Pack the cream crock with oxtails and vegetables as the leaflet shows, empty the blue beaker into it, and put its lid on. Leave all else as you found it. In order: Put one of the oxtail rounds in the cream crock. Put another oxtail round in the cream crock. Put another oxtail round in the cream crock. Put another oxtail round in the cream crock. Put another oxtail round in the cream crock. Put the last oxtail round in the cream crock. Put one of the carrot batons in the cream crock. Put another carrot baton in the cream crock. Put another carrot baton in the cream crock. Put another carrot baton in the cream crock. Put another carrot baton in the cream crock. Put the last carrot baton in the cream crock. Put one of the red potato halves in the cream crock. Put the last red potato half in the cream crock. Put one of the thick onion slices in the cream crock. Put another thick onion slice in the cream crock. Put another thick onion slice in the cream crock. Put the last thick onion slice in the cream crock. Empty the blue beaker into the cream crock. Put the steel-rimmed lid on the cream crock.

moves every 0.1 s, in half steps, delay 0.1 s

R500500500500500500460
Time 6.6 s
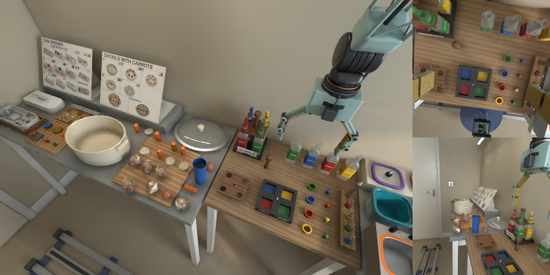C547 R595641371500600500592500460176e576463301

R510496490500500500460
R527492475500498500460
R549484454500496500460
R568478438500492500460
R578474428500490500460
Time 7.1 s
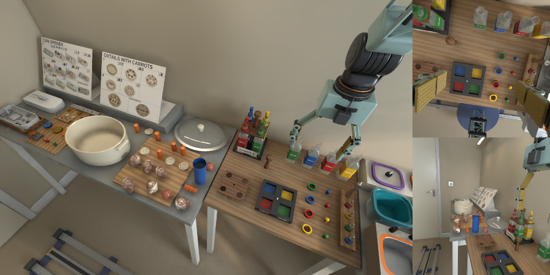C547 R602638365500600500593500462136e578461297

R581474423498488499460
R584474422498486499460
R584474422497486498473
R584472422497486498500
R583474424497484498500
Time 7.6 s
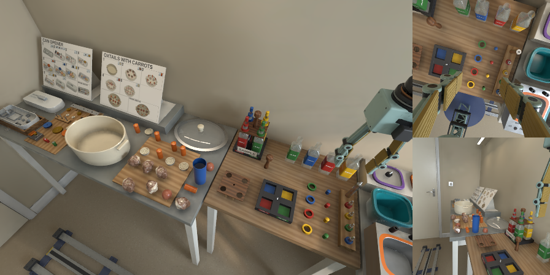C547 R624631344499600502596502474081e588455281

R584474422497484498500
R584474422495482497500
R584474422495482497500
R584472422496482495500
R585474421496482495500
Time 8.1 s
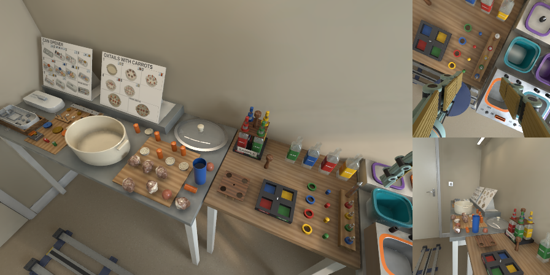C547 R645624324498600502599502489081e596451266

R584474422495484497500
R586474423495484497500
R586472423495484497500
R584474422497484498500
R586476423497484498500
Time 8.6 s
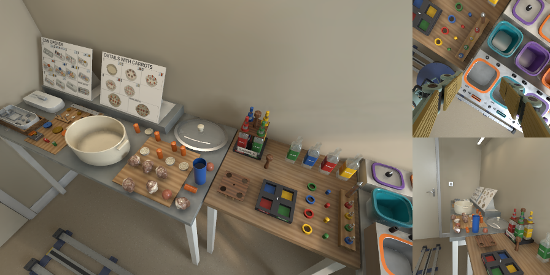C547 R667617303498600502600501505081e602449253

R587474422496486495500
R584474422496486495500
R583474424495488497500
R583476424495490497500
R572478436495492497500
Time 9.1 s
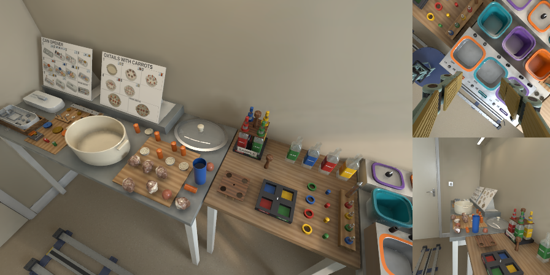C547 R689610282499600502598501517081e609449242

R555482450
R535490471
R515496489
R504500498
hold
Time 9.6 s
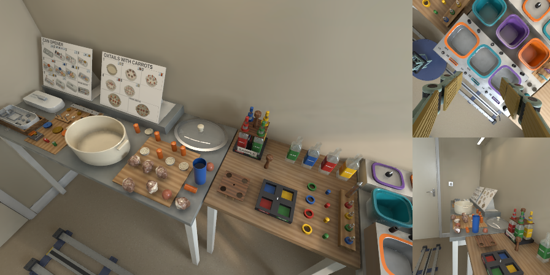C547 R699607273499600501598501520081e614450238

hold
hold
hold
B500502500
B500505500
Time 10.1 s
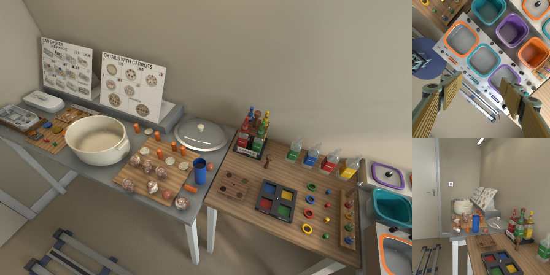C547 R699607273500600500598500520081e613450238

B500509500
B500513500
B500517500
B500521500
B501525501
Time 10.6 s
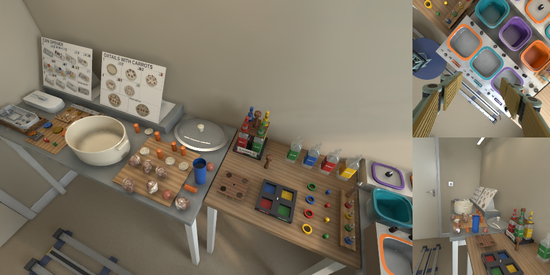C547 R694607276500600500598500520081e608450240

B501528501
B500531500
B500534500
B500537500
B500541501
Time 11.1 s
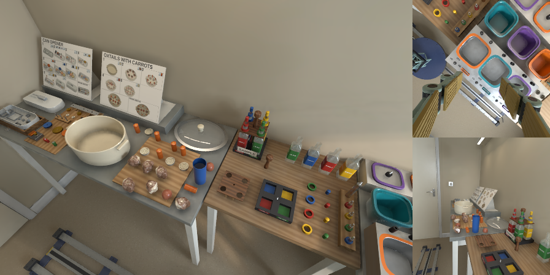C547 R679607283500600500598500520081e595450247

B501544501
B501547501
B501550500
B501553500
B500556501
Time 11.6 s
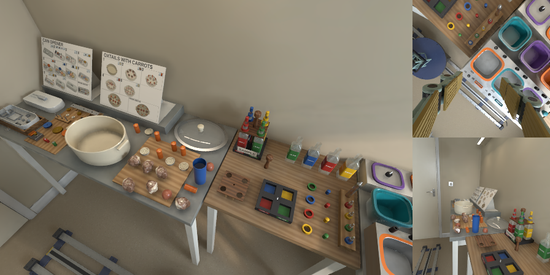C547 R656607293500600500598500520081e573450257

B500558501
B501560501
B502561501
B501564501
B501566500
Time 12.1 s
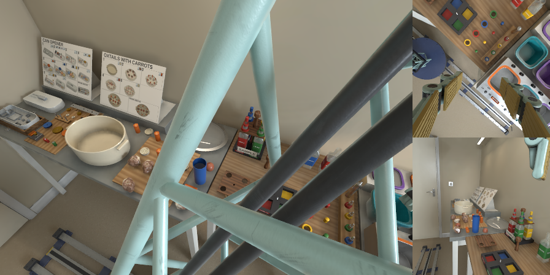C547 R627607307500600500598500521081e545450270

B501568500
B501569501
B501570501
B502571501
R500500500 B502572501
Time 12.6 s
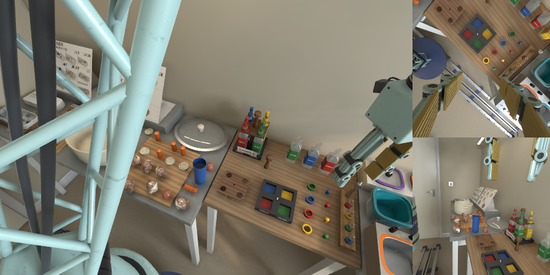C547 R594607322500600500598500521081e512450284

B501574501
B501574501
B502574501
B502574501
B501574501
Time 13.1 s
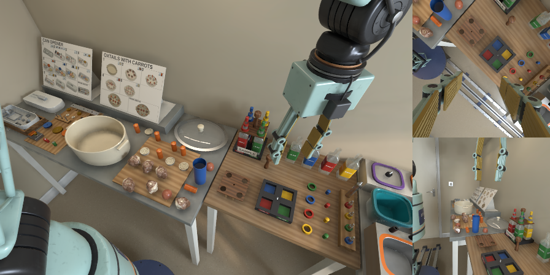C547 R558607338500600500598500521081e476450300

B502574500
B502574501
B501573501
B502573501
B503572501
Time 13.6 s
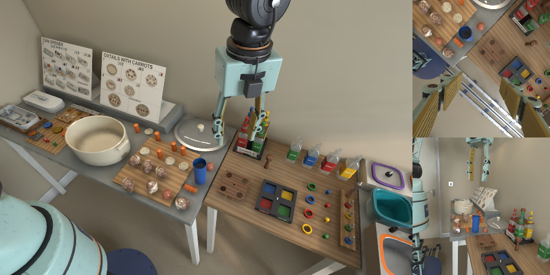C547 R522607354500600500598500521081e440450317

B502570501
B501569501
B502567500
B502566500
B502564501
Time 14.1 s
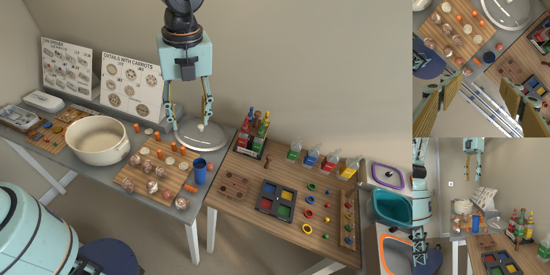C547 R489607370500600500598500522081e406450332

B502562501
B501560501
B501558501
B502555500
B502552500
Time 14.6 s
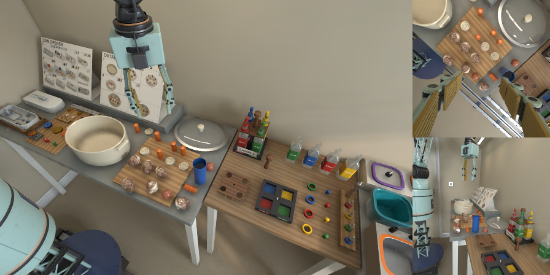C547 R459607383500600500598500522081e376450345

B502550501
B502547501
B501544501
B501541500
B501537500
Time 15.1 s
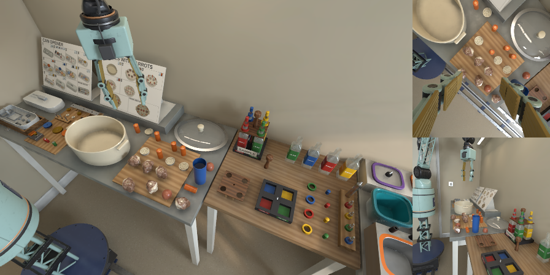C547 R436607394500600500598500522081e353450356

B501534500
B501531501
B501527500
B501524500
B501520500
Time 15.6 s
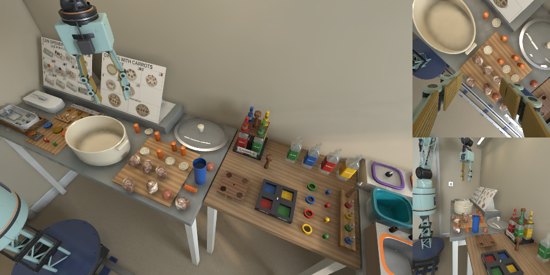C547 R421607401500600500598500522081e337450363

B501517501
B500513501
B500509500
B500505500
hold
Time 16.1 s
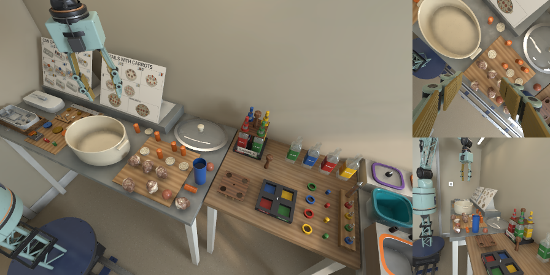C547 R414607404501600500597500522081e329450367

hold
hold
hold
hold
hold
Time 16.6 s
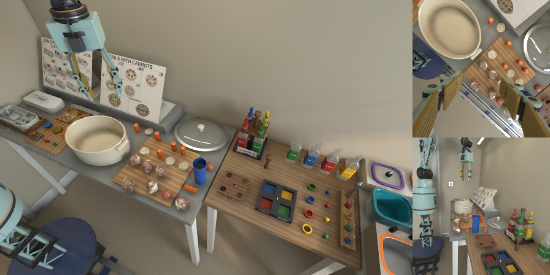C547 R414607404500600500597500522081e329450367

R500506500
R500516500e500514500
R500526500e498528499
R500534500e498536499
R500538500e500538500
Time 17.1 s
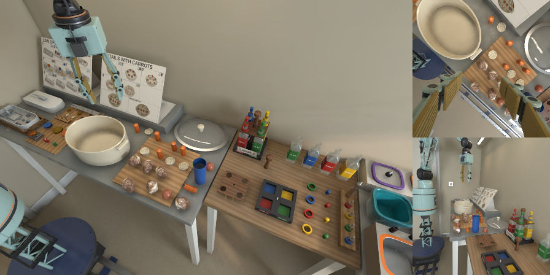C547 R414611404500600500597500522081e329453367

R500548500e503542502
R500552500e505544503
R500548500e502542501
R500540500e498540499
R500540500e498540499
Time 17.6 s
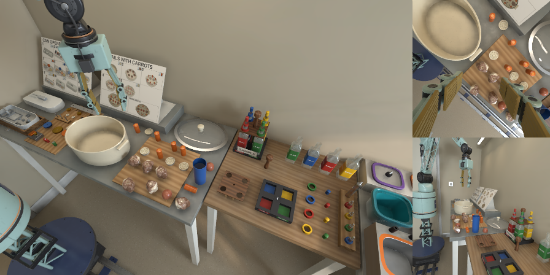C547 R414624404500600500597500522081e330464367

R500538500e498540499
R500540500e500542500
R500542500e500542500
R500544500e500542500
R500540500e498542499
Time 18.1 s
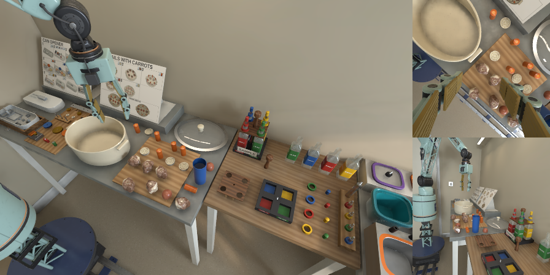C547 R414635404500600500597500522081e330475367

R500542500e498542499
R500542500e498542499
R500544500e500542500
R500540500e500542500
R500542500e500542500
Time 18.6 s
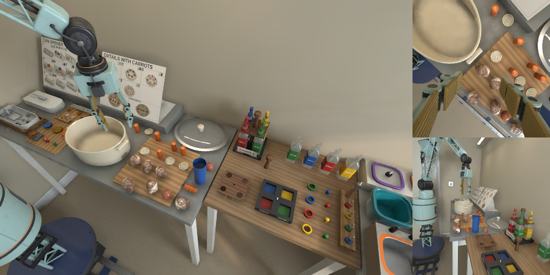C547 R414646404500600500597500522081e330486367

R500540500e498542499
R500542500e498542499
R500542500e500542500
R500542500e500542500
R500542500e500542500
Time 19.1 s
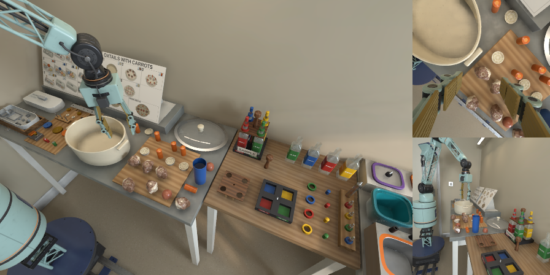C547 R414657404500600500597500522081e330497367

R500542500e500542500
R500542500e500542500
R500542500e500542500
R500542500e500542500
R500538500e498540499
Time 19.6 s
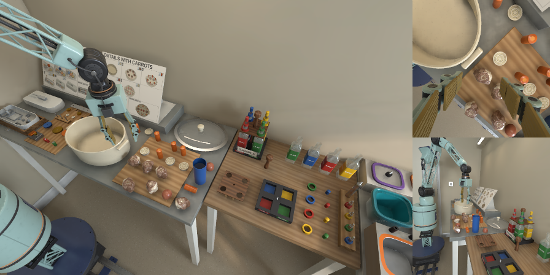C547 R414668404500600500597500522081e330508367

R500530500e494538498
R500520500e492530497
R500512500e497518498
hold
R500502500
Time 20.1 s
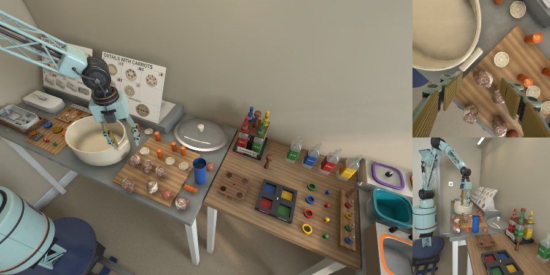C547 R414674404500600500597500522081e328517367

hold
hold
hold
R507518490500502500500
R514538480
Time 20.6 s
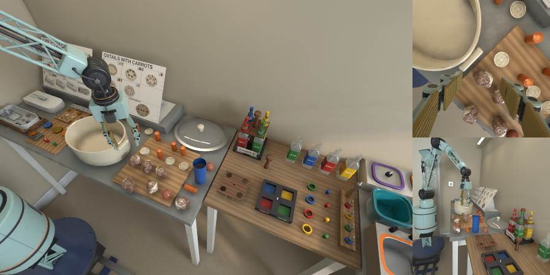C547 R414674404500600500597500522081e329517367

R518564478500504500500
R514576483
R509576491
R502568497
R498556499
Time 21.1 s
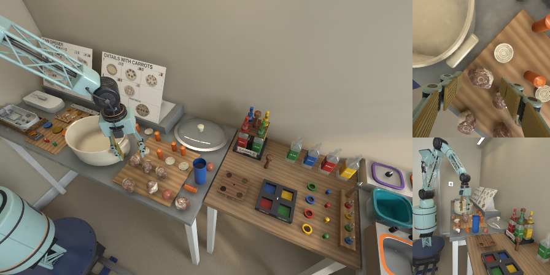C547 R417692400499600500598501520081e340522369

R500546500
R500534500
R500524500
R500512500
hold
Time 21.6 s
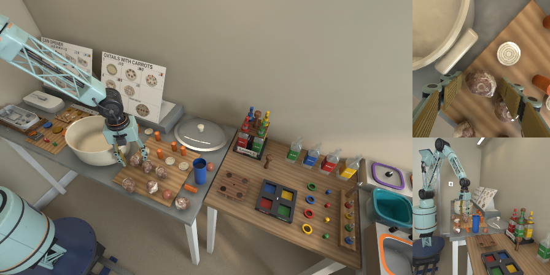C547 R417702400500600500598500520081e347526372

hold
R500500500500500500474
R500500500
hold
hold
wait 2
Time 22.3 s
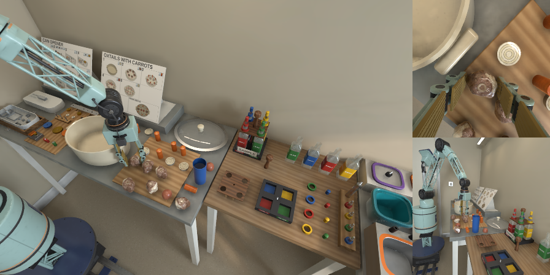C547 R417702400500600500598500520060e347526372

hold
hold
R500486500
R500468500
R498444499
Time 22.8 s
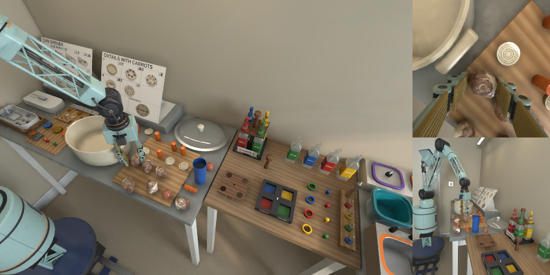C547 R417700400500600500598500520058e346526372

R496430499
R486414502
R477408505500502500500
R457412509499506502500
R438426512500508503500
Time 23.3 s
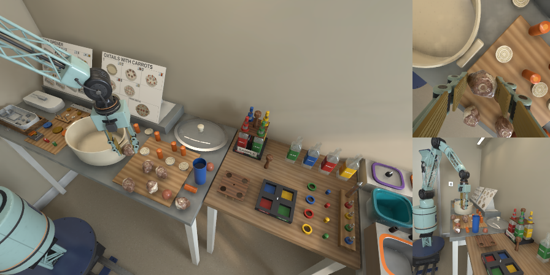C547 R413679400501600500598499519058e332518367

R420450517500512503500
R407474518500516503500
R400498520500518503500
R399508519499518504500
R403514520501516506500
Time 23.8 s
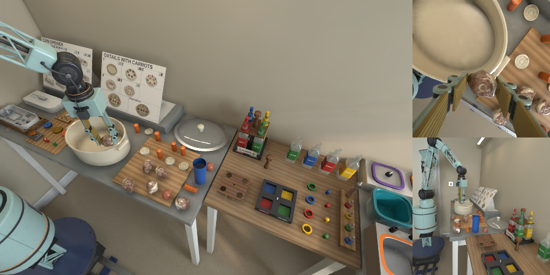C547 R391670405502600500600498506058e311510363

R410514517501514506500
R426510514502510504500
R448506512502506504500
R472504505
hold
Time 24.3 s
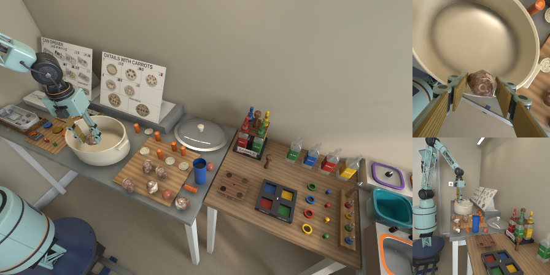C547 R372673409502600500600498496058e300507361

R500502500
hold
hold
hold
R500522500
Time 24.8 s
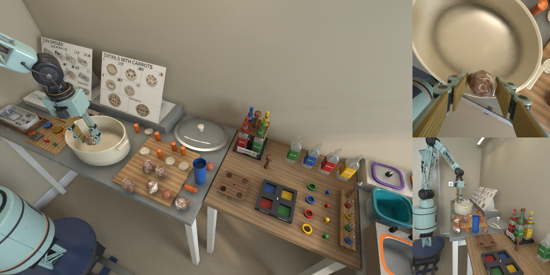C547 R372673409500600500600500496058e300507362

R500546500
R500572500
R498582499
R500582500
R500572500
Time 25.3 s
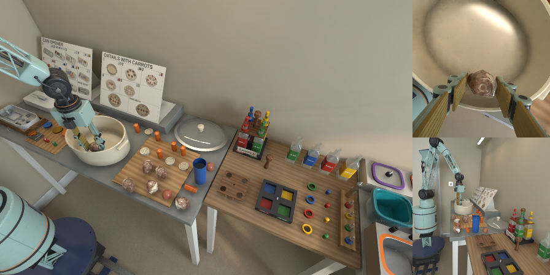C547 R371689409500600500600500496058e310510368

R498556499
R500546500
R500530500
R500520500
R498510499
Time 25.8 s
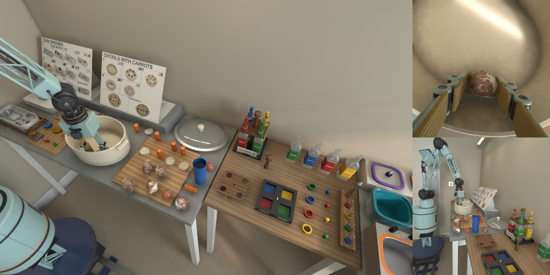C547 R372702409500600500600500496058e321515375

R500504500500500500510
R500500500
hold
hold
hold
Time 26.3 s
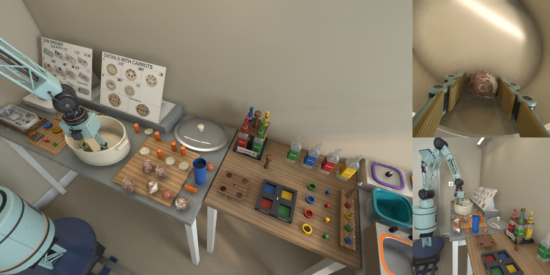C547 R371703409500600500600500496068e322516376

hold
R500478500
R500454500
R501426498
R506412499
R519402494
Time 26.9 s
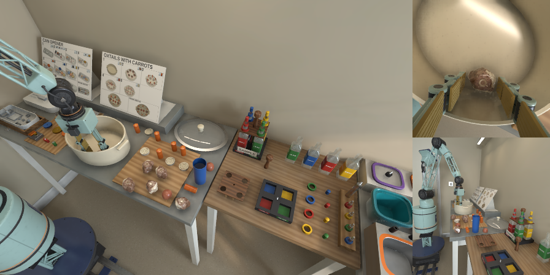C547 R372694409500600500600500496068e315513371

R538406488499496502503
R563424481500492503500
R582444474502486501500
R597470470502482501500
R603488468501478498500
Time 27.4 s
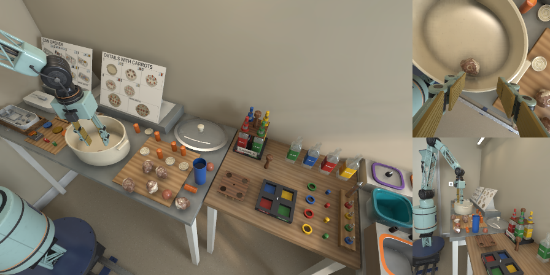C547 R383672405500600502600500502068e307509361

R606506467501476498500
R605514466501474498500
R606522464502472497500
R602526467502472497500
R602528467502474497500
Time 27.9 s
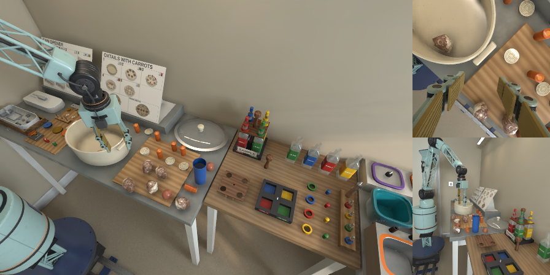C547 R410673397497600505597502525071e326515361

R603530468502474497500
R603530465502476497500
R602530467502478497500
R601530468502480497500
R594526471501482498500
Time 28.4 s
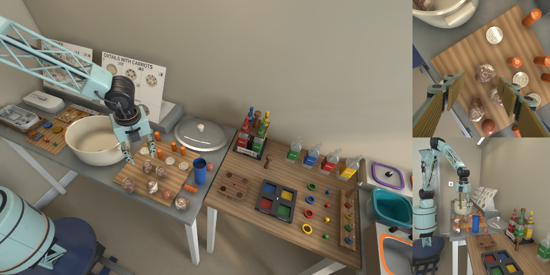C547 R437679388495600507589501546071e348525360

R576522475500490497500
R556518483499494494500
R530510489499498494500
hold
hold
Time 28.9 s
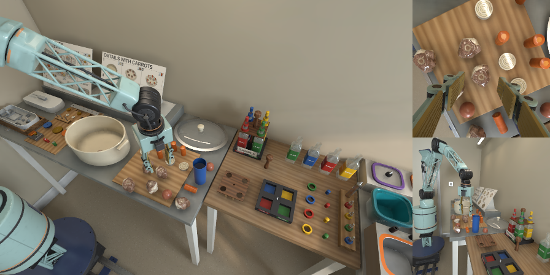C547 R454684382494600507584501554071e363534358

hold
R499516502500510497493
R496534502500520500500
R496550502500520500500
R499554502500514500500
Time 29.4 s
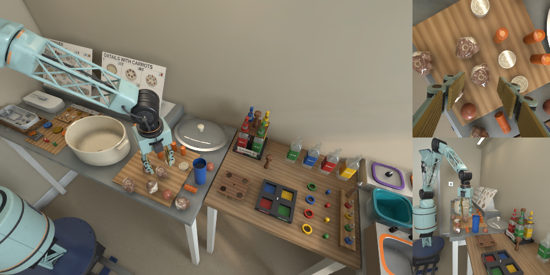C547 R453688383496600507588500548071e363534358

R497552500
R500544500
R501528498
R500518500
R500510500
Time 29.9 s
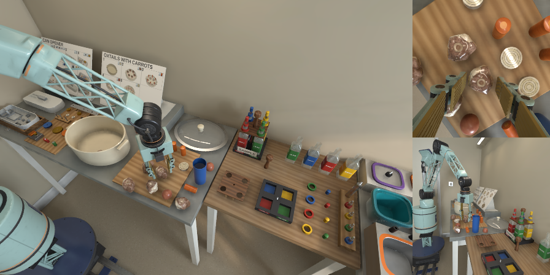C547 R453700383496600508590501543064e369539359

R500504500
hold
R500500500501500498480
hold
hold
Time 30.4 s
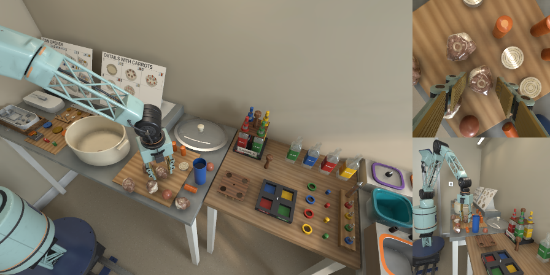C547 R453701383496600508590500543064e369539359

hold
hold
hold
hold
hold
R500484500
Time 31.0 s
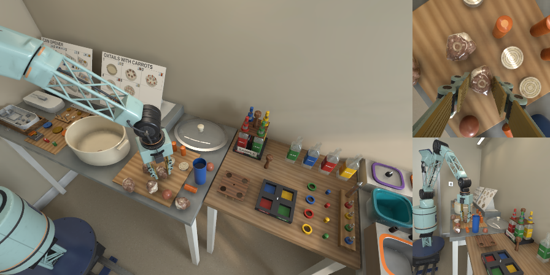C547 R453701383497600508590499543047e369539359

R498466499
R494440501
R491424506
R476410513499498502500
R461410521499496502500
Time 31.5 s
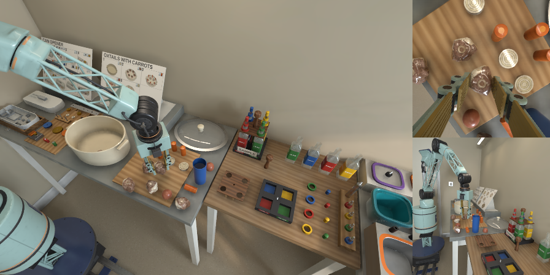C547 R452690383497600508590499543047e363534358

R440420529499494502500
R425434537499490502500
R413454544500486503500
R408468548500482503500
R405484548502480504500
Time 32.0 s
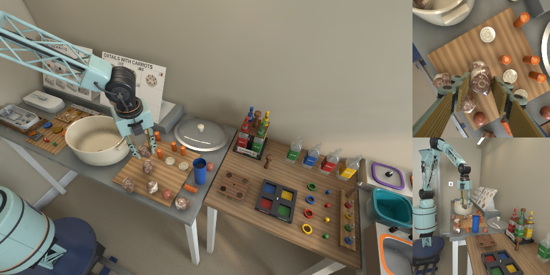C547 R436671391498600507587499549047e343522360

R404492550501480506500
R404500550501478506500
R401504550501476506500
R402506549502476504500
R401506550502476504500
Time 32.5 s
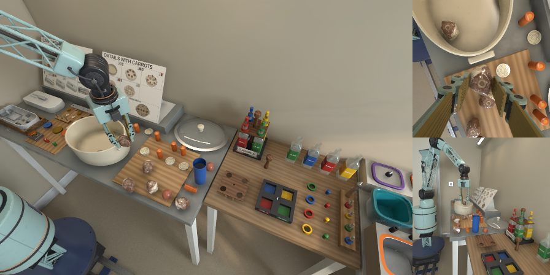C547 R411669404496600506576499565047e326515364

R402506549502476504500
R402506549502476504500
R402504549502476504500
R401506550501478506500
R401506550501478506500
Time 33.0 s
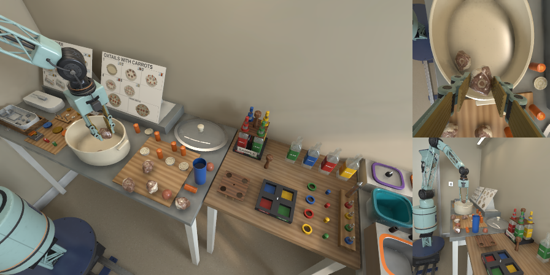C547 R385670417495600504560499580047e311511366

R403506551502478504500
R402506549502480504500
R402506549504482505500
R405506548504484505500
R412506545504488505500
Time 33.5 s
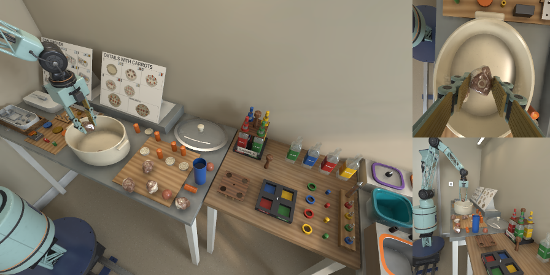C547 R360671430495600502544500590047e299508369

R427504537504492505500
R447504526
R472502512501498506500
R491502506
hold
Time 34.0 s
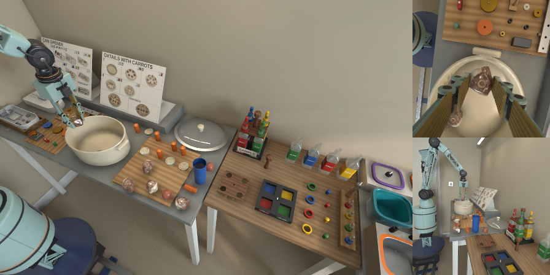C547 R343672439494600503538500592047e293507370

hold
R500522500
R500546500
R500572500
R501580498
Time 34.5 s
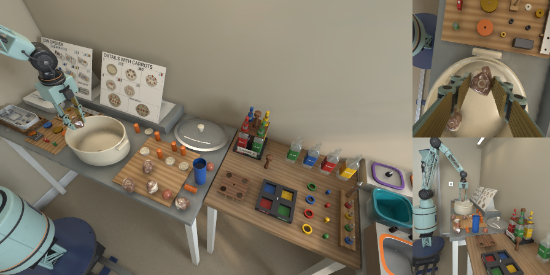C547 R343677439492600503538501592047e296509374

R500580500
R500570500
R498558499
R500546500
R500532500
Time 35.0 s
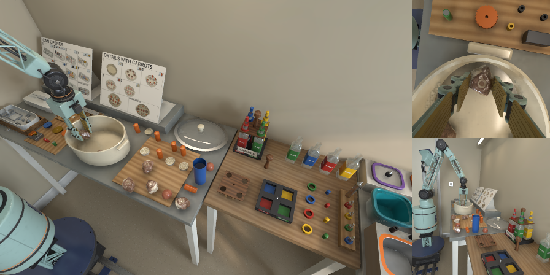C547 R343697439492600502538501592047e308514387

R500520500
R500510500
R500504500501500498510
hold
R500502500500500500500
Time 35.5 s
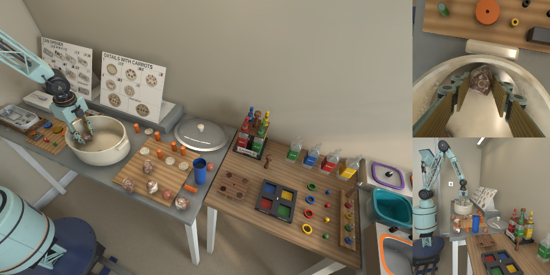C547 R343702439492600503538500592047e310516390

hold
hold
hold
R500478500
R501452498
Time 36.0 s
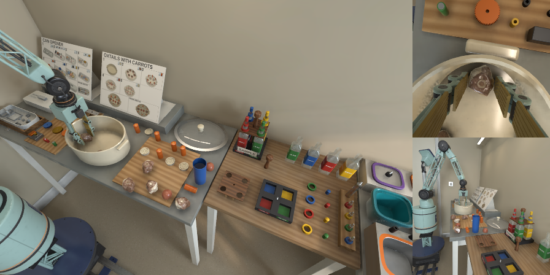C547 R343702439492600503538500592057e311516390

R508424496
R517414493
R542418478
R569434465500498500523
R586454458498496499500
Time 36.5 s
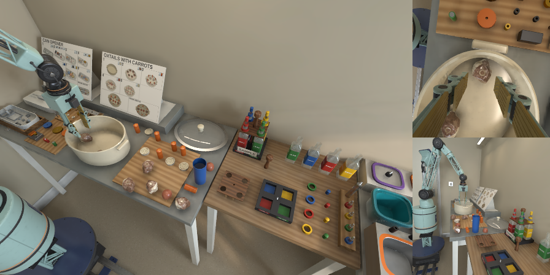C547 R347684436493600504538499592057e301510377

R592466452497494498500
R598476451495494497500
R601482451495494497500
R599488450496492495500
R600490448497492493500
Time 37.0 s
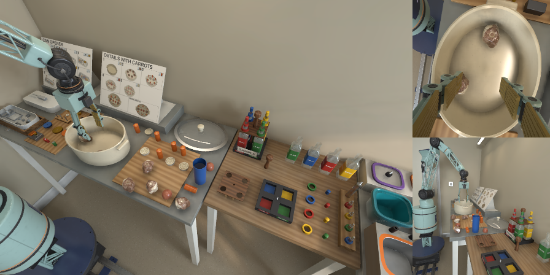C547 R371675424493600503533499594080e308510370

R600492448496492492500
R602492449496492492500
R602494449496492492500
R600494448496492492500
R601498451496492492500
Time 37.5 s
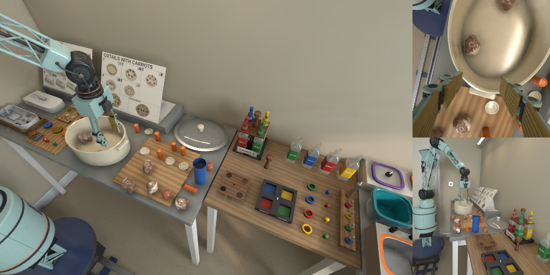C547 R397672411495600502526499597080e319513367

R602504449497494493500
R600508448497494493500
R597516449496494495500
R591532454496496495500
R583546458497498493500
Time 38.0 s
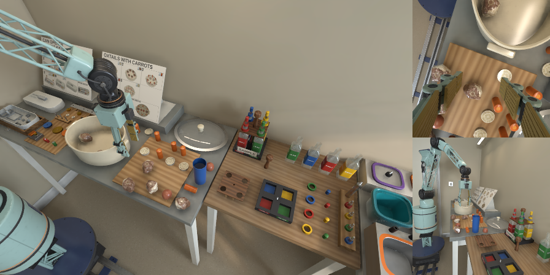C547 R422673398497600501520499598080e335519364

R554552472
R529548484
R511532495
hold
R500500500
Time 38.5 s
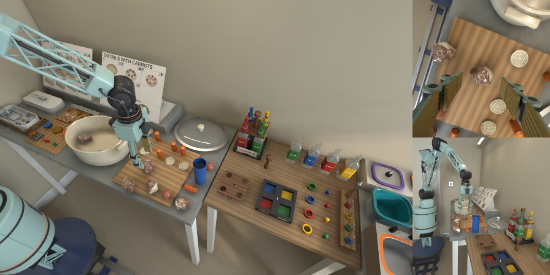C547 R435684391499600500519500598080e347525364

hold
hold
hold
R500520500
R500540500
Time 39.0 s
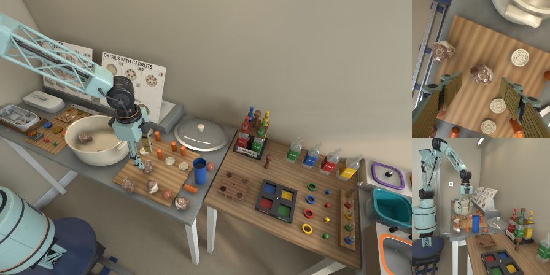C547 R435684391500600500519500598080e347525364

R502556501
R500556500
R500550500
R500540500
R500528500
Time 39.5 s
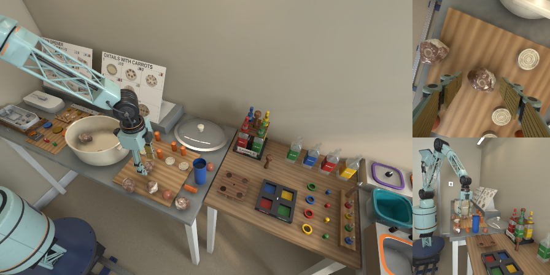C547 R435697391500600500519500598080e354530367

R500520500
R498508499
hold
hold
R502500501500500500474
hold
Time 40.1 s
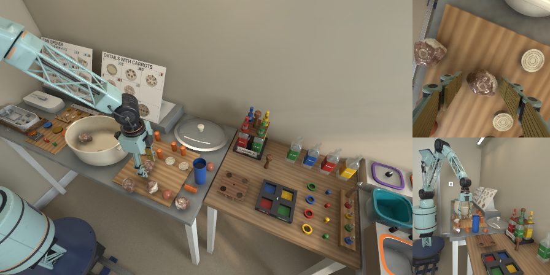C547 R435701391500600500519500598080e356531367

hold
hold
hold
hold
hold
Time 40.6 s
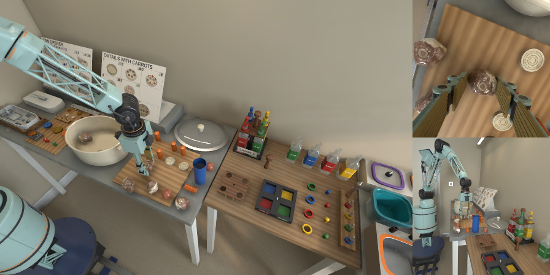C547 R435701391500600500519500598058e357531367

hold
R500484500
R499464502
R496438502
R491424506
R477412515499504502500
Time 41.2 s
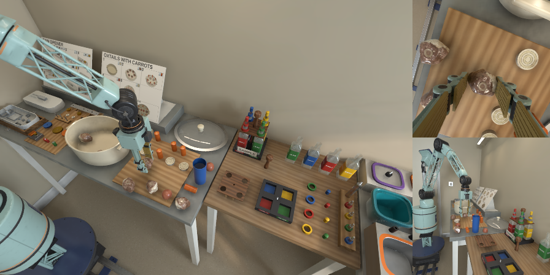C547 R435694392501600500519500598058e352528366

R463410528499510502500
R448420542499520502500
R437438551500530503500
R432460555500534503500
R433474550500536503500
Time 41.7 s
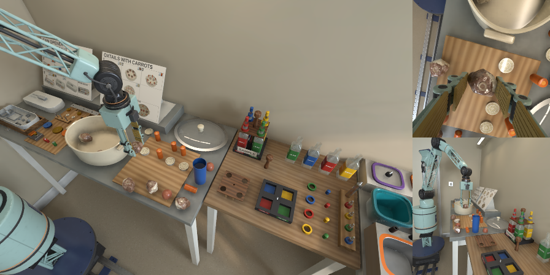C547 R424673400501600499533500595058e334519366

R438486547502538504500
R442492545502538504500
R443498543502538504500
R446502542503536502500
R447502541502536501500
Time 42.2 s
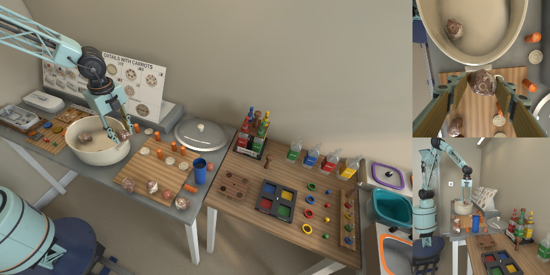C547 R408669413501600499563500578058e323515369

R447504541502538501500
R448504542502538501500
R448504539502536504500
R447504541502536504500
R446504542503536502500
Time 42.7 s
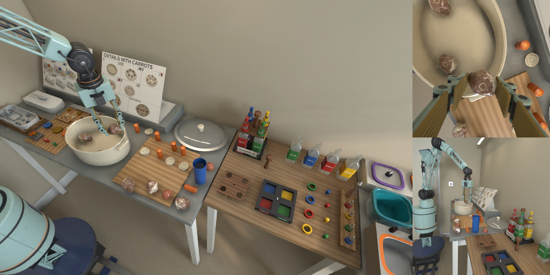C547 R394670424501600499585499552058e316513372

R443506543502538501500
R443504543502538501500
R439504548503536502500
R435504550502536504500
R430506554502534504500
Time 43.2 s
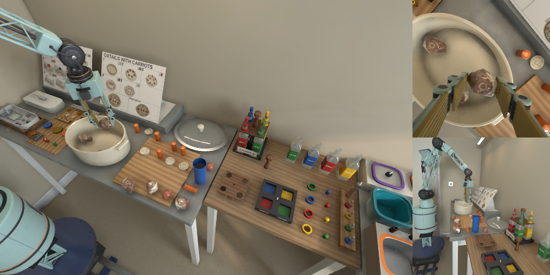C547 R379671435502600499598499520058e309512376

R429506555502532504500
R438506547503522502500
R454504534503512502500
R476502517502504504500
R493500507
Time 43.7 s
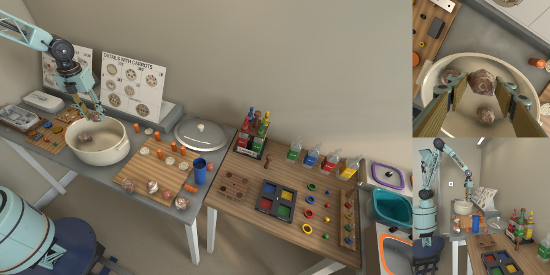C547 R363672448502600499600498496058e303511380

hold
hold
R500522497
R500546497
R501572498
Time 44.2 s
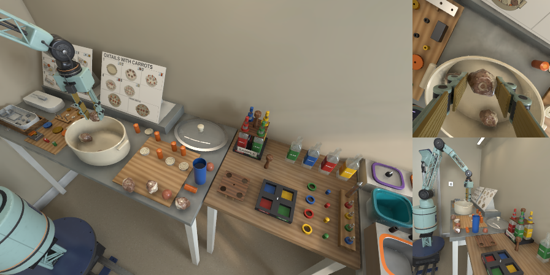C547 R362674448500600500600500496058e304512381

R501580498
R500582500
R500570500
R498556499
R498546499
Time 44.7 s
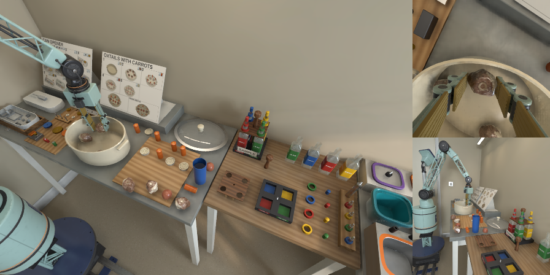C547 R362694448500600499600500496058e313518392

R500532500
R500522500
hold
R500502500500500500510
hold
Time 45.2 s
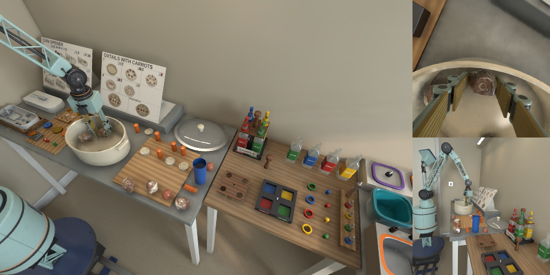C547 R362702448500600500600500496058e317521397

hold
hold
hold
hold
R500478500
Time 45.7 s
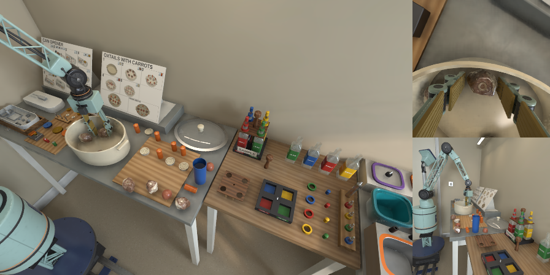C547 R362702448500600500600500496068e317521397

R501454498
R503424492
R512414484500502500500
R528416461500510500500
R547432437500520500514
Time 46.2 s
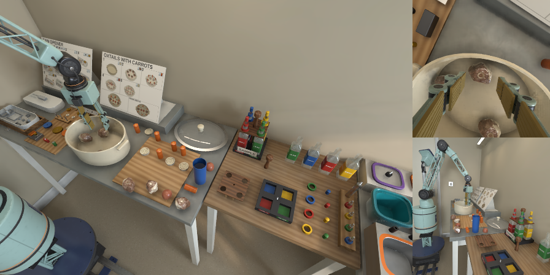C547 R363686446501600500600499494068e310515388

R557454423499530502500
R560466418499536502500
R559478419497538500500
R555482422496538499500
R553488428496538499500
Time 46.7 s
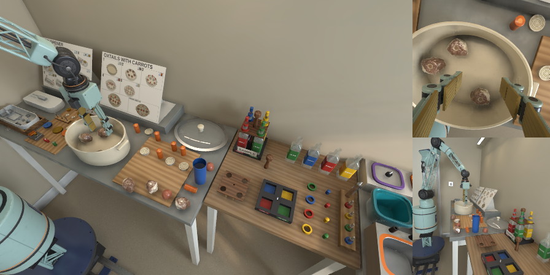C547 R378675425499600502594502466082e309511372

R551492431495538497500
R548494431495538497500
R546494432497540498500
R548494431496540499500
R547496433496538499500
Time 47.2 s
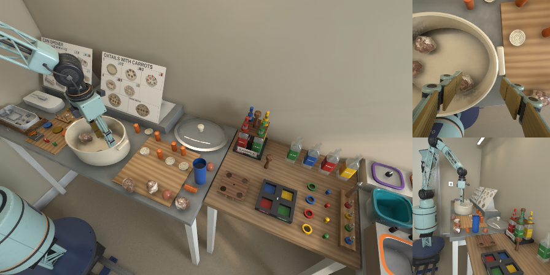C547 R391673407499600502576502435082e312510365

R549496434497538498500
R551496431497538498500
R552498429497538498500
R555504426496538499500
R556508420496538499500
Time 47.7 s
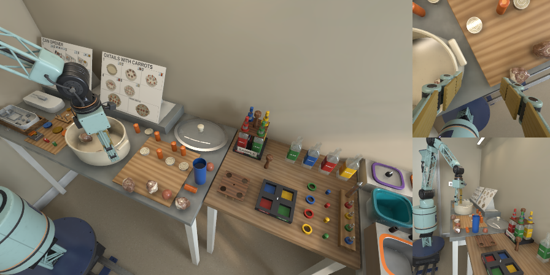C547 R404672389499600502549502413082e318511358

R562516416496536499500
R559530417497530498500
R553544425495524497500
R536552449495514497500
R518548474
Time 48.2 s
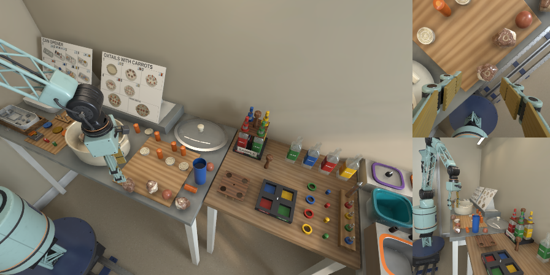C547 R418678369499600502524502403082e330515352

R506532492
hold
hold
hold
R500520500
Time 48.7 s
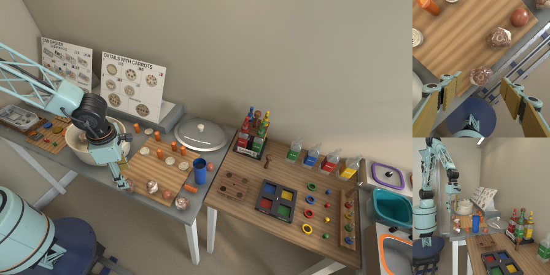C547 R419684367500600500523500403082e335518352

R497540500
R500556500
R498556499
R500552500
R500542500
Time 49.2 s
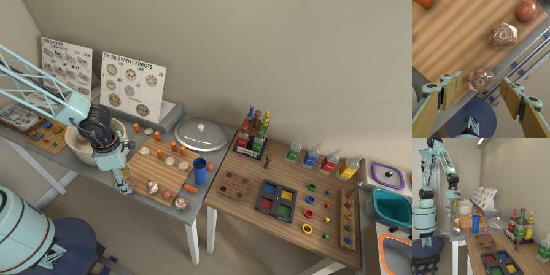C547 R419696367500600500523500403082e342521353

R498528499
R500520500
hold
hold
R500500500
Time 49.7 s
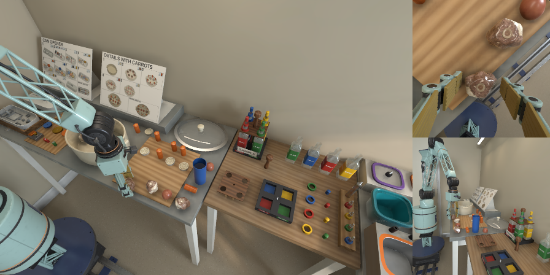C547 R419701367500600500523500403082e347524354

R500500500500500500475
hold
hold
hold
hold
hold
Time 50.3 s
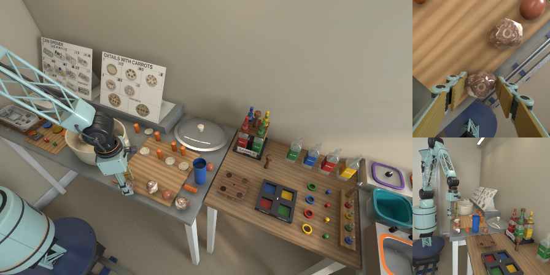C547 R419701367500600500523500403061e347524354

hold
hold
R500484500
R499466502
R498438503
R495420511
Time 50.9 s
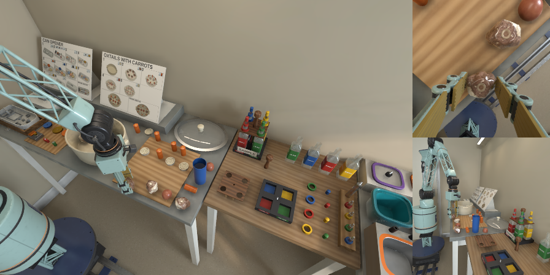C547 R419698367500600500523500403061e345522354

R487408525500498500500
R479410544499494502500
R468422563500488503500
R461440580500482503500
R457460592502478501500
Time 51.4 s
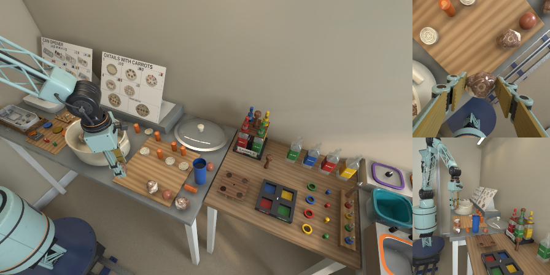C547 R415676376501600499528499404061e327514355

R454474597503476502500
R451490600503472502500
R451498600503470502500
R452506603503470502500
R450508602504470505500
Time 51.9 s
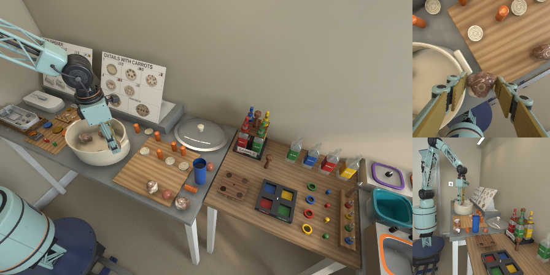C547 R403670401502600498549497413061e317512363

R450510602505472503500
R451510600505474503500
R452510599505476503500
R456510594505480503500
R463508577503486502500
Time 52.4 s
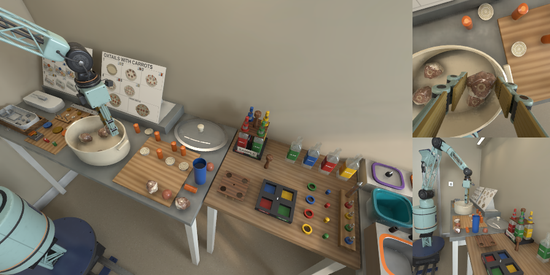C547 R390671427501600498569498427061e315513374

R472506556
R485504528
R496502509
R500500500
R500500500502498501500
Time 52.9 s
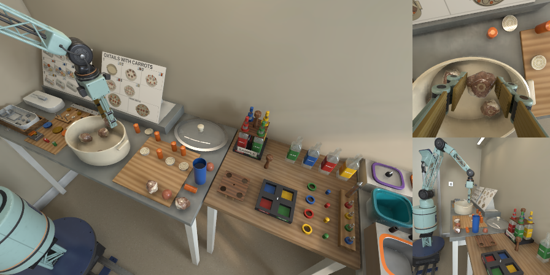C547 R384673440501600499573499432061e314514380

hold
hold
R502522501
R503546502500502500500
R505572503
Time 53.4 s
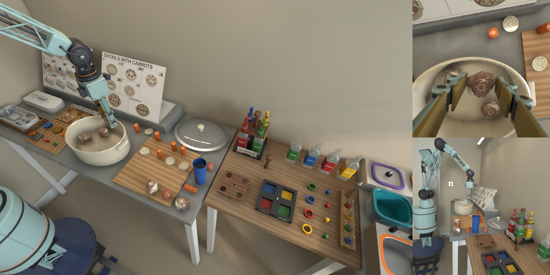C547 R384674439500600500574500432061e315515381

R502582501
R500582500
R498572499
R498558499
R499546502
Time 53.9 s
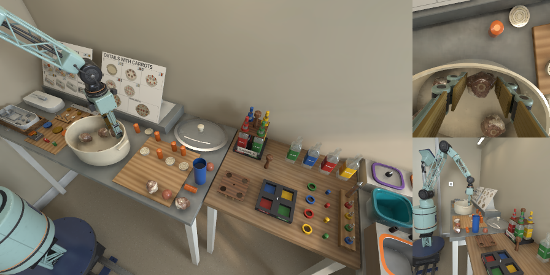C547 R385694440499600499573500432061e326521390

R500532500
R500520500
R500510500
R500504500500500500510
hold
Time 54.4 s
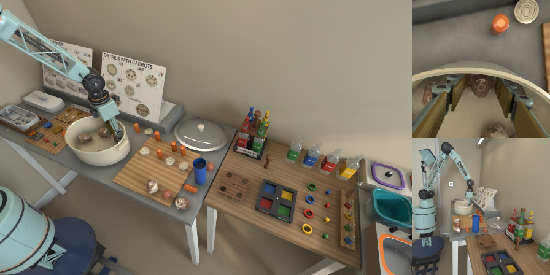C547 R385702440500600500573500432061e330524393

R500502500
hold
hold
hold
R500476500
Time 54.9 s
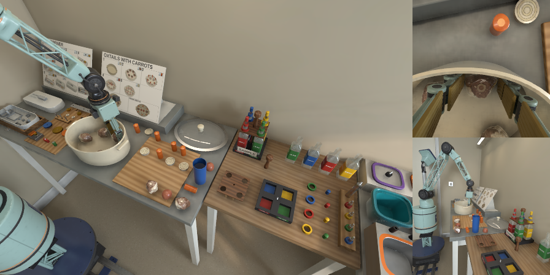C547 R385703440500600500573500432071e330524393

R500448500
R502418497
R506402492
R516396477500504500500
R532402461500506500511
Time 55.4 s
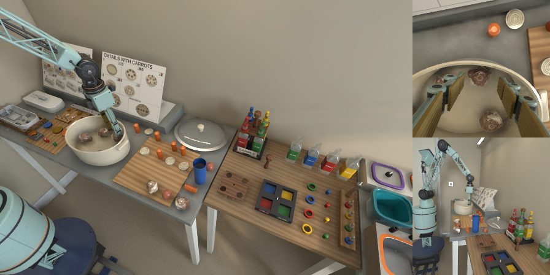C547 R385684439501600500573500432071e322518386

R551426441499512502500
R563450425499518502500
R571476413499522502500
R573492410497526500500
R576510409496528499500
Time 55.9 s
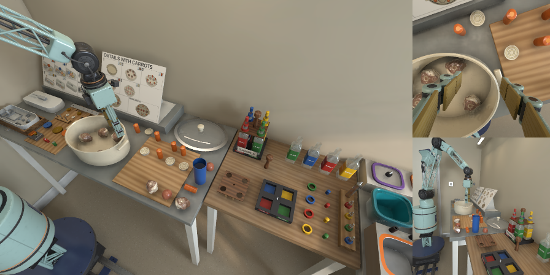C547 R400669421499600502562502422082e319514372

R576518409497530498500
R575524408497530498500
R573528410497530498500
R573528410497530498500
R573526410495530497500
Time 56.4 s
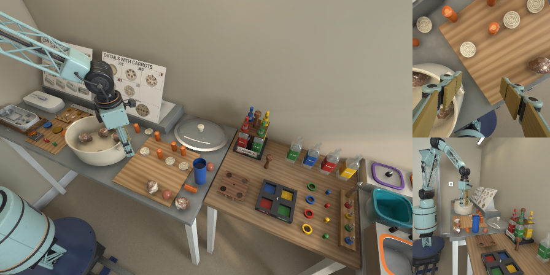C547 R419675398499600502539502408082e331517365

R573528410495528497500
R573528410495526497500
R573528410497524498500
R569526416497520498500
R557524430495514497500
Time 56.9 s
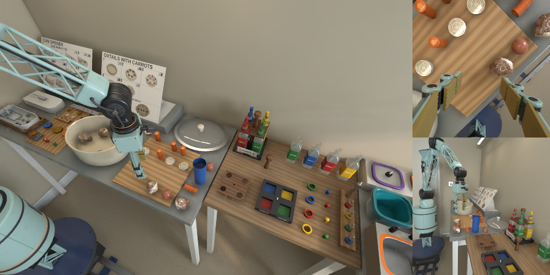C547 R438681375498600502517502401082e346523357

R541516448496508495500
R522508472
R508504489
hold
hold
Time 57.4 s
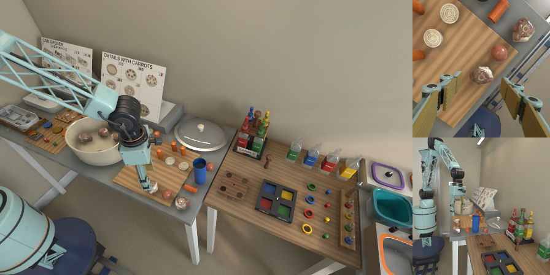C547 R445684366500600501512501401082e353527352

R500520500
R498540499
R500556500
R498556499
R500550500
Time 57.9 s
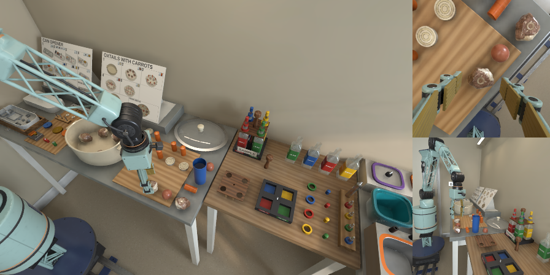C547 R445692365500600500512500401082e357529353

R500542500
R500528500
R500520500
hold
R500502500
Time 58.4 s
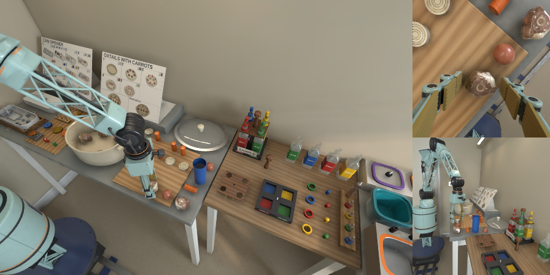C547 R445701365500600500512500401082e362533354

hold
R500500500500500500475
hold
hold
hold
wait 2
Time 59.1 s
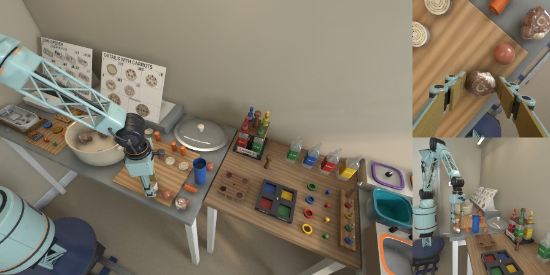C547 R445701365500600500512500401063e362533354

hold
hold
R500484500
R497466500
R485442507
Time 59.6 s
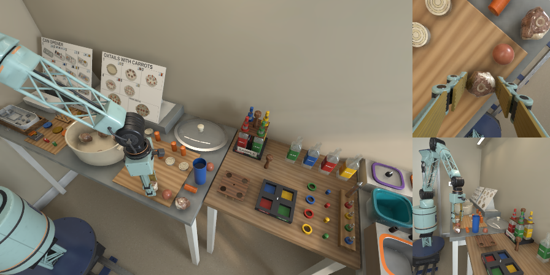C547 R445699365500600500512500401060e362533354

R472430515500498500500
R448426529499492502500
R430434541499488502500
R416448546500486503500
R409458549500482503500
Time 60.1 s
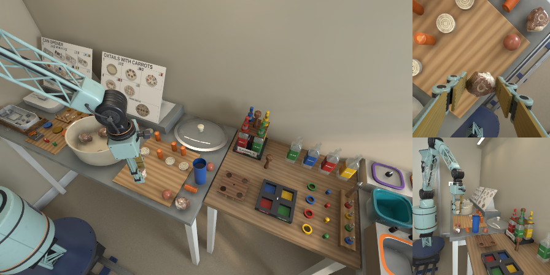C547 R433682372502600499518499402060e345523355

R405470551502480504500
R404474552501478506500
R403476551501476506500
R403478554501474506500
R403480554502474504500
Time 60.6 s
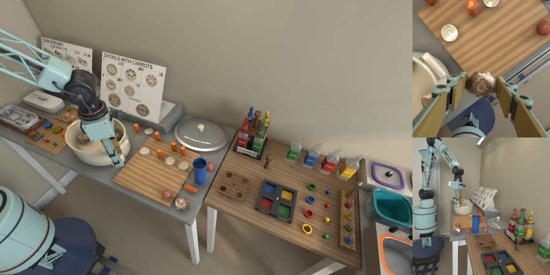C547 R408674386502600499536498407060e323513358

R403482554502474504500
R403482551502474504500
R403482554503474507500
R403482554503476507500
R403484554503476507500
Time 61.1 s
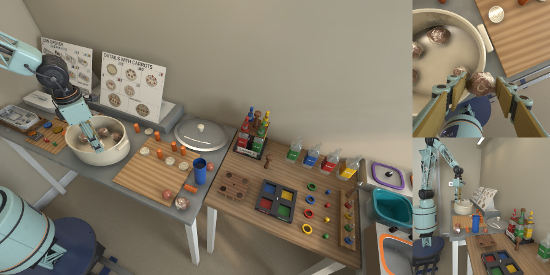C547 R382669400502600499557498418060e304508359

R400488555504478505500
R400494555504480505500
R404504552504482505500
R412512548503486507500
R436524536503492507500
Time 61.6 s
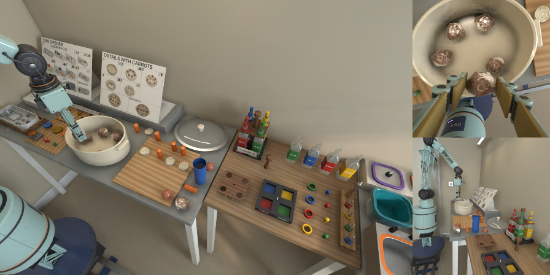C547 R357668414503600499571497430060e289505358

R462532522
R486524510
R496510502
hold
hold
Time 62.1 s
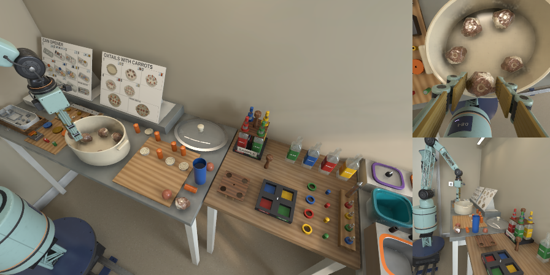C547 R350673418500600500573500431060e289505361

R500522503
R501546506
R502572504
R500580500
R500580500
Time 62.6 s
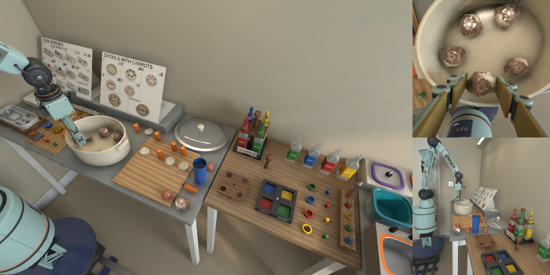C547 R350684419499600499573500431060e296507367

R500570500
R498558499
R500546500
R500530500
R500520500
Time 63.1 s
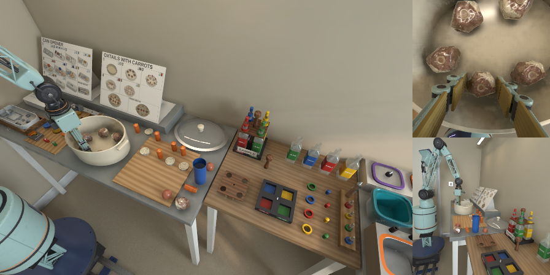C547 R350700419500600500573500431060e308512379

R498510499
R500504500500502500510
R500502500500502500509
hold
hold
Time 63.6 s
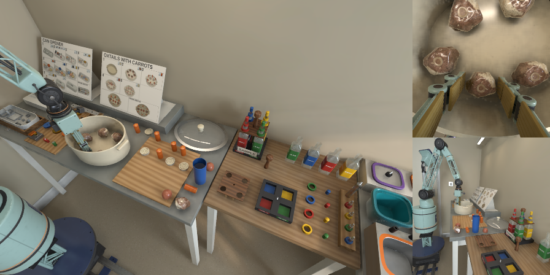C547 R350703419500600500572500431071e310513381

hold
hold
R500476500
R500448500
R502418497
R513404495
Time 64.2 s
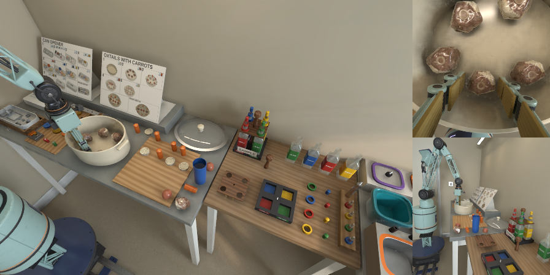C547 R350697419500600500572500431070e306511377

R533400481500502500500
R555410470500506500500
R579436458500510500500
R593458451498514499500
R601480447498516499500
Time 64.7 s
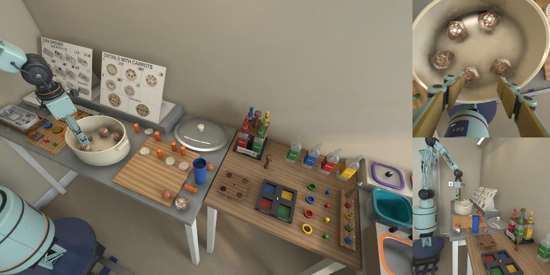C547 R361674413500600502569501428070e295506361

R602492445497518498500
R606502443498520496500
R605508444497522493500
R606514443497524493500
R604514443497524493500
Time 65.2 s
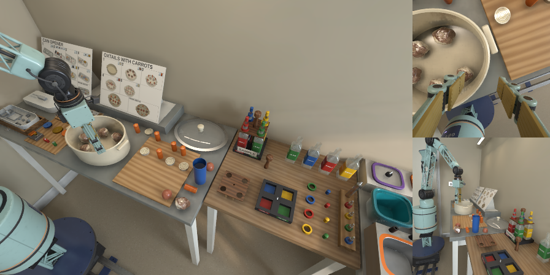C547 R387672399500600503556503417070e308508359

R606514443497524493500
R606514443497524493500
R606516443496526492500
R605514442496526492500
R604514443497526493500
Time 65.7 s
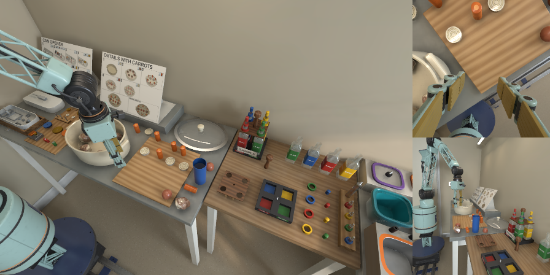C547 R414675384502600503537502407070e326514357

R604516443497524493500
R605516444497524493500
R605516444497524493500
R605514442497522493500
R605514442497520493500
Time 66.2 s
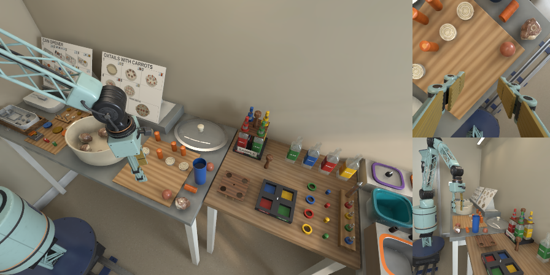C547 R441678369504600502515501401070e345522353

R606516443497520493500
R605516444497518493500
R602514445497516493500
R598514447497514493500
R580514456499510494500
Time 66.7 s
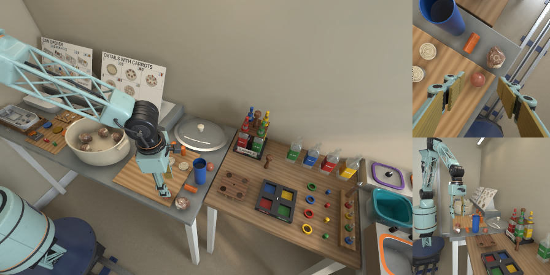C547 R468681354506600500498501400070e364534347

R560510467
R533506481
hold
hold
hold
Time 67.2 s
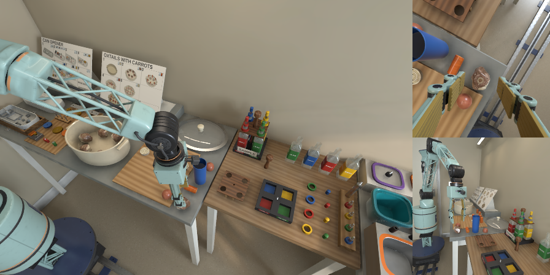C547 R481684347507600500494501400070e373541344

R494522501498498499500
R488544499498496499500
R491564499498496499500
R496568499501496498500
R499564502
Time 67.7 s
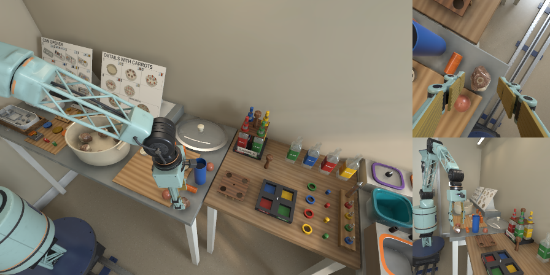C547 R480691347509600499496500400070e374542344

R500552500
R500532500
R500524500
R500512500
hold
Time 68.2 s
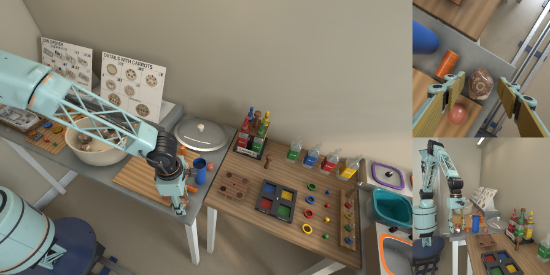C547 R479704347509600500497500400070e379547344

hold
R500498500500500500475
hold
hold
hold
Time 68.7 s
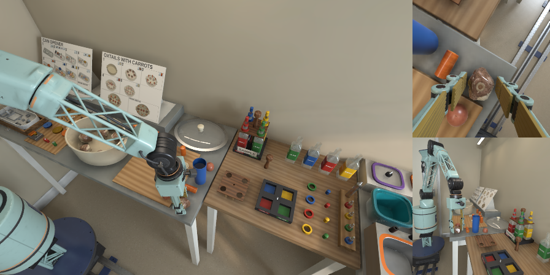C547 R479704347509600500497500400056e379547344

hold
hold
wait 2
R500484500
R497466500
R482446512
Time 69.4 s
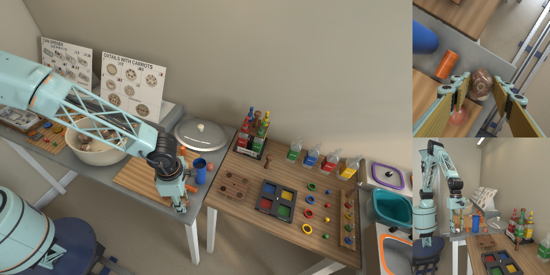C547 R480703347509600500497500400048e379546344

R466438527499502502500
R443440546499504502500
R427450559499508502500
R419462566499510502500
R416466568500510503500
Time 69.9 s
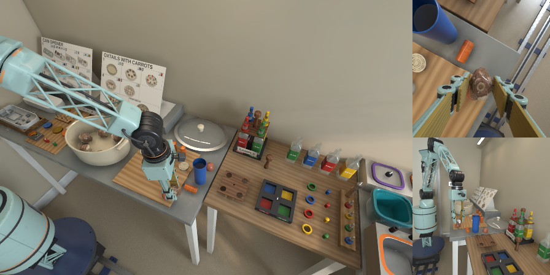C547 R469689356510599499494500400048e365535348

R416472568502510504500
R413474568502510504500
R413476571502512504500
R413478571501514506500
R414478569501514506500
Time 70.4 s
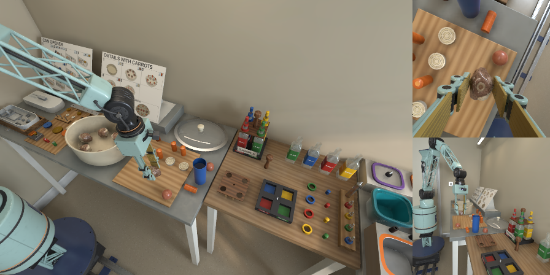C547 R446681374511599498484500401048e347524357

R414478569502512504500
R413478568502512504500
R413480568502514504500
R414480569502514504500
R413480571502512504500
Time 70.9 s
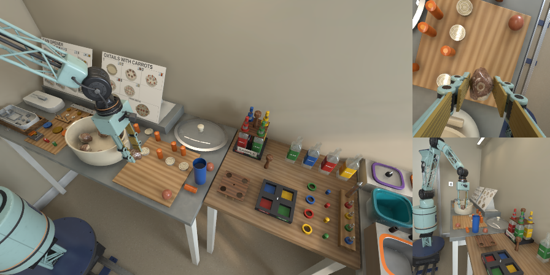C547 R423676392510599496472499404048e329516363

R413482571504510505500
R413484571504510505500
R416488568504510505500
R419494566502508504500
R437504551
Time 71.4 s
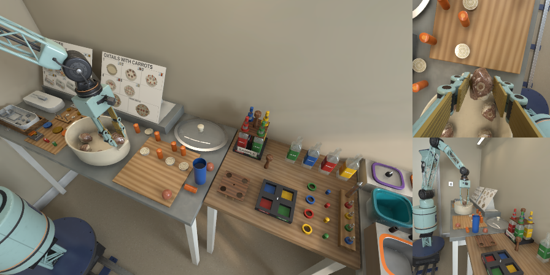C547 R401671410510599496462500408048e314512368

R456512535
R478512517504502505500
hold
hold
hold
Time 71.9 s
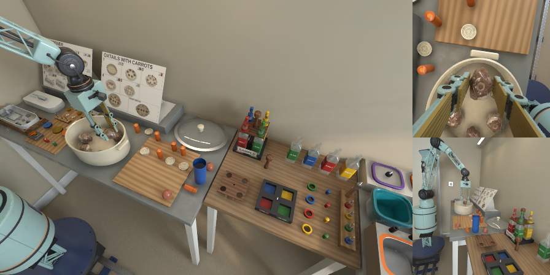C547 R391673418508600496460500409048e311511370

R503522500
R504546501
R504572501
R500580500
R500582500
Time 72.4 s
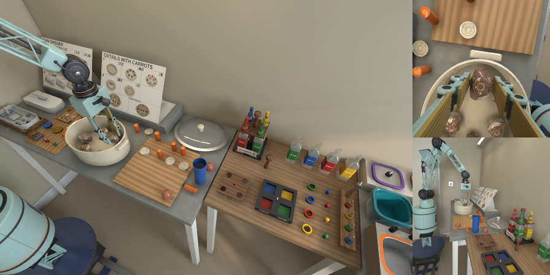C547 R391681418507600496460499409048e317514374

R500572500
R498558499
R500546500
R500532500
R500522500
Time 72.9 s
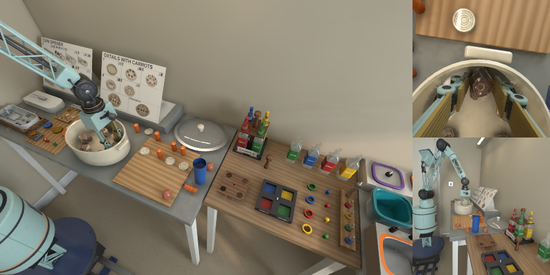C547 R392699418508600496460500409048e328520382

hold
R500502500500498500510
hold
R500500500500500500500
R500500500
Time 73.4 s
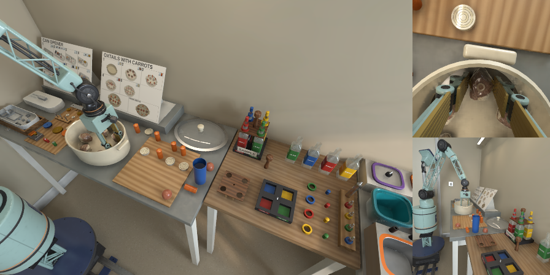C547 R391702418508600496460500408057e330521383

hold
hold
R500476500
R500450500
R500418500
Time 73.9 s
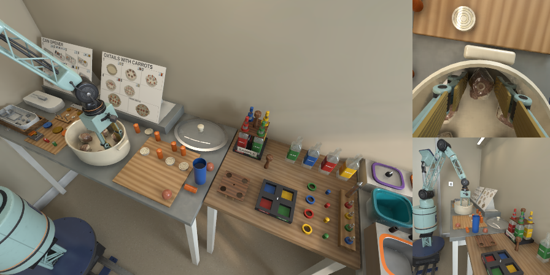C547 R392699418508600496460500408058e329520382

R508406503
R523398509499496502500
R542404520500492503500
R567434530501480506500
R585466536501470508487
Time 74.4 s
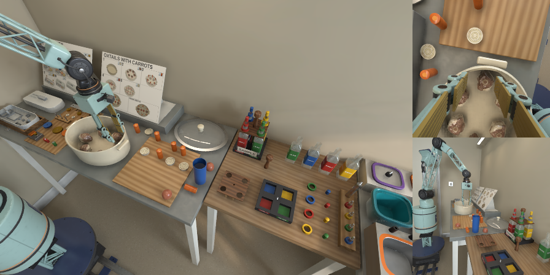C547 R397675421508600498464500407058e317514373

R593500541501464508500
R587516539501462508500
R586524538503462507500
R587528539501462506500
R588528538501464506500
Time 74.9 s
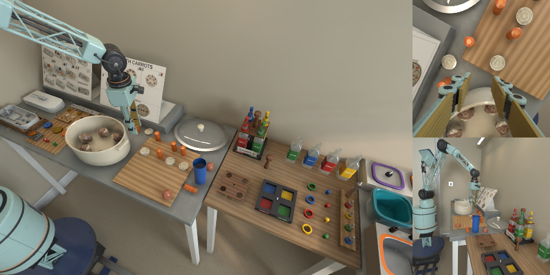C547 R420675431499600499497499400045e335523381

R589530541501466506500
R577526533500474503500
R556520525501486498500
R530510514502494497500
R511506505
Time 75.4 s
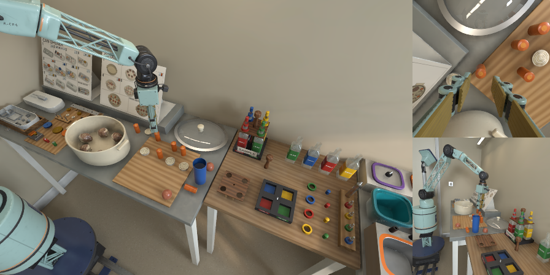C547 R439681439494600498519499402045e355537390

hold
hold
R500520500
R500538500
R500548500
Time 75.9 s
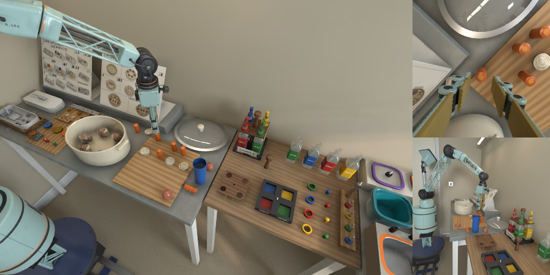C547 R440683440495600499520500402045e356538390

R498542499
R500532500
R502520501
R500508500
hold
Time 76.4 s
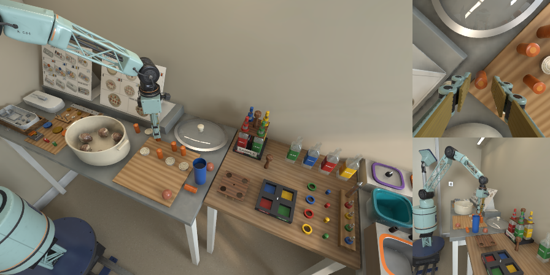C547 R440692440495600499520500402045e359541392

hold
R500500500500500500475
hold
hold
hold
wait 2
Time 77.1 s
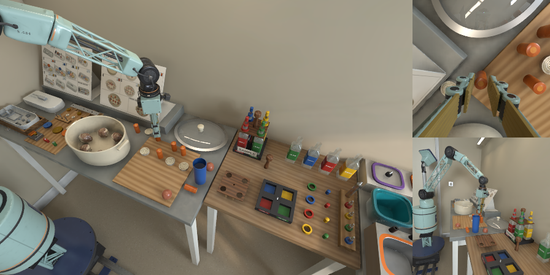C547 R440692440495600499520500402026e359541392

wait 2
R500486500
R498466499
R497440498
R491424496
R475412490499496502500
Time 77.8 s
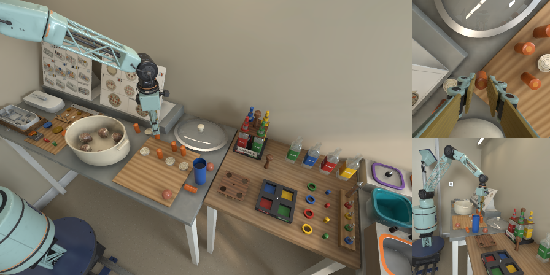C547 R439686439495600499520500402025e356538391

R457410484499492502500
R438422476499486502500
R423438470499480502500
R409456465498474503500
R403470464498470503500
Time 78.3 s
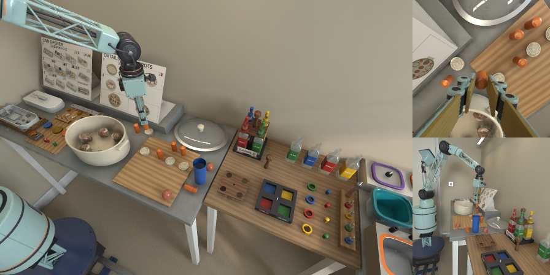C547 R427665435497600499529500404025e340525382

R403486464498466503500
R402494462498464506500
R403500464499462504500
R405504465498462503500
R403506464498462503500
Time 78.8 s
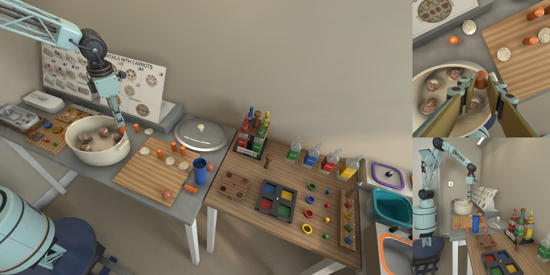C547 R402661425497600498557500418025e319514373

R403508464497464505500
R400508461498466506500
R400508461499466504500
R402506462499470504500
R407506466498476503500
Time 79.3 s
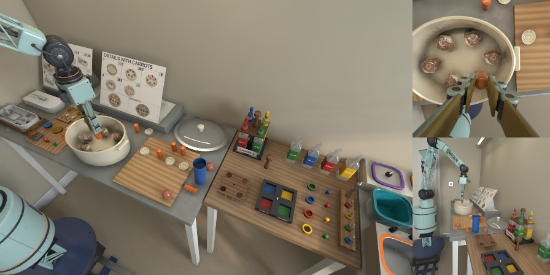C547 R376663415499600496581499441025e300507363

R426506473498484503500
R446504479499492504500
R474504489
hold
hold
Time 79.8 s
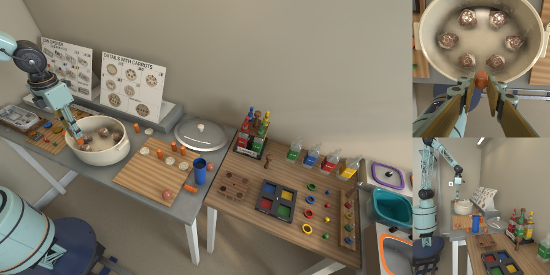C547 R358664409499600496588499452025e288504356

R500500500
R500502500
R502520501
R502544504
R500570503
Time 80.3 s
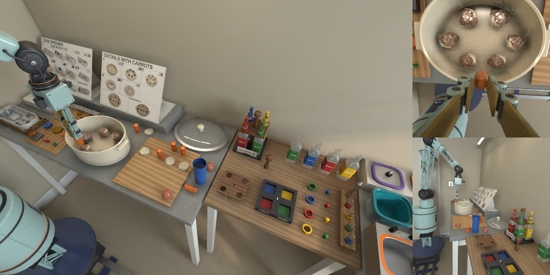C547 R359665409497600495588500452025e290505357

R500582500
R500580500501498498500
R500572500
R500558500
R500546500
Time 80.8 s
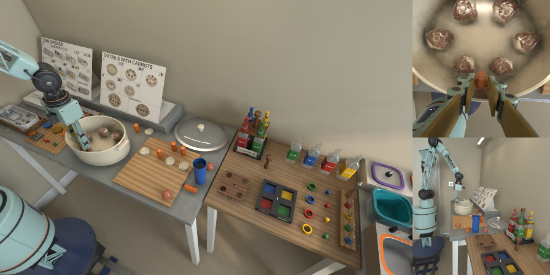C547 R359685409497600495588500453025e303509368

R498532499
R500522500
R500510500
R500502500500500500510
R500500500500500500507
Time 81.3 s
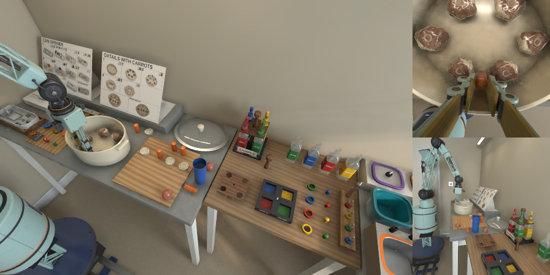C547 R359693410497600495588500453026e309511373

hold
hold
hold
hold
R500478500
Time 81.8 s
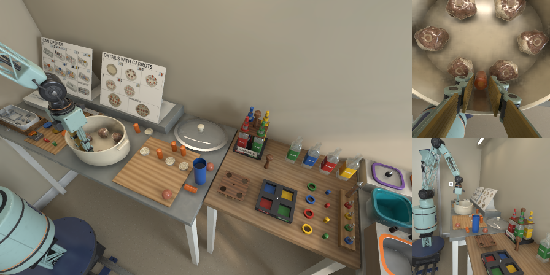C547 R359693410497600495588500453033e309511373

R505452503
R519432521
R542434544
R563446564500498500500
R575460575503496500512
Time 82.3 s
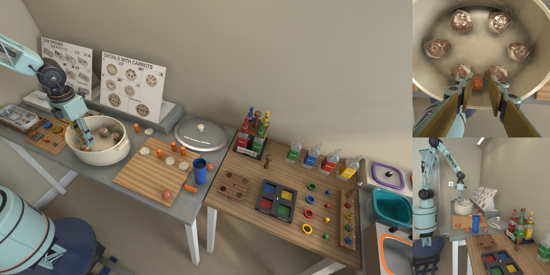C547 R365680416498600495588500453033e303509369

R580474581503496500500
R582480582504496498500
R582486585504494498500
R582490585505494496500
R582498585505494496500
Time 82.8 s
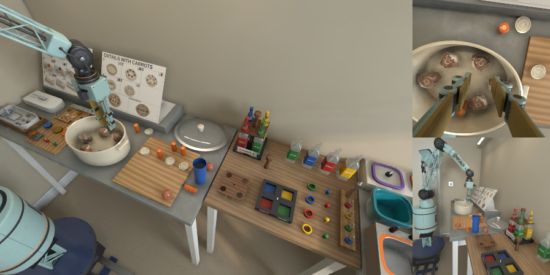C547 R386673436498600497590501457045e315514379

R582506582505496496500
R578526577505496496500
R569544568
R545554547505498496500
R524554524
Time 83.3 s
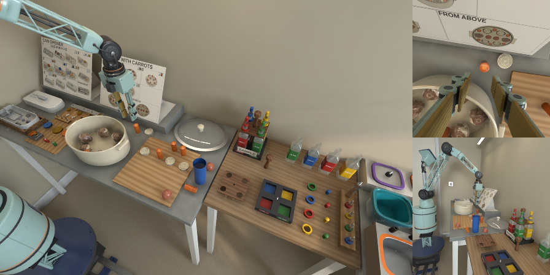C547 R405678456498600498592501460045e331525393

R507534507
hold
hold
hold
hold
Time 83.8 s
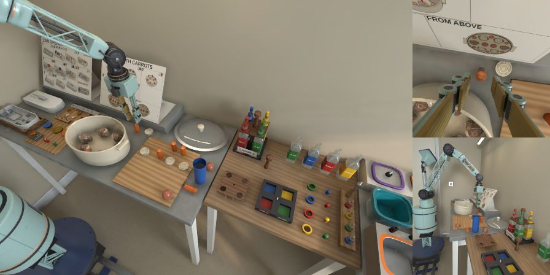C547 R407684457500600500592500460045e335528397

hold
R502520501
R502540501
R502548501
R500540500
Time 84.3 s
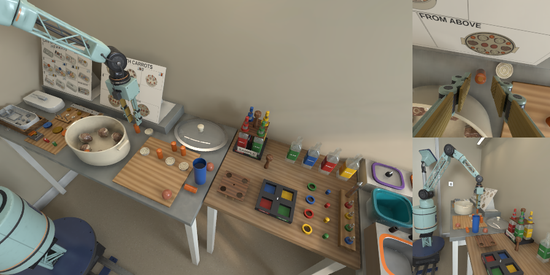C547 R407689458500600500592500460045e337530398

R500530500
R500522500
R500510500
hold
hold
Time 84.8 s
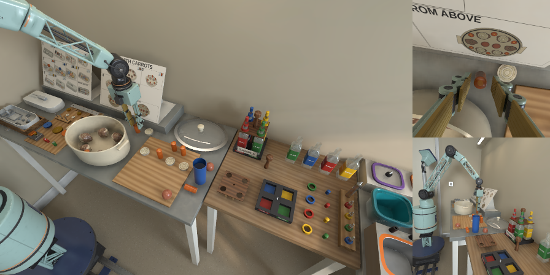C547 R407696458500600500592500460045e340532401

R500500500500500500476
R500500500
hold
hold
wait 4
R500486500
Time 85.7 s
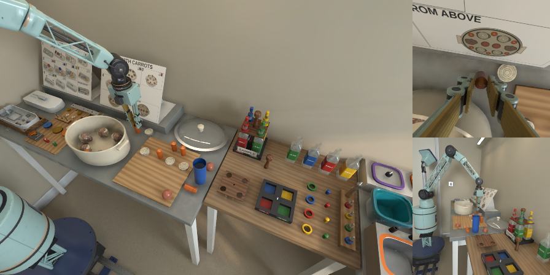C547 R407695458500600500592500460025e340532401

R500470500
R498446499
R496432499
R488416496
R479410495
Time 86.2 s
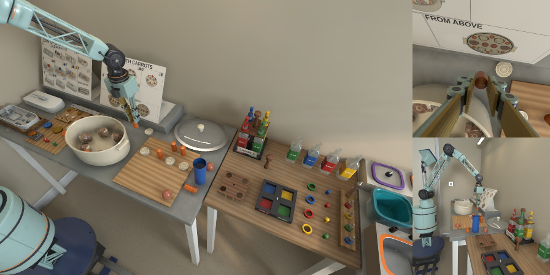C547 R406683457500600500592500460025e335528397

R461410490
R446420486
R428440481
R415460474
R411478474
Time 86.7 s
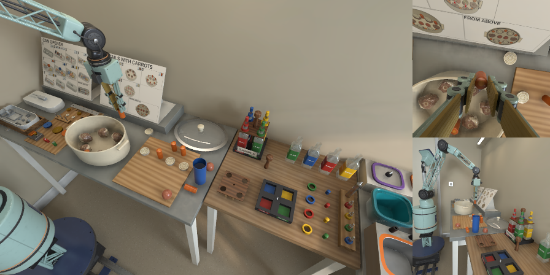C547 R393663454501600501592499460025e319518387

R414492476
R437508482
R461520490
R482518495
hold
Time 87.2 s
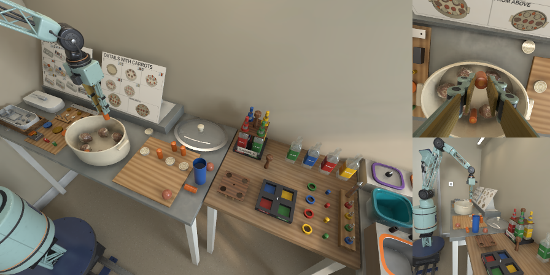C547 R376663449501600500592499460025e307512380

hold
hold
R500522500
R500546500
R500572503
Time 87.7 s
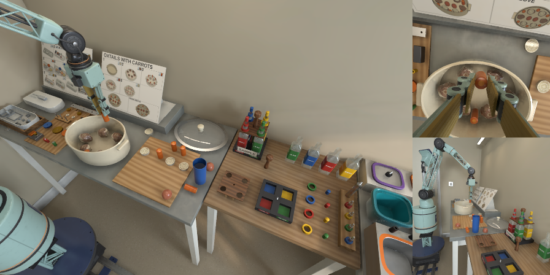C547 R376667449500600500592500460025e308513381

R499582502
R500582500
R501570498
R500556500
R500546500
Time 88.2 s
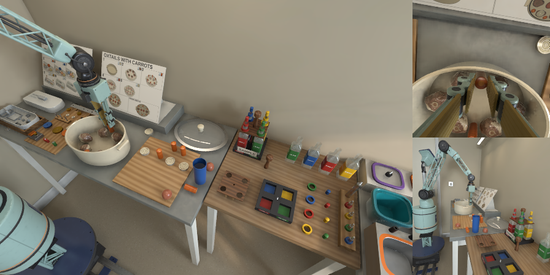C547 R376687449499600500592500460025e317518390

R498534499
R500522500
R500510500
R500502500500500500510
R500500500500500500508
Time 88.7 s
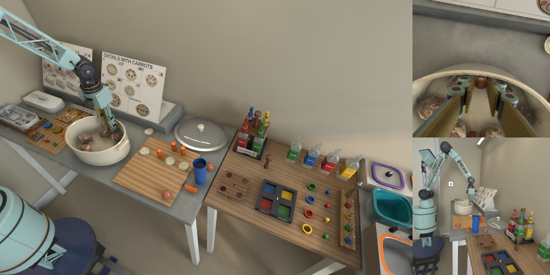C547 R376693449500600500592500460025e321521393

hold
hold
hold
hold
R500480500
R501456498
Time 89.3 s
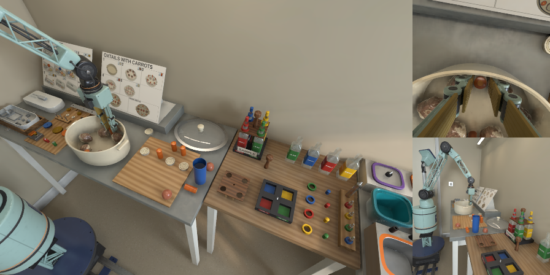C547 R376693449500600500592500460034e321521393

R506428495
R519418491
R541420477
R561432465
R578458455
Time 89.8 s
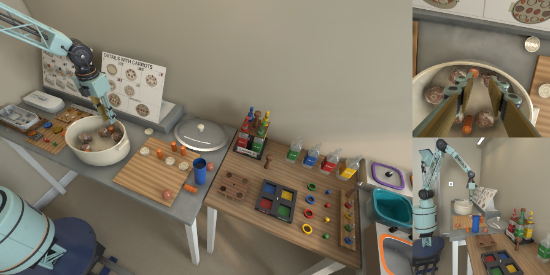C547 R382674446500600500592500460034e314516384

R586478451498500499512
R593498448498500499500
R594506446
R594516446
R592522445
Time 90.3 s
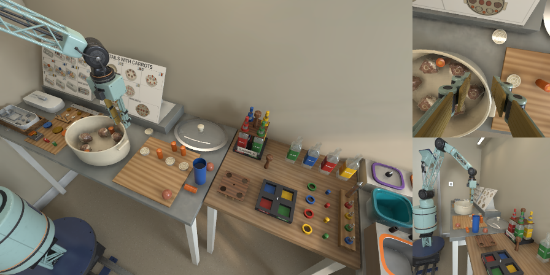C547 R405670433499600501592502460046e324517379

R591524447
R591526447
R593526448
R591526447
R587524449
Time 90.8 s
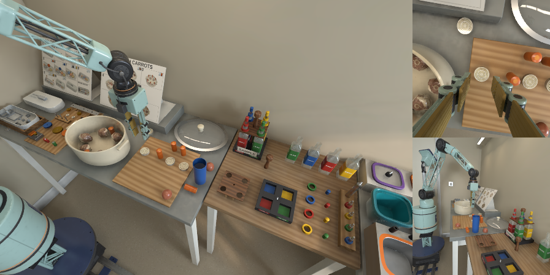C547 R428676419498600501592502460046e340524376

R583524451
R568520460
R550516471
R526510484
hold
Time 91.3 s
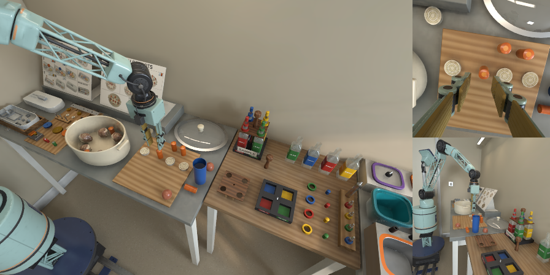C547 R446681409499600501592502460046e354531373

hold
R500500500
R500504500
R500518500
R500536500
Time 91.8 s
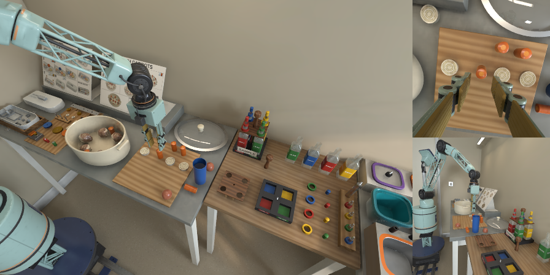C547 R446682408500600500592500460046e354531373

R502546501
R500542500
R500532500
R500520500
R500510500
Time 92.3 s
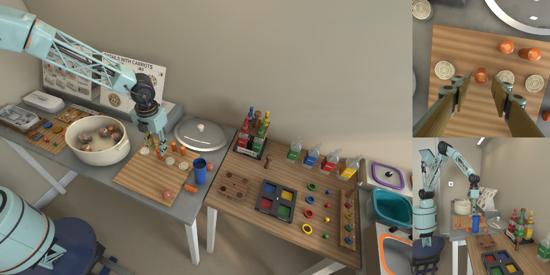C547 R446692408500600500592500460046e359535375

hold
hold
R500500500500500500475
R500500500
hold
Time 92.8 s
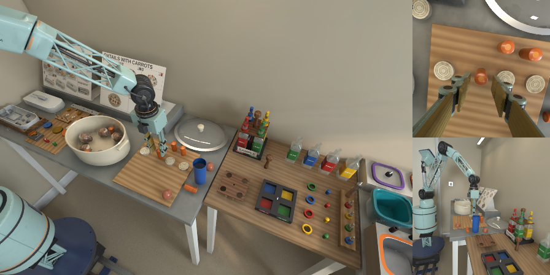C547 R446692408500600500592500460042e359535375

hold
hold
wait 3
R500482500
R496464502500502500500
R476444510500506500500
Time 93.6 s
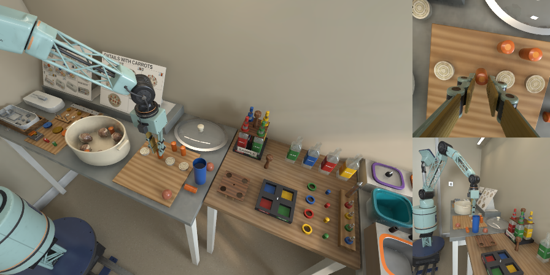C547 R446691408500600500592500460026e359535375

R452436520500512500500
R428434530500522500500
R418440533499532502500
R417448534500538503500
R424454532499540504500
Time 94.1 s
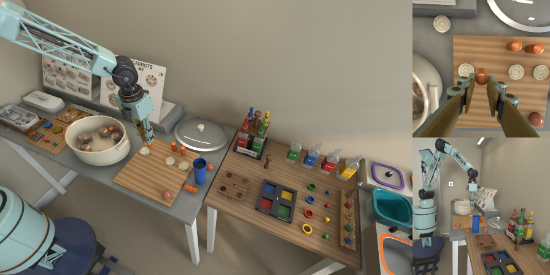C547 R433676414502600500584498446026e342524374

R428458530501540506500
R429462531501540506500
R423464529502540504500
R423466533500540503500
R417470534500538503500
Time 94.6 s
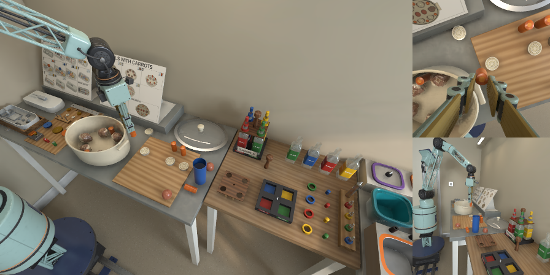C547 R413665422502600500559499419026e325516373

R416482536499534504500
R432504528502522504500
R457524519502510504500
R481522506
R496510502
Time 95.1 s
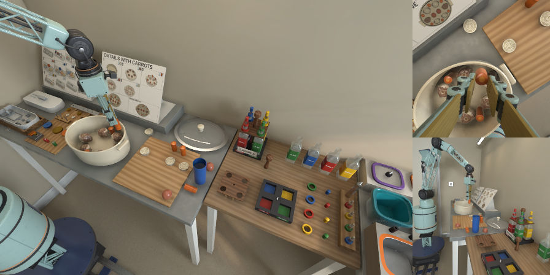C547 R394662430502600499537499407026e313512373

hold
hold
R500522500500502500500
R500546500
R502572501
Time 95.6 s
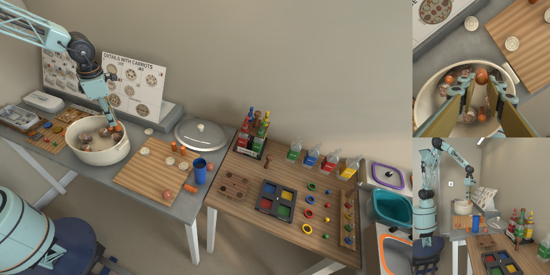C547 R394665430500600500537500407026e315513374

R500582500
R500582500
R500572500
R498556499
R500546500
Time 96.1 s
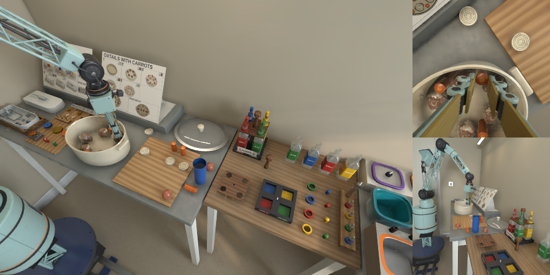C547 R394685430500600500536500407026e325518381

R500532500
R500522500
R498510499
R500504500500500500510
R500500500500500500507
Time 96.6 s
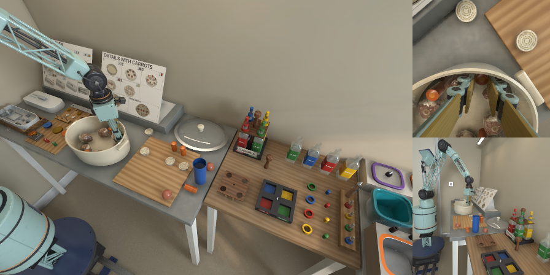C547 R394693430500600500536500407026e329521384

hold
hold
hold
hold
R500478500
R502454501
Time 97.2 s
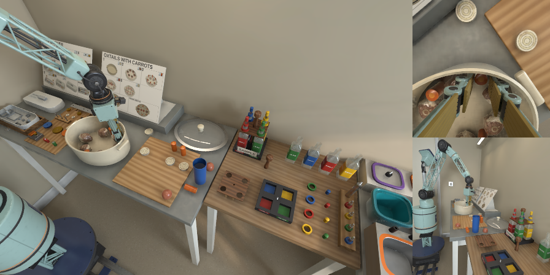C547 R394693430500600500536500407033e329521384

R508424499
R523414499499498502500
R551420497499488502500
R578442494499476502500
R592474491499468502500
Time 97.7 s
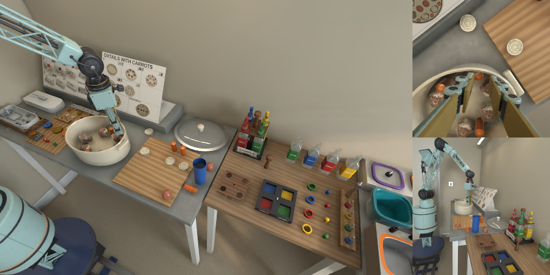C547 R399675430500600500540500408033e323517378

R592496491500464500512
R588512493500464497500
R582514492500462497500
R578514494500462497500
R576516493500462497500
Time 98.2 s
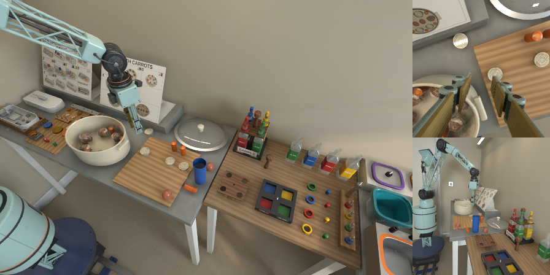C547 R422673428499600500566501425045e337523379

R576518493500462497500
R578516494501462496500
R581518493500462497500
R582516492500462497500
R591520493501464496500
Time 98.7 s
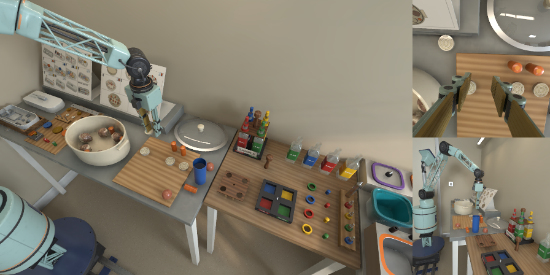C547 R442677426498600500588501453045e352532381

R590518490501468496500
R579516492501478496500
R559514495500488497500
R531506497
R510504500501498496500
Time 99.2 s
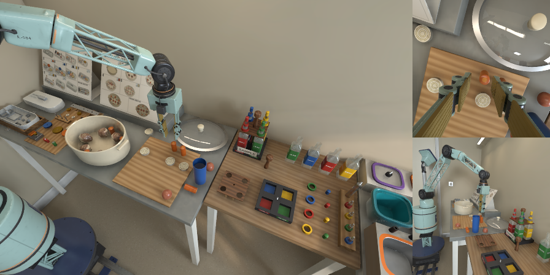C547 R463681424498600500597501476045e367543383

hold
hold
R500520500
R498538499
R498548499
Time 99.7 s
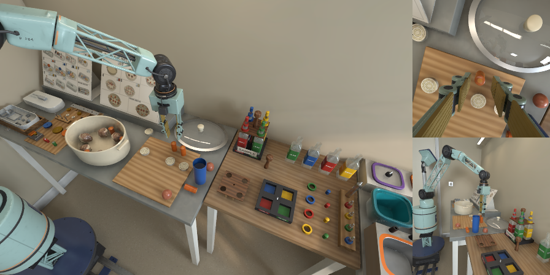C547 R464682424500600500597500477045e367544383

R500538500
R500530500
R500522500
R498510499
hold
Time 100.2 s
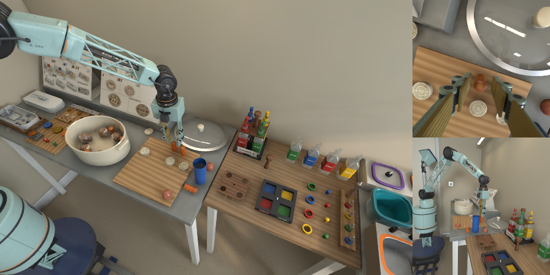C547 R464692424500600500597500477045e371547384

hold
R500500500500500500476
hold
hold
hold
hold
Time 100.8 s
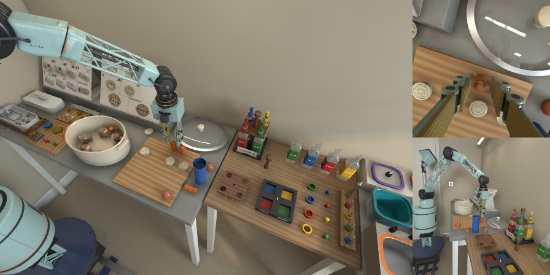C547 R464692424500600500597500477033e371547384

hold
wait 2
R500482500
R496464499
R470448494500498500500
R442446489500494500500
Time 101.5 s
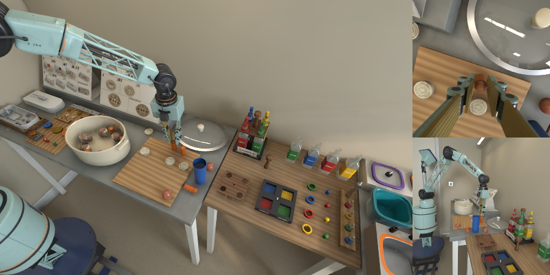C547 R463688424500600500597500477026e369545383

R417442483500486500500
R402446480499480502500
R395454479499476504500
R393456478498474506500
R393458478498472506500
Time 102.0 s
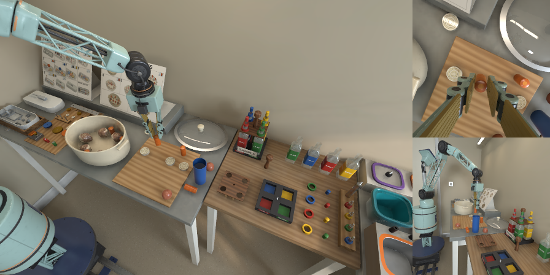C547 R442675420503600501599497490026e348529377

R392460480497470505500
R390462479497470505500
R390462479498470506500
R391464477498472506500
R391470477498474506500
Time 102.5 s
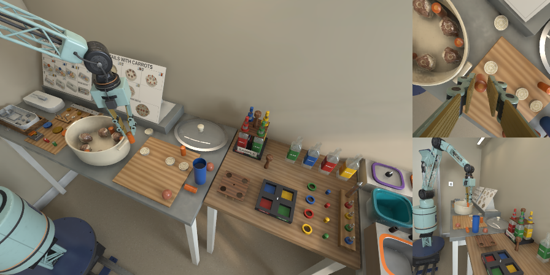C547 R414665414503600500599497517026e324515369

R388480478498476506500
R396492481498480506500
R423510485498488506500
R453524491499494504500
R478522497
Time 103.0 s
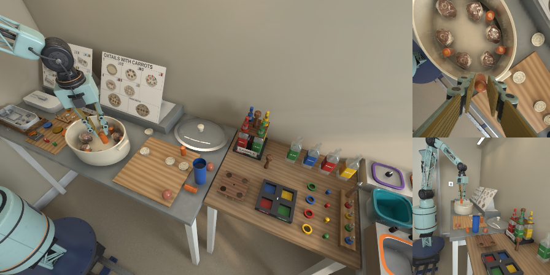C547 R388660409502600500594498535026e303507360

hold
hold
hold
R500522500
R500546500
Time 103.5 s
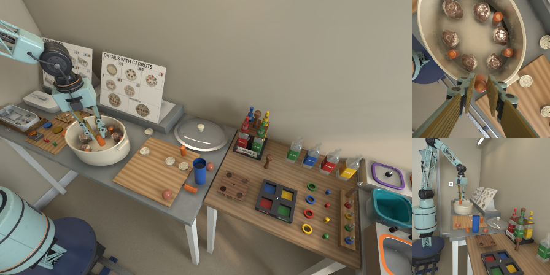C547 R384664408500600500593500536026e303508361

R502572501
R500582500
R500582500
R498572499
R498556499
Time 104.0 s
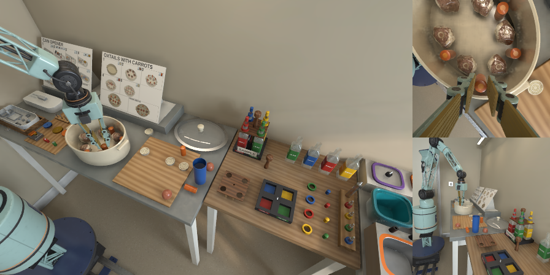C547 R384682409500600500593500536026e314512367

R500546500
R500532500500500500500
R500522500
R500510500
R500504500500500500510
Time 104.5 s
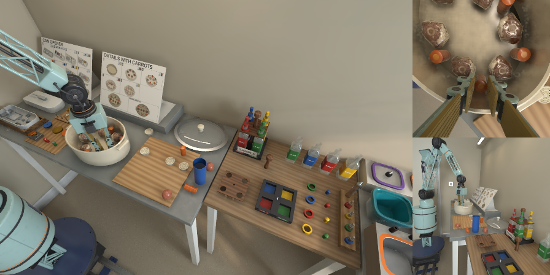C547 R384693408500600500593500536026e322515372

R500500500500500500507
hold
hold
hold
hold
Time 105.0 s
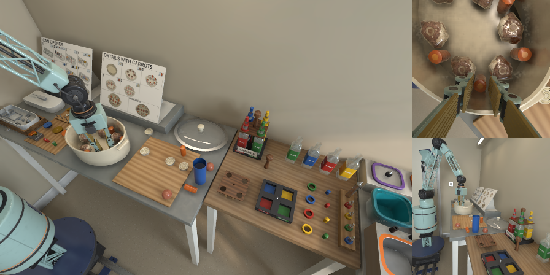C547 R384693408500600500593500536033e322515372

R500476500
R502450501
R512420501
R528410502
R559418503
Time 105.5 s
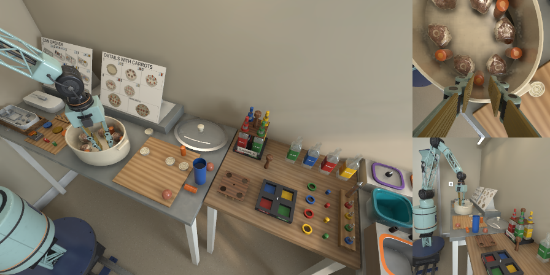C547 R386681409500600500593499536033e316512368

R587442505499500502512
R609476506
R614500505
R617514507
R617518507
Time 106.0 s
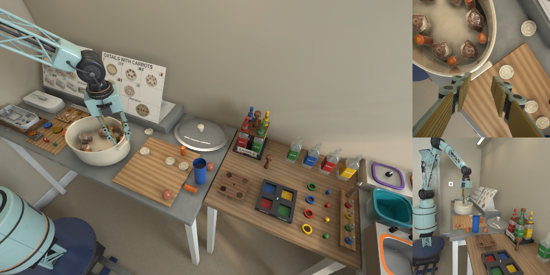C547 R410671410498600500593501536045e324515368

R617518507
R619520505
R619520505
R619518505
R617518507
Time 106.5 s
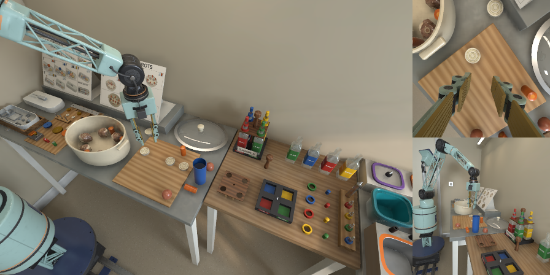C547 R441675411498600500593502536045e348527373

R617520507
R616520506
R610520507
R590516505
R568512501
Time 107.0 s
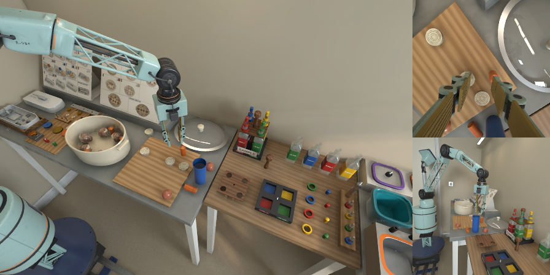C547 R470680413497600499593503536045e369543377

R536508501
hold
hold
hold
R503520500
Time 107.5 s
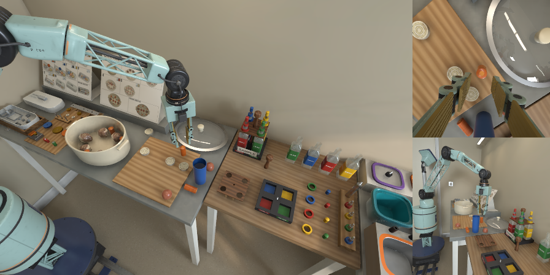C547 R476681413499600500593501536045e375549378

R503538500
R503548500
R500542500
R500530500
R500520500
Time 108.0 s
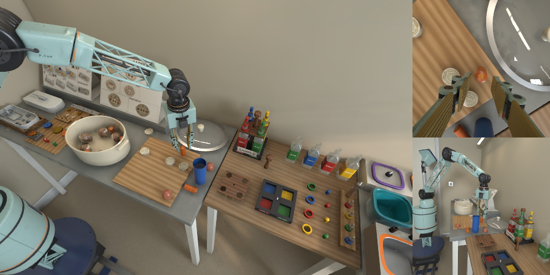C547 R477690413499600500593501536045e378551378

R498510499
hold
hold
R500498500501500498476
hold
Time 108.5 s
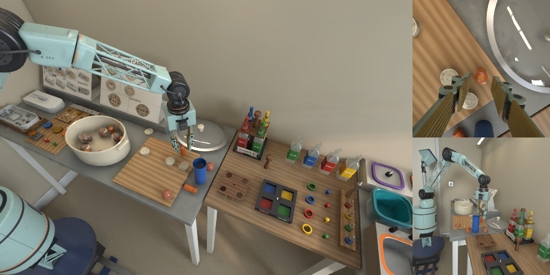C547 R477692413500600500593500536045e378552379

hold
hold
hold
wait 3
R499484502
R498466503
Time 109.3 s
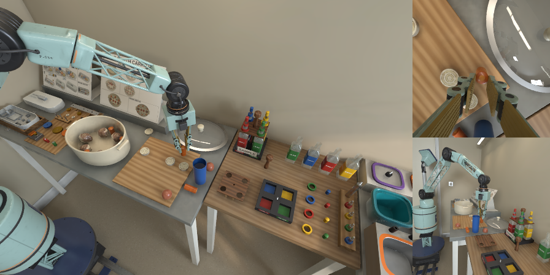C547 R476692413500600500593500536025e378552378

R487442505
R470432508
R442430516
R421438522
R406450526
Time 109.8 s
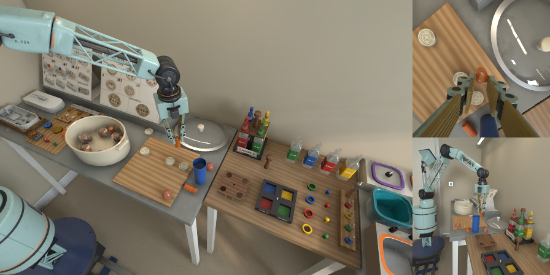C547 R468676415502600501593498536025e369543377

R400460527
R397470528
R396476529
R393480530
R393484530
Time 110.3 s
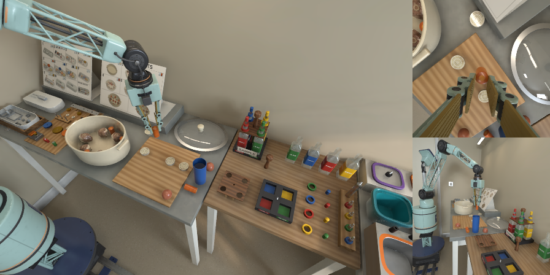C547 R441667423502600500593498536025e347528378

R393484530
R393484530
R393484530
R393484530
R393486530
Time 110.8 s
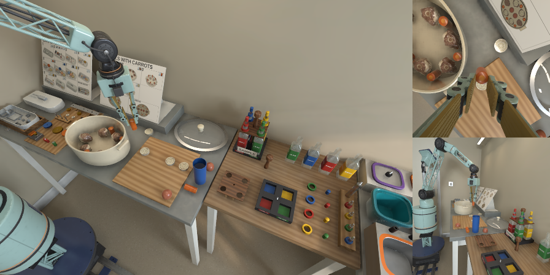C547 R413663431503600500593498536025e328518377

R394484528
R395484531
R395484531
R393488530
R393490530
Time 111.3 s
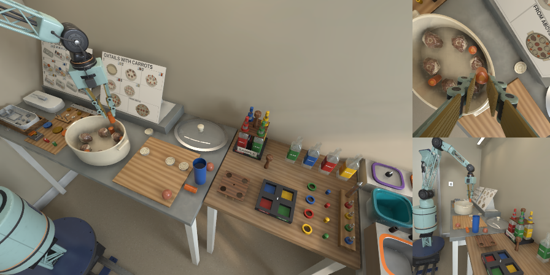C547 R385659439503600500593498536025e309512375

R392492532
R392496532
R396506529
R406516526
R432528520
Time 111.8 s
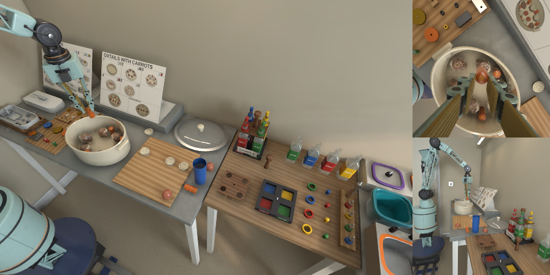C547 R358658447503600500593497536025e295508372

R458534512
R483526507
hold
hold
hold
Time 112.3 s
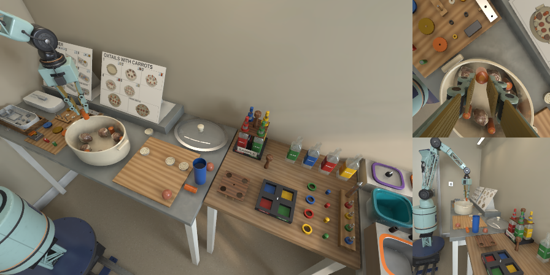C547 R350664449500600500593500536025e293508374

R500500500
R500512500
R500534497
R501558498
R501578498
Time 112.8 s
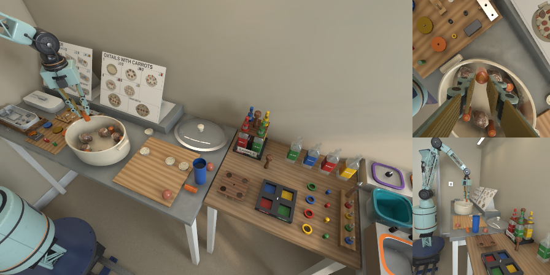C547 R350668449500600500593500536025e294508375

R500582500
R498576499
R498564499
R500554500
R500538500
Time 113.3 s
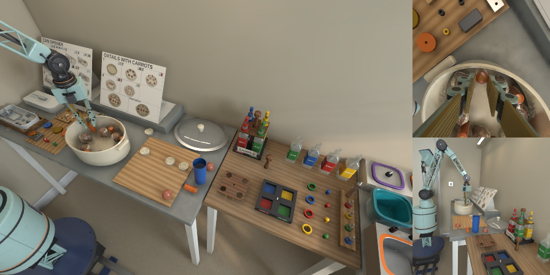C547 R350688449500600500593500536025e303513387

R500526500
R500516500
R500508500
R500502500500500500510
R500502500500500500508
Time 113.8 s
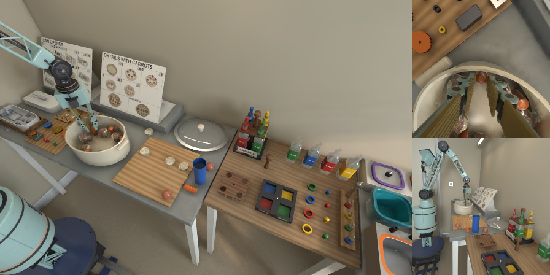C547 R350693449500600500593500536025e306515391

hold
hold
hold
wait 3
R500476500
R501450498
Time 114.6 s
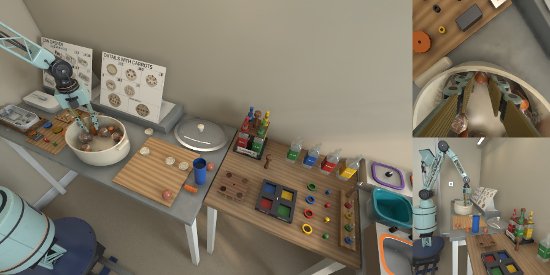C547 R350693449500600500593500536034e306515391

R508422489
R521410478
R540414457499504502500
R557432440499508502537
R572458429497512500500
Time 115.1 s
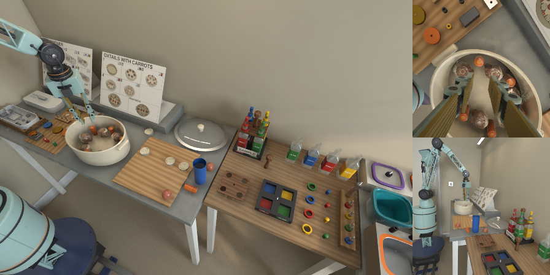C547 R356673443500600501594500535034e298510377

R581476420497514500500
R585494421497514498500
R588504420497516498500
R589510423497518498500
R592518425495518497500
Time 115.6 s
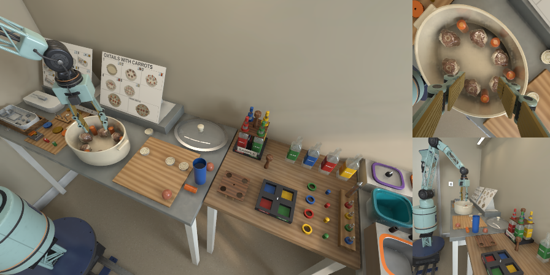C547 R377668423499600502598501522070e303509367

R591518427495518497500
R591518430495520497500
R596520430495520497500
R596520433496520495500
R598520437496520495500
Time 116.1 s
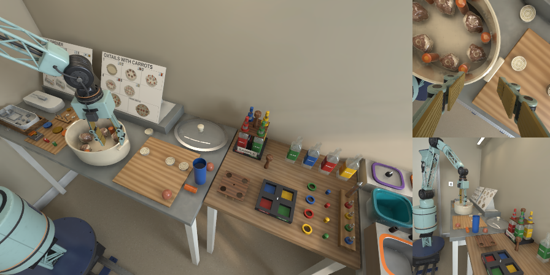C547 R401673404498600502600502505071e318512365

R599520440496522495500
R602520442495522497500
R602520442496520495500
R602520445498520496500
R603520448498518496500
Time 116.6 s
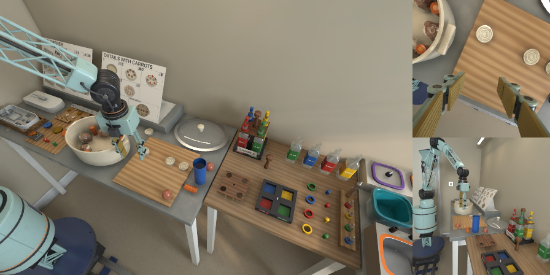C547 R427678389498600501599502486071e337519362

R606520450496518495500
R607520453496518495500
R608520454498518496500
R609522457498516496500
R609520460499514494500
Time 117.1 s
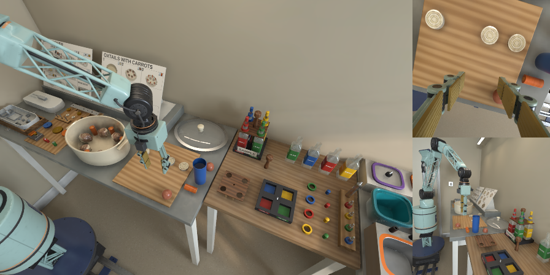C547 R454682376498600501595502470071e357530358

R610520462499514494500
R610520462498512496500
R606520467498510496500
R586516475499506494500
R563512483
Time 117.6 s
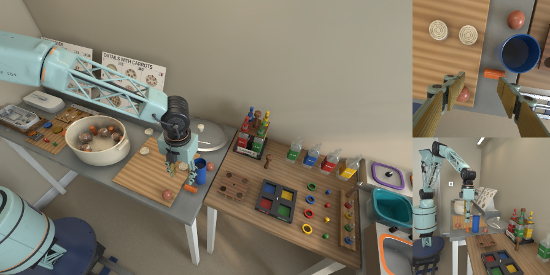C547 R481687367497600501592503460071e378546354

R534508490
hold
R503500500
hold
R502504501
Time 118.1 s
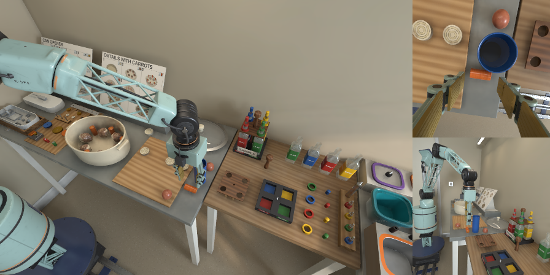C547 R488688366499600500592501460071e383551353

R499518502
R499534502
R499548502
R498550499
R500548500
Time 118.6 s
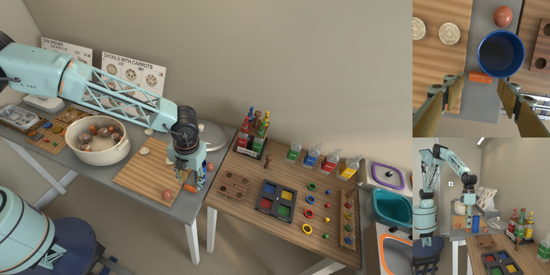C547 R487695366500600500592500460070e385553354

R500538500
R500524500
R500516500
R500508500
R500504500
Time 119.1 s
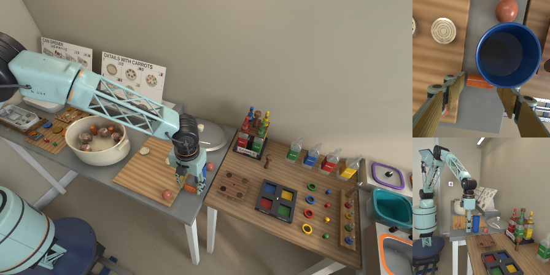C547 R488703366500600500592500460071e388556354

hold
R500500500500500500478
hold
hold
hold
hold
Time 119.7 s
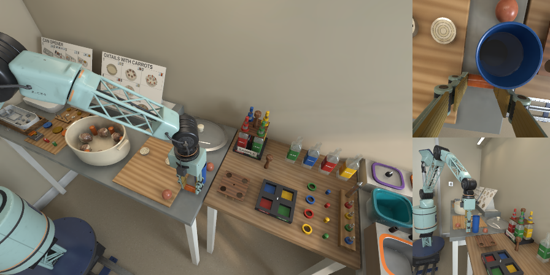C547 R487703366500600500592500460055e388556354

hold
R500486500500500500504
R497470500
R480456508500506500500
R459454513500514500500
R440462519499526502500
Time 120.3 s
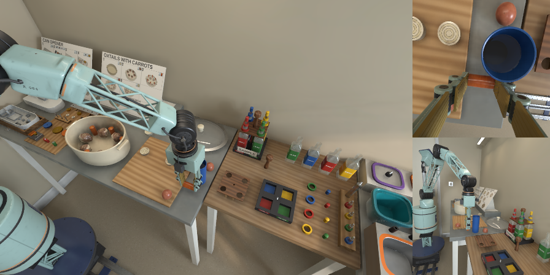C547 R485697367500600501590500457055e385553354

R431476522499538502500
R431488525500546503500
R435490523500546503500
R442492520500546503500
R444496517499546504500
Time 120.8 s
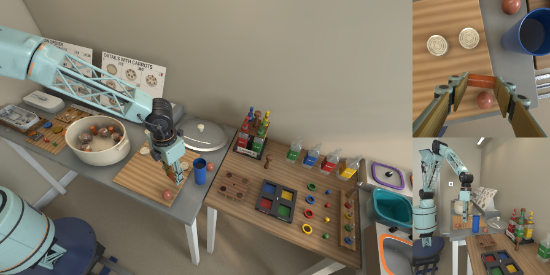C547 R468692373502600500569499427055e371541357

R444494517500546503500
R442498520500546503500
R439496521500546503500
R436502521500544503500
R431506522500542503500
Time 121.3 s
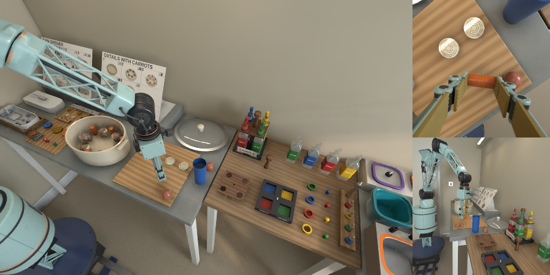C547 R452691378501600499532499405055e362534359

R429514524500536503500
R451526517500520503500
R477532508502506504500
R494524501
hold
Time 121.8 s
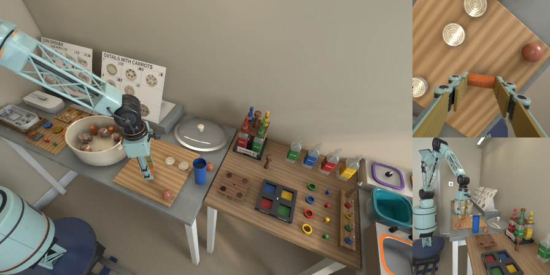C547 R440697382500600499511499401055e356530362

R500498500
hold
R500502500
R500508500
R500516500
R500518500
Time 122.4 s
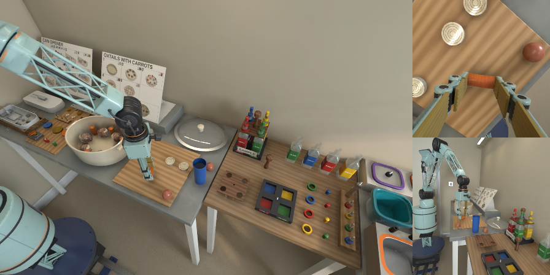C547 R440698382500600500512500401055e358531362

R500514500
hold
R500502500501500498517
hold
hold
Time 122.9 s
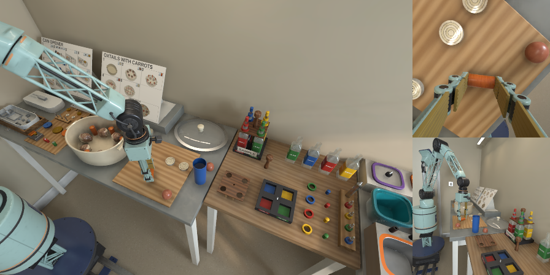C547 R440700382500600500512500401055e359532362

hold
R500500500
hold
hold
hold
R500478500
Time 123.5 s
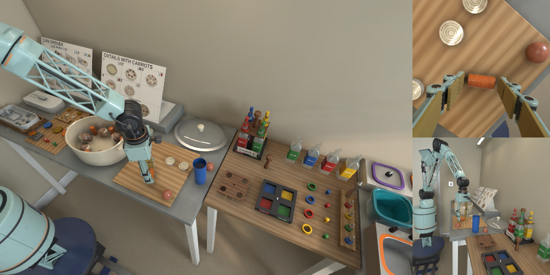C547 R440700382500600501512500401072e359532362

R500454500
R500442497501492496500
R502450497501480491500
R501468496503466485500
R502484497507456480473
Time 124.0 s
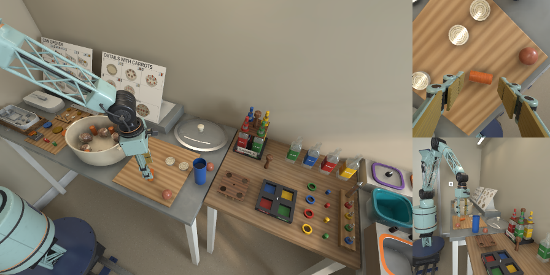C547 R440689382505600502521500402072e352527360

R501498496509456480500
R501498496511458481500
R501498498512462484500
R501496498510466485500
R501498498509468487500
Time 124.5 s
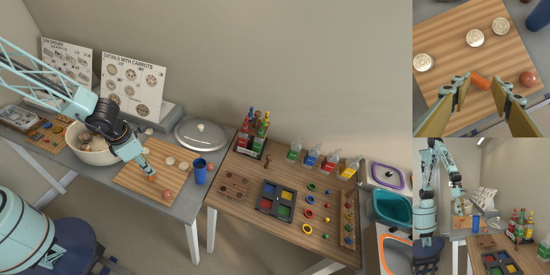C547 R440688381519597514557501418045e344522355

R500500497509468487500
R501500498510472490500
R500498500510474492500
R500498500512474494500
R501498498513472492500
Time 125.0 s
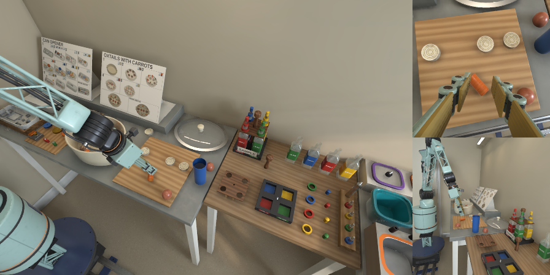C547 R440688381523593528576501435045e343521349

R501500498516468492500
R500498500517464493500
R501498498519458491500
R501498498521452491500
R500498497526450491500
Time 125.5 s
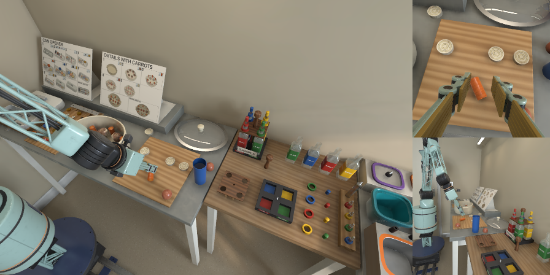C547 R441687380518587547593501464045e348524341

R500498497528448495500
R500498497528448498500
R501498496527448500500
R498500496522458501500
hold
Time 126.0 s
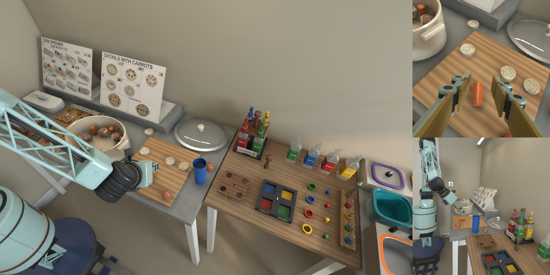C547 R441686379494573568600500509045e365535331

R497500500504494501500
hold
R500502500
hold
R500504500
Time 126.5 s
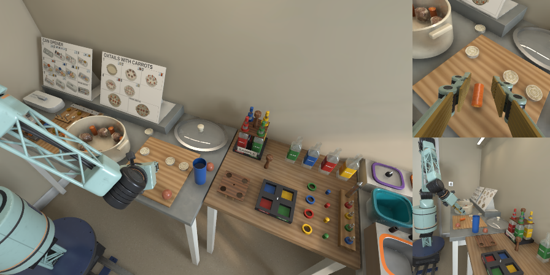C547 R440686379490571570599500514045e370539329

R500518500500502500500
R500536500500504500500
R500548500
R500550500
R500546500
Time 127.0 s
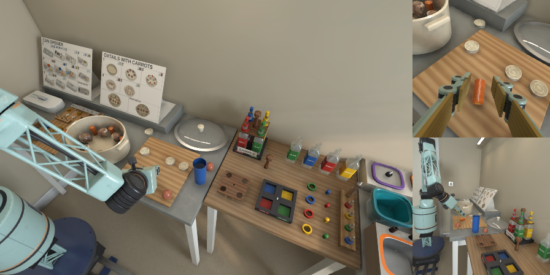C547 R440694379491571570599500513045e373542328

R500538500
R498524499
R498516499
R500508500
hold
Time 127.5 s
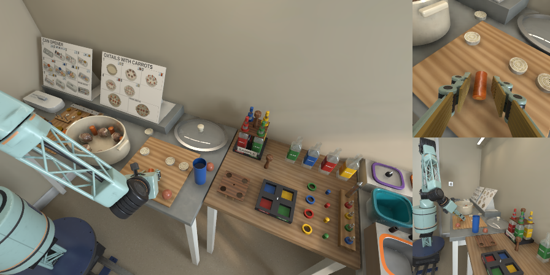C547 R440702379491571570599500513045e379546328

R500500500
R500500500500500500474
hold
hold
hold
hold
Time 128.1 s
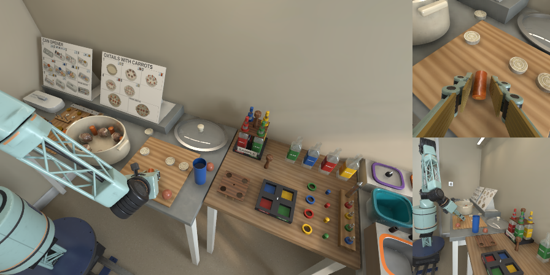C547 R440702379491571570599500513031e379547328

hold
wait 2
R500482500
R499464502497502500500
R493454507488504499500
R490456515478506497500
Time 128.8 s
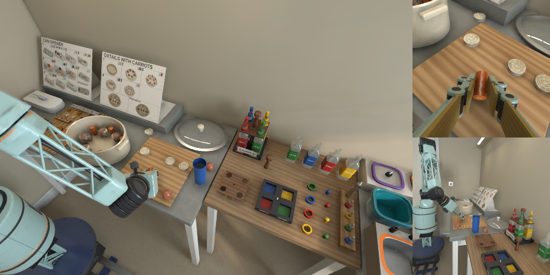C547 R440698379492571570599500512025e376544328

R488470516465510497500
R491484513455514498500
R494496513450516499500
R493496510450514499500
R496496509454514499500
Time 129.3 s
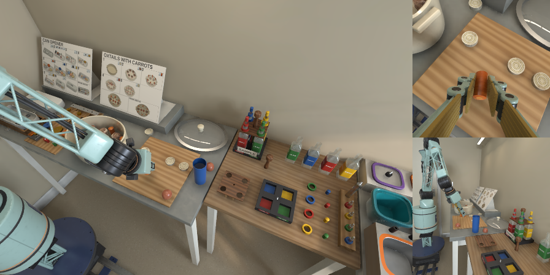C547 R438692383499589546600501501025e359530342

R497498508456514501500
R497498508457512502500
R497500508456512503500
R495500507457514506500
R495500507454514507500
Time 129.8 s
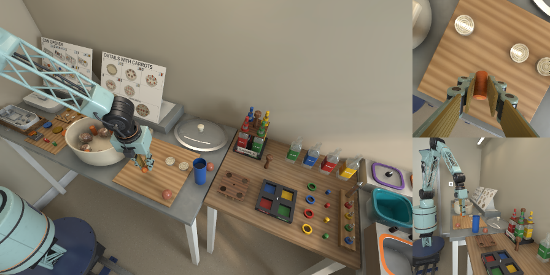C547 R436691385501600509599500489025e351527359

R494502505450514509500
R494500508447516509500
R494502508446516511500
R494502508446516514500
R494504508448516515500
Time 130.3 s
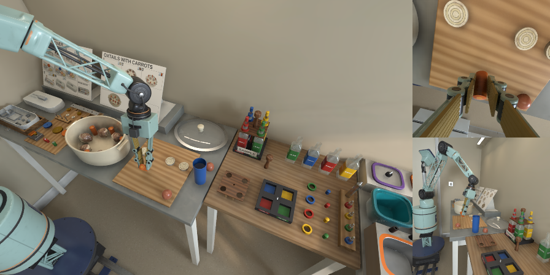C547 R435691387492594468597500475025e358535378

R492508511450516516500
R489514512451516517500
R490528510464512513500
R494540505479506509500
R494530501
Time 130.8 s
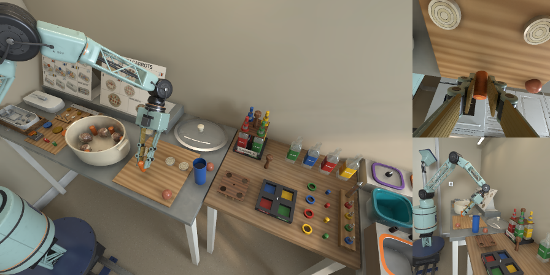C547 R433693390474573437592499462025e374557399

R500512500
R500500500
hold
R500502500
R500508500
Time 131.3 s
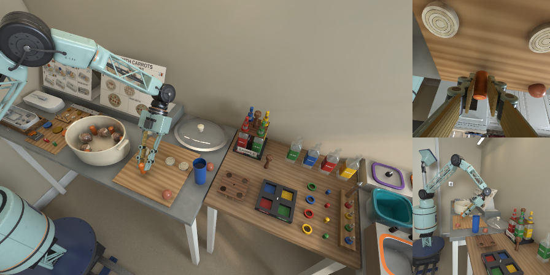C547 R432697390473571435592500461025e377561401

R500516500
R500518500
R500514500
R500508500
R500502500500500500518
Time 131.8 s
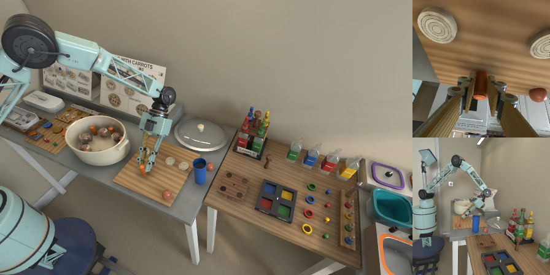C547 R433700390472570435592500461025e378563402

hold
hold
hold
hold
hold
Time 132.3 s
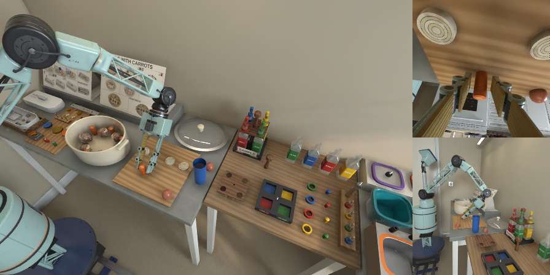C547 R433701390472570435592500461043e378563402

R500480500
R501460498
R500440497504502498500
R498438496510504497500
R497454493517506493500
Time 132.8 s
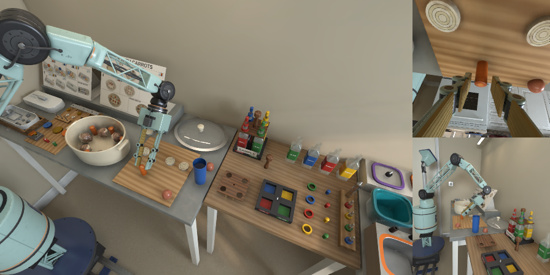C547 R433692390473572436592500460043e375559400

R499476494525510488503
R498488496531512487503
R500490497532512486500
R500490497532512483500
R500490497532512483500
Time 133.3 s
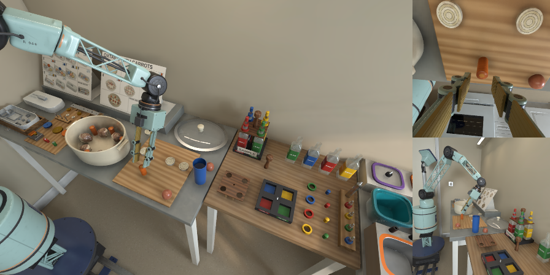C547 R432686389477587457588500453046e366544387

R500488497533512481500
R501490498533512481500
R500488497531510480500
R501488496531510480500
R498484496531512480500
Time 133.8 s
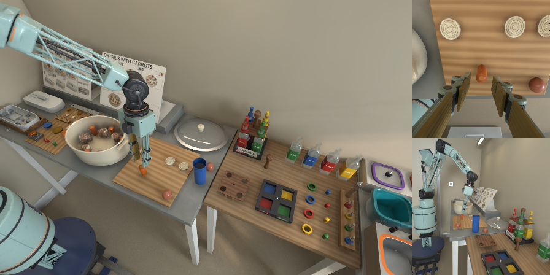C547 R432684388490598484583499444046e353530372

R501484496527512482500
R501488496516506487500
hold
hold
R500500500
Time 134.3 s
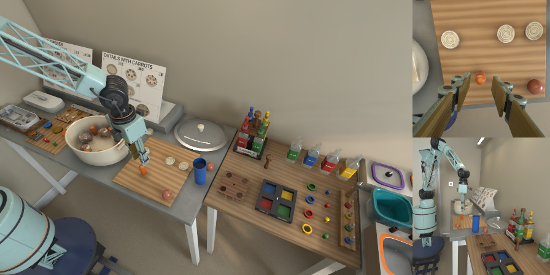C547 R432681387501600500579499439046e343522362

R500504500
R500520500
R503536500
R503544500
R500542500
R497532500
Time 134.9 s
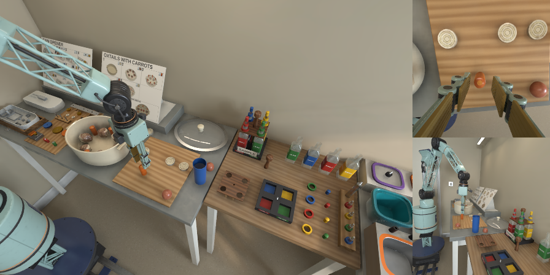C547 R432687387500600500579500439046e347525363

R500520500
R500508500
R500504500
hold
R500500500500500500474
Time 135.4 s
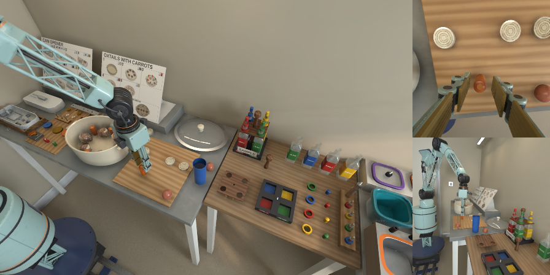C547 R432692387500600500579500439046e350527364

hold
hold
hold
hold
hold
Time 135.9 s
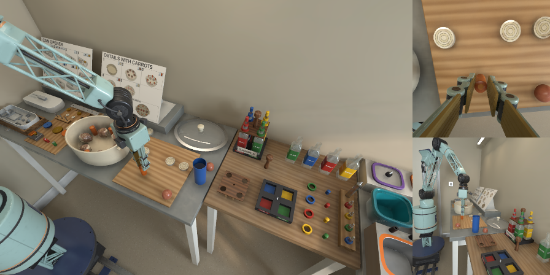C547 R432692387500600500579500439026e350527364

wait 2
R500484500
R500466500
R496442502
R492424504
R474412509500502503500
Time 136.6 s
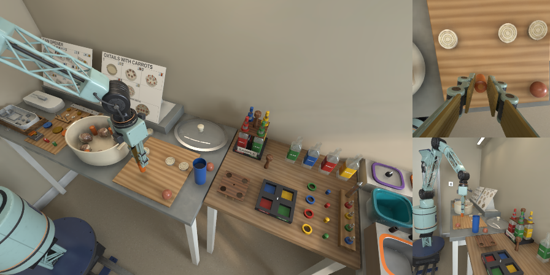C547 R432684388501600500579499439026e346524363

R458410517500506503500
R439422528499510502500
R423436533499512502500
R412456538500514503500
R405470541502518504500
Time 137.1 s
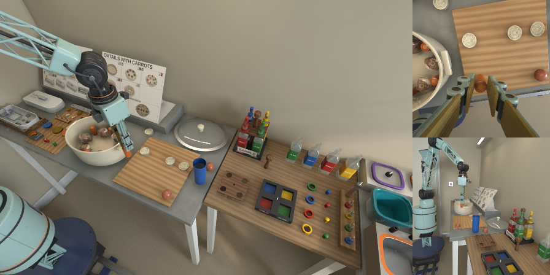C547 R417663394502600499574498433026e326514361

R400486545502522504500
R398494543501522506500
R398500543501522506500
R400506542502524504500
R398508543502526504500
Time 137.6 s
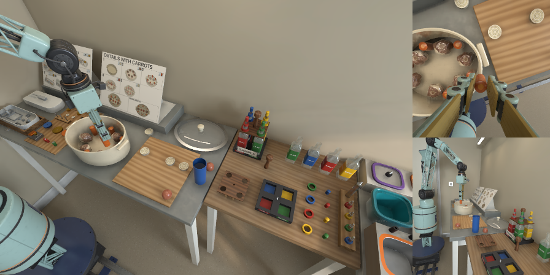C547 R392660405502600499560498420026e306508360

R398508543502526504500
R398508543504524505500
R398506543504522505500
R398508543504522505500
R398508543503520507500
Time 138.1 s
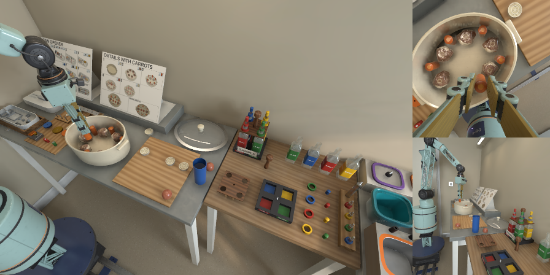C547 R365662417503600499540498409026e292505359

R401508543503518507500
R408506540503514507500
R425506533504510505500
R447506524
R472504512
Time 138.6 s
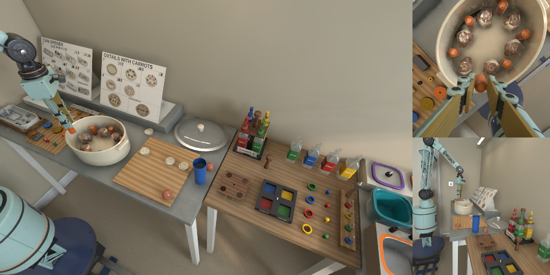C547 R343663427502600499528498404026e283504358

R489502505
hold
hold
R500522500
R502546501
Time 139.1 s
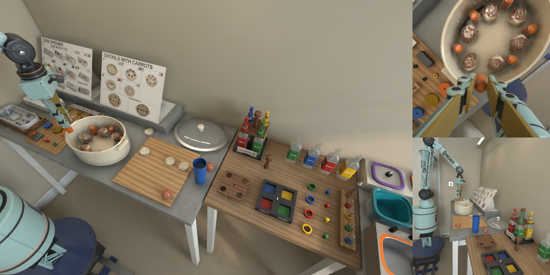C547 R340664428500600500528500404026e282504357

R502572501
R500582500
R500580500
R500570500
R498556499
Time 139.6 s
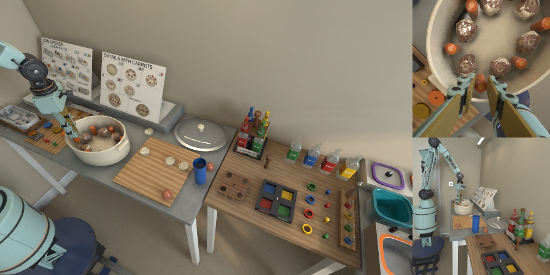C547 R341683428499600499528500404026e292507369

R500546500
R498532499
R500522500
R500510500
R500504500500500500510
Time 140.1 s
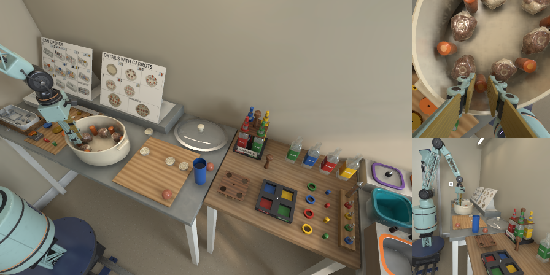C547 R341693428500600500528500404026e299510378

R500500500500500500507
hold
hold
hold
hold
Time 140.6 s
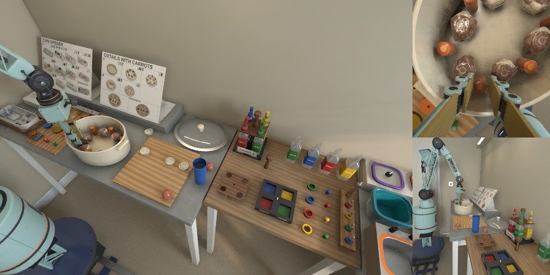C547 R341693428500600500528500404033e299510378

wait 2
R501478498
R504452498
R520428485
R544424475
R570438459499498502500
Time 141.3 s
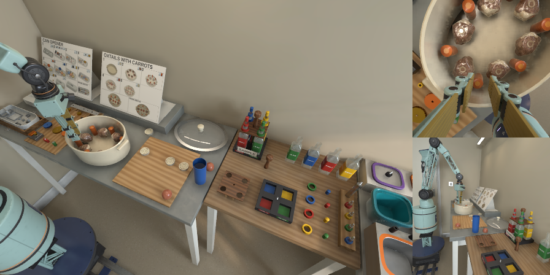C547 R344682426500600501528500404033e294507371

R589456450497496500531
R601474444498494499500
R600484441497494498500
R602492442495494497500
R604496443495494497500
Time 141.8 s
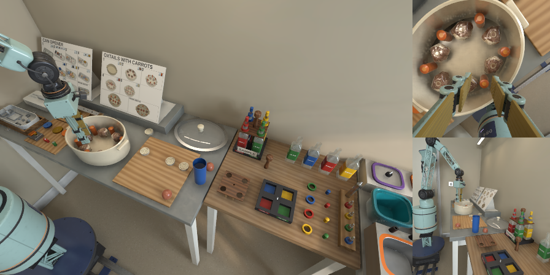C547 R364673414498600502532502405043e298507362

R601498439496492495500
R601502439496492495500
R601500439496492495500
R603502441496492495500
R602502442496492495500
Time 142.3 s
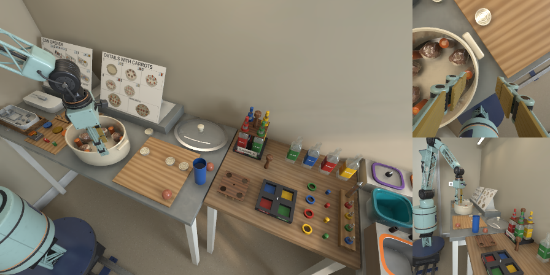C547 R394672397498600502539503408064e312510360

R602502442495492497500
R602502442495492497500
R603500441496492495500
R601502439496494495500
R603502441496494495500
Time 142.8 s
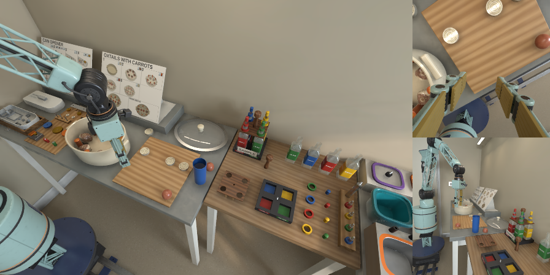C547 R420672382498600501546502411064e329515357

R603506441498492496500
R603510441498492496500
R601518439498494496500
R601524444496496495500
R595538445496496495500
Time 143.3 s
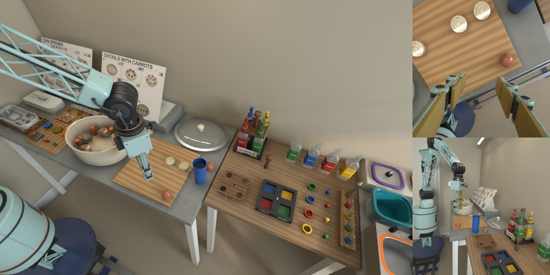C547 R446674366498600501551502414064e348524352

R582552453
R556558466
R530552482
R512532494
hold
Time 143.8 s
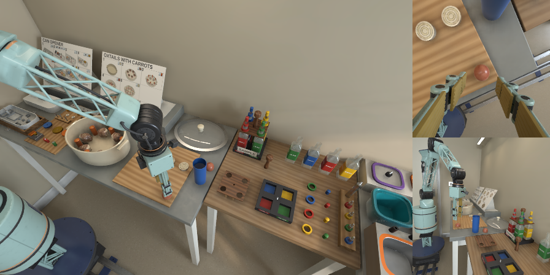C547 R461687357498600500552501415064e365535349

hold
R500502500
hold
hold
R500518500
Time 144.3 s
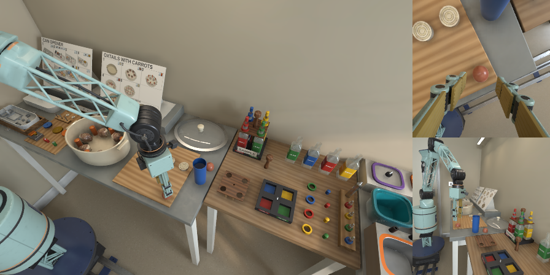C547 R461687357500600500552500415064e365535349

R500536500
R500552500
R500550500
R500544500
R500536500
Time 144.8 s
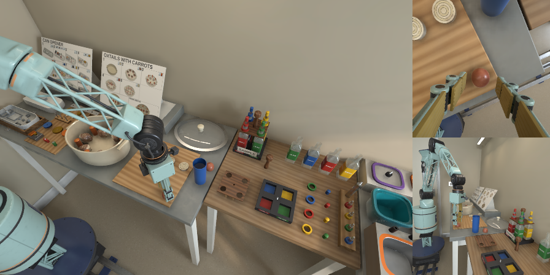C547 R462698357500600500552500415064e370538349

R500526500
R500518500
hold
R500502500
hold
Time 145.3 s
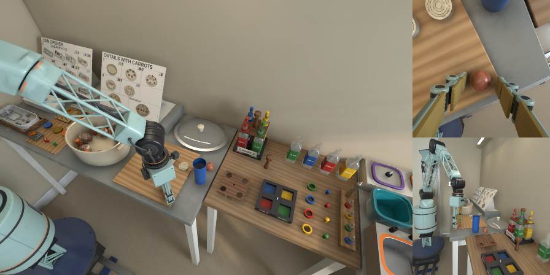C547 R461703357500600500552500415064e373541350

R500500500500500500474
hold
hold
hold
hold
hold
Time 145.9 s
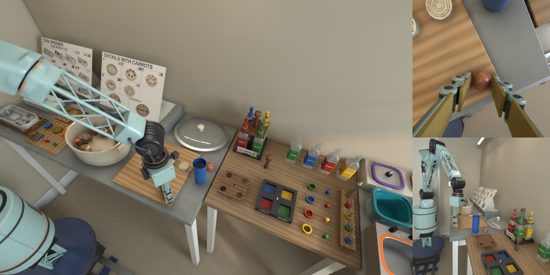C547 R461703357500600500552500415044e373541350

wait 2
R500484500
R499466502
R484444513
R464438526502498501500
R440440543
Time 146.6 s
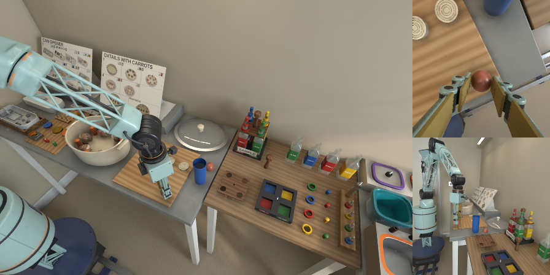C547 R459695359500600500552500415044e369538350

R426448556499496502500
R418458564499496502500
R415464565500496503500
R415470565502494504500
R412472565501494506500
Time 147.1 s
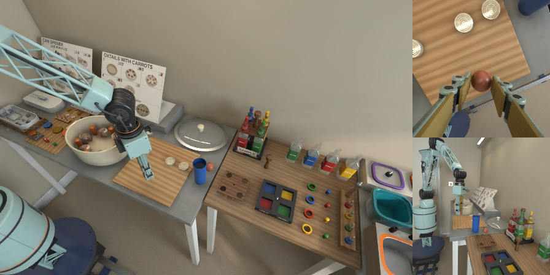C547 R439683374502600499555498416044e349525356

R412476565501494506500
R411478567504494505500
R412476570504494505500
R413476568502494504500
R411478567502494504500
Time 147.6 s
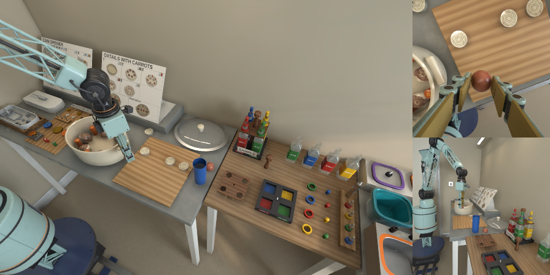C547 R416676392502600499559498419044e331517362

R411478567502494504500
R413478568504494505500
R413480568503494507500
R411484567501494506500
R410490569502494504500
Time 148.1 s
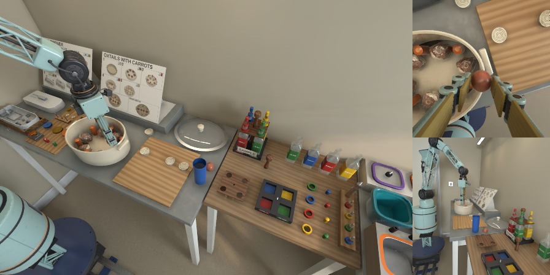C547 R393670410502600499563498423044e314511365

R411498567
R417510562504496505500
R441524546
R465532529
R486524512
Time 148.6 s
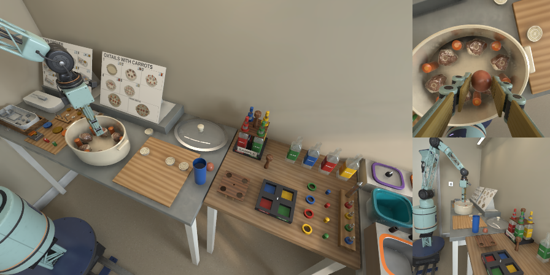C547 R374672425502600498566498425044e304509370

R495510504
hold
hold
R502522501
R500546503
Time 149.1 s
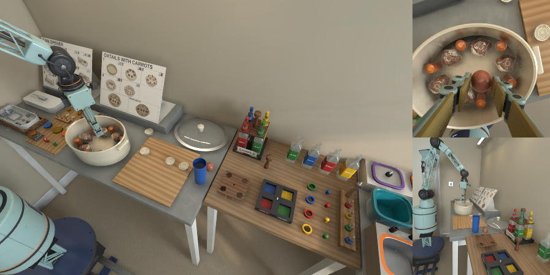C547 R373675426500600500566500425044e306510371

R500572503
R499580502
R502582501
R500572500
R498558499
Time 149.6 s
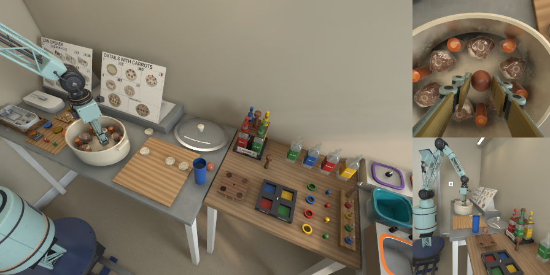C547 R373694426499600499566500425044e317515380

R500546500
R500532500
R500520500
R498510499
R500504500500502500510
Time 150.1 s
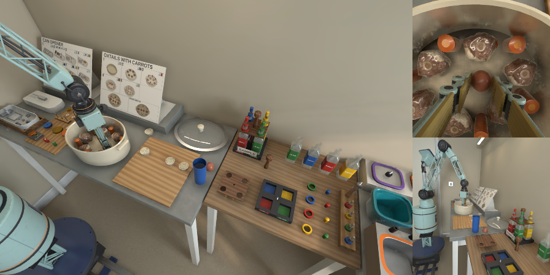C547 R373704426500600500566500425044e324520386

R500500500500500500507
R500500500500500500500
hold
hold
hold
R500478500
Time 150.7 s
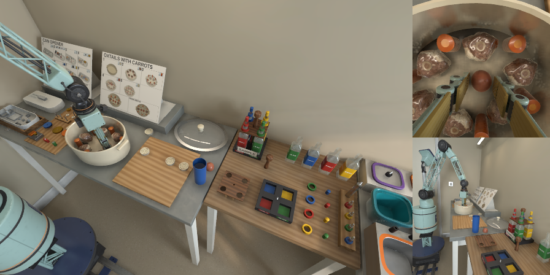C547 R373704426500600500566500424051e324520386

R500452500
R504422498
R511408498
R528402495500498500500
R549408490499496502513
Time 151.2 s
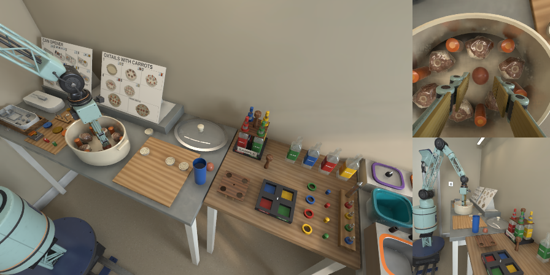C547 R374690426500600500566500425051e315514378

R574426486499494502500
R593448482499492502500
R605472479498490499500
R611488478498488499500
R611502478498486499500
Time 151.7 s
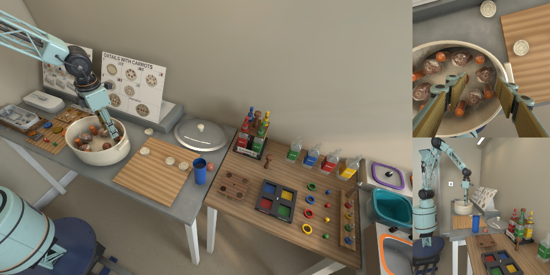C547 R393672422499600501570501429064e317513372

R612512476500484497500
R612518476498484496500
R612520476498484496500
R611524478499482494500
R609522477499482494500
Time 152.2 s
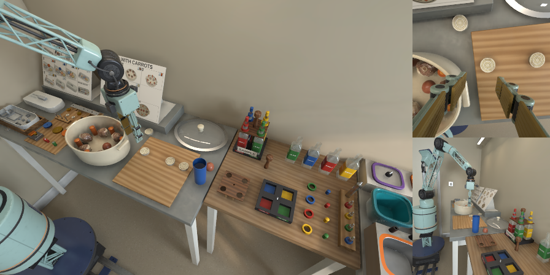C547 R422674416498600500579502439064e337522374

R611520478499482494500
R614524477499482494500
R612522476501482496500
R609522477501482496500
R611524478499482494500
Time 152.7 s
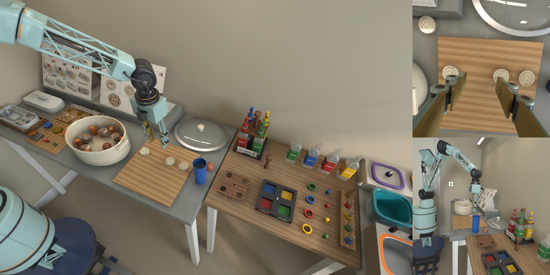C547 R451679410498600500588502453064e358534374

R609524477499484494500
R611524478499484494500
R611522475501486496500
R611524478501486496500
R611524478501488496500
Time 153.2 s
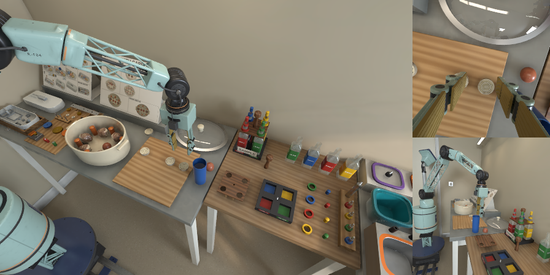C547 R479684404498600500594502467064e378550373

R608524478499488494500
R603522479499490494500
R583518483
R562514485
R535508493
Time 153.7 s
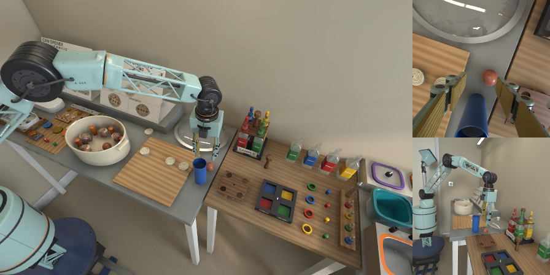C547 R505689399498600500597502476064e397571372

hold
hold
hold
R500520500
R500538500
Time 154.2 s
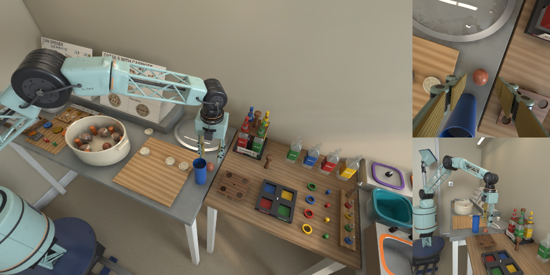C547 R510690398500600500597500476064e399574371

R501552498
R498550499
R500544500
R500538500
R500526500
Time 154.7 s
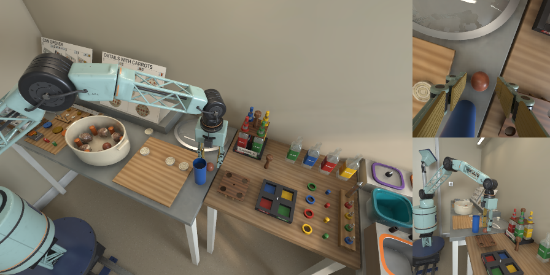C547 R509702398500600500597500476064e401578372

R500518500
R500508500
hold
hold
R500498500500498500474
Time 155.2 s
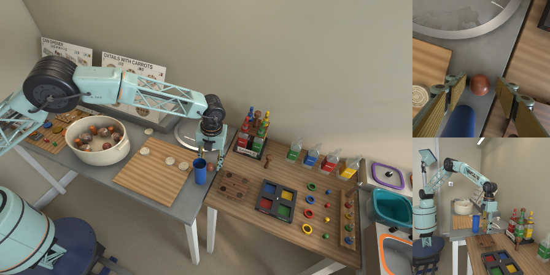C547 R509706398500600500597500476064e402579372

R500500500
hold
hold
hold
hold
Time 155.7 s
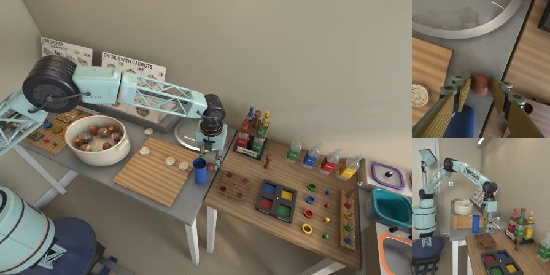C547 R509706398500600500597500477043e402579372

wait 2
R500484500
R496468502
R474452506
R448452512500498500500
R421454518500494500500
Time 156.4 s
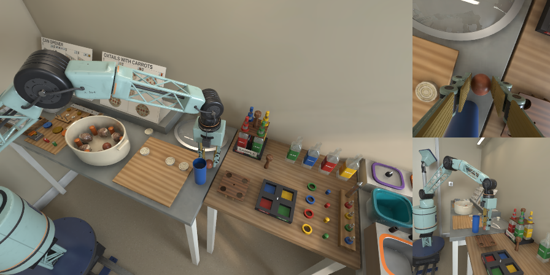C547 R506699398500600500597500477043e400575372

R405460521499492502500
R398466523499490504500
R395468524499490504500
R397470525499488504500
R398472523499488504500
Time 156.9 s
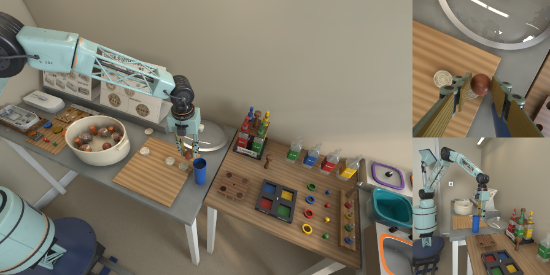C547 R481690405502600500599498485043e381553374

R398472523500486507500
R395474524500486507500
R395474524499486504500
R397474525499486504500
R397474525499486504500
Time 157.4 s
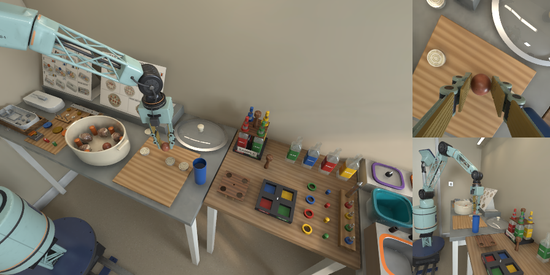C547 R453683411502600500600498498043e361536375

R397474525498484506500
R395474524499484504500
R398474523501484506500
R396474522501484506500
R398474523500486507500
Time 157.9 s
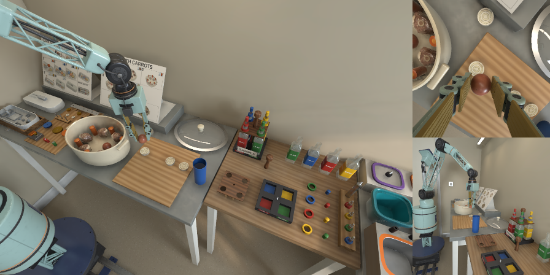C547 R426676417502600500599498512043e340523375

R397474525499486504500
R397474525499486504500
R397474525499486504500
R397474525501486506500
R396478527501486506500
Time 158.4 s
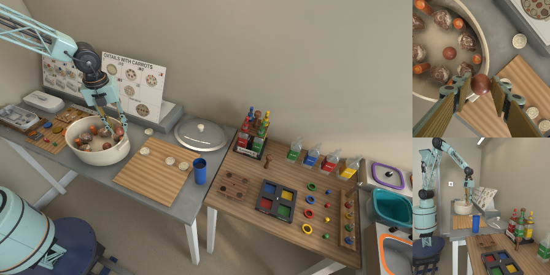C547 R398669424502600499597498524043e319514373

R394480526501488506500
R394488526501490506500
R394494526501490506500
R401512526501492506500
R413528522501494506500
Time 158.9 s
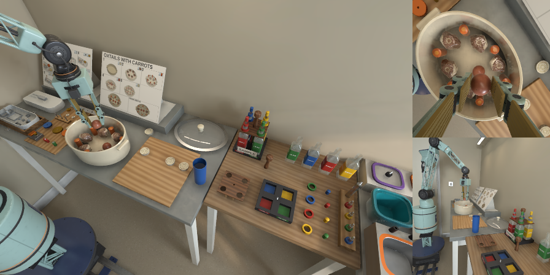C547 R370666431503600500594498534043e301508369

R442542516
R470542508
R492528504501500506500
hold
hold
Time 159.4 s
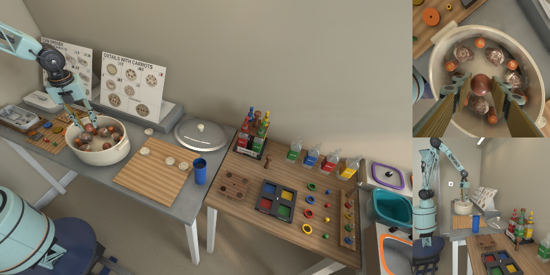C547 R360675433500600500593500536043e299509372

R500500500
R500504500
R500522500
R499544502
R499570502
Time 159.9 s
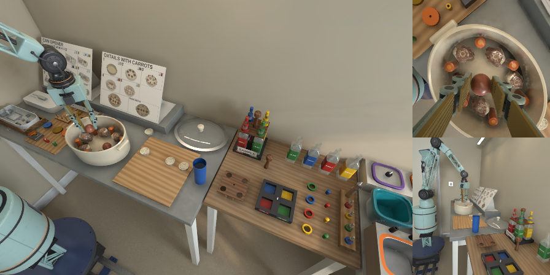C547 R360678433500600500593500536043e301509373

R498582499501498498500
R500582500
R500570500501500498500
R500558500
R500546500
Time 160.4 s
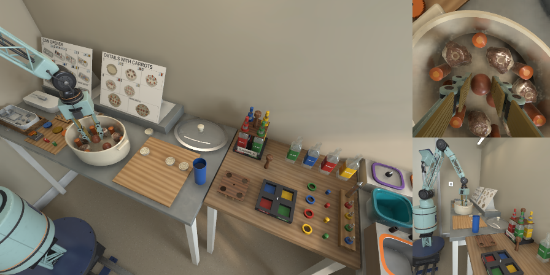C547 R360698434500600500593500536043e312515385

R500532500
R500520500
R498510499
R500504500500500500510
R500500500500500500508
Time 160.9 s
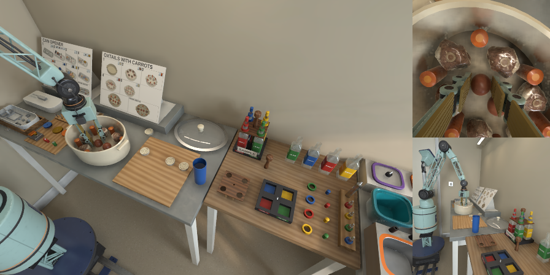C547 R359704433500600500593500536043e317518390

hold
hold
hold
hold
R500480500
R500456500
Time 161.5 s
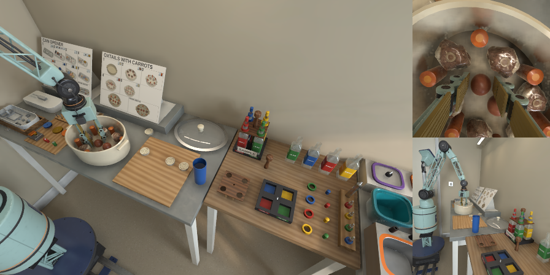C547 R359704433500600500593500536051e317518390

R503428500
R508414503
R518404505499502502500
R534404511499506502513
R558422519499514502500
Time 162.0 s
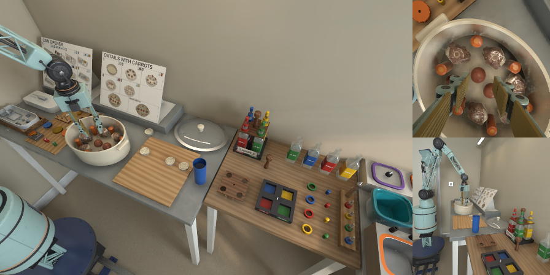C547 R362683434500600500594499535051e306512379

R576442527502524501500
R589470531502530501500
R590488529503534500500
R587502529503536500500
R584506527504538498500
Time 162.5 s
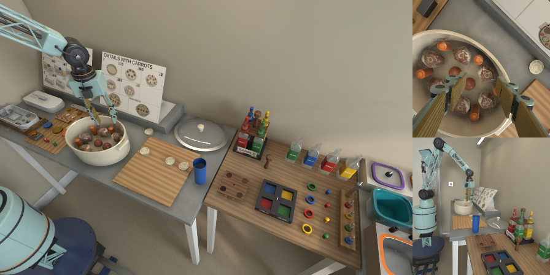C547 R382672441499600502599501512064e312513378

R581510528504538498500
R580510525505536496500
R585510528503536495500
R587514529503536495500
R589532531503534495500
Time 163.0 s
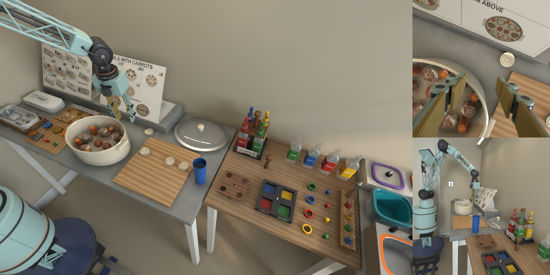C547 R404674448500600505598501478064e326520385

R585550528503528495500
R570570522503520495500
R550580516503510495500
R526574508
R511558505
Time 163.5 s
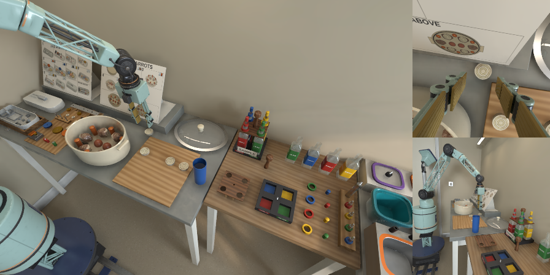C547 R422689454501600506592501460064e343531394

R502530501
R500510500
hold
hold
R500520500
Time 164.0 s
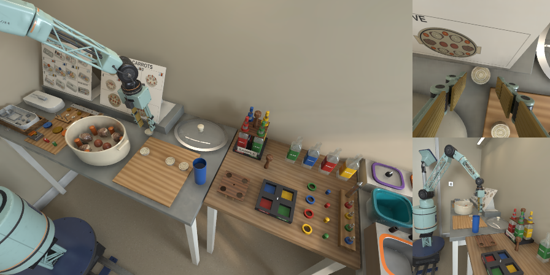C547 R422695454503600507592500460064e347534396

R500538500
R502548501
R500540500500502500500
R500530500
R498520499500500500500
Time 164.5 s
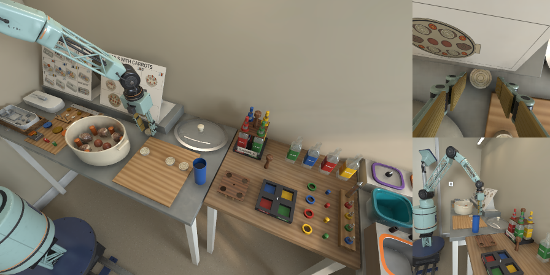C547 R423704454503600506592500460064e350538399

R498510499
hold
hold
R500500500500500500476
hold
hold
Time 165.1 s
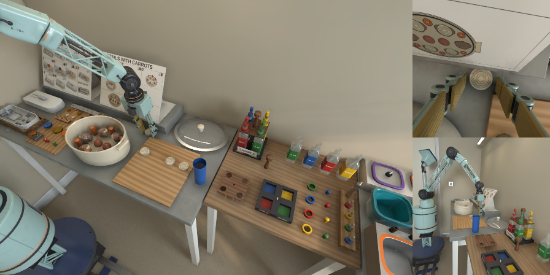C547 R422706454503600506592500460064e351539400

hold
hold
hold
hold
hold
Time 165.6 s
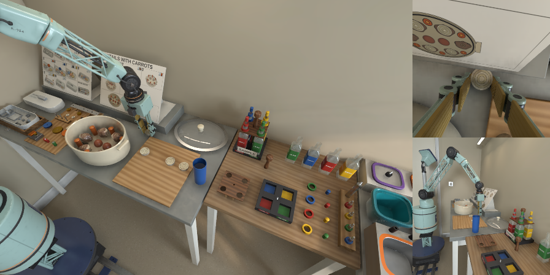C547 R422706454503600506592500460044e351539400

R500484497
R498466496
R495440494
R493424495
R483408496
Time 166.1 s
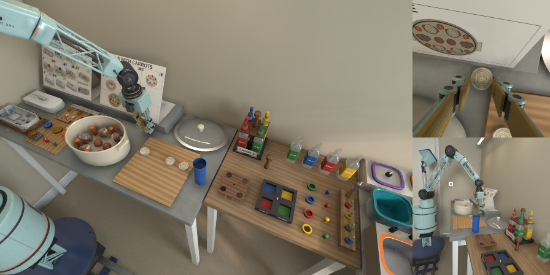C547 R422697453503600507592500460044e348535397

R474402499
R456406496
R439416493
R420440492
R404460491
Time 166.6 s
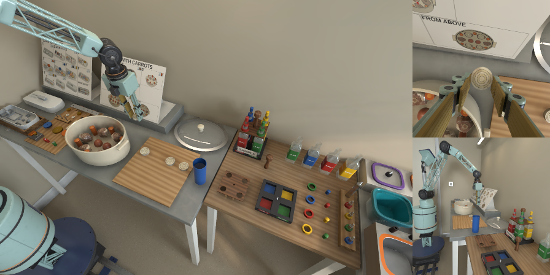C547 R411674452504600507592499460044e332523388

R395486489
R393500486
R393510486
R393514486
R396516485
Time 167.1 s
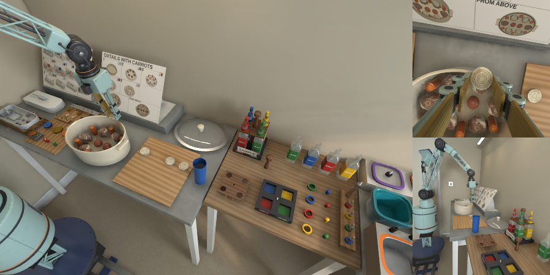C547 R383672449505600507592498460044e313514381

R403514485
R422510489
R444508492
R472506495
R490504498
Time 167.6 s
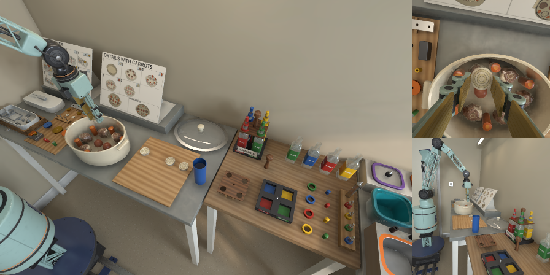C547 R363674446504600507592499460044e301510376

hold
hold
R500520500
R501542498
R502560501
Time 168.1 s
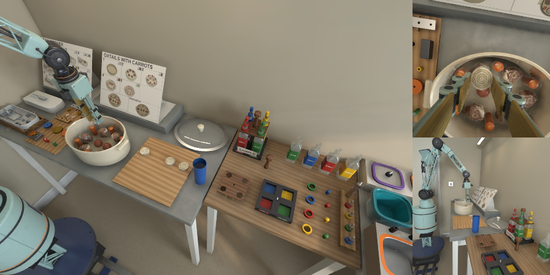C547 R362677446503600506592500460044e302510377

R500560500
R500554500
R501542498
R500528500
R500520500
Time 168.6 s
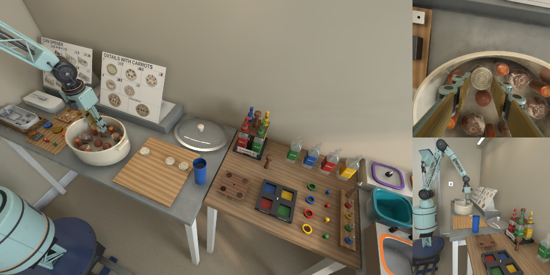C547 R362691446503600506592500460044e310515386

R498510499
R500504500500500500510
R500500500500500500507
hold
hold
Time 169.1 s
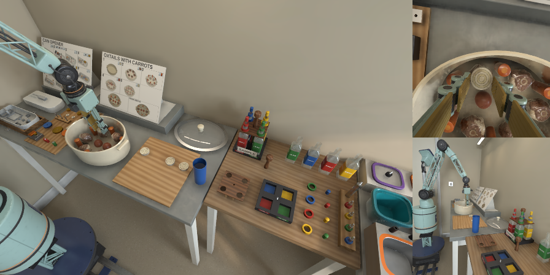C547 R362693446503600506592500460052e311515387

hold
hold
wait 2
R500478500500500500513
R504454498
R524436490
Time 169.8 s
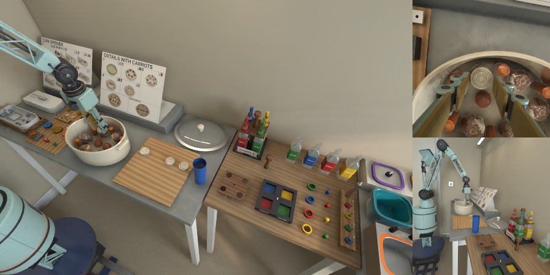C547 R362690446503600506592500460051e310515386

R551434480497500500500
R577442471496500502500
R591456464495500504500
R601470461493500503500
R604476461492500501500
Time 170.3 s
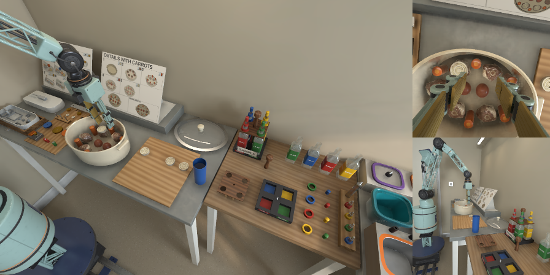C547 R379675439500600505592501460064e310513378

R604482461490500500500
R608488458490500500500
R603494458490502500500
R605504459491502499500
R601524461491500499500
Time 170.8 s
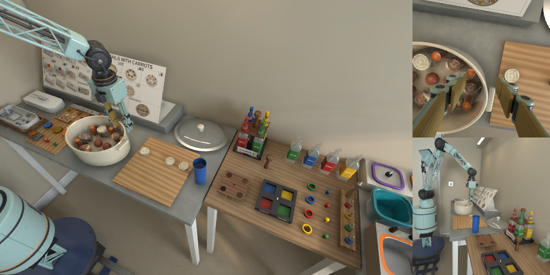C547 R406671428497600498592502460064e326518378

R595542462491500499500
R577566471
R554580479
R531578487
R513560495
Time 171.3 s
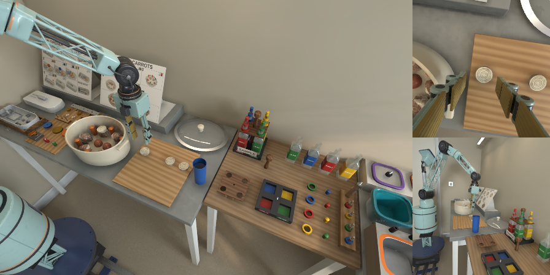C547 R425686420495600494592502460064e346528381

R503532500
R500512500
hold
hold
R500520500
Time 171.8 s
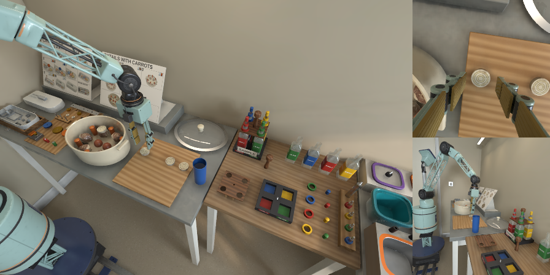C547 R426692420497600494592500460064e349531383

R501538498
R503546500
R500540500
R498530499
R498522499
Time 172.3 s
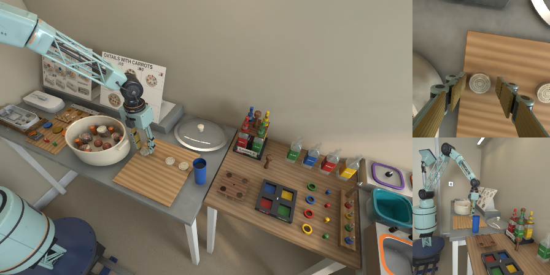C547 R427701420497600494592500460064e353534385

hold
hold
R500500500
R502500501500500500476
hold
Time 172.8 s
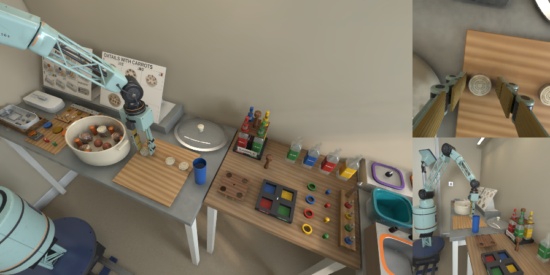C547 R426703420497600494592500460064e355535386

hold
hold
hold
hold
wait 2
R498486499
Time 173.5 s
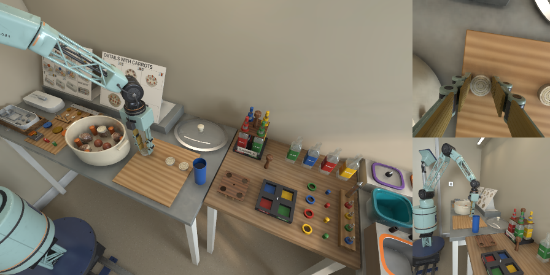C547 R427703420497600494592500460044e355535386

R498468499
R496442499
R492426501
R477412501
R460410501
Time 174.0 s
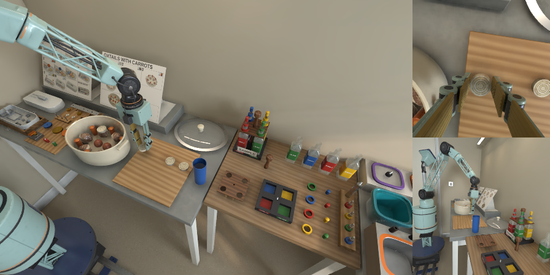C547 R426692420498600494592500460044e349530383

R438418501
R421436501
R407456500
R400472500
R394488501
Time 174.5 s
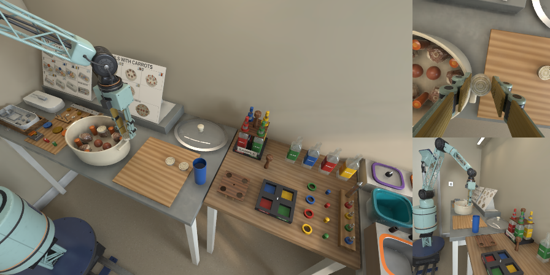C547 R409673420499600494592498460044e328518376

R392498500
R392504500
R394506501
R393510503
R391510502
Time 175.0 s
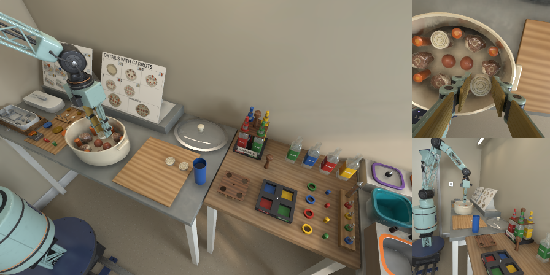C547 R381672420499600494592498460044e309511372

R395510499
R404508501
R421508501
R443506501
R470504501
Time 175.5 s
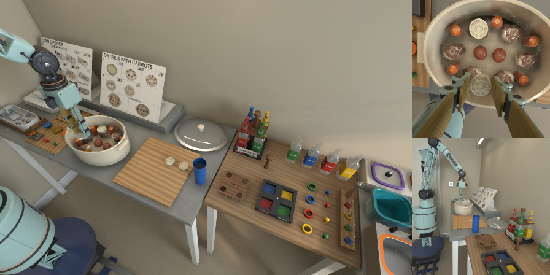C547 R355674421500600494592498460044e295507367

hold
R501502498
hold
hold
hold
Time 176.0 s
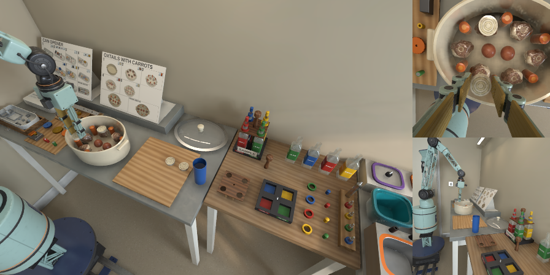C547 R351674421497600494592500460044e295507367

R500520503
R500542503
R500558503
R500560500
R500554500
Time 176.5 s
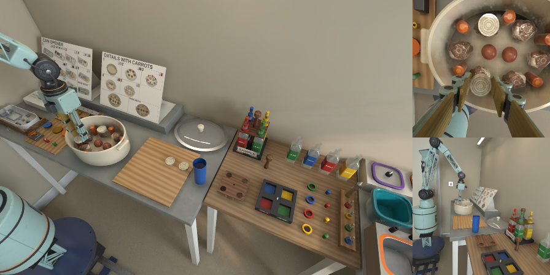C547 R352682421497600493592500460044e299509372

R500544500
R498530499
R500520500
hold
R500504500500500500510
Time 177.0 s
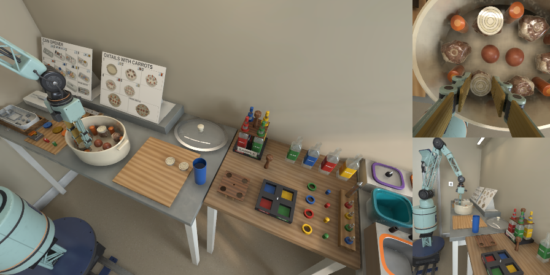C547 R351692421497600494592500460044e306512378

R500502500500500500507
hold
hold
hold
hold
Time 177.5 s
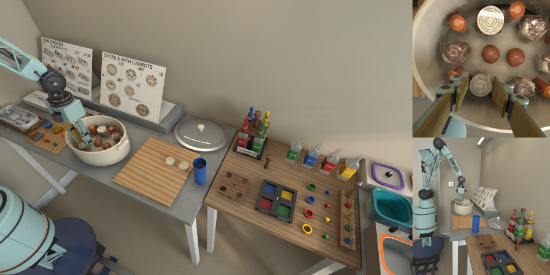C547 R351693421497600494592500460051e306512379

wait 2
R500476500500500500513
R504452498
R523430495
R549426493500504500500
R575436487500508500500
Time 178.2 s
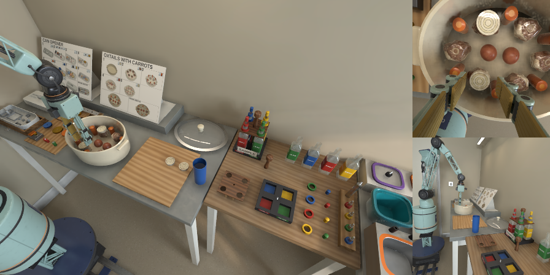C547 R353684421498600494592500460064e301509373

R596454482501510498500
R609474481501514498500
R613484479502516497500
R614490480502518494500
R613496479502518494500
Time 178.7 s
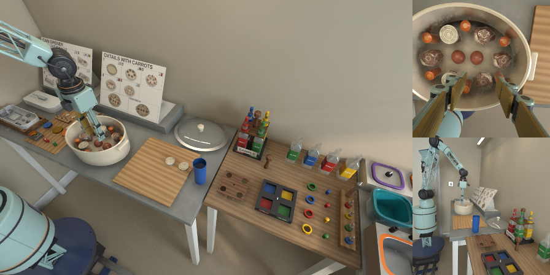C547 R378673416497600497587502451064e308510368

R613498479502518494500
R615500479502520494500
R614500480503520492500
R614502480501520491500
R613502479501520491500
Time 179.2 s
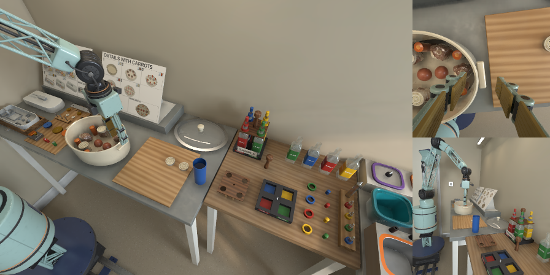C547 R407672411498600501577502437064e325515368

R614504480504520491500
R613510479504518491500
R613516479501516491500
R611526481500516493500
R609538481502514494500
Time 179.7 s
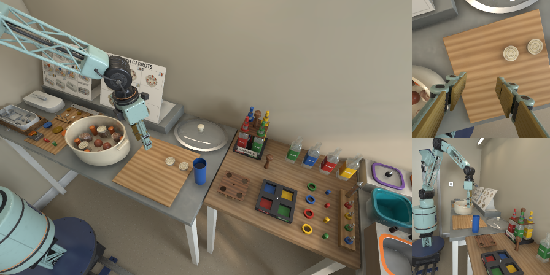C547 R436673405502600503566501425064e343523368

R595556484503510492500
R575570487500506493500
R547570492
R522560496
R507532497
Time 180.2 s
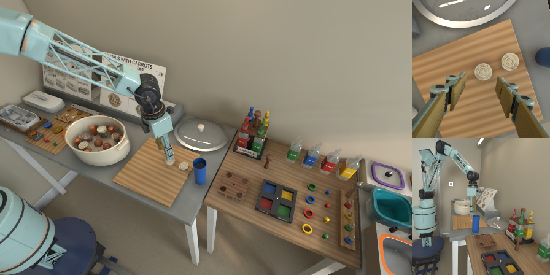C547 R458688401503600504560501420064e362536369

hold
R500500500
hold
hold
hold
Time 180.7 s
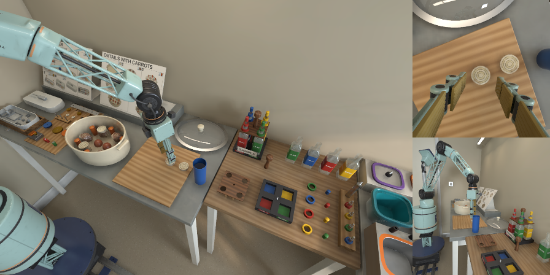C547 R459692401505600504560500420064e364537370

R499520502
R499538502
R500548500
R498540499
R500530500
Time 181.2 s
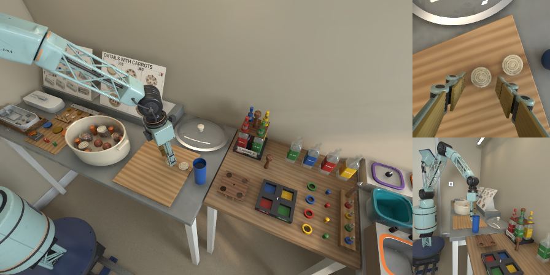C547 R459698401505600504560500420064e366539371

R500520500
R500508500
R500504500
hold
R500500500501500498476
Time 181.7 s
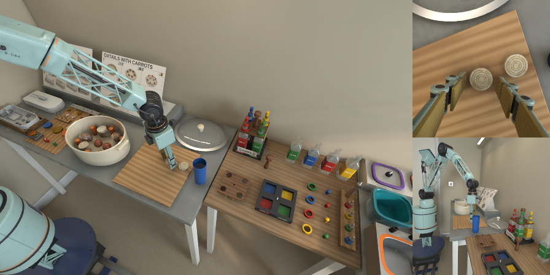C547 R458703401505600504560500420064e369541372

hold
hold
hold
hold
hold
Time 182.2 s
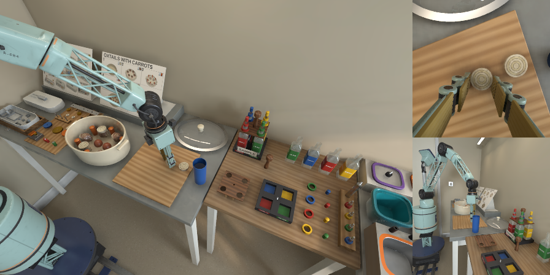C547 R458703401506600504560500420044e368541371

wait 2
R500484500
R497466500
R483446507
R467438516499502502500
R442438527
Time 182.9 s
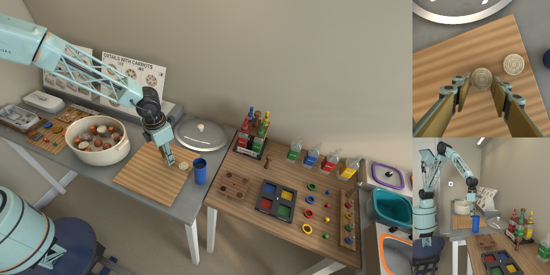C547 R457697402506600505560500420043e364538370

R423444536499502502500
R411452543
R408456543500502503500
R408464543501504506500
R406466544501504506500
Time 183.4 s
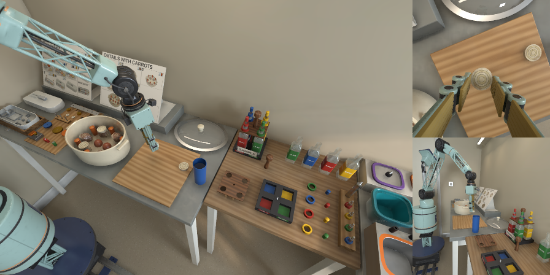C547 R440683410508600504558498419043e345525372

R406468544501504506500
R404470545502504504500
R404474545502504504500
R404474545
R403476544499504504500
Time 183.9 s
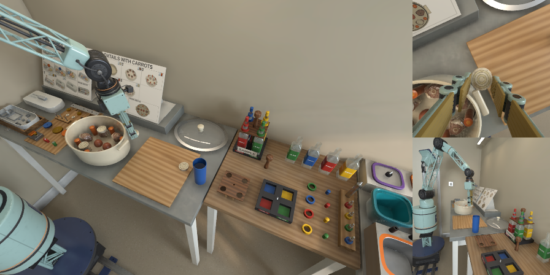C547 R413674423508600504555499416043e326517373

R403482544
R404492545501502506500
R411502543502502504500
R435520533
R460528518
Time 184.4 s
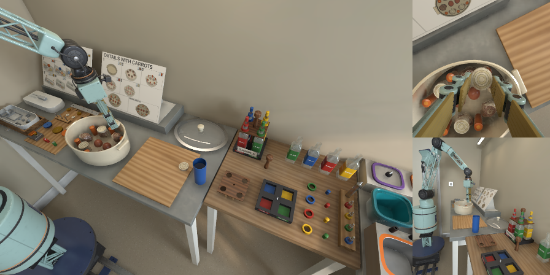C547 R388670435508600503552498415043e310512374

R484524508
hold
hold
hold
R502522501
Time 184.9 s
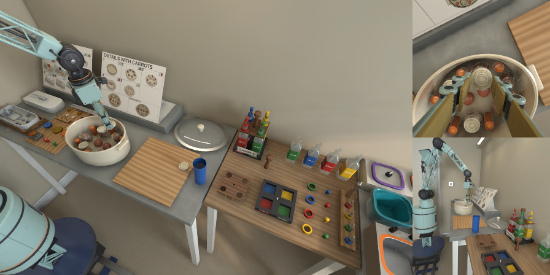C547 R383674437506600504552500415043e310512376

R504544501
R503560502
R500560500
R502554501
R500544500
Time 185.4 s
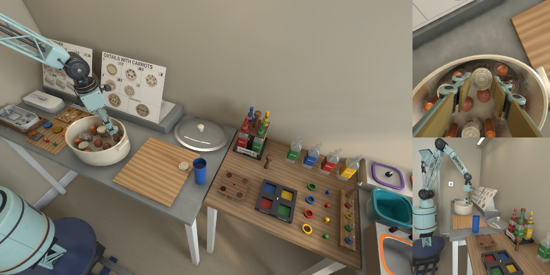C547 R383685437506600503552500415043e316515382

R500530500
R500520500
R500510500
R498504499500502500510
R498500499500500500507
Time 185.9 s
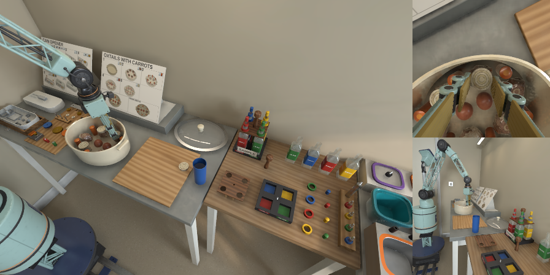C547 R383693438506600503552500415043e320518385

hold
hold
hold
hold
R500480500500500500514
R502456501
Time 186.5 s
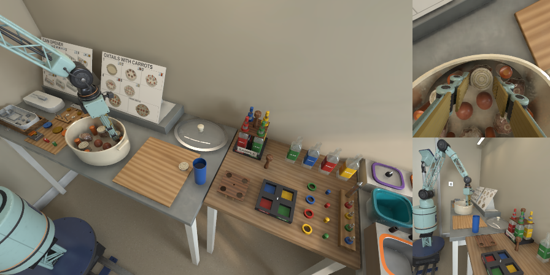C547 R383693437506600503552500415051e320518385

R508428496
R520416492
R545420481500498503500
R571438472498492503500
R590466463498488503500
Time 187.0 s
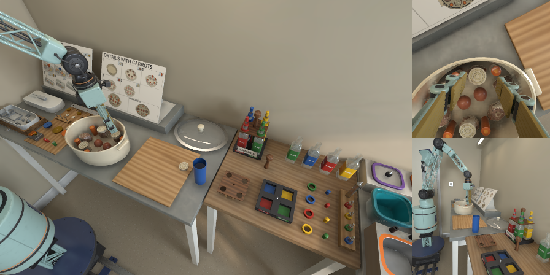C547 R387675436506600504553500415065e313513377

R596486460498486503500
R600504458496486502500
R600514458494484501500
R598524459494482501500
R598528459494482501500
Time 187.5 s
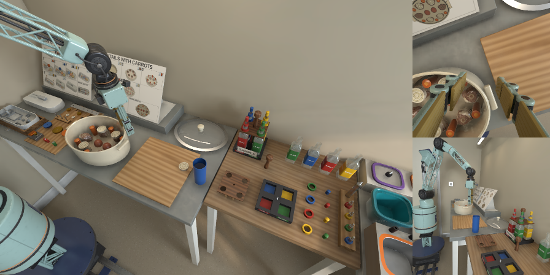C547 R412671425501600503563501423065e328518375

R599532460496482499500
R598530459496482499500
R596532458496480499500
R598532459494480498500
R598532459494482498500
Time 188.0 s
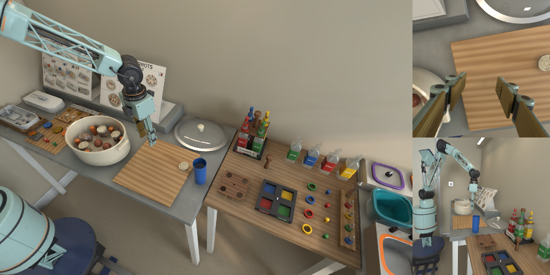C547 R437679414497600500576502435065e349529375

R596532460494484498500
R598532459496484499500
R596532460497484498500
R595532459495486497500
R587530463495490497500
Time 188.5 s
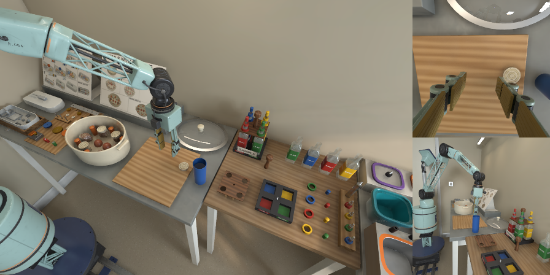C547 R463686404495600496585502447065e370543374

R572524470498494496500
R555518478
R528508488
hold
R500500500
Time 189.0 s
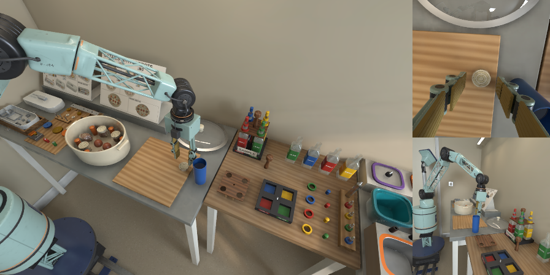C547 R479692397495600495588502452065e382553373

hold
hold
hold
R500520500
R498538499
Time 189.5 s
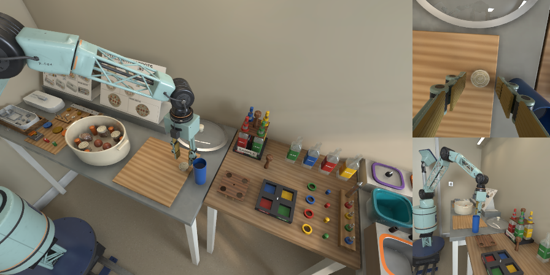C547 R479692397497600494588500452065e381553373

R498548499
R498540499
R500530500500498500500
R500520500
R502510501
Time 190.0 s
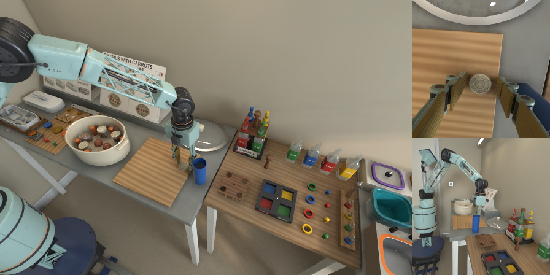C547 R479702396496600494588500452065e384556374

hold
R500500500
R500500500500500500475
R500500500
hold
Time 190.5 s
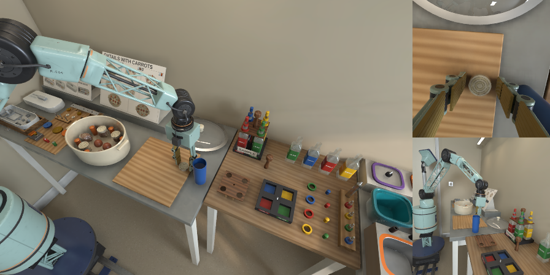C547 R479703397496600494588500453063e385557374

hold
hold
hold
hold
hold
R500484500
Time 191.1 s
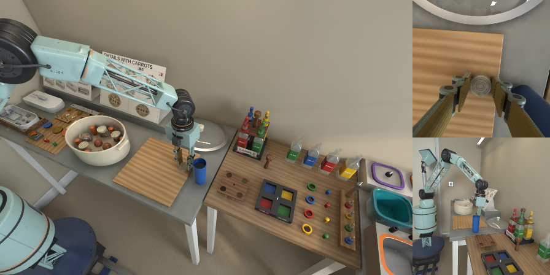C547 R479703397496600494588500453044e385557374

R497466500
R482446502
R460440504500498500500
R433440509500492500500
R411448511499488502500
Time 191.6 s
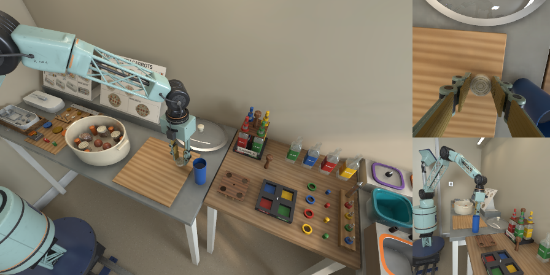C547 R473692397498600494589499454044e379551373

R402456514498484503500
R396462515499482504500
R396468515499480504500
R395472514499478504500
R395474517499476504500
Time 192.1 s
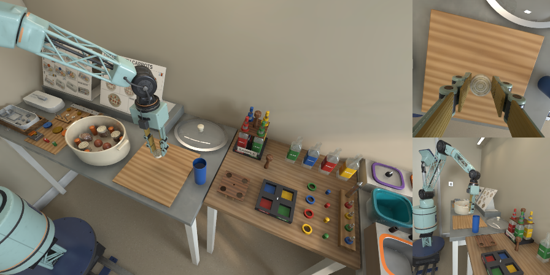C547 R447681401500600494595498469044e357533372

R394476516499476504500
R394476516499476504500
R395476514498474506500
R395476514500474507500
R394476516501476506500
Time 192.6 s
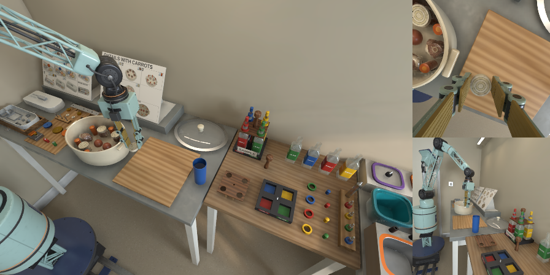C547 R419675405502600493600498491044e335520371

R394478516501478506500
R394480516499478504500
R394484516499478504500
R392488514501480506500
R395498514501484506500
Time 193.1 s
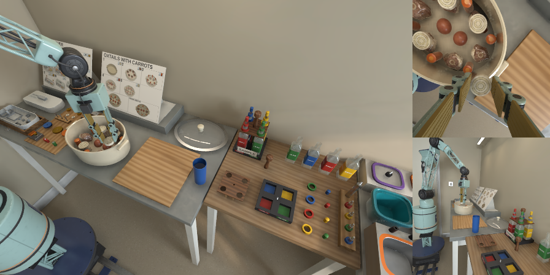C547 R391670409504600493599497512044e313511367

R405508514500488507500
R430522512500492507500
R458530507
R483524503
hold
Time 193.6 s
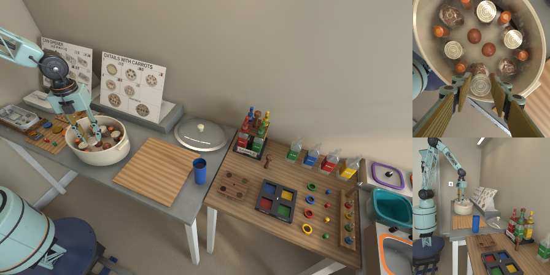C547 R372674412502600493598500520044e302508366

hold
hold
R499520502
R498542503
R498560503
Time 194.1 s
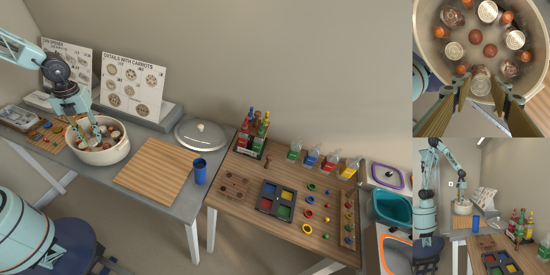C547 R372677412501600493598501519044e304509367

R497560500501500498500
R500554500
R500542500
R500530500
R500520500
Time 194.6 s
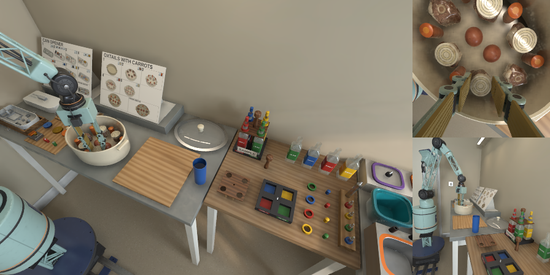C547 R372691412501600493598500519044e313513374

R500510500
R500504500500500500510
R500500500500500500507
hold
hold
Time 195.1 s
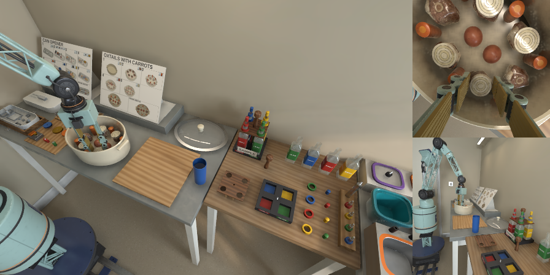C547 R372693412501600493598500519051e315513376

hold
hold
R500478500500500500533
R504454498
R520432492497498500500
R547426489494496498500
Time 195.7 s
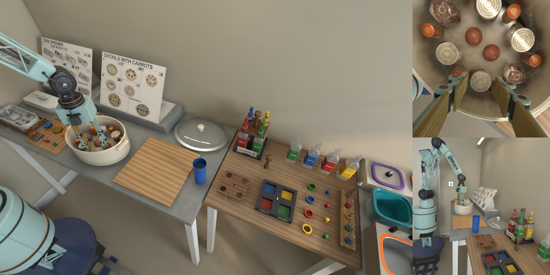C547 R372686412502600493598500520062e312512373

R573434483487494498500
R592452477481490496500
R606472474475486494500
R608480471473484490500
R611488471469482488500
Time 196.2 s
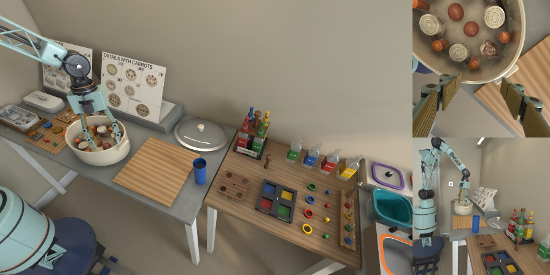C547 R394673406505598480596501528084e314512372

R612492469467480484500
R613494472464478482500
R611494471463478479500
R613498472465476477500
R611498471466476476500
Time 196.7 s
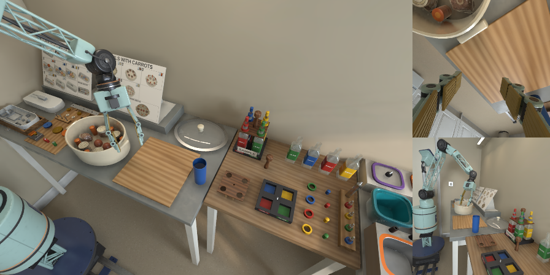C547 R423671398520588457589502545084e329520382

R612496473465476473500
R612496473465476473500
R612496473468474473500
R612496473469474471500
R612496473471476472500
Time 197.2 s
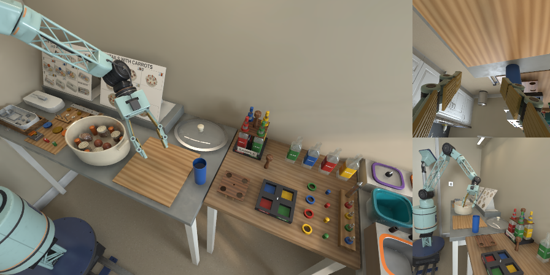C547 R452670391545567441579501562084e342530392

R612498473474478472500
R611496471477478474500
R609496474478478475500
R607496473482482477500
R602498477485484480500
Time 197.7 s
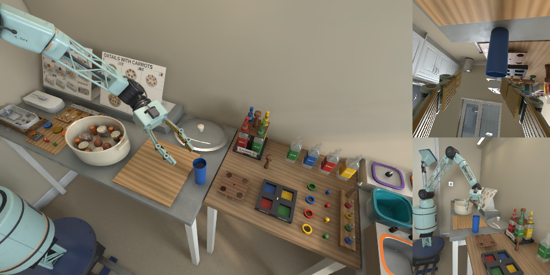C547 R480668383566544439567501574084e357541395

R584498478489488485500
R561500487
R533500491
R512500496501496496500
hold
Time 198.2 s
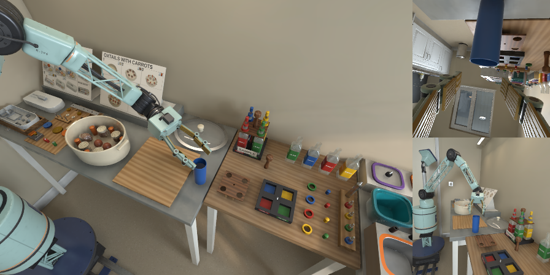C547 R497668379572535440563501577084e368548394

hold
hold
R500500500
R500512500
R500532500
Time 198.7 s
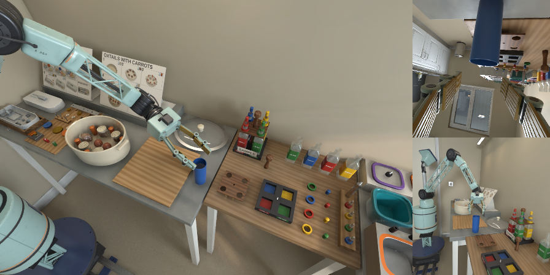C547 R497668379574534441562500578084e368548393

R502558501
R502574501
R500576500
R498566499
R497550500
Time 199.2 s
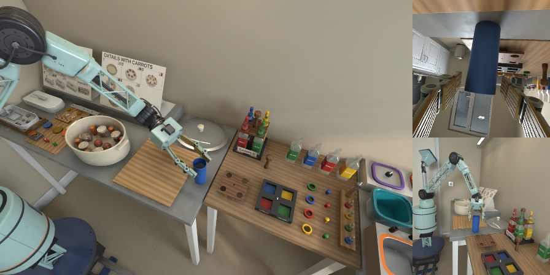C547 R497684379574534441562500578084e375557397

R499536502
R500522500
hold
R500500500
R500500500500500500466
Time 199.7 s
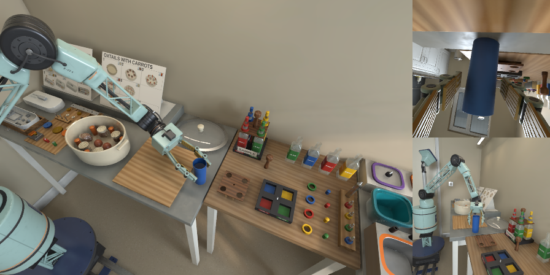C547 R497691379574534441562500578084e379562399

R500500500
hold
hold
hold
hold
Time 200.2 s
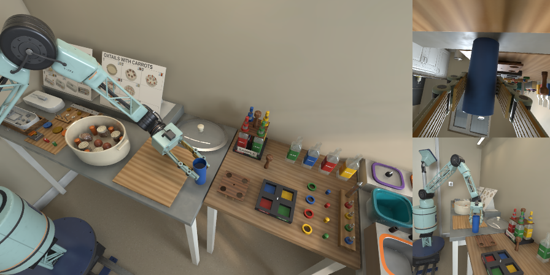C547 R497691379574534441562500578057e379562399

hold
hold
R500490500
R499476502499500502504
R495460504
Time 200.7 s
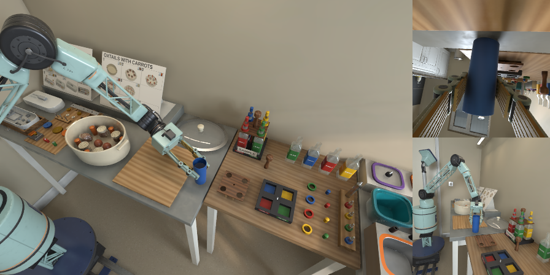C547 R497691379574534441562500578056e379562399

R488450506
R466446513
R443448521
R424452532
R413460537500502500500
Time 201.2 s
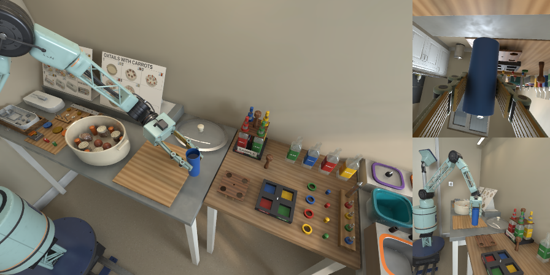C547 R488677383574534442561500579056e369552398

R404466540
R402470541
R402476541
R401476540
R401478540
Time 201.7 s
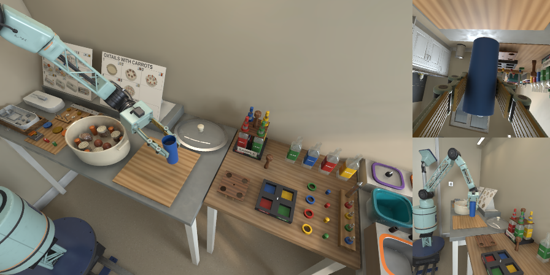C547 R463669394575534443561500579057e352541403

R400480542
R401480543
R401480543
R401480540
R400480542
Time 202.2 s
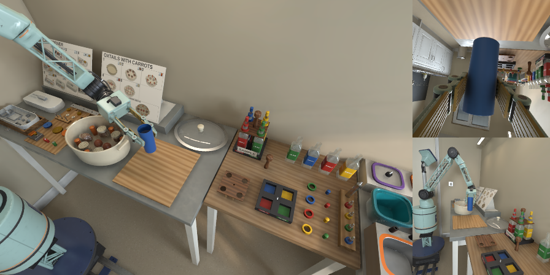C547 R437664405574534443561500579057e334534409

R401480543
R401480543
R401478540
R402480541
R401482543
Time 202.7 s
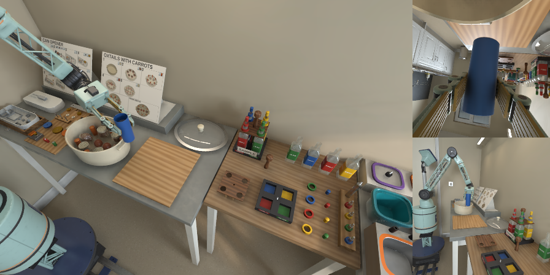C547 R410658416574534443561500579057e317528413

R400484542
R400486542
R402490541
R408496540
R416502536
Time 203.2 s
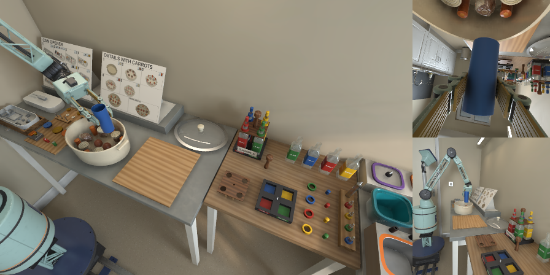C547 R384655427574534443561500579057e300525417

R432512528
R449520520
R469524513
R484524508
R495516504
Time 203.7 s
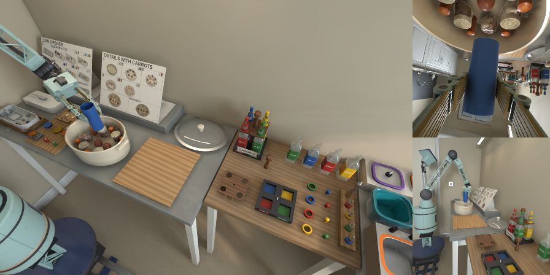C547 R370659433574534442562500579057e291528424

hold
hold
hold
R504504505511506491500
R509510509524512480500
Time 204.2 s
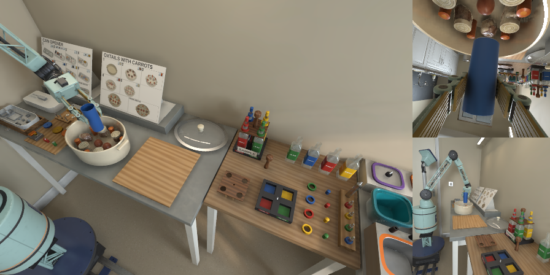C547 R370660434573534442563499578057e292529426

R509512511529514476500
R509510509528512478500
R509506509528512478500
R509506509529512476500
R509504509529512476500
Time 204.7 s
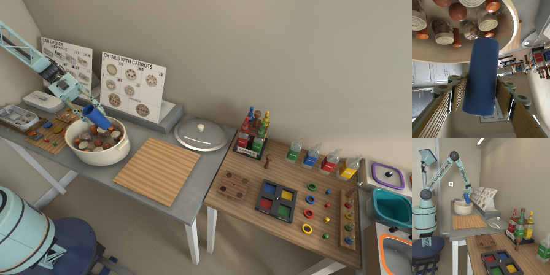C547 R372663436573534441568466565057e294531429

R508502506528512478500
R508502503527512480500
R505500503525512481500
R505500503525510481500
R506498502523510482500
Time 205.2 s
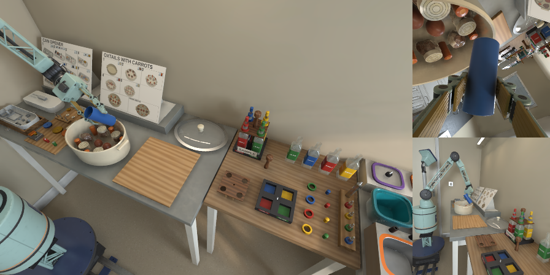C547 R374664438573534441565439545057e295533431

R504498501522510483500
R504498501522510483500
R503498500522510483500
R503498500522508483500
R501498498522510483500
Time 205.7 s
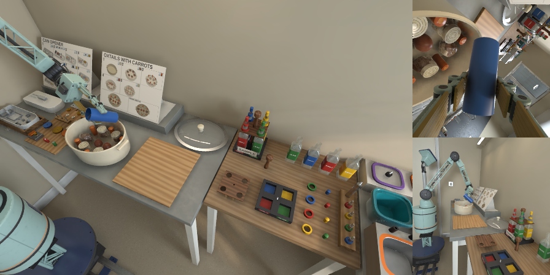C547 R375663438573534441557422525057e296532430

R502498497522510483500
R502500497522510483500
R501502496520510482500
R500504497520510482500
R500506497522510483500
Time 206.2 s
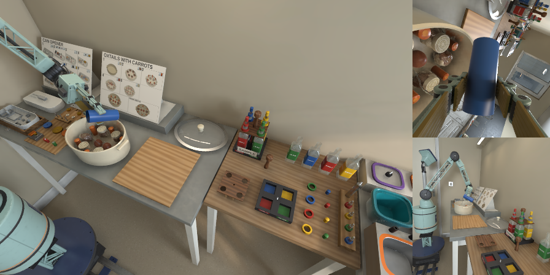C547 R376664437574534441545411504056e296532430

R499506494522510483500
R499504494522510483500
R499504494522510483500
R497504493522510483500
R497504493522510483500
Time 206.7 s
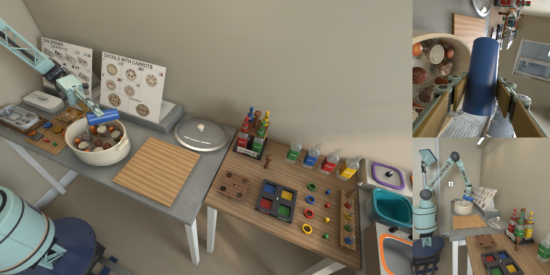C547 R376665436574534441529406482056e296533431

R497504493522510483500
R497504493524512483500
R496504492525512481500
R494504491527512480500
R492504490528514478500
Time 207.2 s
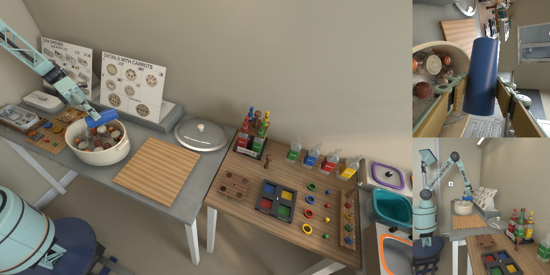C547 R375666434574534442510409460056e296533431

R492504490528514478500
R492506490528514478500
R490506490528514478500
R491506491527514480500
R495502494516508487500
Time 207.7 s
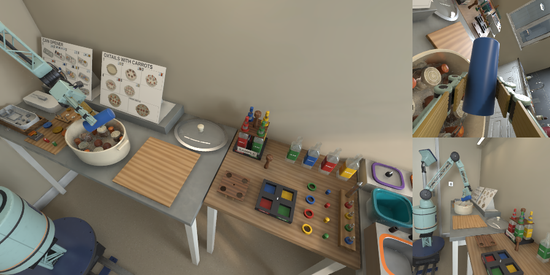C547 R373668431574534441486423438056e296533431

hold
hold
hold
hold
hold
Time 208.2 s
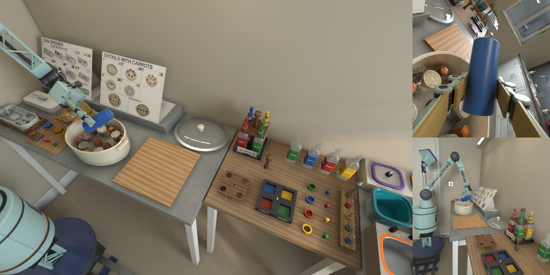C547 R372668430573534441482427435056e295533431

hold
hold
hold
hold
hold
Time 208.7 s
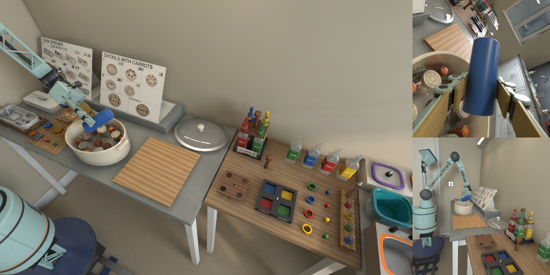C547 R372668430573534441482426435056e295533431

hold
R504496508481490516500
R511494515461482531500
R515492518451478539500
R515492518451476539500
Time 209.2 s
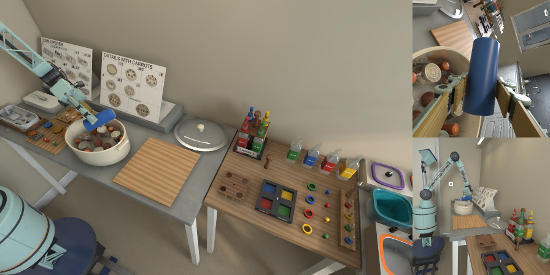C547 R374667432573535441499414449056e296533431

R508488516452476537500
R507488515452476537500
R504490515452476537500
R504490512451476539500
R499492509449476538500
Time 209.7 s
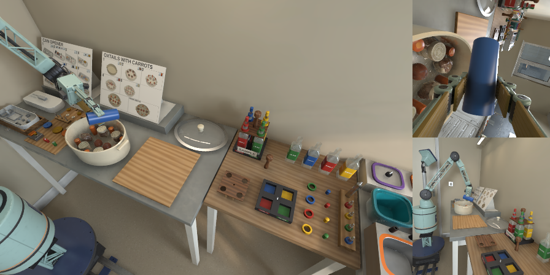C547 R376664436573535441539408494056e296533430

R499492504450476536500
R508478496452476537500
R523462482452478537500
R553464464452478540500
R578476452451476539500
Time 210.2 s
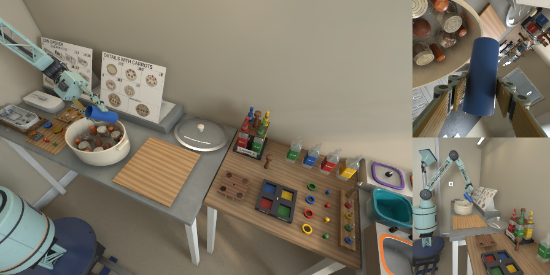C547 R379658435573535441564436542056e296530426

R596490443450476536500
R603498441453476533500
R608508441458478532500
R609514442463480528500
R610516445471482521500
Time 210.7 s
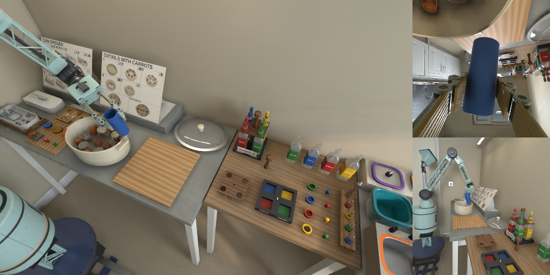C547 R405657420572535440567484572056e310528416

R611518446481486513500
R611520451490492508500
R615524451
R613524455500496497500
R612522452
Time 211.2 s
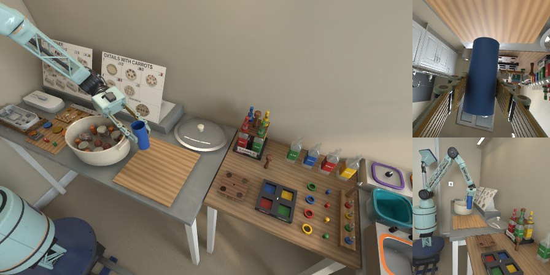C547 R435663406572535440564501577056e330532411

R614522453
R614524453
R613526455
R613524455
R613528455
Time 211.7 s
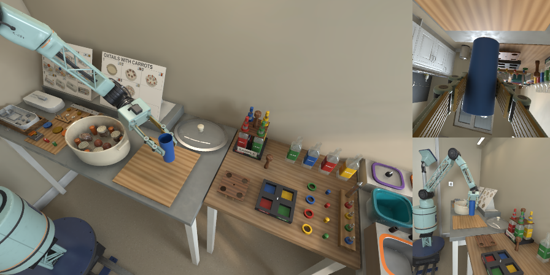C547 R465669393572535440564500577056e350540405

R610532455
R602538459
R590542463
R571548472
R554552479
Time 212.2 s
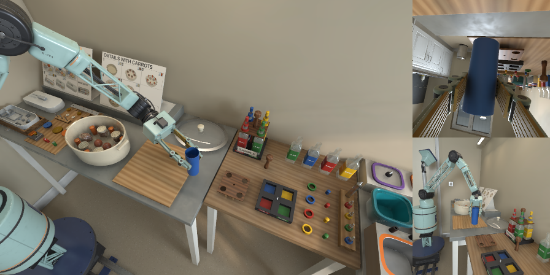C547 R491678381572534440564500577056e369551398

R530554489
R510552497
R500540503
R498528503
R499516502
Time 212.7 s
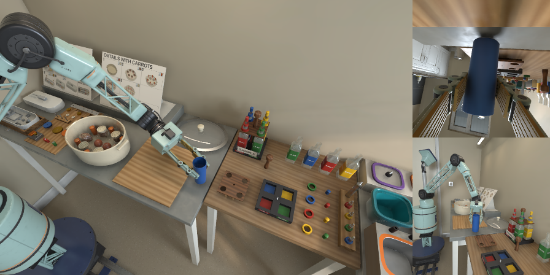C547 R497690379574533441562500578056e378561399

R500506503500500503528
hold
R500500500
hold
hold
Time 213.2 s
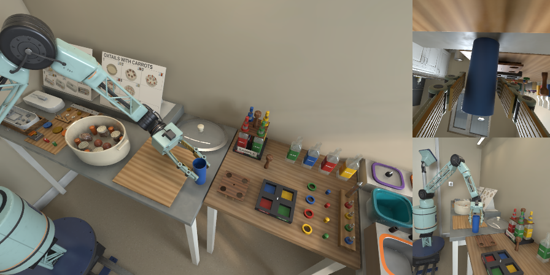C547 R497691379573535441562500578075e379562399

hold
hold
hold
hold
hold
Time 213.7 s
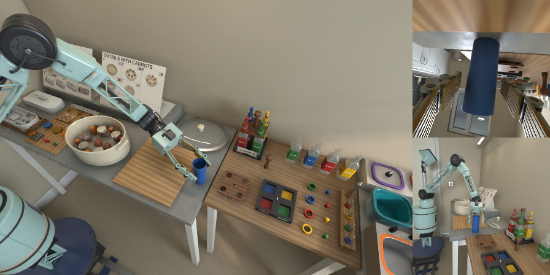C547 R497691379573535441562500578084e379562399

hold
R500480500
R500456500
R500428500
R501414506
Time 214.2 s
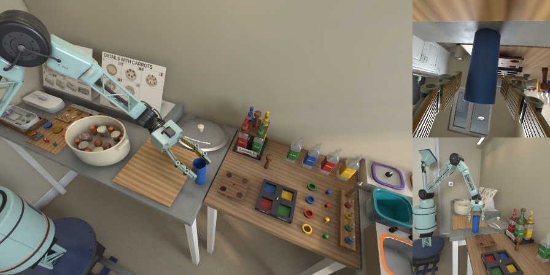C547 R497685379573534441562500578084e377559398

R500412527504500505500
R500426556509500511500
R501456579517502522500
R501482592524502532476
R501502592529500535500
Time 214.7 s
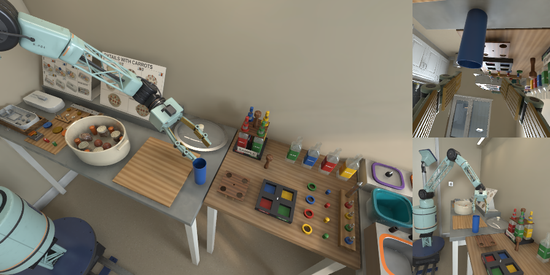C547 R497667392568548444563501578084e365547396

R501510586531498536500
R502516577531498536500
R503518576532498535500
R501520574532498535500
R501520574532498537500
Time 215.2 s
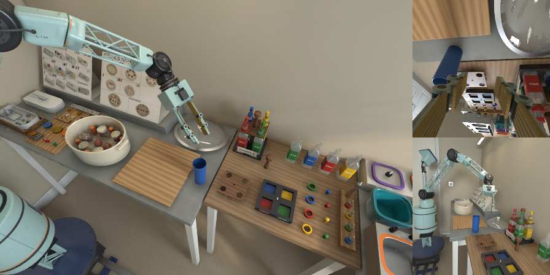C547 R497670414547579460563501577060e366548396

R502524577534498539500
R502528584537498541500
R500528593536498543500
R502530597534498541500
R502532594531500536500
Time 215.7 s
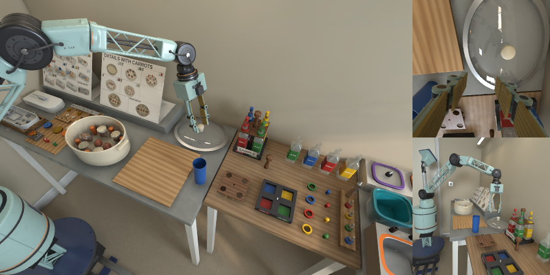C547 R497675437516598486562501578060e379561397

R500526576523500523500
R498520558515500513500
R498512530508500506500
R500510510
hold
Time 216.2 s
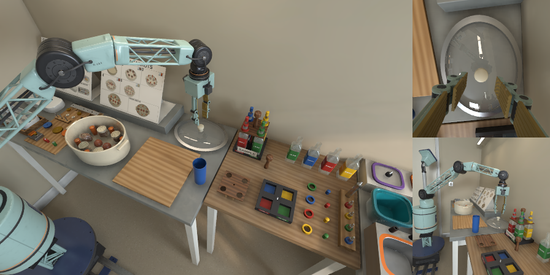C547 R497680452500600499562501578060e392579401

hold
hold
hold
hold
hold
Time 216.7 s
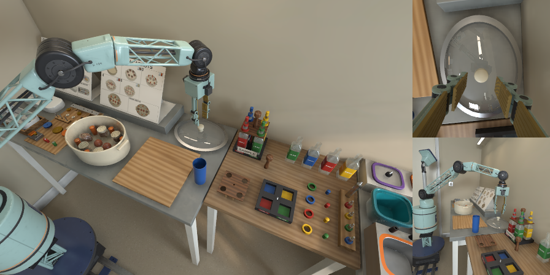C547 R497680452500600500562500578060e392579401

hold
hold
hold
hold
hold
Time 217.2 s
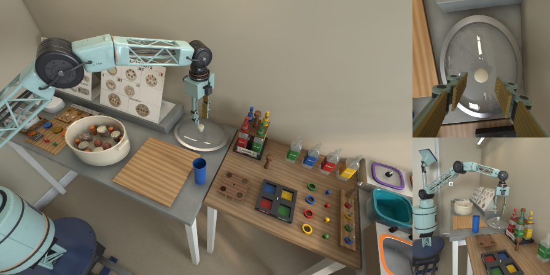C547 R497680452500600500562500578060e392579401

R500522500
R500544500
R500558500
R500552500
R500540500
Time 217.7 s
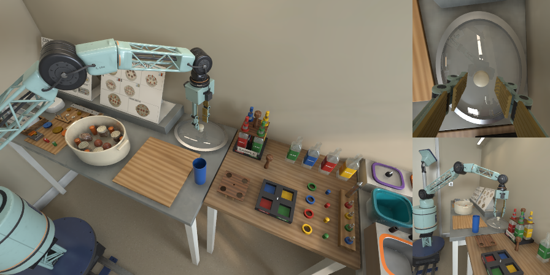C547 R497689452500600500562500578060e393581401

R500530500
R500514500
hold
hold
R500498500500500500462
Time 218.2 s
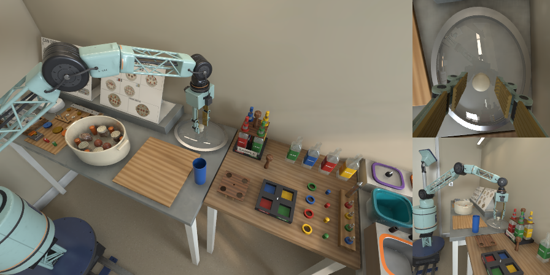C547 R497694452500600500562500578060e394582402

hold
hold
hold
hold
hold
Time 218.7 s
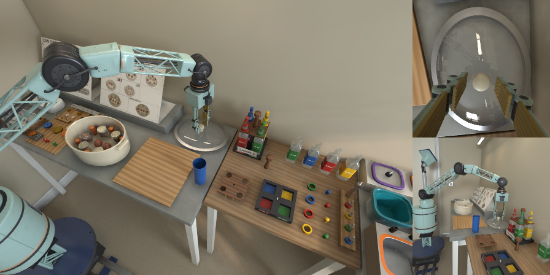C547 R497694452500600500562500578059e394582402

hold
hold
R500500500
hold
hold
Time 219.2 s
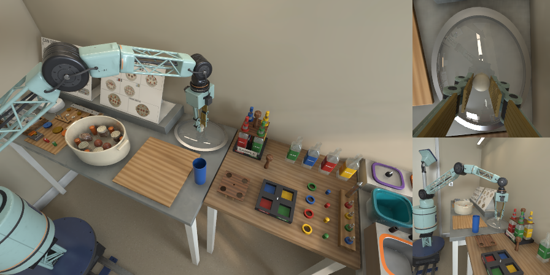C547 R497694452500600500562500578035e394582402

hold
hold
hold
hold
R500486500
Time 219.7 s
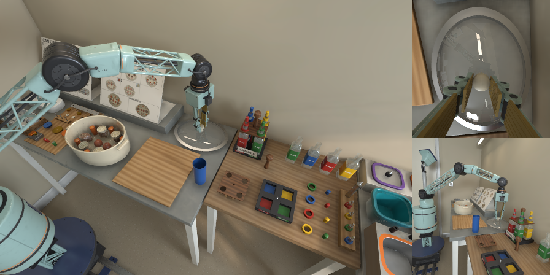C547 R497694452500600500562500578035e394582402

R500472497
R494450484
R487436469
R473422452
R459416440
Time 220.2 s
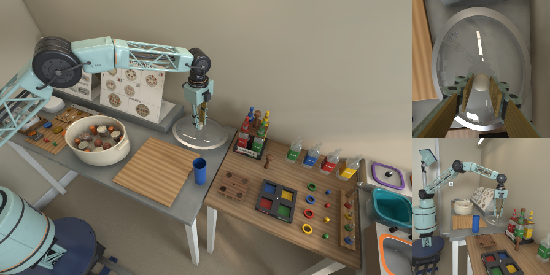C547 R495685448501600500562500578035e391577399

R445420432
R434430434
R421436439
R412442448
R403450456
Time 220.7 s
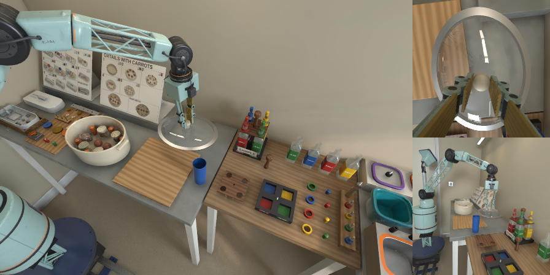C547 R478667431502600501562498578035e375552387

R397458462
R393466471
R389474480
R386480488
R385484493
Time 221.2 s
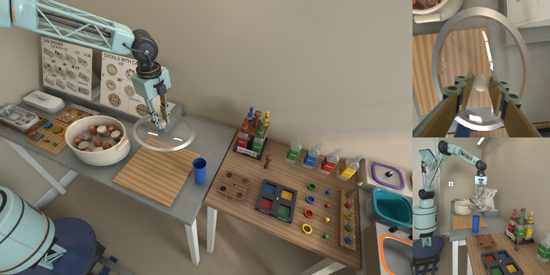C547 R451659423503600501562498578035e352531378

R385488497
R384492501
R383496506
R385498507
R385502510
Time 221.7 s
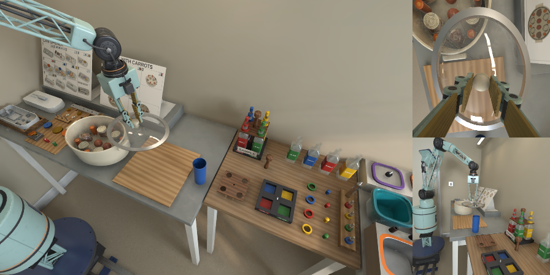C547 R420658423502600500562498578035e329518373

R384502511501500506500
R385504514
R385504514
R389504515
R391504512
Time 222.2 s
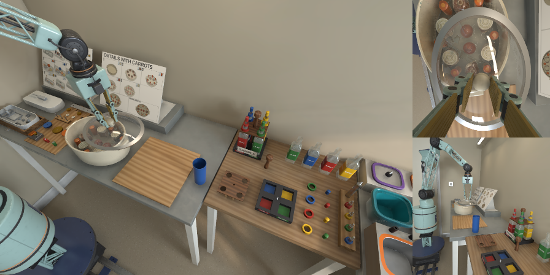C547 R390660426502600500563498578035e310511369

R404502511
R421500508
R441500507
R460498504
R482498505
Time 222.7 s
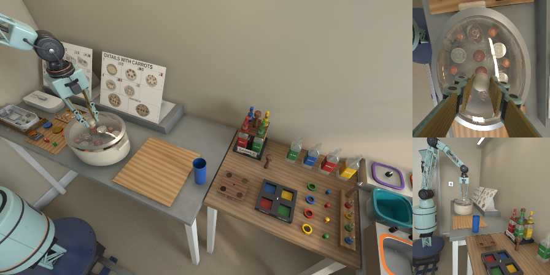C547 R368662428501600500562499578035e297507365

hold
hold
hold
hold
hold
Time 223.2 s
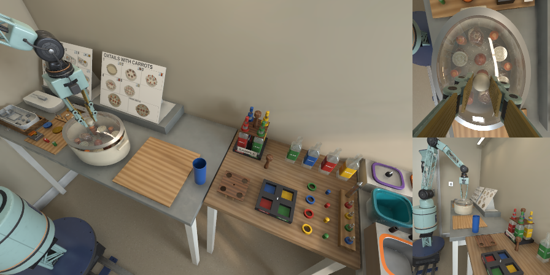C547 R367662429500600500563500578035e296507366

hold
hold
hold
hold
hold
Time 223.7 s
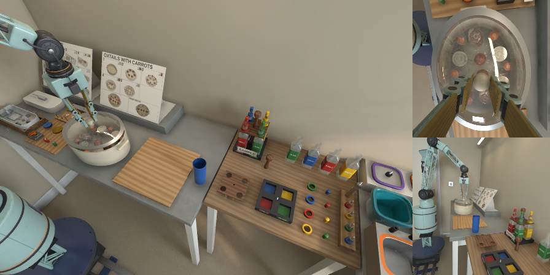C547 R367662429500600500562500578035e296507366

hold
R500502497
R501510498
R501516498500498500500
R500514500
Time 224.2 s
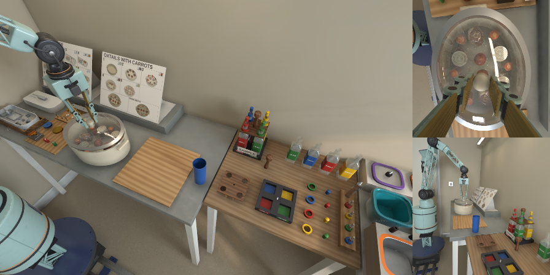C547 R367664429500600501562499578035e297507366

R500512500
R500510500
R500506500
R498502499
R500500500
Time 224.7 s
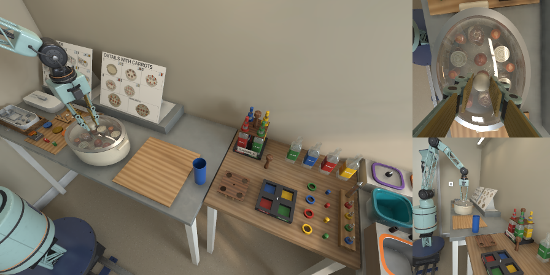C547 R367668429500600500562500579035e299508368

hold
hold
hold
hold
hold
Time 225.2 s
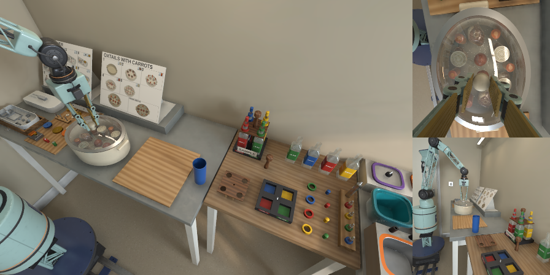C547 R367668429500600500562500579035e299508368

hold
hold
hold
hold
hold
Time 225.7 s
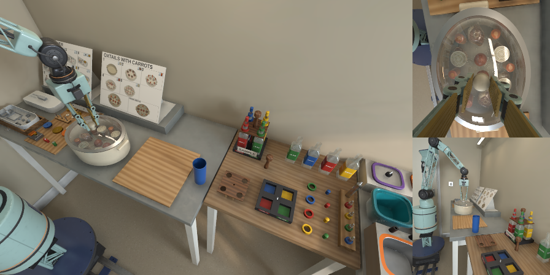C547 R367668429500600500562500579035e299508368

hold
R500496500
hold
hold
hold
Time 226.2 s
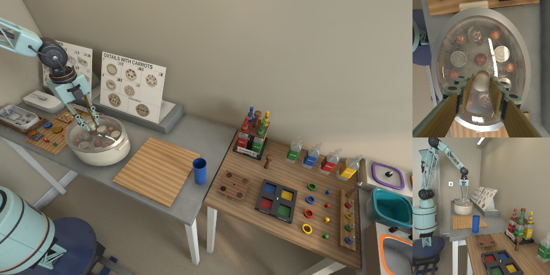C547 R367668429500600500562500579035e299508368

R500500500500500500525
hold
hold
hold
hold
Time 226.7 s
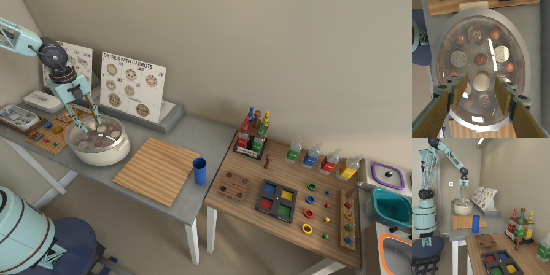C547 R367668429500600500562500579060e299508368

hold
R500496500500500500540
R500482500500500500540
R500462500500500500540
R503436500500500500527
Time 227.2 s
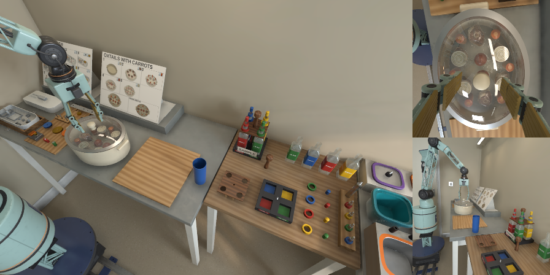C547 R367665429500600500562500579090e299508367

R508420496
R520410489
R532412486
R547424482
R552440478
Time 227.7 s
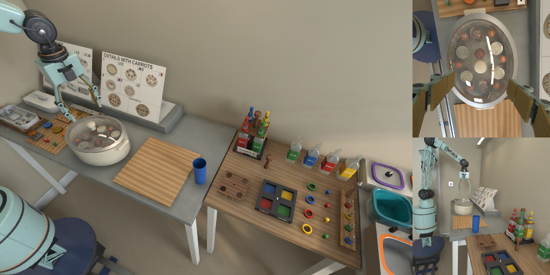C547 R372644426500600501562499579110e291505360

R545462481
R535478485
R520490492
hold
hold
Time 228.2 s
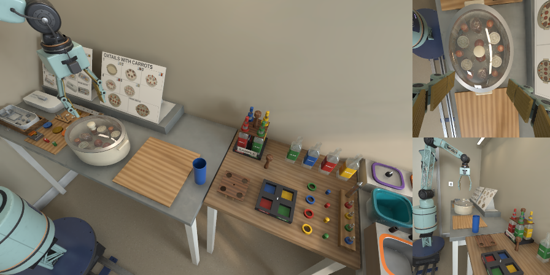C547 R381636422499600501562500579110e293505358

hold
hold
hold
hold
hold
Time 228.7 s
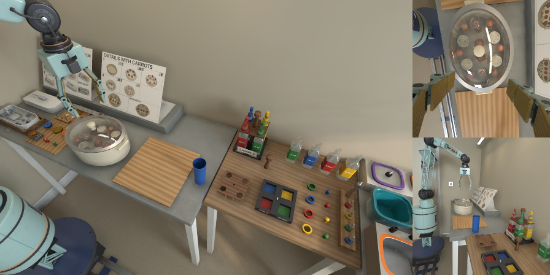C547 R381636422500600500562500579110e293505358

hold
hold
hold
hold
hold
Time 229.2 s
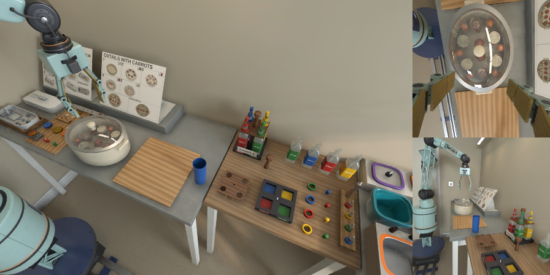C547 R381636422500600500562500579110e293505358

hold
hold
hold
hold
hold
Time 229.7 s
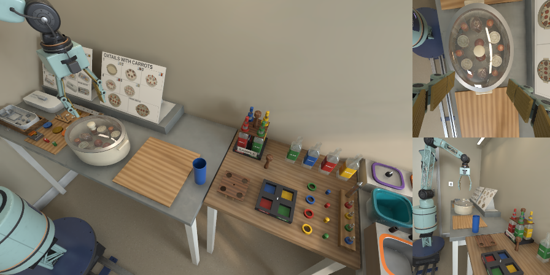C547 R381636422500600500562500579110e293505358

hold
hold
hold
hold
hold
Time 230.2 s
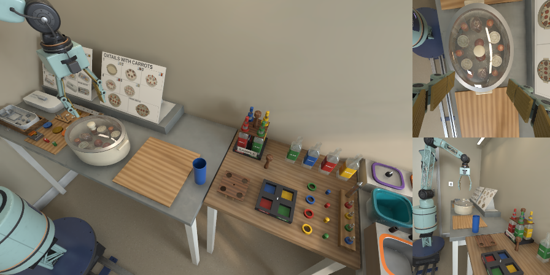C547 R381636422500600500562500579110e293505358

hold
hold
hold
hold
hold
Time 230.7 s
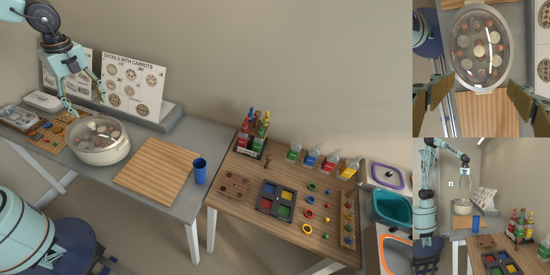C547 R381636422500600500562500579110e293505358

hold
hold
hold
hold
hold
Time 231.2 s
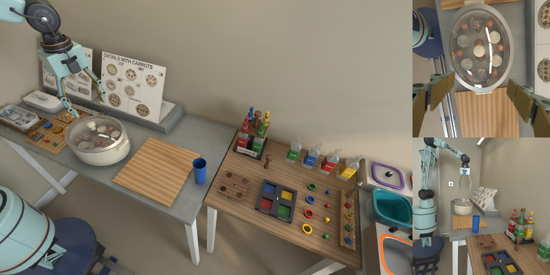C547 R381636422500600500562500579110e293505358

hold
hold
hold
hold
hold
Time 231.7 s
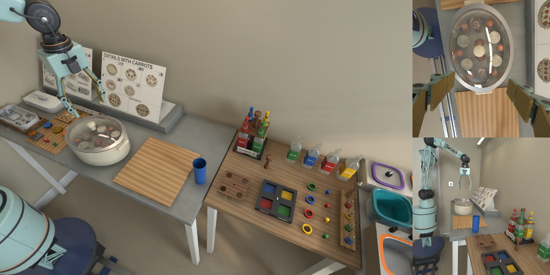C547 R381636422500600500562500579110e293505358

hold
hold
hold
hold
hold
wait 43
done
